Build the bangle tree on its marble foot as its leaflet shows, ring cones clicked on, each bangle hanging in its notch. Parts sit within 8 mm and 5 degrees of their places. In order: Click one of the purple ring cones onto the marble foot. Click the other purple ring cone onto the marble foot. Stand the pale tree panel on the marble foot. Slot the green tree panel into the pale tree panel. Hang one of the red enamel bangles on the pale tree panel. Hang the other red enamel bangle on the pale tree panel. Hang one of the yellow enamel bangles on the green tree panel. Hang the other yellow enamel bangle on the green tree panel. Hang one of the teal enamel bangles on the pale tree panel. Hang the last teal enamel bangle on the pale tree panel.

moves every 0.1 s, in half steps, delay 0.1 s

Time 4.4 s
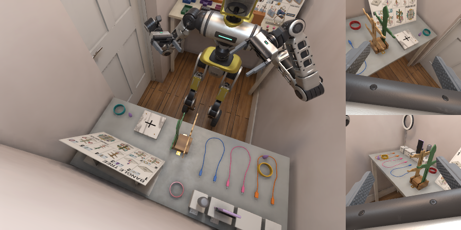C563 R501641414554507416422467447110e490700490 L570620373420550465457494590110e656642359

hold
R500494500 L500494500
R500480500e498482499 L500480500e500480500
R500464500e500464500 L500464500e500464500
R500454500e498454499 L500452500e498454499
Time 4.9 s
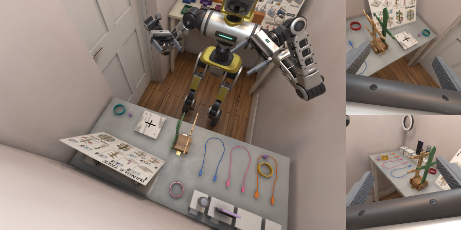C563 R501635414554507416422467447110e489696489 L570614373420549465457494590110e655637359

R500450500e494454499 L500450500e496452498
R500454500e496456500 L500454500e498454499
R500464500e505462503 L500466500e502464501
R500482500e514476502 L500482500e505478503
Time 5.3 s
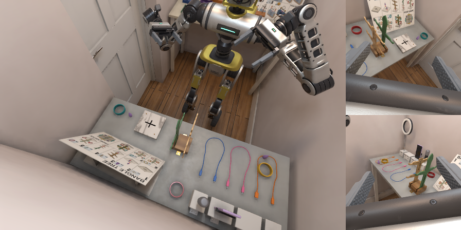C563 R501626414554507416422467447110e488686489 L570605373420550465457494590110e655628359

R500496500
hold
hold
hold
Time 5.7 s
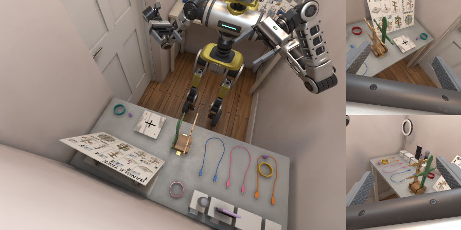C563 R501626414554507416422467447110e490685490 L570605373420550465457494590110e656627359

hold
B505500495
B518500482
B534499467
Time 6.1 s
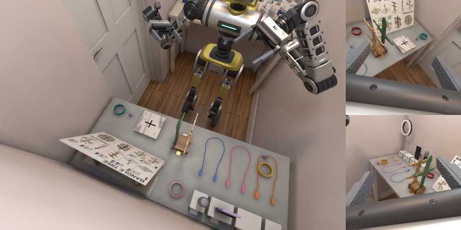C563 R499626414552507415421466449110e489685489 L568605371419549467459494591110e652627355

B547498455
B554497448
R499500502 L497500501 B556497446
B552498449
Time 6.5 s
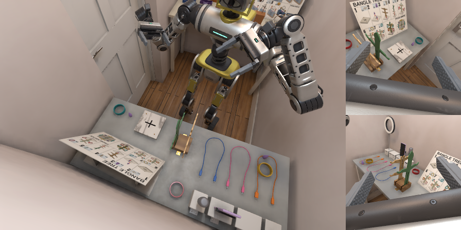C563 R480626408539507408414467461110e482685484 L542605355416550480473494596110e623627327

B543499457
B530499470
B515499485
R504498502 L505498503
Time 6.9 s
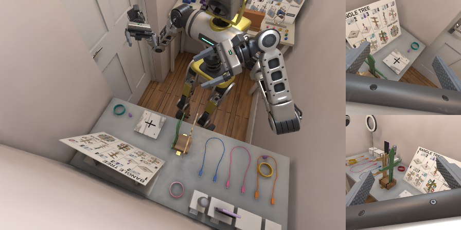C563 R468626405530507405411467470110e477685481 L524605347414550488483494598110e602627311

L505498503
hold
hold
hold
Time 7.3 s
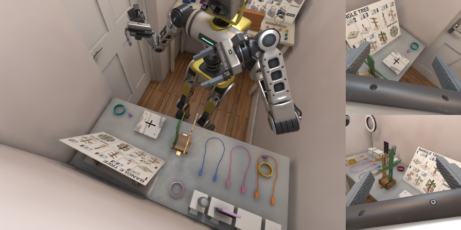C563 R469626406530507405411467469110e478685482 L525605348414550488482494598110e603627312

hold
R495512493505502498460
R485526484512504497460
R471544468520508494460
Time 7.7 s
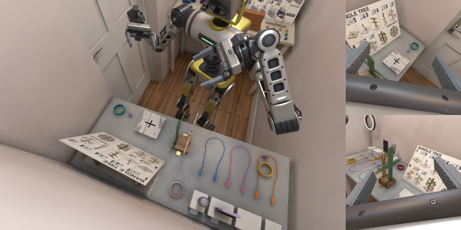C563 R467629404529511405410469469072e477685483 L525605348414550488483494598110e603627312

R459560456528512491484
R452572448531514491500
R447578444533516491500
R449582445532518493500
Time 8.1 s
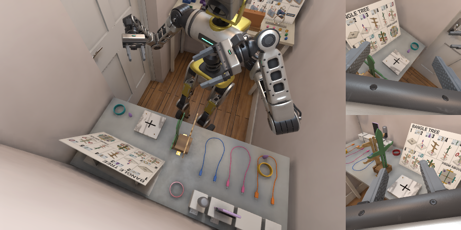C563 R457644393521530407405482473056e472681484 L525605348414550488482494598110e603627312

R452586448531520495500e479488488
R454590452531522495500e484496481
R457592455529524494500e488500479
R463596458528526493500e495504478
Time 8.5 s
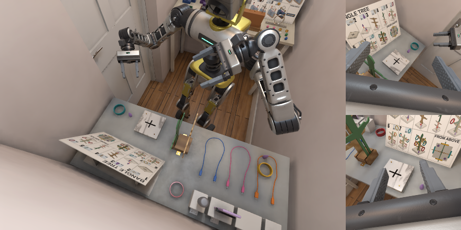C563 R447663382509550414401492485056e468679481 L525605348414549488482494598110e603627312

R468600460527528495500e502510472
R473600465527528495500e508516469
R476602466525528494500
R478602467522530495500
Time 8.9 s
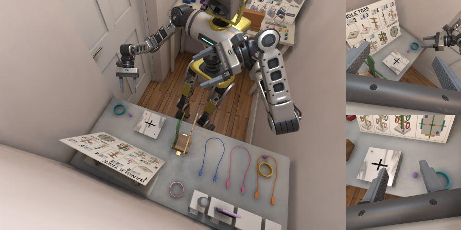C563 R440688373494568427400498507056e469682474 L525605348414550488482494598110e603627312

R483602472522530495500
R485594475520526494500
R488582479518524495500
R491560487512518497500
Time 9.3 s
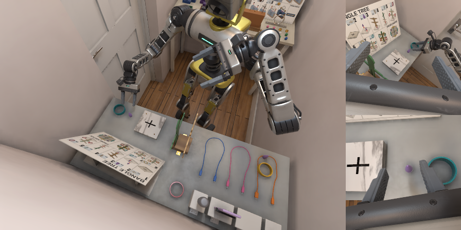C563 R438705369485577438403500524056e473686466 L525605348414550488482494598110e603627312

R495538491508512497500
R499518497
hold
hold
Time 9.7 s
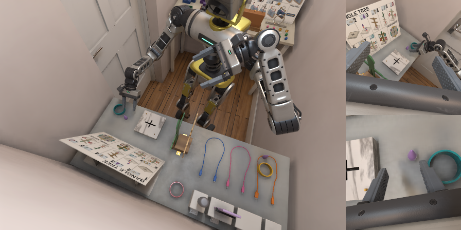C563 R437711368483579442404500529056e474687464 L525605348414550488483494598110e603627312

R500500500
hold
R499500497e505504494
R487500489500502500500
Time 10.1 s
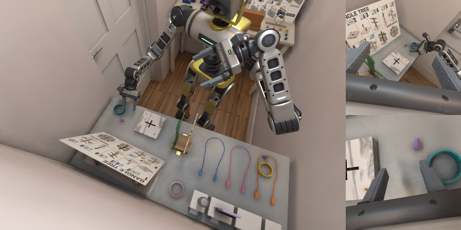C563 R437711368483579442404500529056e474687463 L525605348414550488483494598110e603627312

R476500482498504499500
R461498470496506500500
R452498461493506501500
R457504464494506504500
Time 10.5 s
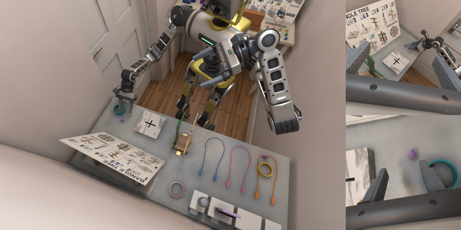C563 R429710362481578440405501532056e472685457 L525605348414550488482494598110e603627312

R471514473496504505500
R483528481
R492540485
R497542488
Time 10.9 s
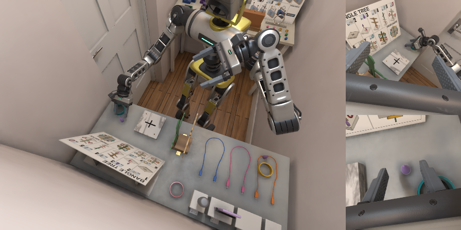C563 R425716357478576439406500534056e472685452 L525605348414550488482494598110e603627312

R496536489
R495528491
R497524492
R499520493
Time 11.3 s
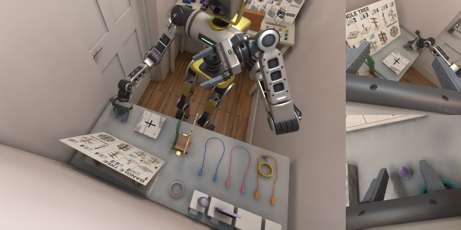C563 R424723355478576439406500534056e473685450 L525605348414550488483494598110e603627312

R500518496
hold
hold
hold
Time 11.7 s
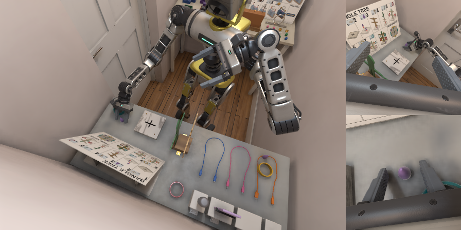C563 R424725354478576439406500534056e473685449 L525605348414549488483494598110e603627312

hold
R500502500500500500460
R500502500500500500460
R500500500500500500465
hold
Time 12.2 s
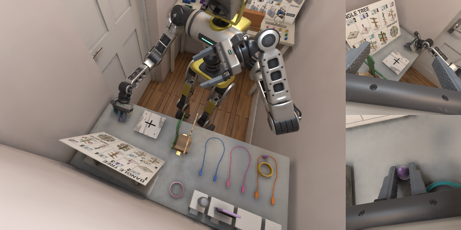C563 R424726354478576439406500534020e473685449 L525605348414550488483494598110e603627312

hold
hold
R500496500
R498484499
R501466498
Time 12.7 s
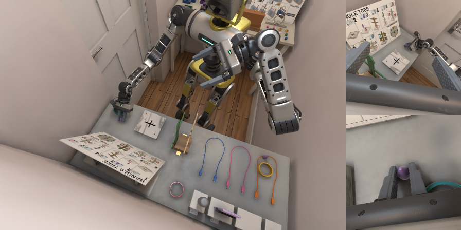C563 R424724354478576439406500534020e473685449 L525605348414550488483494598110e603627312

R517448501499496497500e499500506
R538442509500490496500
R569458518498486495500
R594480525498482495500
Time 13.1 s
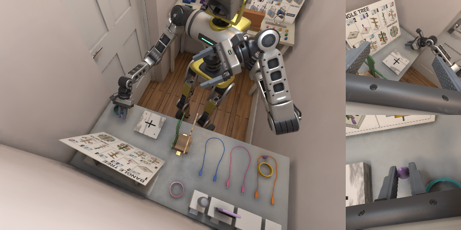C563 R432713356484576437404503528020e473686453 L525605348414550488483494598110e603627312

R607496531499480497500
R607502531500478500500
R598508527499478502500e533516542
R582512524501480503500
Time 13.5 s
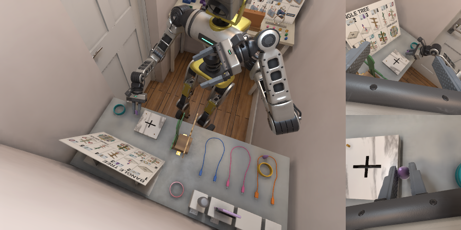C563 R456713363494576435401502511020e480690464 L525605348414549488483494598110e603627312

R557514516501484503500
R531516508501488503500
R514510502
hold
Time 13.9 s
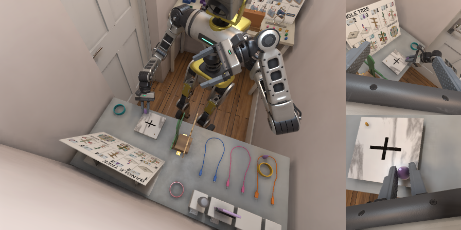C563 R462716364498576435400501504020e482691468 L525605348414550488483494598110e603627312

hold
R500500500
R500502500
R500508500
R497514501499500502500
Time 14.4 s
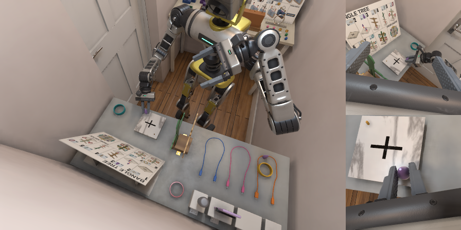C563 R462716364498576435400501504020e482691468 L525605348414550488483494598110e603627312

R497514501
R500512500
R500508500
hold
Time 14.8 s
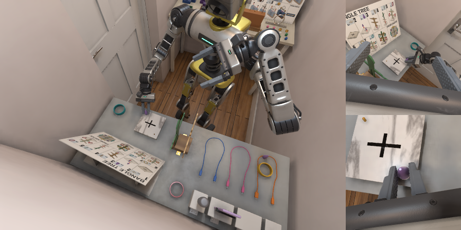C563 R462719364497576435400500504020e483691469 L525605348414550488483494598110e603627312

hold
hold
R500506500
R500512500
R502516501
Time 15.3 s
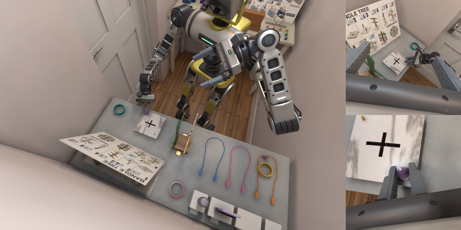C563 R462720364497575434400500504020e483691469 L525605348414549488483494598110e603627312

R502524501503500499500
R502532501
R500536500
R501536503
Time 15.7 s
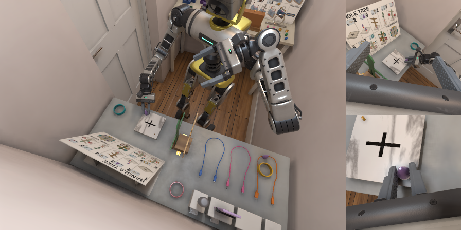C563 R462720364497574433400500504020e484691469 L525605348414549488483494598110e603627312

R501532503
R501524503
R501514503
R501504503
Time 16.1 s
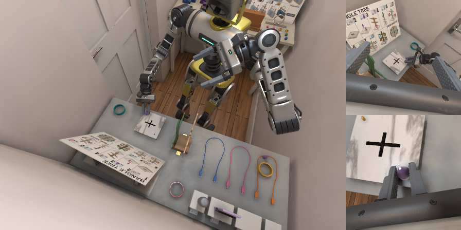C563 R462720364497575433400500504020e483691469 L525605348414549488482494598110e603627312

R502496501
R502490501
R500486500
R498484499
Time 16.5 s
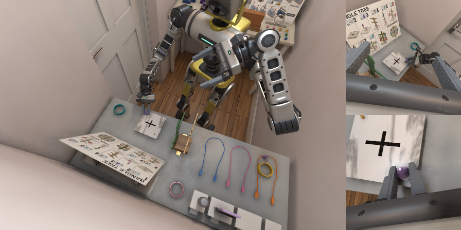C563 R462720364497577436400500504020e483691468 L525605348414550488482494598110e603627312

hold
hold
hold
R500500500500500500500
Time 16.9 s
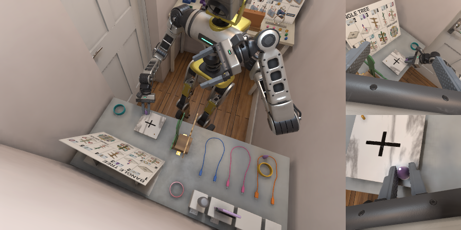C563 R462719364497577436400500504020e482691468 L525605348414550488483494598110e603627312

hold
hold
R502496501
hold
R502496501500500500525
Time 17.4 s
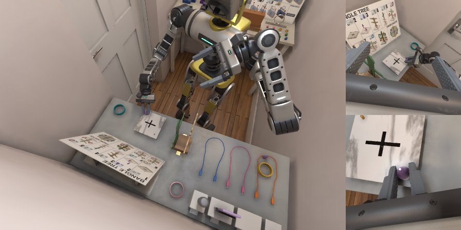C563 R462720364497577436400500504020e482691468 L525605348414550488483494598110e603627312

hold
hold
hold
hold
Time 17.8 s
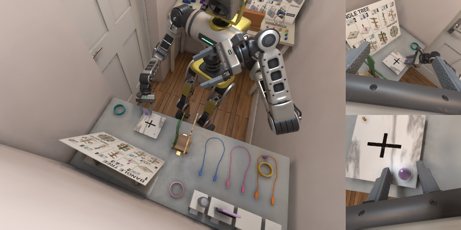C563 R462719364497577436400500504045e482691468 L525605348414550488483494598110e603627312

hold
hold
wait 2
Le519488502
Le544472505
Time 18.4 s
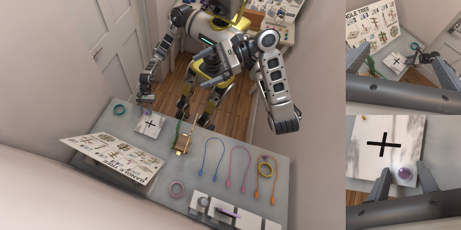C563 R462719364498577436400500504045e482691468 L524605348414549488483494598110e605626312

Le558464512
Le558462514
Le552464516
Le545466517
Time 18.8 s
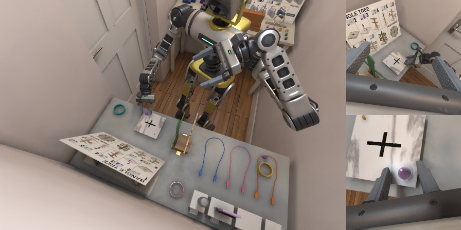C563 R462719364498577436400500504045e482691468 L525605348414550487482494598110e616618315

Le540466519
Le538470518
Le532474517
Le526478515
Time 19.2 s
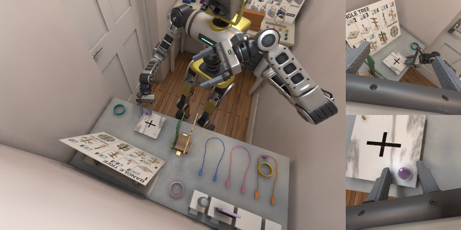C563 R462719364497577436400500504045e482691468 L525605348414549487482494598110e624611318

hold
hold
hold
R500484504497500501500 L507510495504498495460
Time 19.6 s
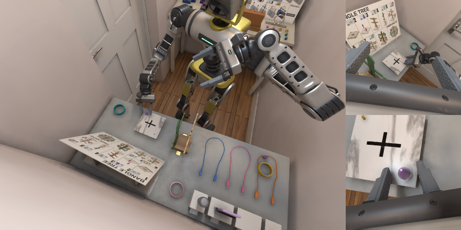C563 R462719364497577436400500504045e482691468 L525605348414549488483494598110e626610319

R500464509 L515524487511496492460
R500450513 L525548470515494487466
R499448520 L533568454519492484500
R496460531495498497500 L537580445519492483500
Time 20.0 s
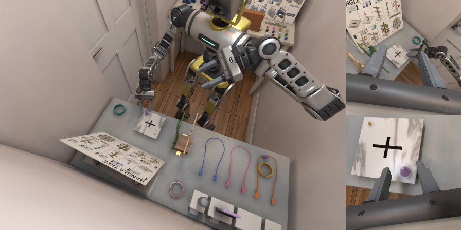C563 R462710367497576435400500504045e480689470 L530615341419558490477486596056e634615322

R491482547490496497500 L539582441518492482500
R488518558488496497500 L539582441516492481500
R485546564487496496500 L540582444515492483500
R481558568486496498500e530478585 L546580445512490484500
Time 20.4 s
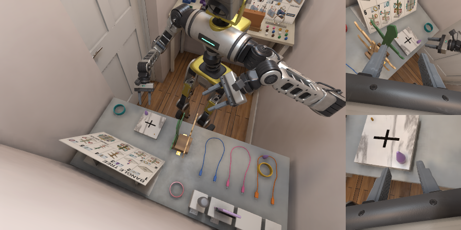C563 R460712379501570429400503501045e482686486 L538633329428569493469477592056e645621330

R478556569487498500500e529474578 L550580446510490483500
R477544567488502503500e521472568 L554578448510490483500
R479530559491504505500 L558578452510490485500
R486520542496502505500 L564576455508488484500
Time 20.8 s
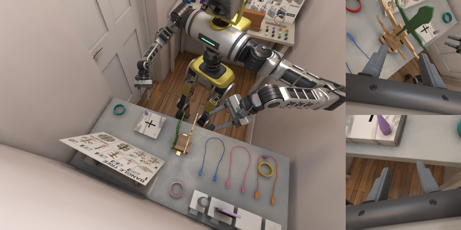C563 R456722394500564423400501502045e487680501 L550650317438578494460474588056e653621338

R492514527 L568574459505488485500
R494510513 L573572464502486486500
R498504504 L580568467502486486500e528496542
L584564473502486486500e528498544
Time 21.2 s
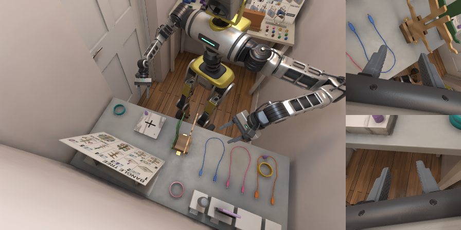C563 R454724397499563422400500502045e487678504 L566666309447585491449477583056e659620347

L585562476500484487500
L588560482497482488500
L591556486496482489500
L594552489495482491500
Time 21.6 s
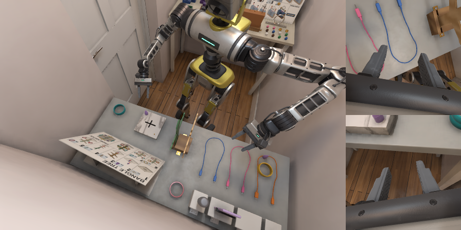C563 R455724397499563423400500502045e487678504 L587681304457589483436483575056e664618358

L596550490495482491500e518488555
L596548495495482493500e514492553
L597546497495480493500e513490553
L598544500492478494500e509490551
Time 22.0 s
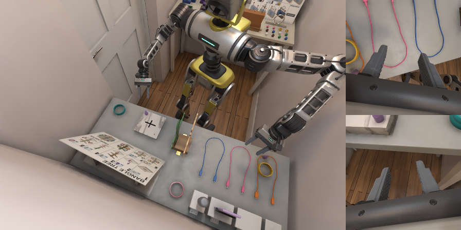C563 R455724397499563423400500502045e487678504 L609691303465590473425490565056e668615369

L598546505492478494500
L598546505492478494500
L594546503491476496500
L581546501491476496500e503508526
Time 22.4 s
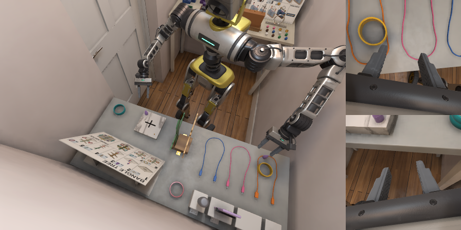C563 R455724397499563423400500502045e487678504 L627700303473589463415496553056e669614379

L566546501493476497500
L541538497495482497500
L520526496496488500500
L505514498
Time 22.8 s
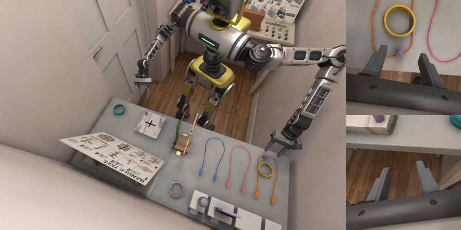C563 R455724397499563423400500502045e487678503 L637709303479587456409499541056e670616380

L501504498498498499500
hold
hold
L499514497
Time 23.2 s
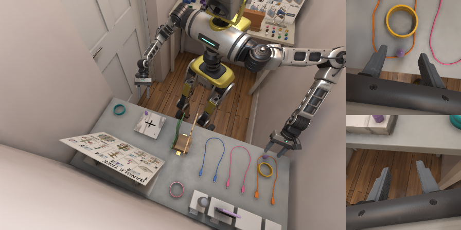C563 R455724397499563423400500502045e487678503 L637709303480587455409500540056e670617380

L500532496
L499546493
L497550492
L496542494
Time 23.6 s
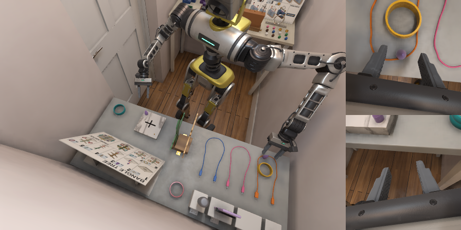C563 R455724397499563423400500502045e487678503 L637718301480587455409500541056e669622375

L498532495
L498524495
L498520495
hold
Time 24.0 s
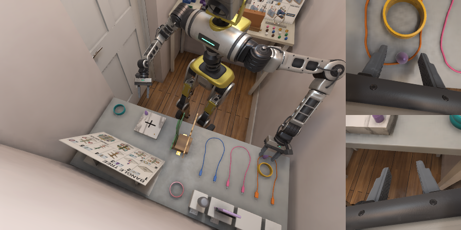C563 R455724397499563423400500502045e487678503 L636724300480587455409500541056e669626372

hold
hold
hold
L500502500501500498460
L500502500501500498460
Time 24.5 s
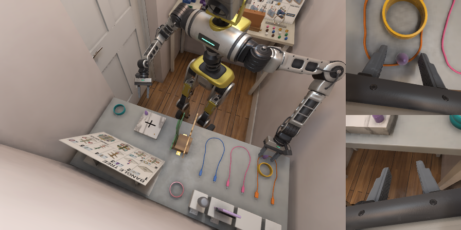C563 R455724397499563423400500502045e487678503 L636724300481587455409500541054e669626371

L500500500500500500460
L500498500500500500477
L500496500
L499484502
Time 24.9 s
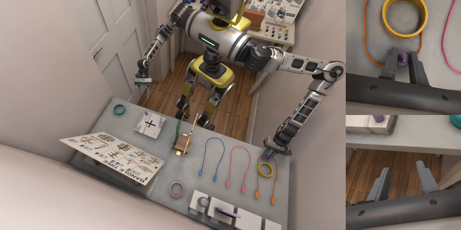C563 R455724397499563423400500502045e487678503 L636724300481588456409501541020e669626372

L497466501
L482446500502504501500
L461432499503508499500
L436434498503508499500
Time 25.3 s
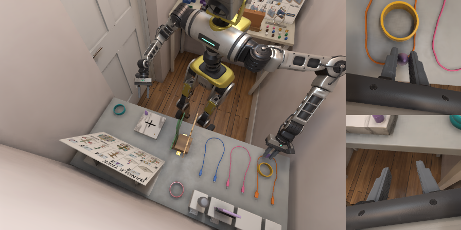C563 R455724397499563423400500502045e487678503 L630711300480588457410500544020e669620374

L417440498503508499500
L407444495504508497500e497512479
L405444495504508497500
L407444495503506499500
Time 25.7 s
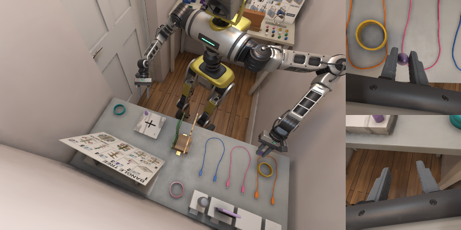C563 R455724397499563423400500502045e487678503 L613700300479589460412501548020e668621370

L407446495501506498500
L405448495501506498500
L404450496503506499500
L403450498503506499500
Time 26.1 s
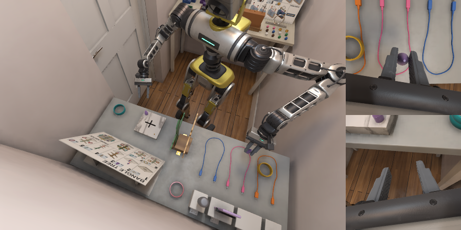C563 R455724397499563423400500502045e487678503 L592689299478590462415501552020e664623356

L403450498503506499500
L403452498503506499500
L403452498
L403454498500504500500
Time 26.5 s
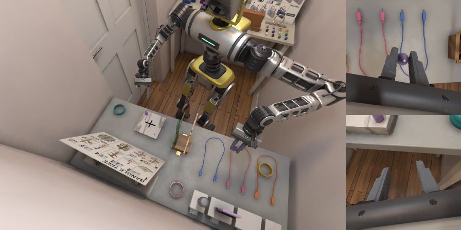C563 R455724397499563423400500502045e487678503 L571678299478591465417501555020e652623338

L401456499500504500500
L400458501501504498500
L399458503501504498500e407480435
L399460503
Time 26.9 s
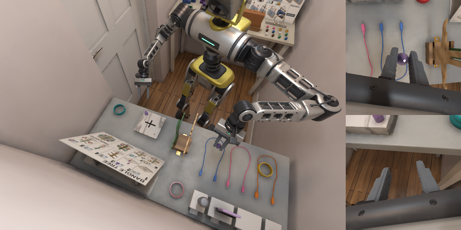C563 R455724397499563423400500502045e487678503 L546667299478591466418501558020e633621322

L398464504502502501500
L397470506502502501500
L396472508500502500500
L396476510
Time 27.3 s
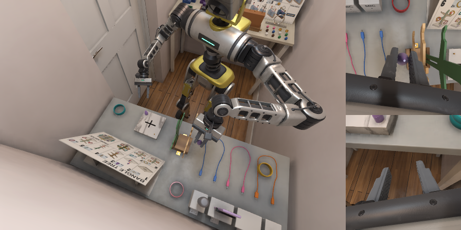C563 R455724397499563423400500502045e487678503 L523661301478592467419501559020e610617313

L394482514
L394492518500498500500e393482497
L397502522499496502500
L400516528497494501500
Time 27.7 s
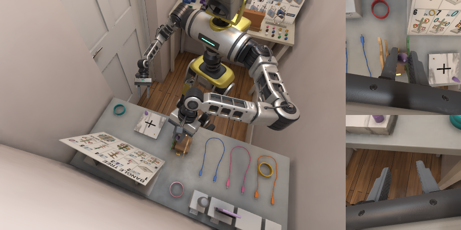C563 R454724397499563423400500502045e487678503 L503659305478592467418501557020e587614312

L405532532497492501500
L417550535496488503500
L430566540496486503500
L446580543496486505500
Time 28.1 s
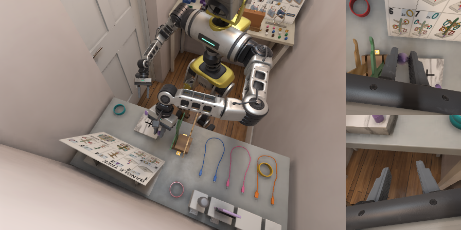C563 R455724397499563423400500502045e487678503 L483672314481591463413502549020e566618318

L458588542496484505500
L471594542496484505500
L481596540496484503500
L487598536496484503500
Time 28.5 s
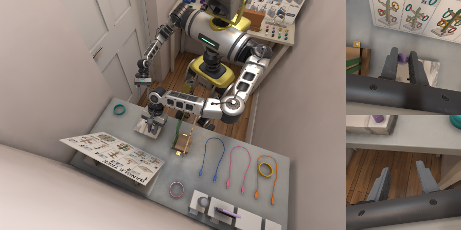C563 R455724397499563423400500502045e487678503 L478692323484589458407501538020e555629324

L493600534496482503500
L495594529495484502500
L497580521495486502500
L498558513496490503500
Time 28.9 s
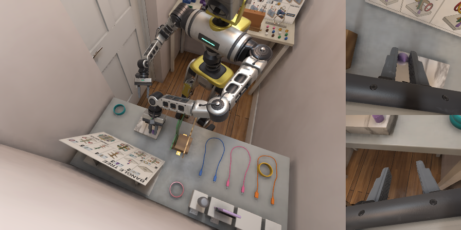C563 R454724397499563423400500502045e487678503 L477710329488588454404501528020e548640331

L499538506498494504500
L502518501499496502500
L502506501
hold
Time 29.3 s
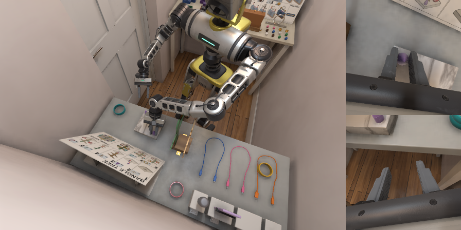C563 R455724397499563423400500502045e487678503 L477715329488587452403500524020e548643332

hold
L500504500
L501510503503500499500
L501514503
L502512501500500500500
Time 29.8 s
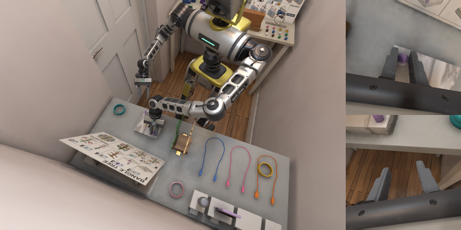C563 R455724397499563423400500502045e487678504 L477717330488588453403500524020e547644333

L500508500
hold
L500500500
hold
hold
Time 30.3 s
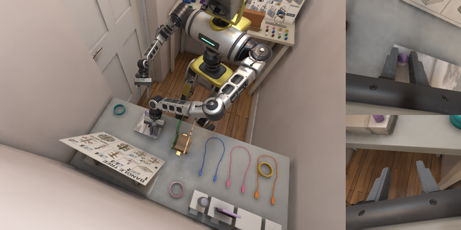C563 R455724397499563423400500502045e487678503 L477718330488588453403500524020e547645333

L500506500e497496501
L500512500
L500514500
L502522501
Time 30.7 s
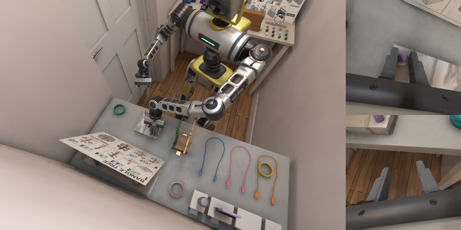C563 R455724397499563422400500502045e487678504 L477719330488587452403500524020e547645334

L502530501
L502534501
L502532501
L502524501
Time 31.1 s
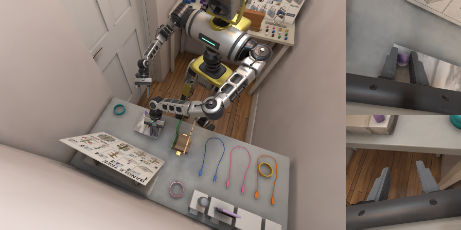C563 R455724397499563422400500502045e487678503 L477721329488587452403500524021e547646334

L502510501
L502500501
L502490501
L502482501
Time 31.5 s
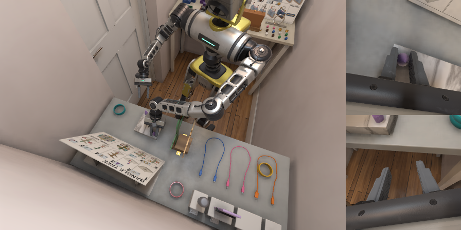C563 R454724397499563423400500502045e487678504 L477721330488587453403500524020e547646334

L500476500
L498478499
L499486497
hold
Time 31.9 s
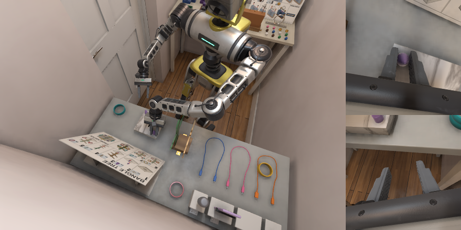C563 R454724397499563423400500502045e487678504 L477718330489588453403501525020e547644333

hold
L502500501500500500500
hold
hold
hold
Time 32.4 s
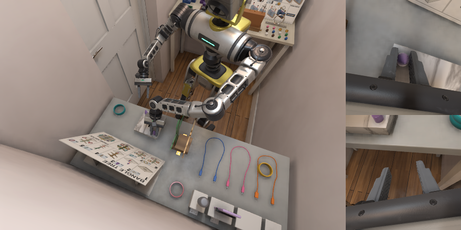C563 R454724397499563423400500502045e487678504 L477719330489588454403500524020e547645333

L499494502498500499525
hold
hold
L502502501500500500500
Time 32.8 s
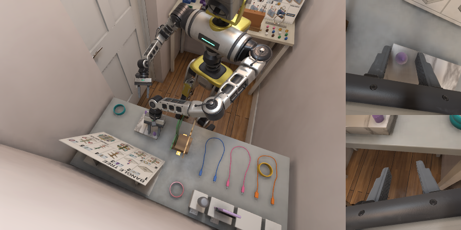C563 R455724397499563423400500502045e487678504 L477718330489588453403501524045e547644334

hold
hold
L502480501499500502495
L501458503
L501442507
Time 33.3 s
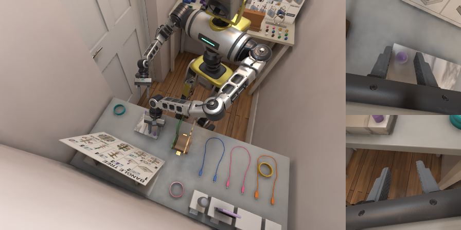C563 R455724397499563423400500502045e487678504 L477714330488587453403500524040e548642332

L505434513
L513420519502502501500
L524412525505506504500
L540412528506508505500
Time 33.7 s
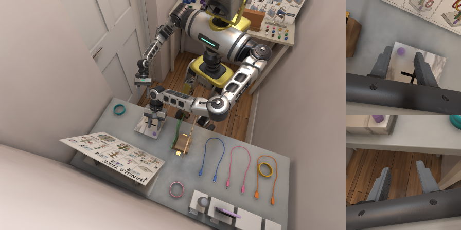C563 R454724397499563422400500502045e487678504 L480697335485588454404498527040e551634327

L558418528505510504500
L569426522503508504500
L575430514502506505500e561456465
L579430502498506504500e566456469
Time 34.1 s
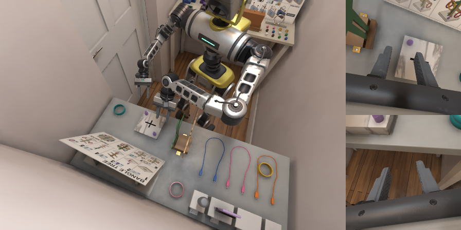C563 R455724397499563422400500502045e487678504 L494680339478588458406493533040e563624319

L583430493497504501500
L581432483496502500500
L581434474492502498500
L579436465490500497500
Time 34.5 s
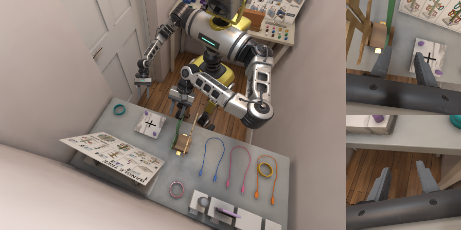C563 R455724397499563422400500502045e487678503 L512664336476586455407493536040e579616313

L579442456490498497500
L570462447488498497500
L555482444487498496500
L530504457489496495500
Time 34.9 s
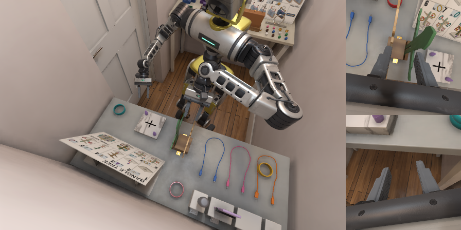C563 R455724397499563422400500502045e487678503 L526656325478582447406498535040e597613312

L510516474
L500514487
hold
hold
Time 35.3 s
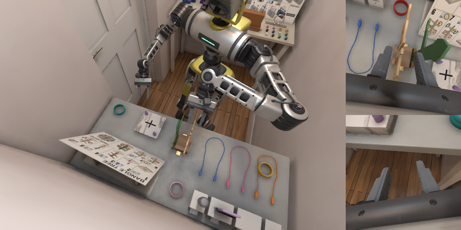C563 R455724397499563423400500502045e487678503 L528658321480581445406500534040e599615312

hold
L498514495
L495530487e502506501
L492542479
L492546476
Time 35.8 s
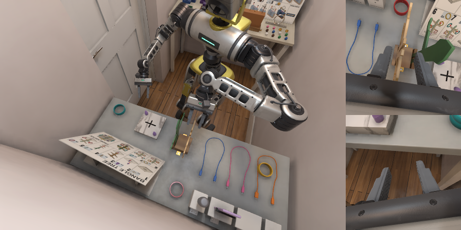C563 R455724397499563423400500502045e487679504 L527663319480581445406500534040e599616312

L493540481
L496530485
L495522487
L495518491
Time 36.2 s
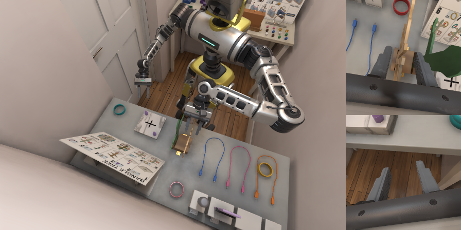C563 R455724397499563423400500502045e487678504 L525670315480581445406500534040e600620312

L498510495
hold
L500500500
hold
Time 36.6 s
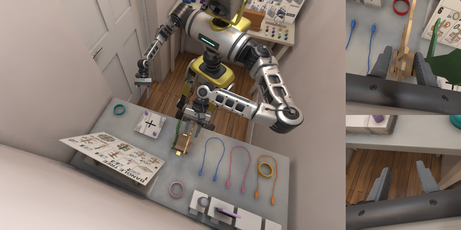C563 R455724397499563423400500502045e487678504 L525672314480581445406500534040e600621311

L500500500498500499460
hold
hold
hold
L500496500
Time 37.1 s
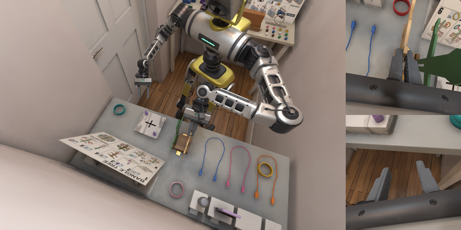C563 R455724397499563423400500502045e487678504 L525672314480581444406500534006e600621311

L500484500
L500466500
L501444503500502500500
L501424503500506500500
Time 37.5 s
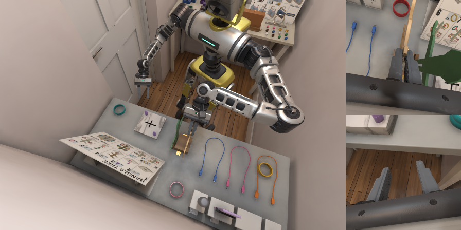C563 R454724397499563423400500502045e487678504 L525665314479581444406500535006e600618312

L500410509500514500500
L500400518500524500500e528456507
L503398526500530500500e528454511
L502400532500530500500e523456511
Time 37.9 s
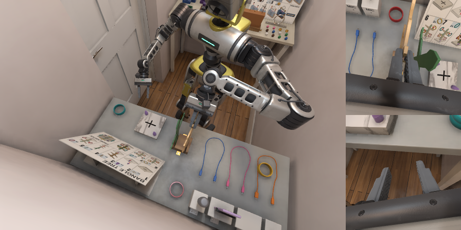C563 R454724397499563423400500502045e487678504 L525647317473581448411500547006e605609313

L501402536500530500500
L499404539500532500500
L495410542500534500500
L490418544500536500500
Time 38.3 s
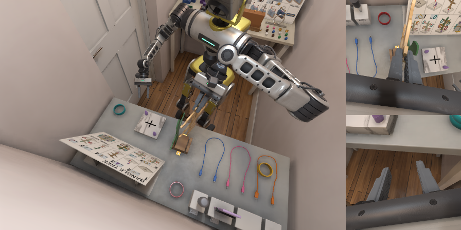C563 R455724397499563423400500502045e487678504 L526625325461581456425500566006e607601316

L482434542500536500500
L474450541500536500500
L466468539500536500500
L458486537501536503500
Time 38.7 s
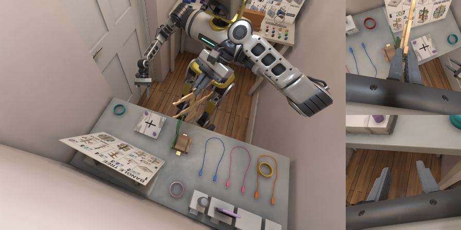C563 R455724397499563423400500502045e487678504 L521612335451581468446500584006e603597316

L449508533501536503500
L441526530500536500500e468512493
L432544525500536500500
L429558524500536500500
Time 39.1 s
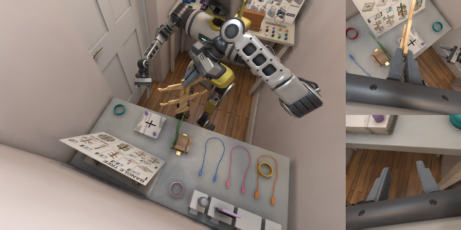C563 R455724397499563423400500502045e487678504 L510615342444581483471500596006e595600315

L426570520500534500500
L428576516500530500500
L432580512502528501500
L433582510501526503500
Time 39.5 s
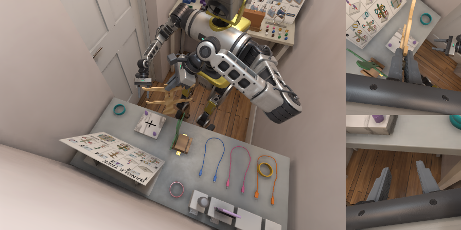C563 R454724397499563423400500502045e487678504 L494630346441581497495500600006e585609313

L434582508499524502500
L437584507500524500500
L437584506500526500500
L440584505500526500500e458544509
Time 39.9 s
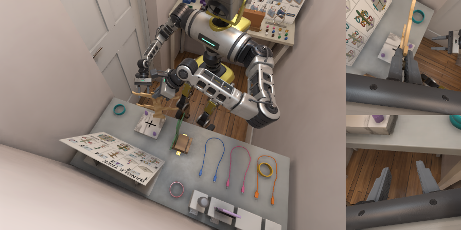C563 R454724397499563423400500502045e487678504 L480648349442581509515500599006e575620314

L447578504500524500500e464536510
L458566504500524500500e468534511
L474542503500518500500e480528508
L488520501499512502500
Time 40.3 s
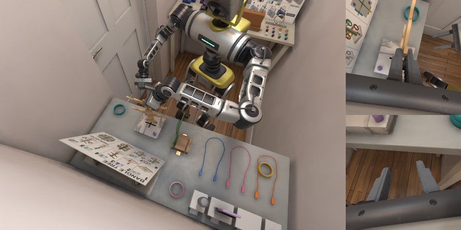C563 R454724397499563423400500502045e487679504 L469664350445581520533500594006e568627317

L497508501
hold
hold
hold
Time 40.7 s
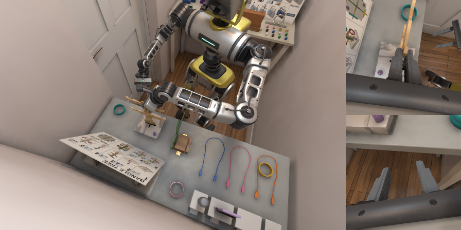C563 R455724397499563423400500502045e487678503 L468665350444580521536500593006e567628317

L501506498
L500510496
hold
L500502500
hold
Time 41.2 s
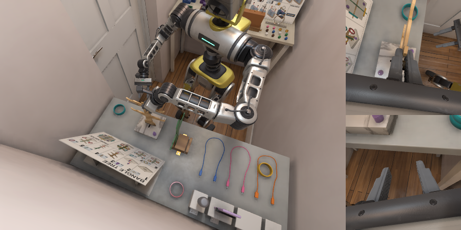C563 R455724397499563423400500502045e487678504 L468667349444580521536500593006e568629317

hold
L500500500
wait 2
L500504500
L500508500
L500508500
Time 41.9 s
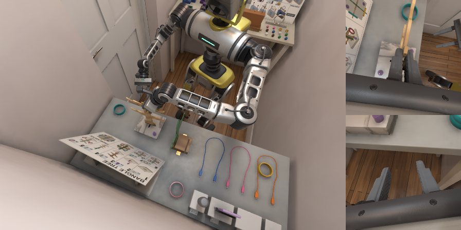C563 R455724397499563423400500502045e487678504 L468668349445580521536500593006e568629317

L500508500
L500508500
L500508500
L500508500
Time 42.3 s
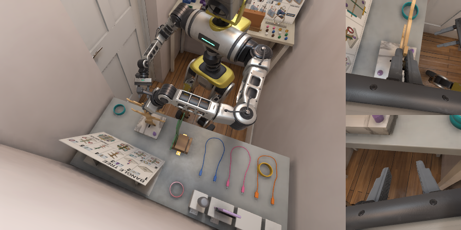C563 R455724397499563423400500502045e487678504 L468669350445580521536500593006e568630317

L500510500
L500510500
L500508500
L500508500
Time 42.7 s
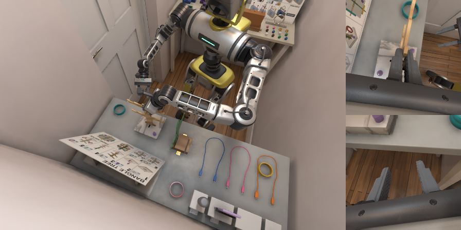C563 R455724397499563423400500502045e487678504 L468672349445580521536500593006e568631317

L500508500
hold
hold
L500500500
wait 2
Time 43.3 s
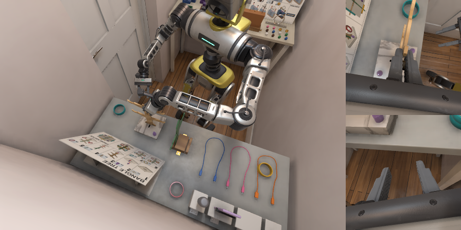C563 R455724397499563423400500502045e487678504 L468672350444580521536500593006e568632317

hold
L500500500500500500526
hold
hold
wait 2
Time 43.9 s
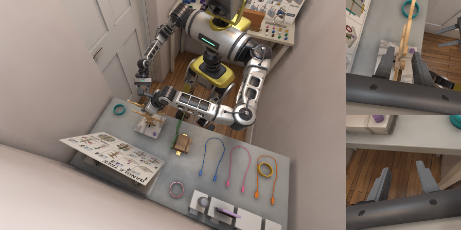C563 R455724397499563423400500502045e487678504 L468672350444580521536500593032e568632317

hold
R509486491500498496495 L508488497
R519466484498494490500 L516474494
R527438482499492484500 L522458491
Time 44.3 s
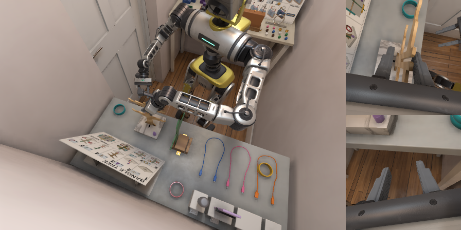C563 R456720395503563422400504500040e486678503 L470669349444580521536500593032e569630316

R528414483499490479500 L529446490
R528398489498486477500 L545436488501498498500
R525392494500486478500 L562436485502496496500
R521390497499488479500 L581450483502496496500
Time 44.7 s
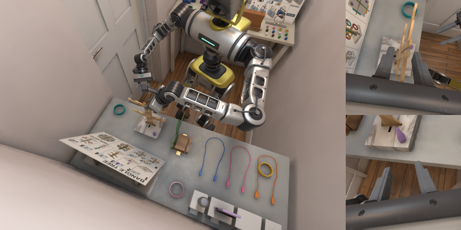C563 R462702393517561422402518492040e477673503 L477658347445581521535500594032e578624313

R519392498499490479500 L596466480503494495500
R521392499501490480500 L604476477503492495500
R521390499500490482500 L606480473501490494500
R521392497499490484500 L605484466501490494500
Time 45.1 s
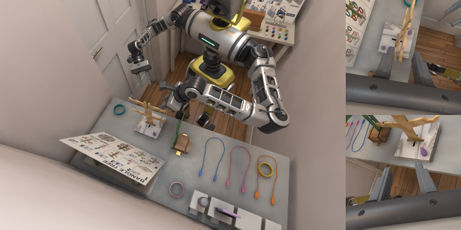C563 R466678393532557424406532485040e467666500 L498651342446582519530498595032e598622311

R522392495501490485500e454476467 L601488460500488491500
R525394490501492485500 L600490453498486490500
R529396485502494486500 L598488447498486490500
R535400479503496490500 L596490444498484490500
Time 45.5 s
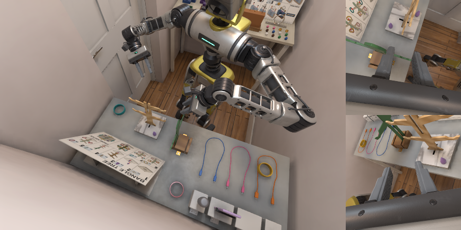C563 R471655391543553427412542479040e456660492 L520648332449585513520497598032e619621315

R539404470503498493500 L593492440498482490500
R546412460504502495500 L585492443496482489500
R553422450504506500500 L572492450495484491500
R559442437506508505500e465466374 L555494464496488494500
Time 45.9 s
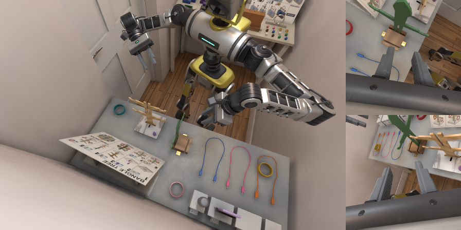C563 R480635384545554429414547481040e445651474 L539645320454589504507499600032e634621322

R561460427506512510500e479462364 L535496477498492495500
R563478419507516514500 L517498488
R562494417507520517500
R560508416507520519500
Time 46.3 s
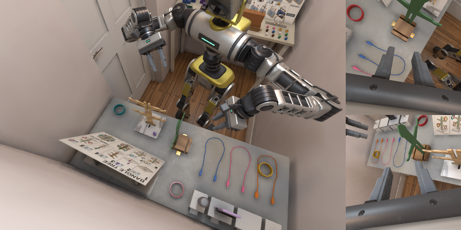C563 R494628367533562429408540493040e442641444 L546645315456590501502500600032e637621324

R558520417506522520500
R553530417508524521500
R549536415507524523500
R543544414506524525500
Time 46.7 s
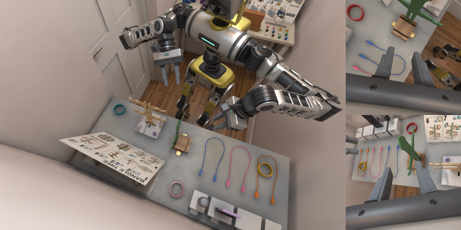C563 R506633349510570429404525511040e451632419 L546645315456590501502500600032e637621324

R537550418506524525500
R526552428507522523500
R515550441506520520500
R504540460503516512500
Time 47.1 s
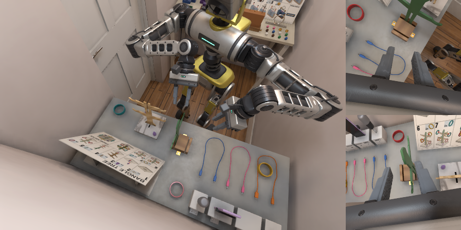C563 R513644332485573434404506528040e465628403 L546645315456590501502500600032e637621324

R496530476501510507500
R494516488500504504500
hold
hold
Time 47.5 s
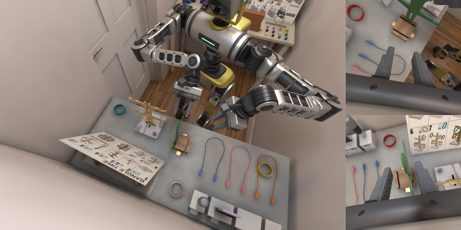C563 R513649328476573435406500534040e468629401 L546645315456590501502500600032e637621324

R498514490501500498500
R493528481
R491540473
R488542470
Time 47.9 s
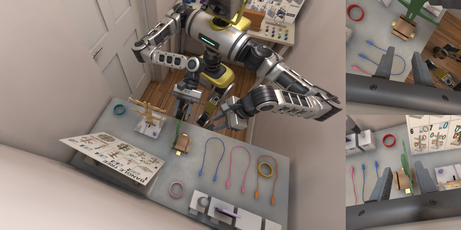C563 R512652325477573436406500534040e468631401 L546645315456590501502500600032e637621324

R490538475
R493526481
R495520487
R496518489
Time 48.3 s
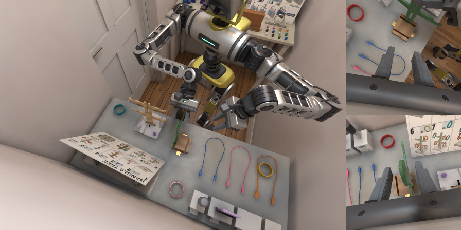C563 R510660320477573436406500534040e469634401 L546645315456590501502500600032e637621324

hold
R499502497
hold
R500500500
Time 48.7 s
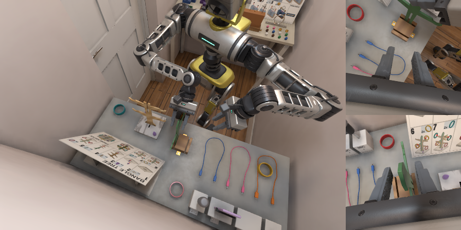C563 R509662319477573436406500534040e469635401 L546645315456590501502500600032e637621324

R500500500500500500460
hold
hold
hold
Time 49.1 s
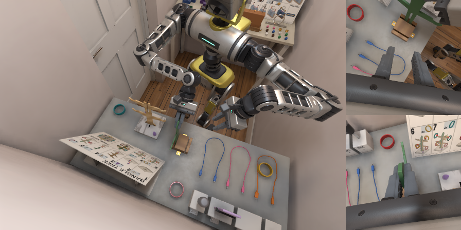C563 R509662319477573436406500534005e469635401 L546645315456590501502500600032e637621324

R500498500
R500484500
R500464500
R500438500499500502500
R499418502
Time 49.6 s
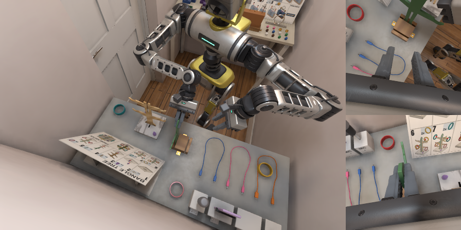C563 R509656319477573436406500534005e469631400 L546645315456590501502500600032e637621324

R488404503
R474398503
R460400505500502500500
R448404506
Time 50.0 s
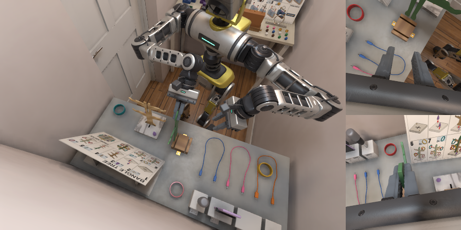C563 R505635319476573436406500534005e468619401 L546645315456590501502500600032e637621324

R438410508
R430414511
R426420516
R422424518
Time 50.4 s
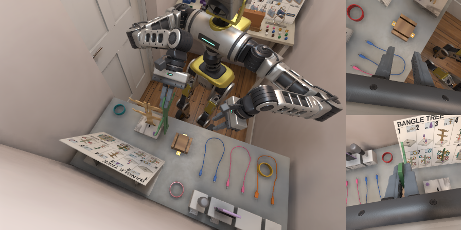C563 R492616322476573436406500535005e463610406 L546645315456590501502500600032e637621324

R420428524
R421432531
R425440546498502499500
R433452561
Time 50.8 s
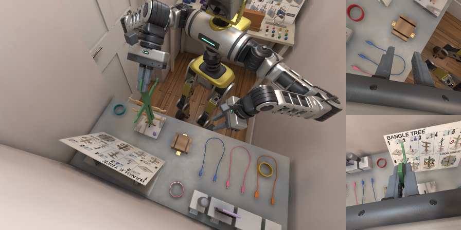C563 R475601328476573436406500535005e457604414 L546645315456590501502500600032e637621324

R461478572
R491502575e463502553
R506514556502502501500e473502543
R510516534
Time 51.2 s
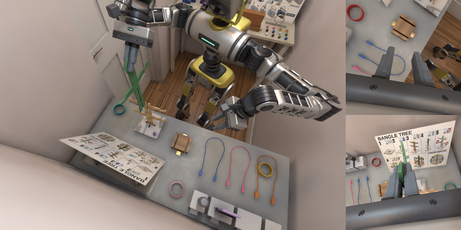C563 R468597344475572435407500536005e450604425 L546645316456590501502500600032e637621324

R508514515
R503506504
hold
hold
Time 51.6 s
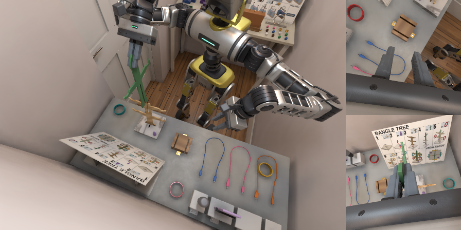C563 R469599346475573436407500536005e449605426 L546645315456590501502500600032e637621324

R505502509497500501500
R508504520495500502500e490498522
R509504527495500502500e486492533
R511504528495500502500e488494530
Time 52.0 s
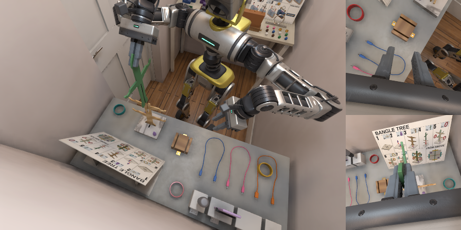C563 R471600350474571434407500536005e447604430 L546645316456590501502500600032e637621324

R512506526495500502500
R509510522495500502500
R505514513
R501516503
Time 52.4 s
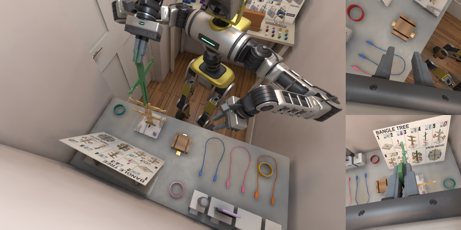C563 R472601354473568431407500536005e445606434 L546645315456590501502500600032e637621324

R499518497
R499522497
R498534499
R499546497
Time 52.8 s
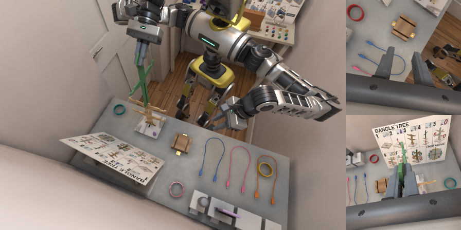C563 R472606354473568432407500536005e444609435 L546645315456590501502500600032e637621324

R500552496
R499554497
R499550497
R499546497
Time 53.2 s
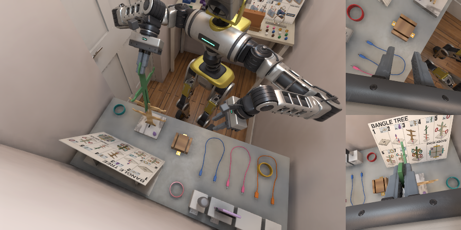C563 R472617353473568432407500536005e443615437 L546645315456590501502500600032e637621324

R499536497
R498528499
R500524500
R499526497
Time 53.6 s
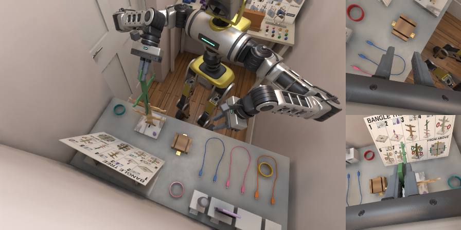C563 R472625353473568432407500536005e442619438 L546645315456590501502500600032e637621324

R494530488503498499500
R491534478508498497500
R489536472509500495500
R491536473508500497500
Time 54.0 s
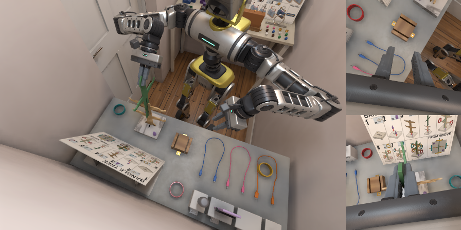C563 R470632350475571434407500536005e442623436 L546645316456590501502500600032e637621324

R493534481505500498500
R496530489
R497526496
R499528502
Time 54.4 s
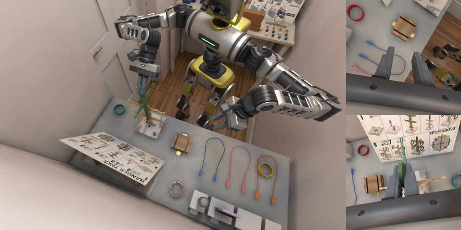C563 R469640346476573436407500536005e443626435 L546645315456590501502500600032e637621324

R501536503
R500544500
R500552500
R500552500
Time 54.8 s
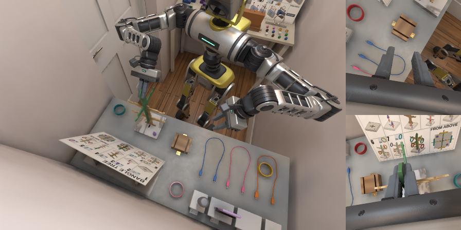C563 R469647346476573436407500536005e442631437 L546645315456590501502500600032e637621324

R500546500
R500534500
R502518501
R502506501
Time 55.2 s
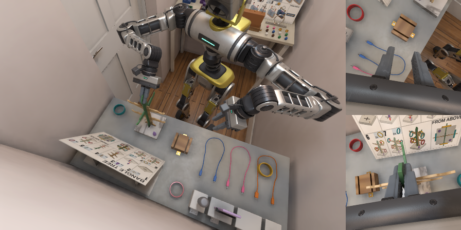C563 R469656346476573436407500536005e443635439 L546645315456590501502500600032e637621324

hold
hold
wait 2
R498500499
R498504499
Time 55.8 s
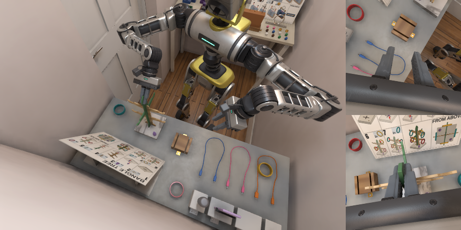C563 R469657346476573436407500536005e443635439 L546645315456590501502500600032e637621324

R500508500
R499510502
R499508502
R500508500
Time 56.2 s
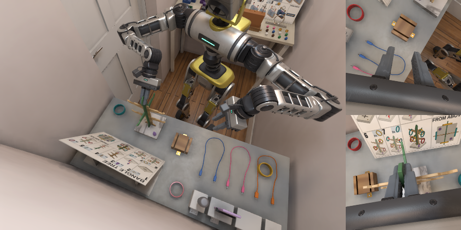C563 R469659346476573436407500536005e443636439 L546645315456590501502500600032e637621324

R500510500
R500512500
R500510500
R500510500
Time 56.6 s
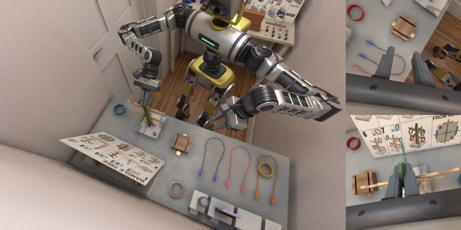C563 R469661346476573436407500536005e443638439 L546645315456590501502500600032e637621324

R500510500
hold
hold
R500502500500500500526
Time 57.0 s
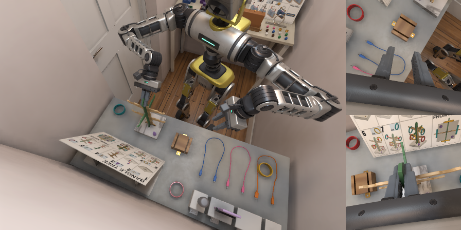C563 R469662346476573436407500536005e443638440 L546645315456590501502500600032e637621324

hold
hold
hold
hold
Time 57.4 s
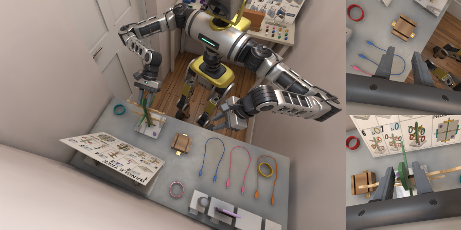C563 R469662346476573436407500536031e443638440 L546645315456590501502500600032e637621324

hold
hold
R504490506 L496508494499492502540
R507478514 L490518484498486504540
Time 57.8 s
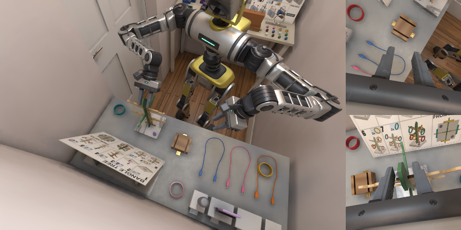C563 R469661347476573436407500536031e443638440 L546645315456590500500500600032e637621324

R508466521e495478506 L477532469497476505540
R508460526e495474506 L465546452497468507539
R508458526e494474508 L459558443495464506500
R508462524 L457566437495464506500e474510481
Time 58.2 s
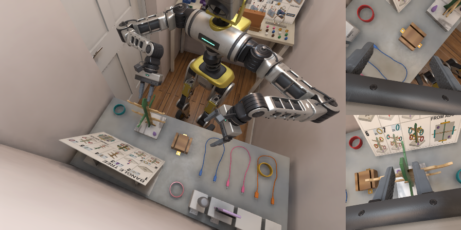C563 R471652352476573436407500536031e441633442 L538657304453587486475502597100e634623322

R507470519 L455568436494464508500e471510482
R505480513 L456570435494462508500
R503490508 L457574433494462508500
L458576431494462508500
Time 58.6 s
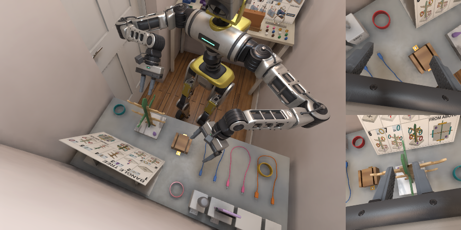C563 R472648355476573436407500536031e441630443 L529670292454584472453504588100e626627318

L459578432493462510500
L461580433493462510500
L462582435494462508500
L462580435494462508500
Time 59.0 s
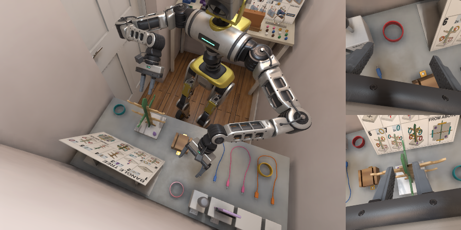C563 R472648355476573436407500536031e441630443 L520688277459580456430503571100e613635314

L466580437492462507500
L469578439492464507500e429542499
L474570448494466508500e434538504
L480556459494470508500
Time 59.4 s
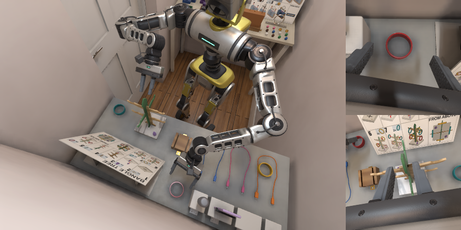C563 R472648355476573436407500536031e441631442 L513704265468576443413501550100e598644314

L491538473495478506500
L496522485496484503500
hold
L498502499
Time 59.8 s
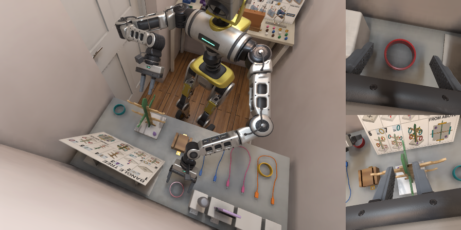C563 R472648355476573436407500536031e441631442 L512710261474574438408500539100e592648316

hold
hold
L500512496
L497526492
L496538489
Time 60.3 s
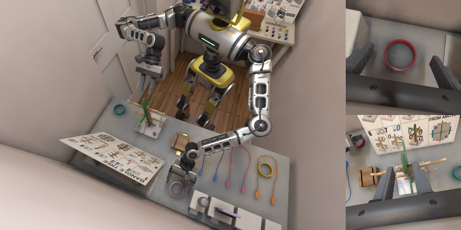C563 R472648355476573436407500536031e441631442 L511714260474574438408500539100e591649316

L495540487
L495536487
L496528489499500502500
L497520492
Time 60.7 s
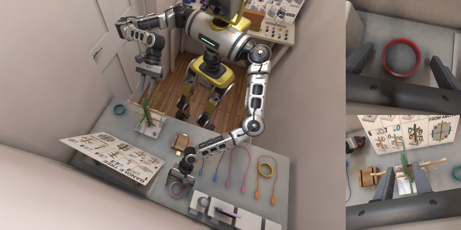C563 R472648355476573436407500536031e441631442 L511721257474574438408500539100e586653318

L498516495
hold
L500502500
L501500498
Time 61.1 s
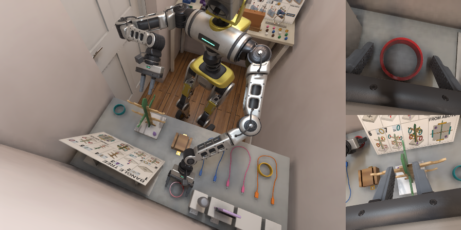C563 R472648355476573436407500536031e441631442 L510723256473573438408500539100e585654319

hold
hold
R500500500500500500540 L500500500500500500470
R500500500500500500540
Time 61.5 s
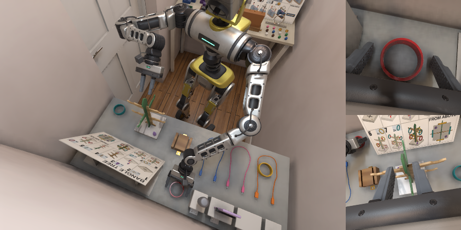C563 R472648355476573436407500536033e441631442 L510723256473573438408500539089e585654319

R500500500500500500540
R500500500500500500536
hold
L500500500500500500495
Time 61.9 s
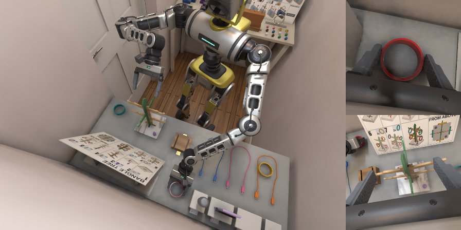C563 R472648355476573436407500536100e441631442 L510723256473573438408500539074e585654319

R500500500501500498500
R504502500501504494500
R508508502501508489500
R515514505501512480500
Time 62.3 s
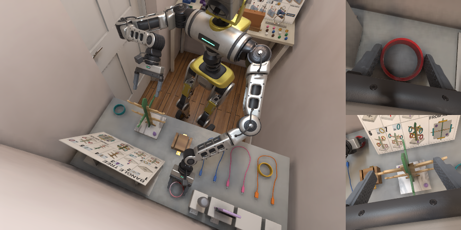C563 R473649355477574437408504539100e441631442 L510723256473573438408500539074e585654319

R523520507500516473500
R531524510499518469500
R536526513500518467500
R539526512499518469500
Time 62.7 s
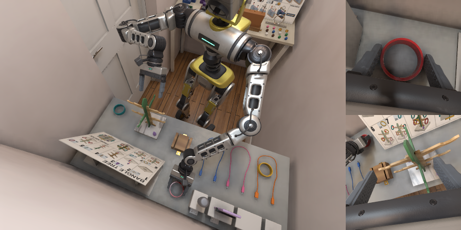C563 R479654357486578439417524550100e442636442 L510723256473573438408500539074e585654319

R539526512499518469500
R539526512499518466500
R540526513499518466500
R540526513500518467500
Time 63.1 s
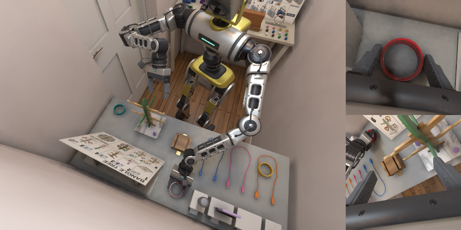C563 R488660360497579439433544560100e443643442 L510723256473573438408500539074e585654319

R539526512499518469500
R537528511499518469500
R535528510500518467500
R535526510500518467500
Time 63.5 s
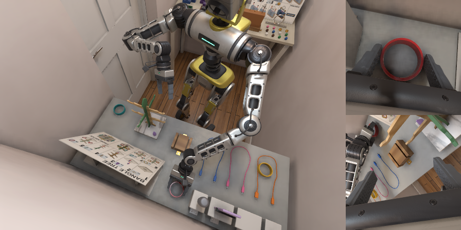C563 R496666362508578438455558568100e446651444 L510723256473573438408500539074e585654319

R533526509500518467500
R531526508500518467500
R528528507498518468500
R526528506498518468500
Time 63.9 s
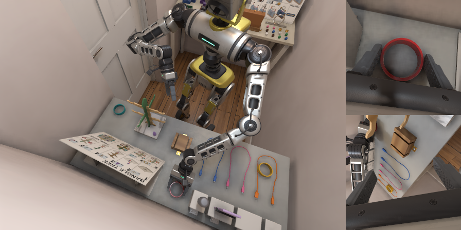C563 R503672364519574436481567572100e449660449 L510723256473573438408500539074e585654319

R524526505500516467500e514532531
R522526504500516467500e516530532
R521528503500518467500e519532535 L500496500
R517528501499518466500 L500482500
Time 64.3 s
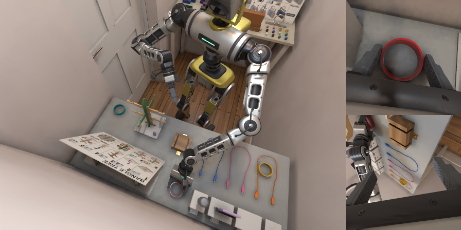C563 R508678364528568432508569572100e453667456 L510723256473573438408500539074e585654319

R515526501498516468500 L500466504502500501500
R513526502499516469500 L499456526507506503500
R511526501500516467500 L498452550513510506500
R508526497500518467500 L499462577516514508500
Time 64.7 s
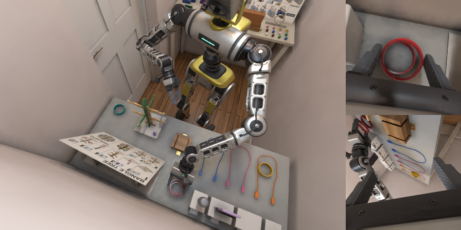C563 R511684364536558427537563568100e458673464 L510713264468576444410494543074e592650316

R504526495500518467500 L497476598517516510500e554482493
R502526496500516467500 L499486608519514511500
R500526496500516467500 L498486610519514511500
R500526496500516467500e523512531 L498488612517516510500
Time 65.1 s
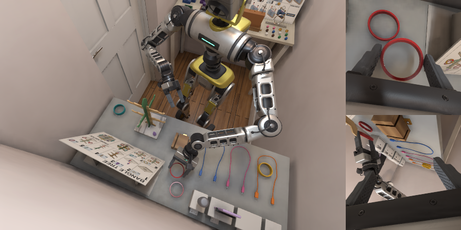C563 R512690363540549422560551562100e464678471 L510709287456579458416481551074e603647316

R498526495500518467500e523510526 L498488610517516510500
R495526493500518467500 L498488610516516512500
R494524490500516467500 L499488613518516513500
R493522492500516467500 L500488611518516513500
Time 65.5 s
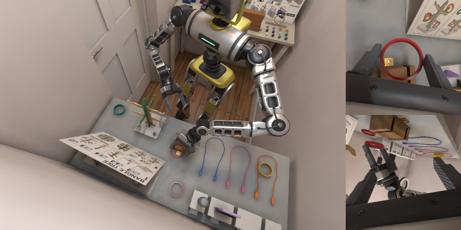C563 R511695362541540418576535555100e468681476 L510706308446579472424469557074e610647317

R491522491500518467500 L501488609516516512500
R491520491500518467500 L498488610516516512500e515506505
R493518492500516467500 L499488608516516512500e511506505
R493514492501514470500 L502492598515516511500e510510507
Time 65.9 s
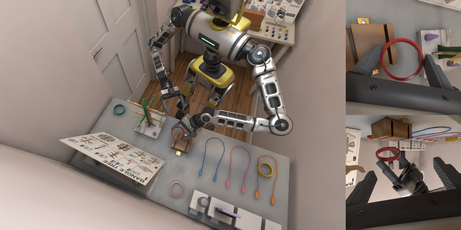C563 R509699360539529413589514544100e473683479 L510704332437576488434455561074e614649318

R495510493501512474500 L502496585513514511500e507514508
R498506495501510480500 L501498563509508509500e504514506
R499502497501506489500 L501500540506506505500
R500500500501504494500 L500500518
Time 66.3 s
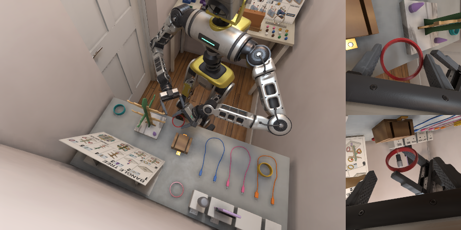C563 R508701359536524410593500537100e476685480 L511703346432573498442447562074e615652320

R500500500
R501500498500500500500 L500500500
hold
R501502498
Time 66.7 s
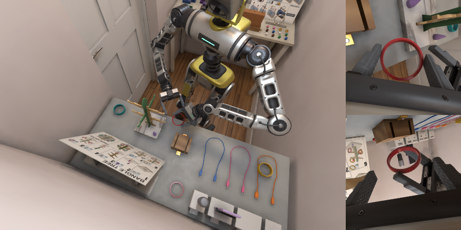C563 R508701359536524410593499537100e476685480 L511703347432573499442447562074e615652320

R506504487
R512508475502500501500
R516510461
R516512457504500502500e519520456
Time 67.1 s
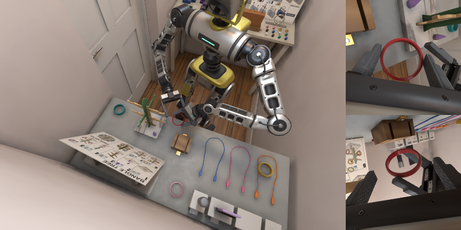C563 R511702354536525410593499537100e480688475 L511703347432573499442447562074e615652320

R514510462e512514461
R511508472e511510472
R509506480e512506479
R508506484e510504485 L500500500
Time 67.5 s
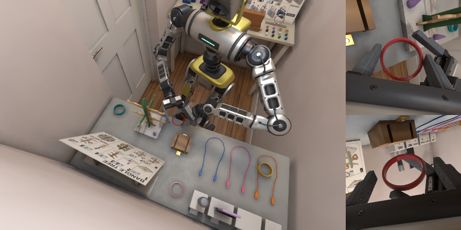C563 R514704346536526410593499537100e482691468 L511703347432573499442447562074e615652320

R505502489e505504489
Re502502496
hold
hold
R500500500500500500470
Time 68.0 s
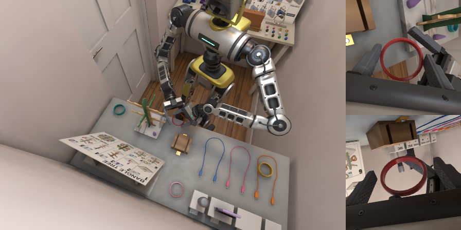C563 R514704345536526410593499537100e483691466 L511703347432573499442447562074e615652320

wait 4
R500500500500500500495
hold
hold
L500500500502500501518
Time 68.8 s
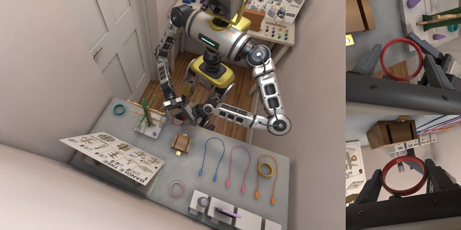C563 R514704345535526410593499537074e483691466 L511703347432573499442447562074e615652320

hold
hold
hold
R494508499 L506494501
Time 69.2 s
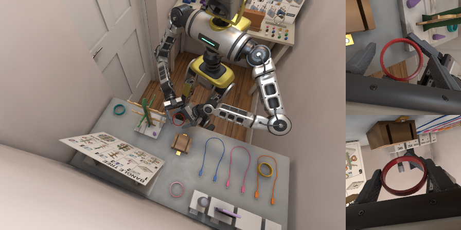C563 R514704345536526410593499537074e483691466 L511703347431573500442446561092e615652320

R482520500 L517482501
R464526511499498506500 L531466499498500499500
R443524526499494520500 L545454499498498499500
R431514542501490531500 L538462476495494493500
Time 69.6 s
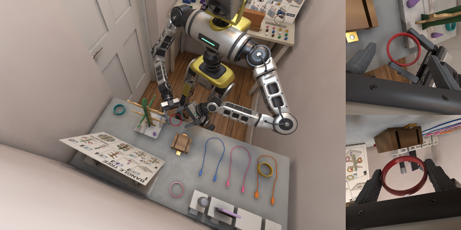C563 R506709348535528411592505538074e474686468 L518696347432573499442447561092e621647320

R426498558501488534500e422434543 L516488434489486486500
R422488565503488535500e426424549 L496512403486480482500
R419480563503488535500e434420550 L486524389486480482500
R421474560501488534500e446422547 L483524388485482484500
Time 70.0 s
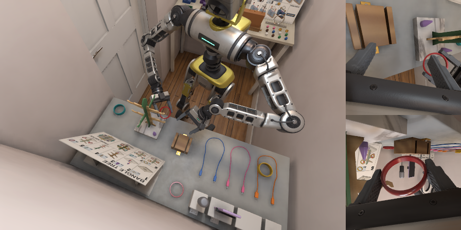C563 R487706363534541415582531548074e458671478 L518698325443580481427462557092e619644318

R421470553501488534500e459424545 L483524388485482484500
R419468543503490535500e469432536 L485526388486482487500
R417468534503490535500 L485524388485484486500
R418468523503490535500 L487522388483482485500e456502490
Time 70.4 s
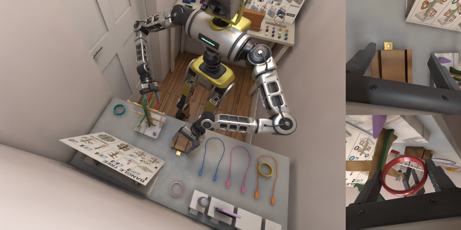C563 R472700372529550418570547554074e451656487 L514702304454583468418474551092e611645316

R420470515503490535500 L488520386482482487500e455502492
R421474502503490535500 L493520384481480489500e452506495
R425478491503488535500 L497520386479480488500
R428484474505490536500 L499520391478480490500
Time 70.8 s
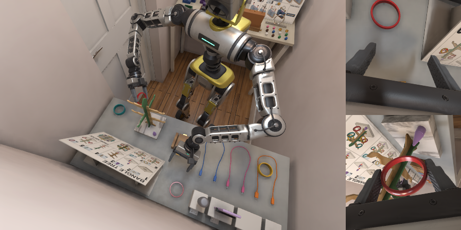C563 R453694373521560422547563561074e449650487 L512707276469580449409490540092e600646315

R435494460506490534500 L500524402478480490500
R450508447505490531500 L500526425482482491500
R469522439502492528500 L499526455487488496500
R485528444501496521500 L499518479490492497500
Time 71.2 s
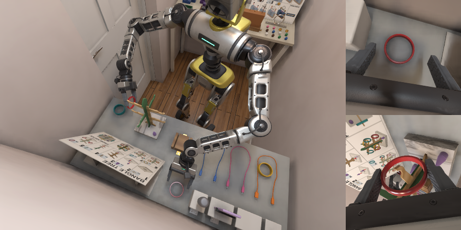C563 R443696362513565426530569566074e446654475 L512712262479576438405499531092e590650316

R497524461501498512500 L501508494
R501516479502500505500 L500502500
R502506492501500503500
hold
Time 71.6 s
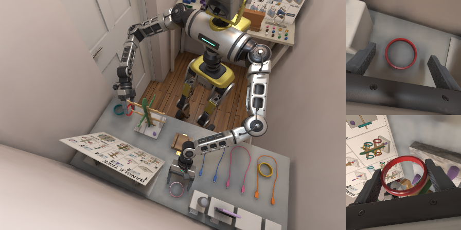C563 R443699357510567427525570567074e447656469 L512713261481574436404500529092e589650317

hold
R513506495
R527512491
R535516488
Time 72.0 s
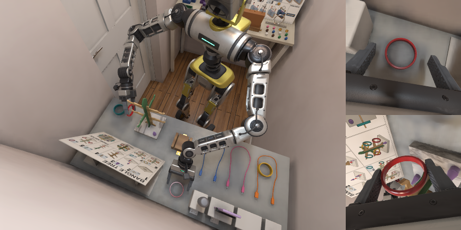C563 R446701356510567426525570567074e447657468 L512713261481574436404500529092e589650317

R535516488500502500500
R527520491
R516522494
R507520499
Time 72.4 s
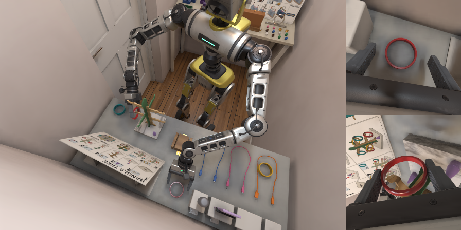C563 R451705353509567426526570567074e449660466 L512713261481574436404500529092e589650317

R504516500
R503510499
hold
hold
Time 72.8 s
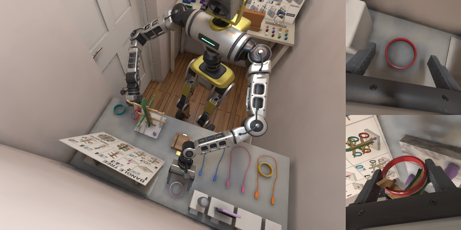C563 R452707353509567426525570567074e449661466 L512713261481574436404500529092e589650317

R500502500500498500516
hold
hold
hold
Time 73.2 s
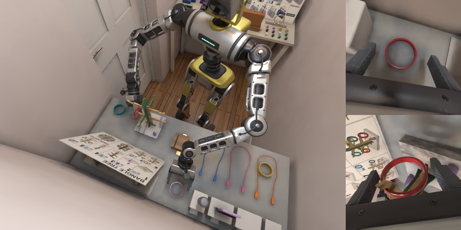C563 R452707353510567426525570567090e449661466 L512713261481574436404500529092e589650317

hold
hold
R498488513 L498512495500500500508
R496476527 L496524489
R495464542 L495536487
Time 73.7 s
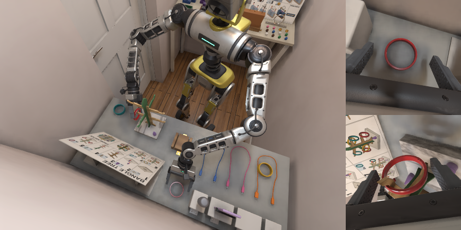C563 R451704356510567426525570567090e448660469 L512716260481574436404500529100e587651317

R494454550501498503500e487458549 L494542484
R490452553505490513500 L496536485
R487456549508482524500 L496528489
R486456553509478527500 L496522494
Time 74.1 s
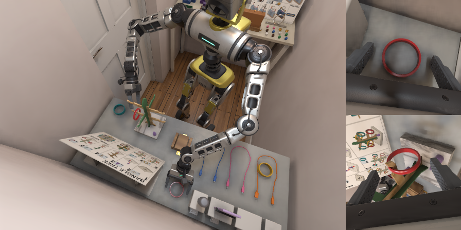C563 R450695367508570429513570570090e446650478 L511723257481574436404500529100e582655320

R481450558511478528500 L498516495
R475446561510478529500 L499508497
R472446562511478528500
R467448564511478528500
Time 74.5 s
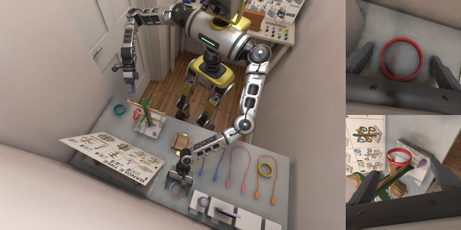C563 R445683381503577436487564576090e446640488 L510726256481574436404500529100e580656321

R460448565511476528500
R456448568511476528500
R452446568511478528500
R448448568514478527500
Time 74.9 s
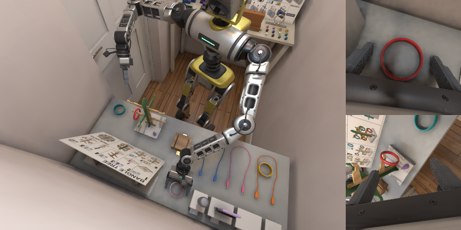C563 R436672396497582443461551576090e449630498 L510726256481574436404500529100e580656321

R442450570514478527500
R439450568511476528500
R436452569511476528500
R435452566512476526500
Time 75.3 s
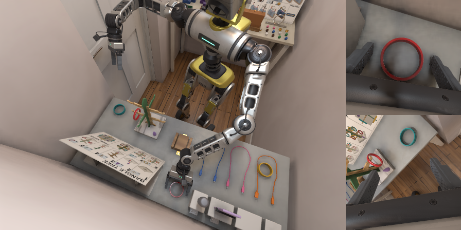C563 R421659413488586451437532571090e454623506 L511726256481574436404500529100e581656321

R434454564514476527500
R435458562513476528500
R438460559511478528500
R449468551511480523500
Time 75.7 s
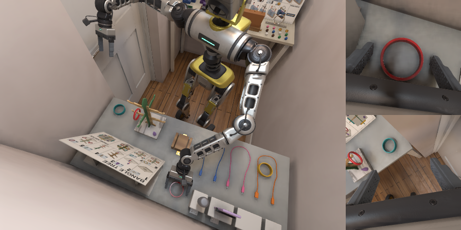C563 R409651425480587455422514561090e457620509 L511726256481574436404500529100e581656321

R460474538510482520500
R474484523507486517500
R488492512506492512500
R496496505502496505500
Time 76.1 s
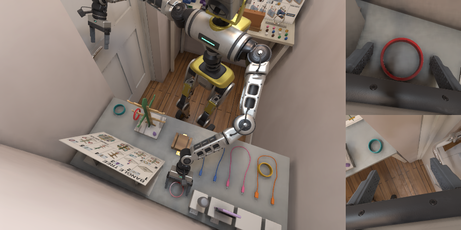C563 R403647431474587458415501553090e458619510 L511726256481574436404500529100e581656321

hold
hold
hold
L500500500500500500470
hold
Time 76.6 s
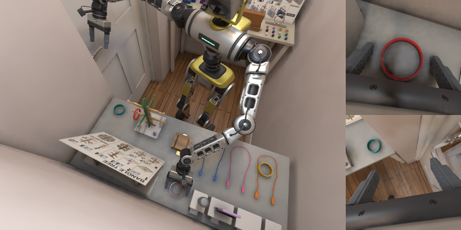C563 R403647431474587458415500553090e458619510 L511726256481574436404500529086e581656321

hold
hold
L500490500
L500474500500500500495
L501456507505496503500
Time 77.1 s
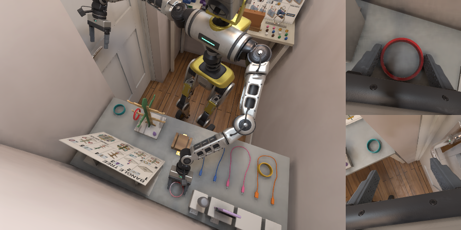C563 R403647431474587458415500553090e458619510 L510724256481574436404500529074e582655320

L500446518512490508500
L500448533517484510500
L496460549522480515500
L494470564525478517500e520486492
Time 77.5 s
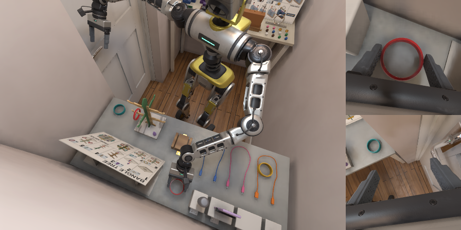C563 R403647431474587458415500553090e458619510 L510712263481580443402489518074e587651317

L495478571525476517500
L494482573525476517500
L493486574527478517500
L492488576527478517500
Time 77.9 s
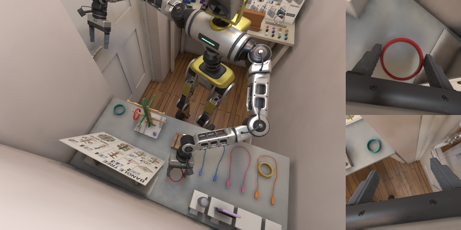C563 R403647431474587458415500553090e458619510 L509708277479586454403477500074e591650316

L493488574527478517500
L492490572527480517500
L491492569527480517500
L491492565526480519500
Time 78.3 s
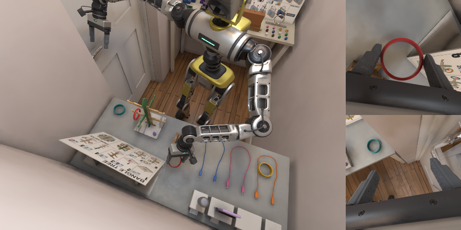C563 R403647431474587458415500553090e458619510 L508706295473592470409465476074e595652317

L491492565527480517500
L490492562527480517500
L489494559527482517500
L490494557529482518500e518508504
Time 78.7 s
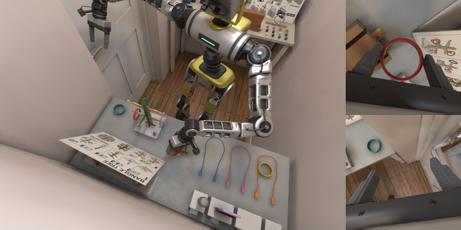C563 R403647431474587458415500553090e458619510 L506704307465592482418461458074e598655318

L491494556529482518500
L490496553529482518500
L488494552529482518500
L490494548527482517500
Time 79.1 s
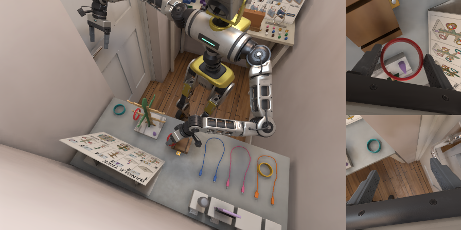C563 R403647431474587458415500553090e458619510 L504703319454589497431462438074e602658320

L489494546528482516500
L488496543530482516500
L488494543529482518500
L487496540527482517500
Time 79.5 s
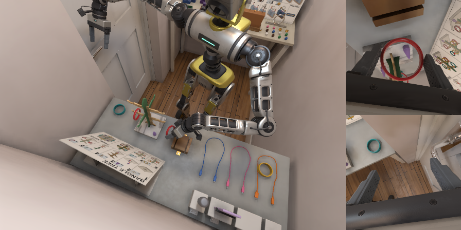C563 R403647431474587458415500553090e458619510 L502702329443582508445470422074e606662323

L487494536528482516500
L487496532528484516500
L488496525526484515500
L490496517521488512500
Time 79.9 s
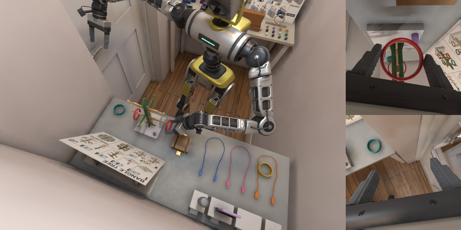C563 R403647431474587458415500553090e458619510 L499701337431571517461484409074e609666326

L491498509514492509500
L495500502506494505500
L498500499504498502500
hold
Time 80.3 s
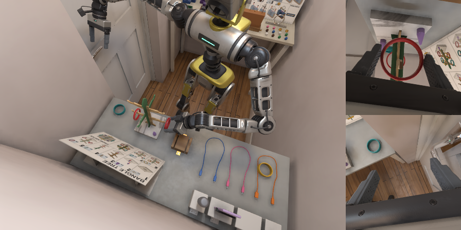C563 R403647431474587458415500553090e458619510 L498700338427566518466488407074e610668328

hold
hold
L488502506499500502500
L473506509500502504500
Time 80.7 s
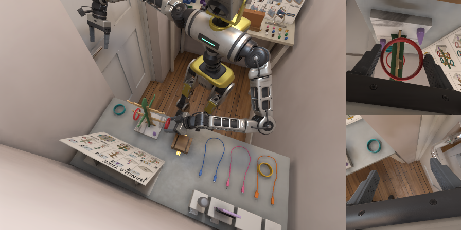C563 R403647431474587458415500553090e458619510 L497700338427566519465489407074e609668328

L465510512
L465512512501500503500e470510503
L475516510
L487520505
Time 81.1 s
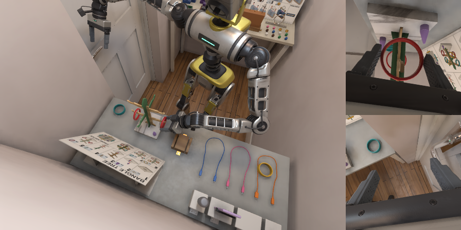C563 R403647431474587458415500553090e458619510 L490703341426564520465488407074e603671329

L495518502
L497514501
L497510501
hold
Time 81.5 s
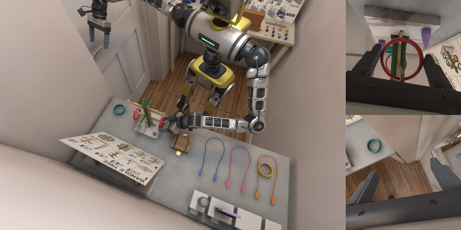C563 R403647431474587458415500553090e458619510 L489706341426564520465488407074e602672330

hold
L502500501
L502500501500500500516
hold
hold
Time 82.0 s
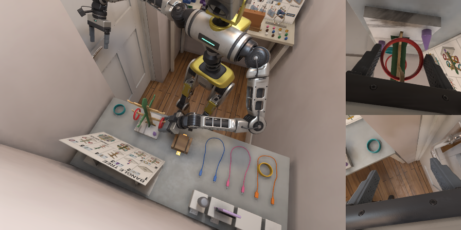C563 R403647431474587458415500553090e458619510 L489706341426564520465488407089e602672330

hold
hold
hold
L511490496
L526478492
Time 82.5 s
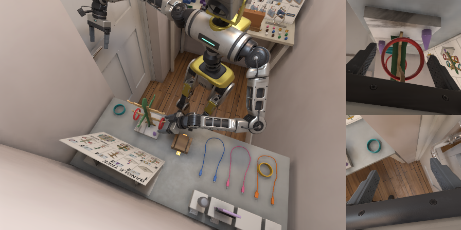C563 R403647431474587458415500553090e458619510 L489706341426564520465488407090e603672330

L541466489
L553458486499500497500
L572462479495502487500
L589472472487504476500
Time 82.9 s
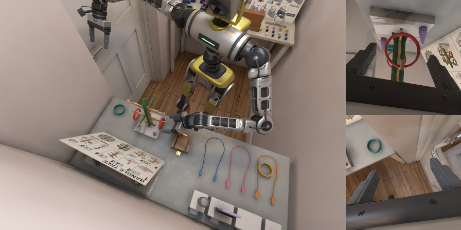C563 R403647431474587458415500553090e458619510 L499699338427566519465488407090e613665327

L596490466483504470500
L600508463484504468500e550444488
L599522459484504468500e550446493
L602528458483504465500
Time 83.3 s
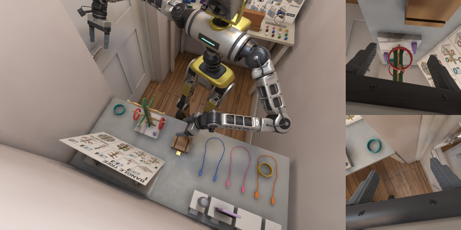C563 R403647431474587458415500553090e458619510 L520698331444582512459486410090e625653324

L601530460483504465500
L601528460484504468500
L602528458484504468500
L605526457482504467500
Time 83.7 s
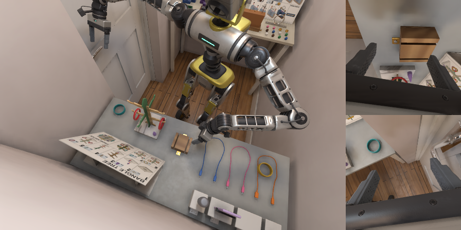C563 R403647431474587458415500553090e458619510 L543704321466594502453485413090e634644326

L605524457482504467500
L604518459484502468500
L604514459484502468500
L606510460485504466500
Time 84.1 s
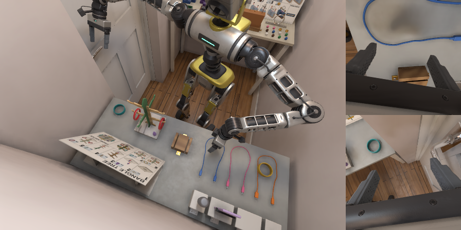C563 R403647431474587458415500553090e458619510 L565708312489599490448486416090e642636329

L606506460485504466500
L606502460482504467500
L608496461482504467500
L608492461484502468500
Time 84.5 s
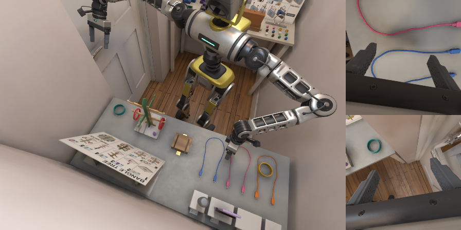C563 R403647431474587458415500553090e458619510 L589709303513597478442489419090e647628332

L606492460484502468500
L604492459484504468500
L600492462484504468500
L595494463484504468500
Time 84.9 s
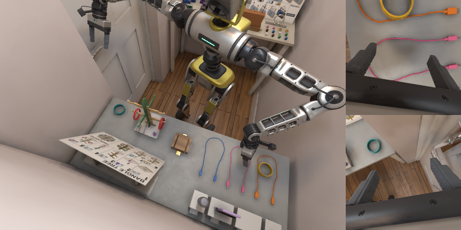C563 R403647431474587458415500553090e458619510 L612708294534588466438494422090e650620335

L580502467485504471500
L561510474488504474500
L537514482492502480500
L518516491493500488500
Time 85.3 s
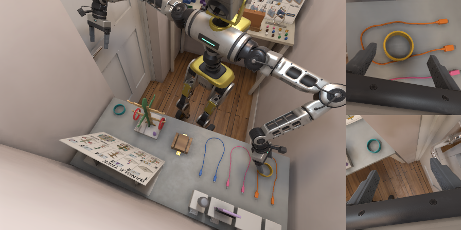C563 R403647431474587458415500553090e458619510 L628709287551574456435500424090e650622335

L509510495
hold
hold
hold
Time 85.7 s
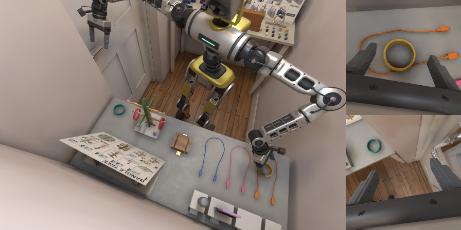C563 R403647431474587458415500553090e458619510 L629710286553572455435500424090e649623334

L503512499500500500510
L509524495
L512536493
L512540493
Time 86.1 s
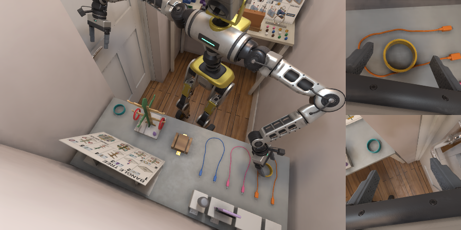C563 R403647431474587458415500553090e458619510 L631716285553572455435500424100e649626334

L512536494
L510528494
L507520495
L504516495
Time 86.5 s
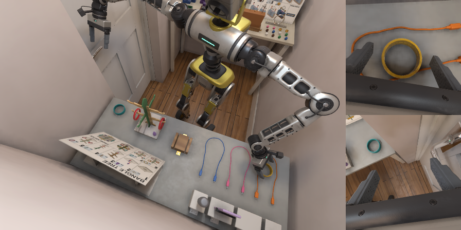C563 R403647431474587458415500553090e458619510 L633721284553572455435500424100e648630333

L503510499
hold
L500500500
hold
R500500500500500500510 L501500498500500500470
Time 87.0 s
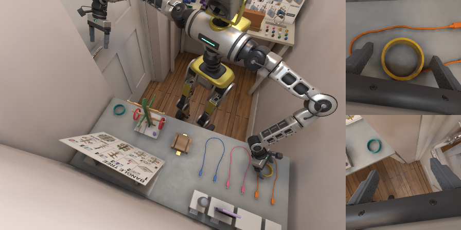C563 R403647431474587458415500553090e458619510 L633723284553572455435500424100e648631333

hold
hold
hold
R502502496 L500496500
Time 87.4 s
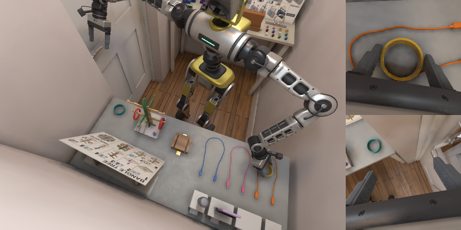C563 R403647431474587458415500553100e458619510 L633723283552572455435500424074e648631333

R514504489498498499500 L499482502500500500495
R531508477496496498500 L497466501500502500500
R553514459495492497500 L489458504505510504500
R572518441491488496500 L474460508507518508500
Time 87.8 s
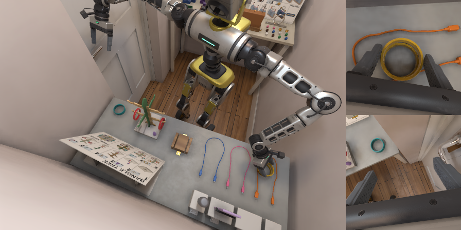C563 R409649426476586455413502550100e458619511 L632717284550573454432500426074e649625334

R581520432488486497500 L449466513510524511500
R585520430487486496500 L428474521511530514500
R585518428487484494500 L415478526511532514500
R585516428487482494500 L406480530513532515500
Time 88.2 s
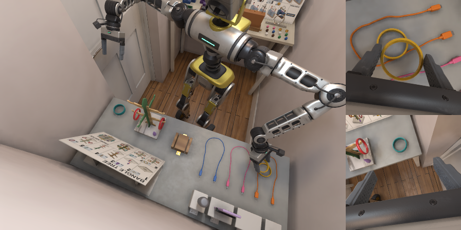C563 R430653408486582444408510538100e456621508 L615710289530582451417498445074e650618336

R585516428485482495500 L400478532512532517500
R585516428485484495500 L400478534512532517500
R585516430485482495500e472528460 L399478536513530515500
R586516430485482495500e473524458 L396476537513530515500
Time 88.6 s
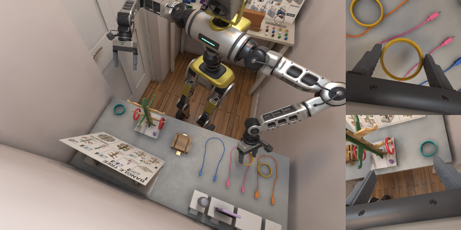C563 R446657394495576435405516526100e451626501 L596705296511588454408493463074e650620335

R586514430483482494500e475532450 L398474538512532517500
R588516431484480492500e475542446 L399474540512532517500
R589518434482478491500e480544440 L401472541512532517500
R591518435481478493500e483546443 L402470542512532517500
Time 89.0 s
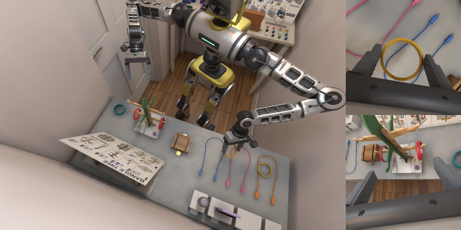C563 R465660379509567426403523509100e445635489 L574699305490592462403484485074e647626332

R593518440481478493500 L404470543510530516500
R594520443479478492500 L406470544510530516500
R595524446477476491500 L410468544512532517500e468532478
R597526451477476491500 L412466544512532517500
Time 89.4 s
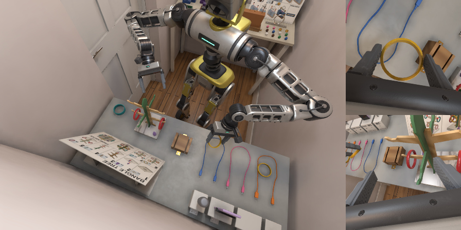C563 R485665366526554420405528488100e444647475 L554693315472592474404472506074e641635328

R597528455475476492500 L415468544511532519500
R595532454475476492500 L420470542511530519500
R592536451477476491500e526558441 L426468540510530516500
R585536448479478492500e528550438 L430470540510530516500
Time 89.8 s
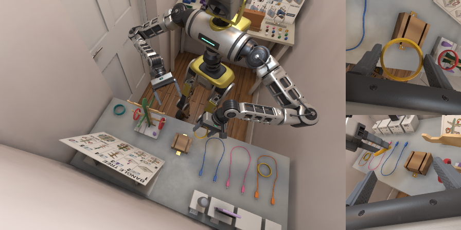C563 R506671355543538418411529466100e449661463 L536685324456589490412460525074e632642324

R571532445485484495500e528542436 L442476532510528516500
R557526445488490497500e528532438 L457482526508524515500
R539518456492494498500e521520452 L473490516506518510500
R521512470496496498500e515510469 L486496507504512506500
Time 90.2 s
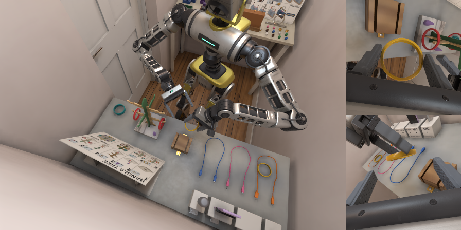C563 R520677344552528419415528455100e454668450 L526682330447585505422449537074e626646322

R507506486 L492498503
hold
L500500500500500500500
hold
R501500498
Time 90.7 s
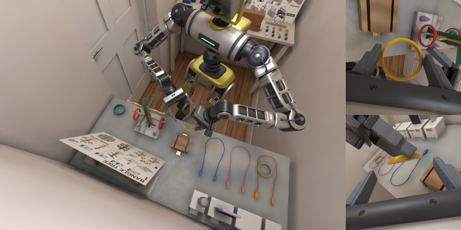C563 R521678342553528420416528454100e455669448 L525681331446584507424448539074e626646322

R508504488
R516508476
R524512465
R525514461501500503500
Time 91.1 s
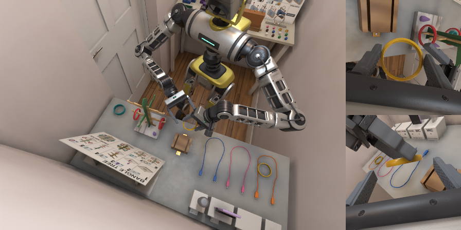C563 R524680336553528420416528454100e458671443 L525681331446584507424448539074e626646322

R523512466
R517508475
R511506481
R510506485
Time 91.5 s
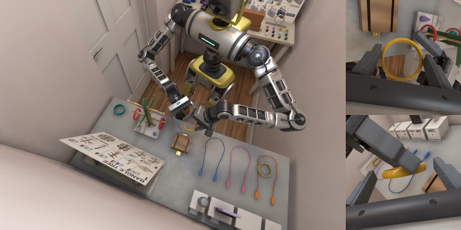C563 R528682330553529420415528454100e463673437 L525681331446584507424448539074e626646322

hold
hold
hold
R500500500500500500470
hold
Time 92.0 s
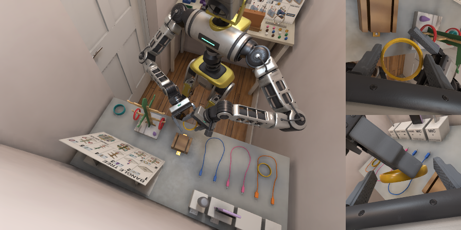C563 R528682330552529420415528455100e463673436 L525681331446584507424448539074e626646322

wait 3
R500498500500500500495
hold
hold
L500502500500500500518
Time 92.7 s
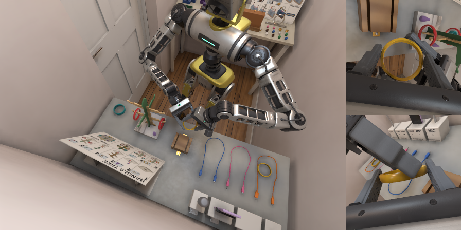C563 R528682330552529420415528455074e463673436 L525681331446584507424448539074e626646322

hold
hold
hold
R496508500 L504492500
R486524502e487490505 L513480500
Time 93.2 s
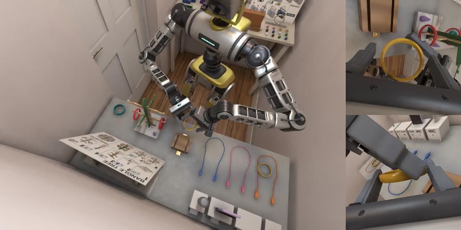C563 R528682330553529420415528454074e463673436 L525681331446584507424448539092e626646322

R477530516507504499500 L524462496
R473528538519510498500 L535448497
R472522560528514498500 L541454493497494496500
R468516576531518499500 L542480482495480491500
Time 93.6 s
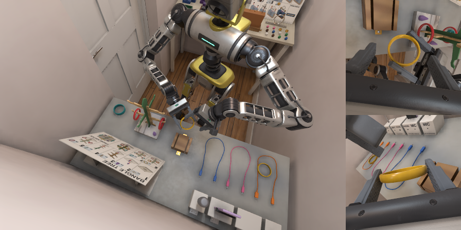C563 R523688336549536420414533461074e461675444 L531672330446584506424448539092e633639323

R462508584533518500500e483498563 L547508471493470486500
R456504588533518500500e473484560 L557524465493468483500
R450502587533520500500e472476560 L564530460493468483500
R445502582532520502500e471470557 L569534458493466483500
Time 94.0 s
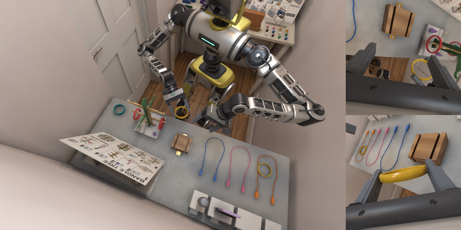C563 R515689354538554425410540483074e457673458 L543674323456589491412459523092e640633327

R437502576532520502500e470462554 L574538456493466483500
R429500570530522501500e469456552 L576540457492468485500
R424498561530522501500 L579540456492468485500
R420496551530522503500 L580540458493468483500
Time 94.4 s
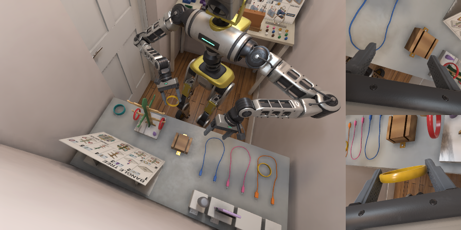C563 R500689371526571434409540507074e451664470 L559683314470593476405470502092e647624332

R422492534528520502500 L582540457493468483500
R429490515526520501500 L584540458492468485500
R444490497521516501500 L587538462492468485500
R464490487513510502500 L586538464493468483500
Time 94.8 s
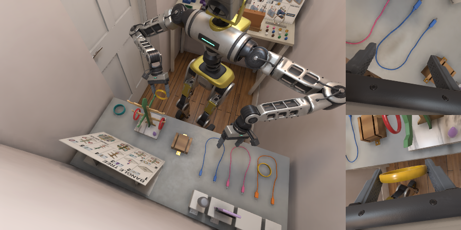C563 R485688377516583446411536529074e447657470 L577692304488593466404481480092e651617336

R482492487506506501500 L588536464493468483500
R493496492 L589536467492468485500
L588534469490468484500
L586534473493468483500
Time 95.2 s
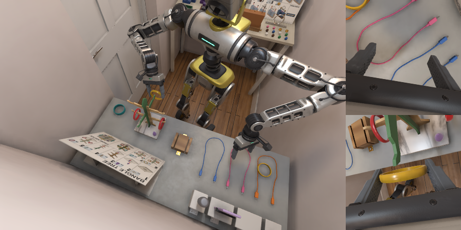C563 R481686375514585450412534533074e447657467 L596700296508591460410490458092e652615338

L585532474493466483500
L584530473490466484500
L581530479492468485500
L578528482492468485500
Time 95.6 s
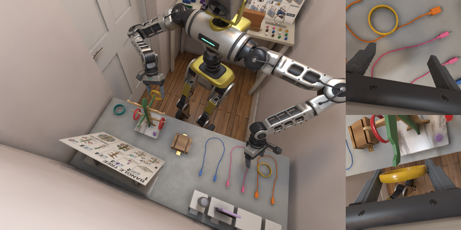C563 R481686375514585450412534533074e447657467 L615707290530586459422496437092e651617337

L568526484492470485500
L553522487493474486500
L535516492494478488500
L520510496495484493500
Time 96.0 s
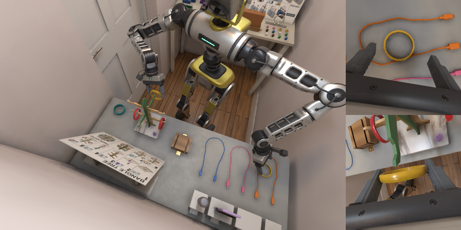C563 R481686375514585450412534533074e447657467 L628712287547580462437500422092e650622335

L508504497497492496500
hold
hold
hold
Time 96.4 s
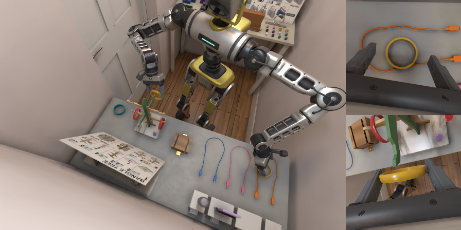C563 R481686375514585450412534533074e447657467 L630713286551578464442500419092e649623334

R494502488502498501500 L500500500
R490504475
R487506467502498501500
R487508467
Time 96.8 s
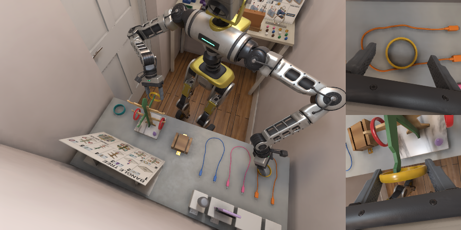C563 R479687369514586451411533532074e447658463 L630713286551578464442500419092e649623334

R492512476
R495516487
R499518493
R498516495
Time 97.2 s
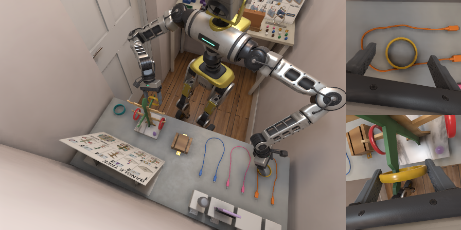C563 R478690366514586451411533532074e447659460 L630713286551578464442500419092e649623334

hold
hold
hold
R500504500501500498516
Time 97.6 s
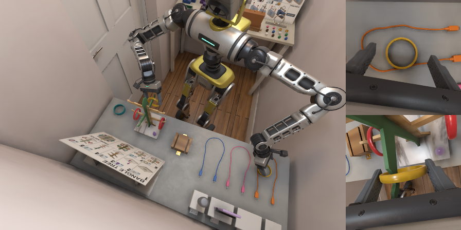C563 R478691366514586451411533532074e448659460 L630713287551578464442500419092e649623334

hold
R500500500500500500500
hold
hold
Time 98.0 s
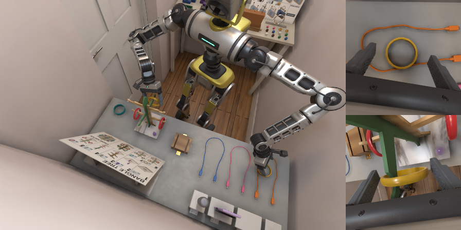C563 R478692366514586451412534532090e448660460 L630713287551578464442500419092e649623334

hold
R498488508 L504512497500500500508
R495474515 L508526493
R492462521 L511538492
R492456525 L511542490
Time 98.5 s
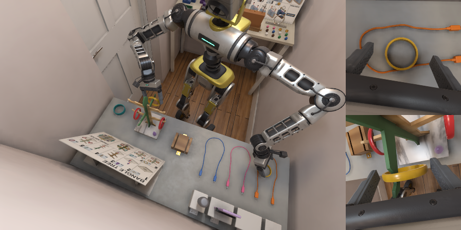C563 R477688368514586451412533532090e446657463 L631717286551578464442500419100e649626334

R492454527 L511536492
R492454527 L509528495
R495462520 L506522496
R496476513 L504516495
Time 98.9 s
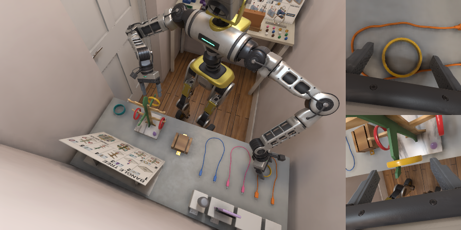C563 R475678374514586451412533533090e444652467 L633724284551578464442500419100e647630333

R497488505 L502510496
R498496504
hold
hold
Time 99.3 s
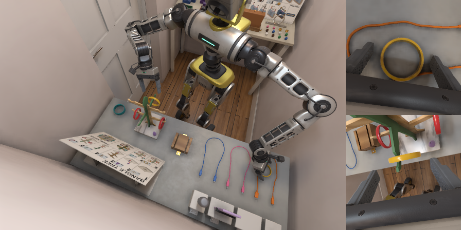C563 R475675376514586451412534532090e444651467 L634726283551578464442500419100e647631333

R501500498500500500510 L500500500500500500470
hold
hold
hold
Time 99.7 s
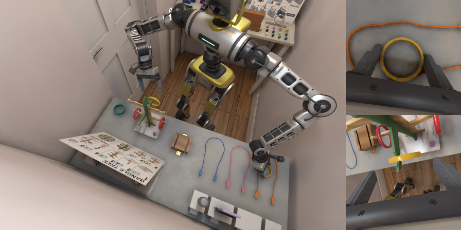C563 R475675375514586451412533532100e444651467 L634726283551578464442500419074e647631333

L500496500
R506498496496496503500 L499480502500500500495
R514492489493492505500 L499464502
R530482483487488509500 L490456502500510504500
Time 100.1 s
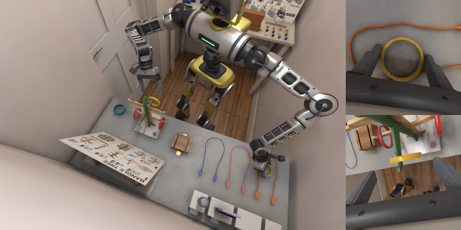C563 R476675374514585449410532529100e444652466 L633722284551578464442500419074e648628333

R543472479481482511500 L475458501501522507500
R551466476476480513500 L453462506499530511500
R552466474476478513500 L432466507500534513500
R549468472476478513500e503502470 L419468512500536513500
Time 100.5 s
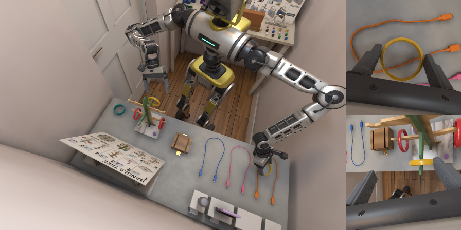C563 R488667368515576437404526508100e445653460 L622712285533582454424494435074e650620336

R544472468476478513500e503502470 L411468515500536513500
R538476463476478513500 L405466517500536513500
R532480460476478513500 L401466517500534513500
R525482457475478515500 L399464521500534513500
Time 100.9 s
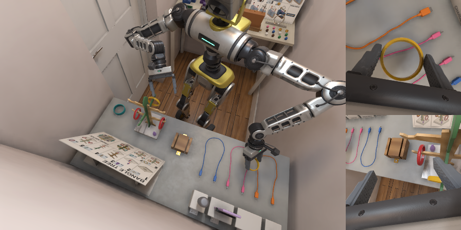C563 R495663361518567428402516490100e446654454 L603706289515584448412487455074e651617336

R518486453475480515500 L398464524499536515500
R514490451474480512500 L395462525499536515500
R511492450474478512500 L394462527501536516500
R506494450476478513500 L393462529502536514500
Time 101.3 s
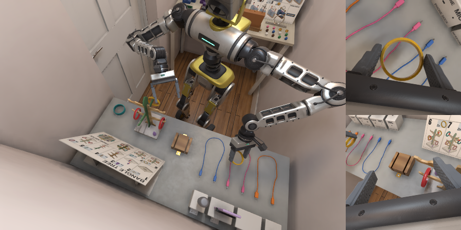C563 R498660350524555420404502473100e447657450 L581698295491585448405477480074e650620335

R504498451476480513500 L395460530499536515500
R503498457477482511500 L396460532499536515500
R502500468480484508500 L397460535499536515500
R501500480486490507500 L397458535499534515500
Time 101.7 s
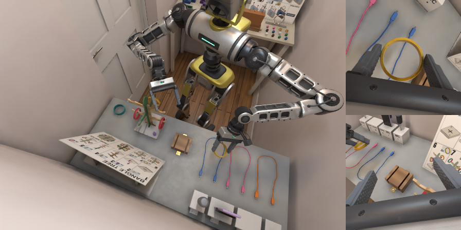C563 R499660341531544416409489460100e448658447 L558689302468582453406467506074e646629331

R501500489491494505500 L398458538499534515500e462542473
R502500496 L400458538499536515500
L403458540499536515500
L405458541499536515500
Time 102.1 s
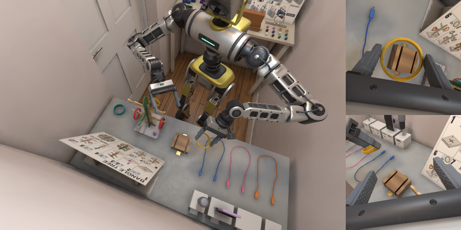C563 R499660339533541415411485458100e449659447 L536680311448578464415457530074e636638325

L407458542499536515500
L411460542499534517500
L417460540499534517500
L421462540499536515500e449516482
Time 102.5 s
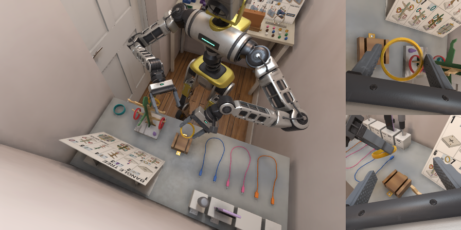C563 R499660339533541415410485458100e449659447 L514669321430569482434447553074e624646321

L426466538498534514500e448510484
L441474531498532514500
L456480523498528513500
L473488514499520511500
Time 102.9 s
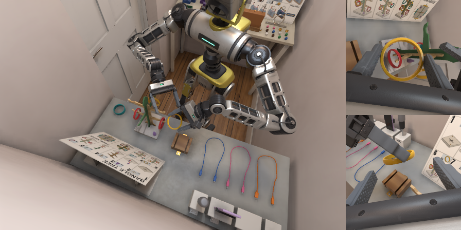C563 R499660340533541415410485458100e449659447 L503665327422563496451443566074e615648318

L488496507499512506500
L496500503501506503500
hold
hold
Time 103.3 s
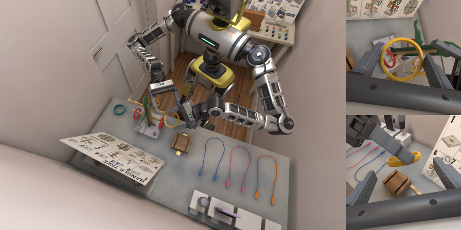C563 R499660339533541415410485458100e449659447 L501664328420560501457442569074e615648318

R506506487
R511512472500498500500
R516518461 L500500500
R517518459
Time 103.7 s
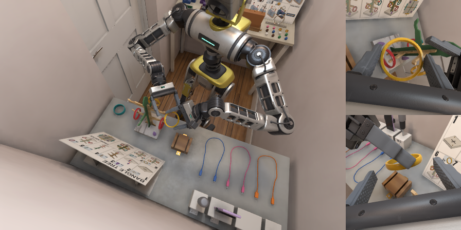C563 R501662334534542415411485457100e451660442 L501664328420560501457442569074e615648318

R515516465
R510514474
R508510479
R508508484
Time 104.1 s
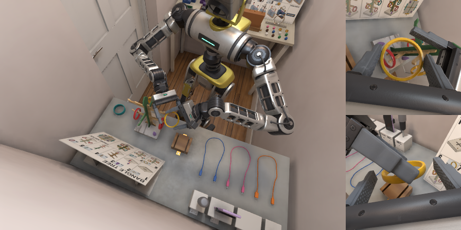C563 R504665327534542416411485457100e454662436 L501664328420560501457442569074e615648318

R504504491
hold
hold
R500500500500500500470
hold
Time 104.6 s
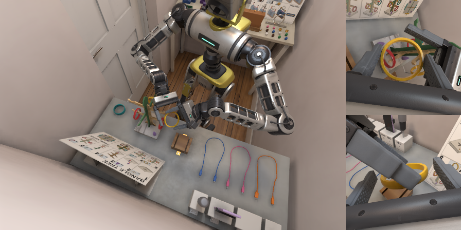C563 R504666327534541415411485457098e454662435 L501664328420560501457442569074e615648318

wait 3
R500500500500500500495
hold
hold
L500500500500500500518
hold
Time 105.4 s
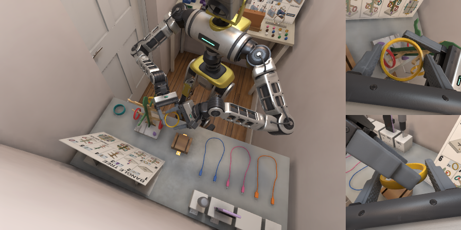C563 R504666327534541415411485457074e454662435 L501664328420560501457442569076e615648318

hold
hold
R491504500e493492505 L506496501
R478514500 L518486500
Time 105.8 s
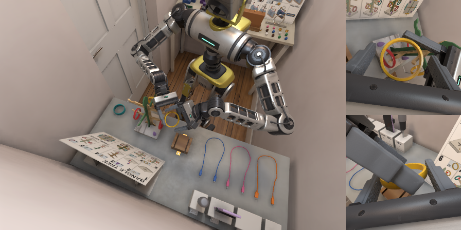C563 R504666327534542415411485457074e454662436 L502664328420560501457442569092e615648318

R469508492507504499500 L533476500
R463486476520510496500 L547466500
R459458460528516493500 L562456492495500496500
R458438449529518494500 L572452479489498486500
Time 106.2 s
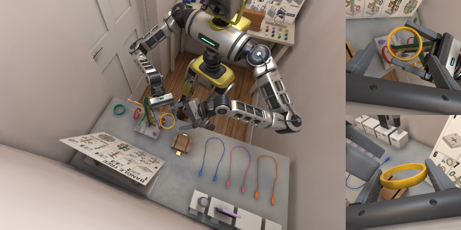C563 R497665323531549418409491461074e452655431 L510658328421561501456442569092e625641320

R455430445529518494500 L576456466484496479500
R453432446528520491500 L572464452482496473500
R450442452529520490500 L570470442478496472500
R449460458528520489500 L570470438478496472500
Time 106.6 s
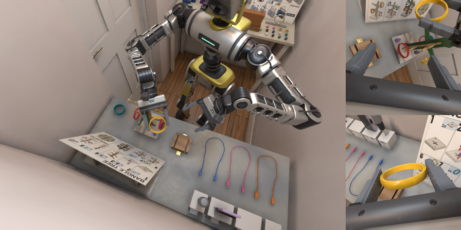C563 R487651312523564427404505474074e456639415 L526649319431572490446459574092e632632322

R450482470526520488500 L576470439479496470500
R449504482527520486500 L579468440479498470500
R449528496527520484500 L578468444480498473500
R451550505527520482500 L570470451483498476500
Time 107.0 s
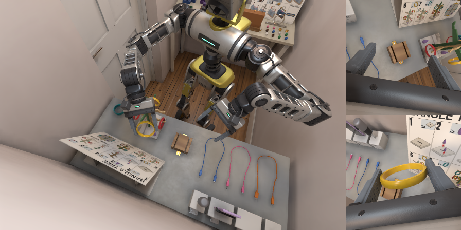C563 R476648306521576439402519490074e461631408 L542642306448582476439484578092e637627324

R454570518525518481500 L553476463486498482500
R456586528523518480500 L534486476491498487500
R459594534523518480500 L518494486495498491500
R466596539523516480500
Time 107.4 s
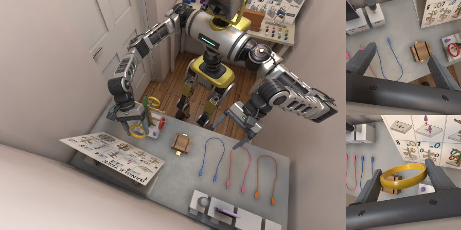C563 R466664311526583450406534509074e461636409 L552638299459585468437499578092e638625325

R474590541522514482500
R482576538519512483500 L500500500
R488552530516510485500
R497526521511506487500
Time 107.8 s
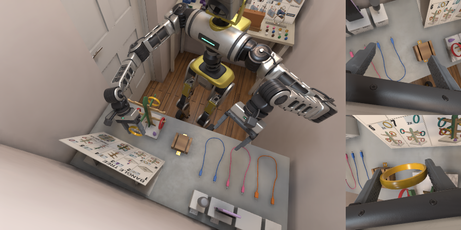C563 R461682319533586460414544524074e460642411 L553637298460585467437500577092e638625325

R501508512505502494500
hold
hold
hold
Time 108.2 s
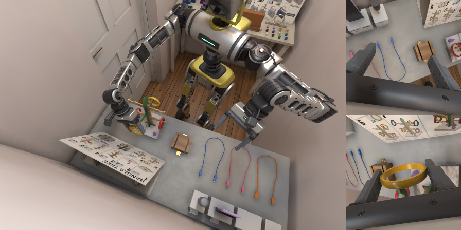C563 R461685321536586463416547527074e460643411 L553637298460585467437500577092e638625325

R507502512504502497500
R513506528508502497500
R517510539511502496500
R516512541509502495500
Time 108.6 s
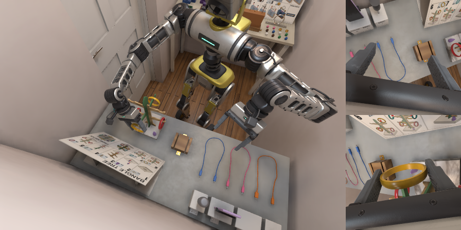C563 R463686326537587466417547531074e457645415 L553637298459585467437500577092e638625325

R511516528506500496500
R507520514
R502520505
R498518499
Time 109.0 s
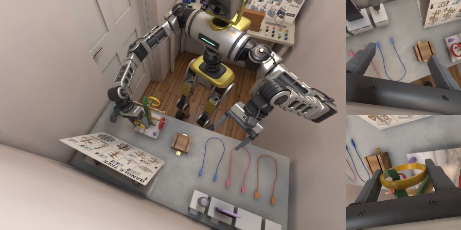C563 R465690330538587469418548532074e456648419 L553637298460585467437499577092e638625325

R496512494
R497506492
R498504495
R498502499
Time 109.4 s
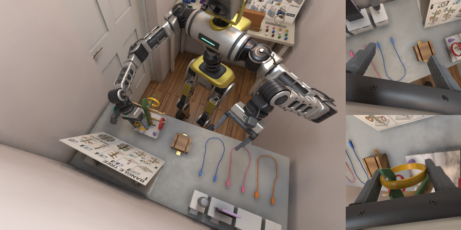C563 R464691329538587469418548532074e457648417 L553637298460585467437500577092e638625325

hold
hold
R500502500500500500516
hold
hold
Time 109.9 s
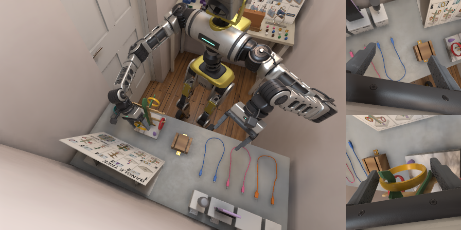C563 R464692329538587469418548532090e457648417 L553637298460585467437500577092e638625325

hold
hold
hold
R494486504
R486468511
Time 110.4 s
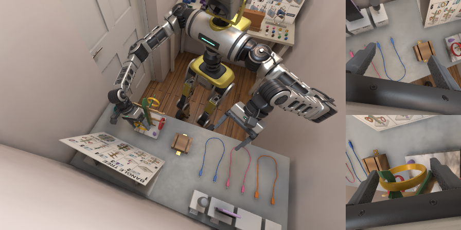C563 R464691330538587469418548532090e457648418 L553637298460585467437500577092e638625325

R478450518
R469442523499502502500
R445446527494510508500
R421462531490516515500
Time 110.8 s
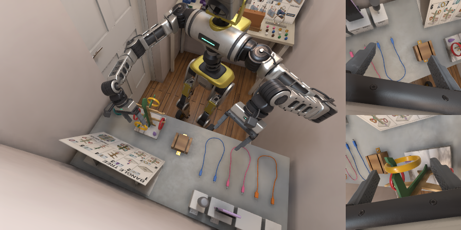C563 R456679334535587466418546534090e451643423 L553637298459585467437499577092e638625325

R404490534488520521500
R401516535484520524500
R404538538486518524500
R410546544486518524500e485530568
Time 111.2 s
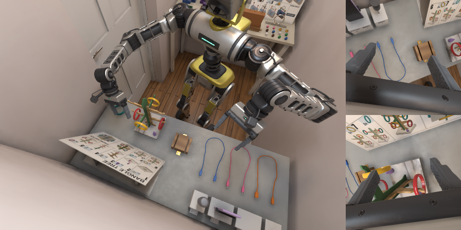C563 R435681342514587453416535542090e445645437 L553637298459585467437499577092e638625325

R421552553488516525500
R434554564487512527500
R449556573488510530500
R464556580488508530500
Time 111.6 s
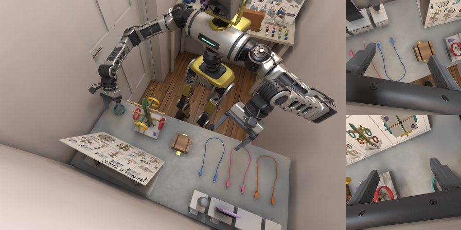C563 R420694358488582444415520548090e444651456 L553637298459585467437499577092e638625324

R482556584488504530500
R493554583488502530500
R503552572489500528500
R505548555491498524500
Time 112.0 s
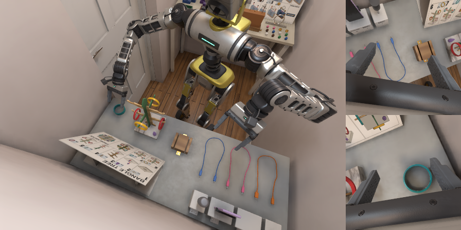C563 R419705374472574438413507548090e447653478 L553637299459585467437499577092e638625324

R503538530492498516500
R499524511495498511500 L500500500
R499512502
R500506500
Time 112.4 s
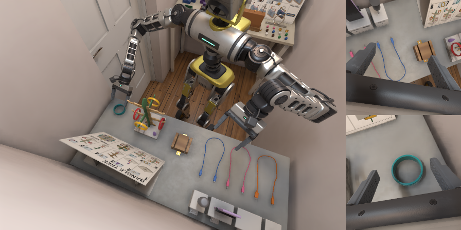C563 R419710378466568435411500546090e449655483 L553637299460585467437500577092e638625324

hold
hold
R497512496500500500510
R494524490
R492534485
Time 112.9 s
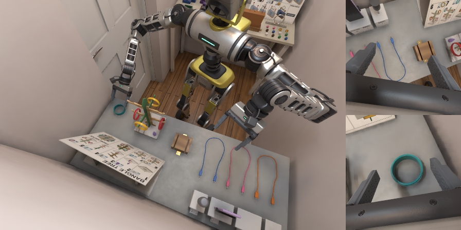C563 R418712377466568435412500547100e450657481 L553637299460585467437500577092e638625324

R490538484
R493534486
R496526489499500502500
R495520493
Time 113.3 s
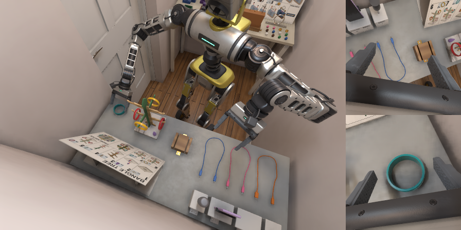C563 R417720374466568435411500546100e451661477 L553637299460585467437500577092e638625324

R496516494
R497510496
hold
hold
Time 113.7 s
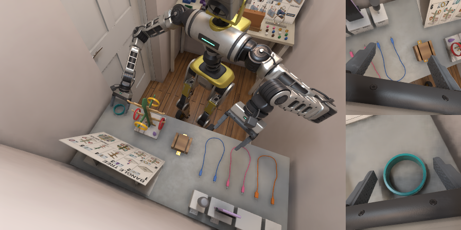C563 R416723373466568435411500546100e451663475 L553637299460585467437500577092e638625324

hold
R500500500500500500470
hold
hold
hold
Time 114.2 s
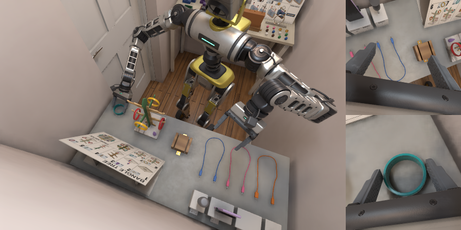C563 R416723373466568435411500546074e451663475 L553637299460585467437500577092e638625324

R500490500
R500472500500500500495
R504446500500502496500
R509420500502508487500e481460511
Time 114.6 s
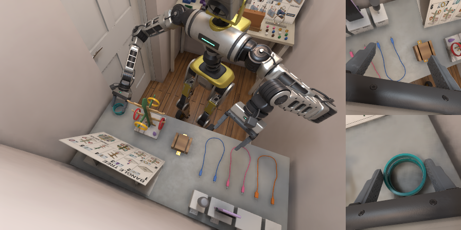C563 R417717373466568435412501547074e450660477 L553637299460585467437500577092e638625324

R517402501503514479500e478454509
R529398505501518474500e482458509
R538402505501520470500
R540408504499520469500
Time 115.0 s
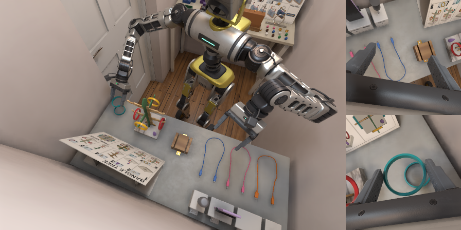C563 R423693374472575440422518559074e446651479 L553637299459585467437500577092e638625324

R541416502498520468500
R540426499497520465500
R537436498495518464500
R534446494494516466500
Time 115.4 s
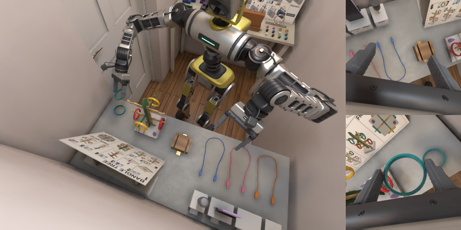C563 R431679374482579441436536568074e445647478 L553637299460585467437500577092e638625325

R528456491491516467500
R523466489490514464500
R517474488490512464500
R513482486490510464500
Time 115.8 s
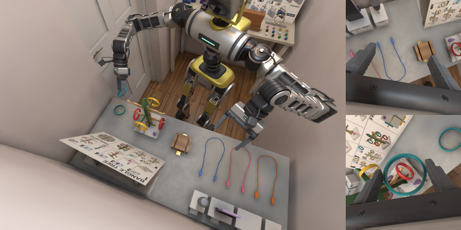C563 R436671372496577437456555571074e444647476 L553637299460585467437500577092e638625325

R511490485490510466500
R507498486488508465500
R504502482488506465500
R502508481489506464500
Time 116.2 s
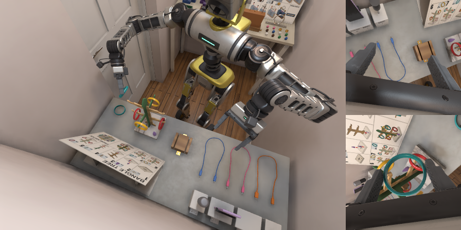C563 R438670368511571430477570567074e445650475 L553637299459585467437500577092e638625325

R501510480489506464500
R501514480489504464500
R501516479490504464500
R502516477490504466500
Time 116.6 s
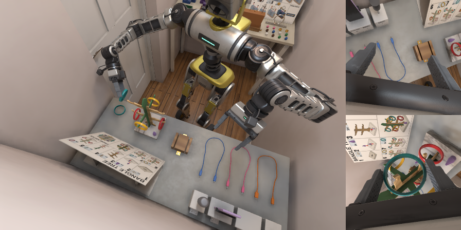C563 R438673363529558423503579561074e447655472 L553637299460585467437500577092e638625325

R507514477490502466500
R512512479491502469500
R512510484494502475500
R512504488495500482500
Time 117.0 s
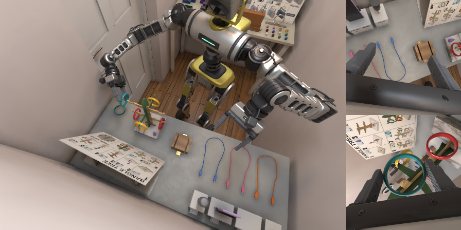C563 R440675359538546420519581556074e449660468 L553637299460585467437500577092e638625325

R510502494498500490500
hold
hold
hold
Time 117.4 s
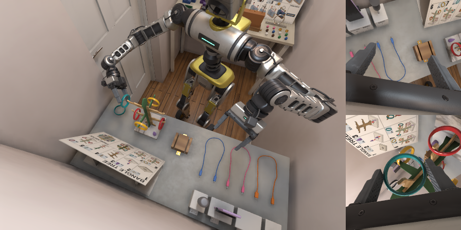C563 R441675358540544419523580555074e449661468 L553637299460585467437500577092e638625325

R514500493498498499500
R528502489
R536506486500498500500
R536508486500496500500
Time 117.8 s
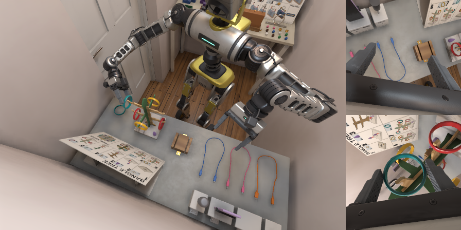C563 R447676356541543420522581555074e450663467 L553637299460585467437500577092e638625325

R527514491
R516520494
R508520497
R504516500
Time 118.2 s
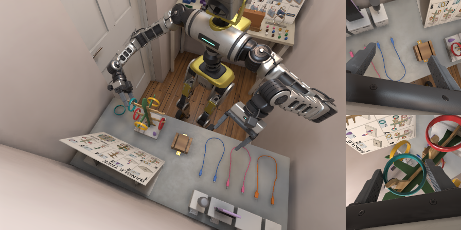C563 R450680355542543420522581555074e451665466 L553637299460585467437500577092e638625325

R500508500
R500502500
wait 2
R500502500502500501516
hold
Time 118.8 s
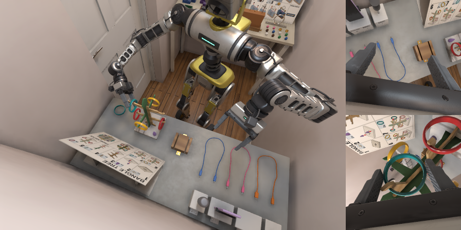C563 R451681355542543420522581555074e451665466 L553637299460585467437500577092e638625325

hold
hold
hold
hold
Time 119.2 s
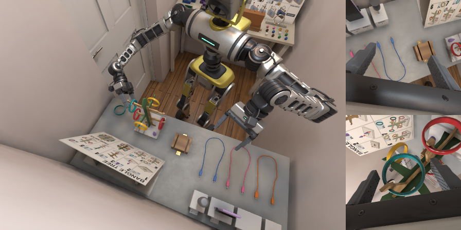C563 R451681355542544420522580555090e451665466 L553637299460585467437500577092e638625325

R492492512
R485484526
R477476544
R473472551499500502500
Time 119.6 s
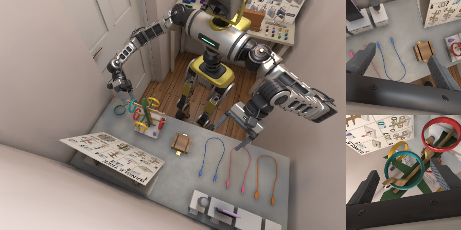C563 R448678360542543420522580555090e451663471 L553637299459585467437499577092e638625325

R477478540499502515500
R483486523498504528500
R485492513499506535500
R487492509499508535500
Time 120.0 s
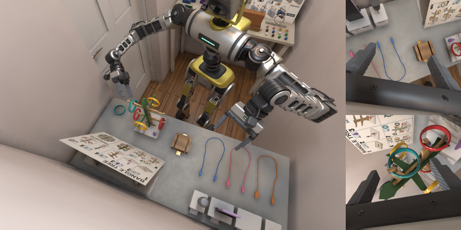C563 R443674366531549419508584554090e449657479 L553637298460585467437499577092e638625325

R488492507501506536500
R487496509501506536500
R485496508501506534500
R485500508503506535500
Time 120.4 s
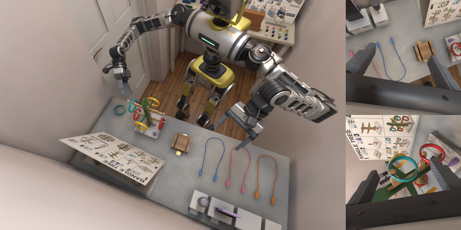C563 R440673368513556418489583555090e449653483 L553637299460585467437500577092e638625325

R485500508505504536500
R486506511505502536500
R483510512507502537500
R483514512508500535500
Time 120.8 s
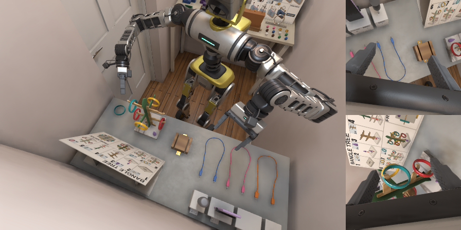C563 R436674371493561421466573560090e448651485 L553637299460585467437500577092e638625325

R483518512508498535500
R480524515510496534500
R479528516510494534500
R479534516510492534500
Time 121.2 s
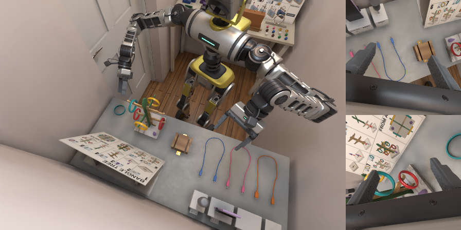C563 R432680374479563425446557563090e449650487 L553637299460585467437500577092e638625325

R479540516509490533500
R477544516509488531500
R477548516511486532500
R477550516509484531500
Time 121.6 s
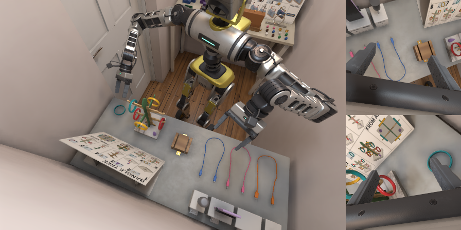C563 R428688377472563428431539561090e450651489 L553637299460585467437500577092e638625325

R477556516509482528500
R478558514509482528500e503504504
R478562509509480528500e502508496
R478560505507480528500e503514493
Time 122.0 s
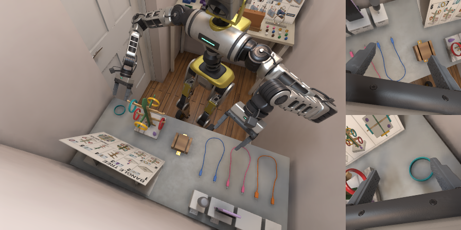C563 R423701380469562428416518552090e451652490 L553637299460585467437500577092e638625324

R482558500506480525500
R485554495505482522500
R488540492503488517500
R495526491502494510500
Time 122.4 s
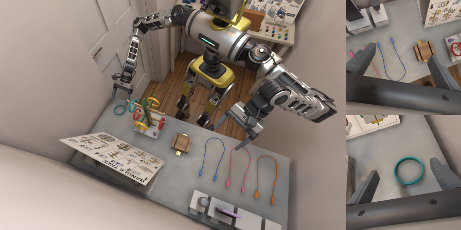C563 R419712379468559426409502541090e452657487 L553637299460585467437500577092e638625324

R498512495500498504500
hold
hold
hold
R498510495500500500510
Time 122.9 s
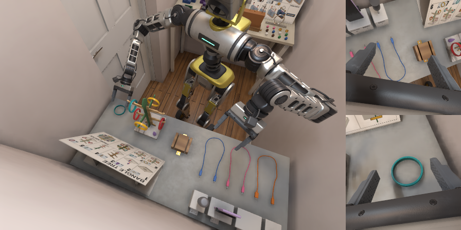C563 R419714379468558426408500540090e452658486 L553637299460585467437500577092e638625324

R494522488
R493532483
R489536481
R493532483
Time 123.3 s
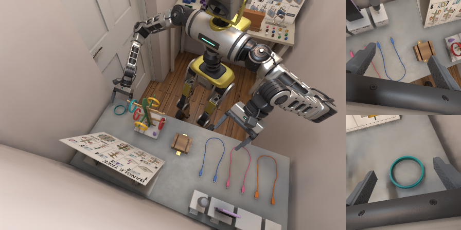C563 R418719376468558426408500540100e453662481 L553637299460585467437500577092e638625324

R494524488
R495518491
R496516494
hold
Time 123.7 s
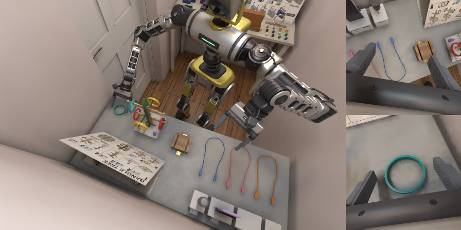C563 R416724373468558425408500540100e453664478 L553637299460585467437500577092e638625324

R501502498
hold
hold
R500500500501500498470
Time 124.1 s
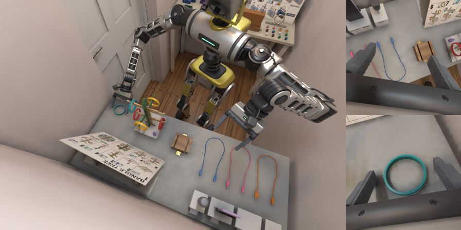C563 R416725373468558426408500540100e454665478 L553637299460585467437500577092e638625324

hold
hold
hold
R500498500
R500482500500500500496
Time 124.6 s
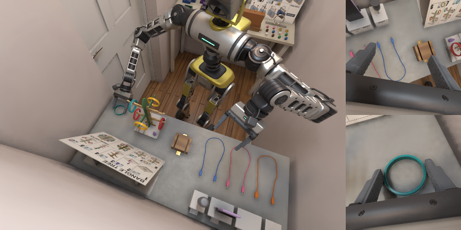C563 R416725373468559426408500540074e453664477 L553637299460585467437500577092e638625324

R503462499499498502500
R507434499505492503500
R514412502513486506500
R529402505519480507500
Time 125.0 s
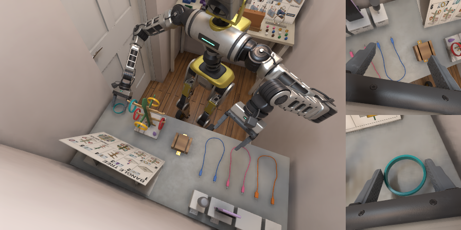C563 R417714373470560426407498536074e449656481 L553637299460585467437500577092e638625324

R544404505521474508500
R552406507521472508500
R558410508520472509500
R564412506520474509500
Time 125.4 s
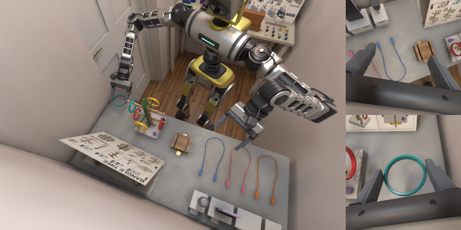C563 R429691375480571432402486514074e445644483 L553637299460585467437500577092e638625324

R566412505520474509500
R567414503520472509500
R570418502520472509500
R575420500519472511500
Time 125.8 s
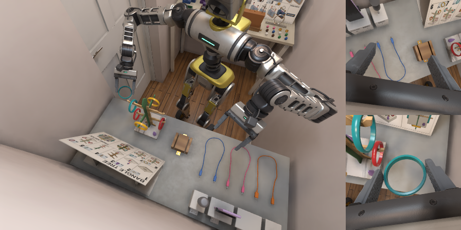C563 R442675376487578439402480495074e442638480 L553637299460585467437500577092e638625324

R578422500520472514500
R580426496520472514500
R581430492520472514500
R583438489519470516500
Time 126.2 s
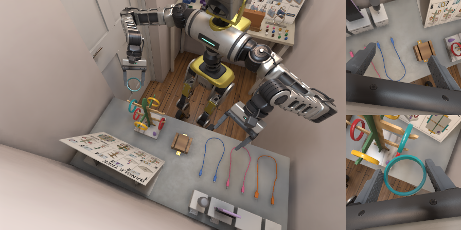C563 R458658375490585449408472472074e439633465 L553637299460585467437500577092e638625324

R583448484519470516500
R582458477518472518500
R581470470517474519500
R580484463519476520500e530446390
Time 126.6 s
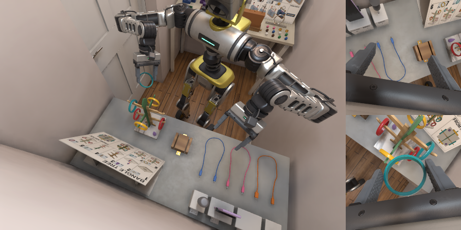C563 R476648371489591459421467449074e441625442 L553637299460585467437500577092e638625324

R577498455518476522500e539432399
R572518446517478524500e550434404
R567534439515480525500e562458403
R556548434514484527500e570482405
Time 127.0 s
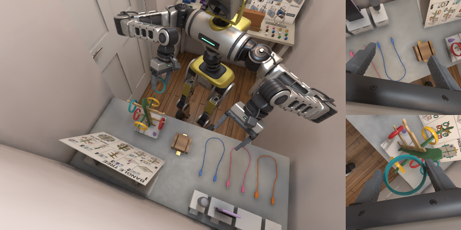C563 R492649360479593470437463431074e452612419 L553637299460585467437500577092e638625324

R546560431512486526500
R535570430513488524500
R527576433513492524500
R513572440511494523500
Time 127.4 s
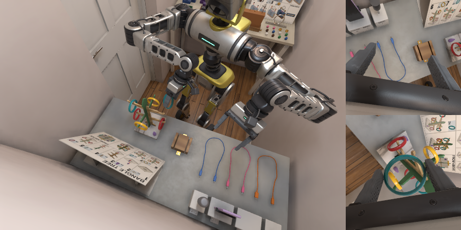C563 R502663346463590478452461421074e468614401 L553637299460585467437500577092e638625324

R504564451510494520500
R492544470508496515500
R486524487506498510500
hold
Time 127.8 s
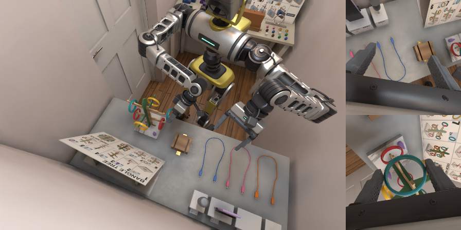C563 R502674337451586484460461417074e477618395 L553637298460585467437500577092e638625324

R496502498501500503500
hold
R500500500
R497500501
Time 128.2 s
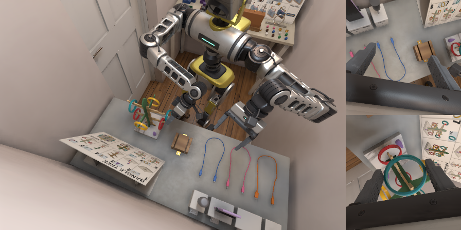C563 R501675336449585484461461416074e477618395 L553637299460585467437500577092e638625324

R486502507500500504500
R472506511502498510500
R460508514505496513500
R457510515506496512500
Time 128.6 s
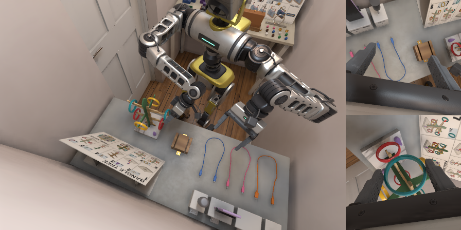C563 R496676338445582485465461415074e475617396 L553637299460585467437499577092e638625324

R467514513505498509500
R480520508502500505500
R491520505
R495518502
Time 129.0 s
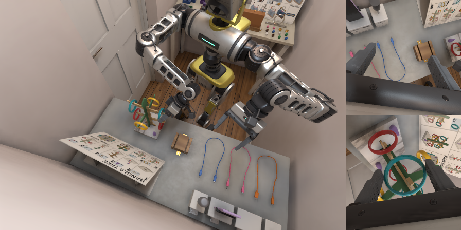C563 R491679340441580486467461414074e473618397 L553637299460585467437500577092e638625324

hold
hold
hold
R500502500500500500516
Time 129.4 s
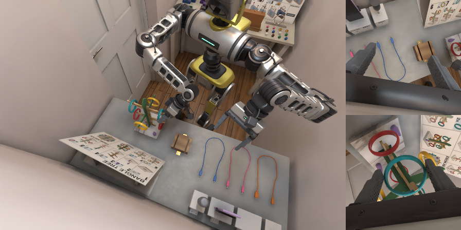C563 R490681341441580486467461414074e473619397 L553637299460585467437500577092e638625324

hold
hold
hold
hold
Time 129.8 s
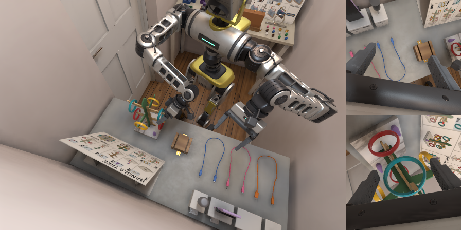C563 R490681341441579486467461414090e473619397 L553637299460585467437500577092e638625324

hold
hold
hold
hold
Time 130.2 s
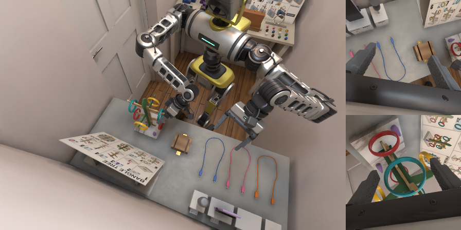C563 R490681341441580486467461414090e473619397 L553637299460585467437500577092e638625324

R510486503
R522472504
R534456507
R536446513499502497500e518454495
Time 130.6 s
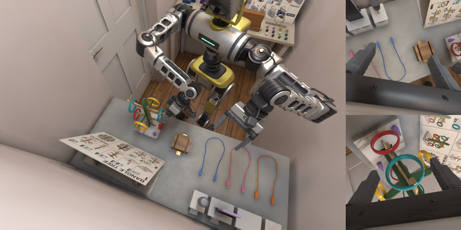C563 R495675341441580486467460414090e475616397 L553637299460585467437500577092e638625324

R521452526493508488500e489456513
R501464540486514478500e452476535
R477474558484516473500e424490557
R464478571484518473500
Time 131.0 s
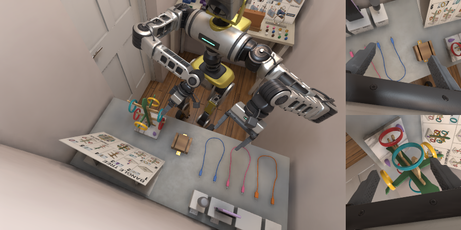C563 R495667350451586483455459421090e466610404 L553637298459585467437499577092e638625325

R454480578484518473500
R448480581484518473500
R442482583484518473500
R441484582484518473500
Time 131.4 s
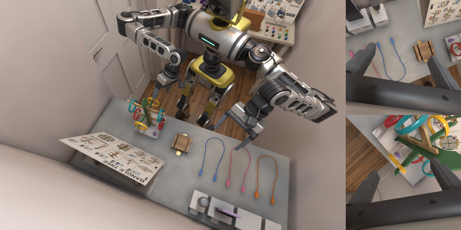C563 R485662367467591477437460434090e448611427 L553637298459585467437499577092e638625325

R439484582486516473500
R437484581487516476500
R436486578487518476500
R435486575485520475500
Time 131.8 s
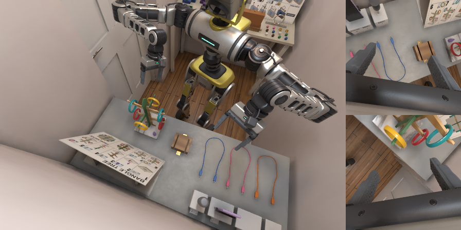C563 R471659385481593469422467447090e439615459 L553637299459585467437499577092e638625325

R432484574484520477500
R428484572484520477500
R425486568484520477500
R422486567484520477500
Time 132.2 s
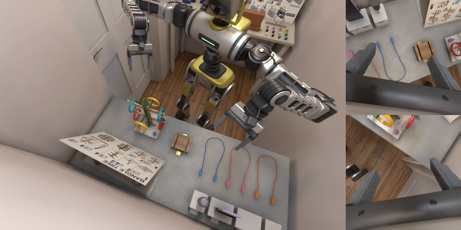C563 R456655401493591460410476463090e446620492 L553637299459585467437499577092e638625325

R419486563484522479500
R418486560484524479500
R417486558482524478500
R418486556482524478500
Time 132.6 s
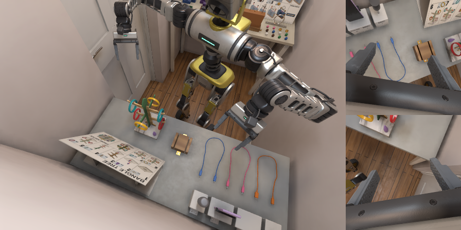C563 R439652415500586448402489481090e458622511 L553637299459585467437499577092e638625325

R425488551484522481500
R435488544486518487500
R453492533489512490500
R472494522493508492500e506506510
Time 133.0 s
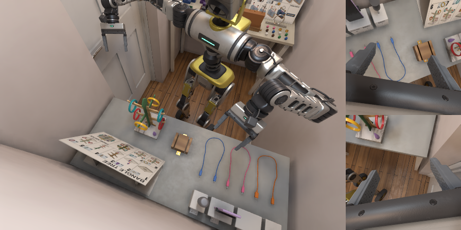C563 R425650425502579439400499495090e464622516 L553637299459585467437500577092e638625325

R486496511e503508504
R496498505500502500500
R500500500
hold
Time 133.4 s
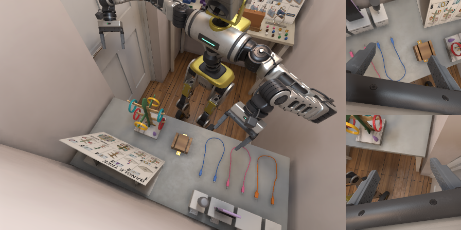C563 R423649426502578438400500497090e464623517 L553637299460585467437500577092e638625324

hold
hold
hold
hold
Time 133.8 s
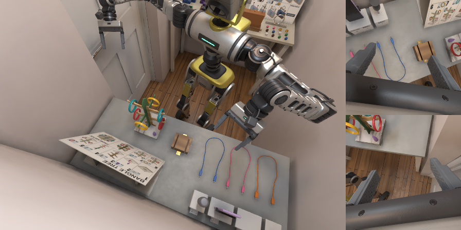C563 R423649426502578438400500497090e464623517 L553637299459585467437500577092e638625324

hold
hold
hold
hold
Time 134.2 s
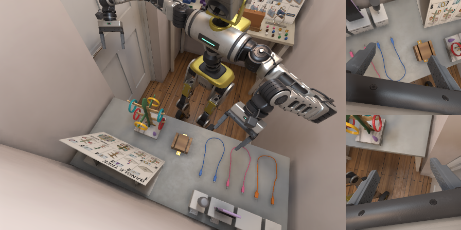C563 R423649426502578438400500497090e464623517 L553637299460585467437500577092e638625324

done
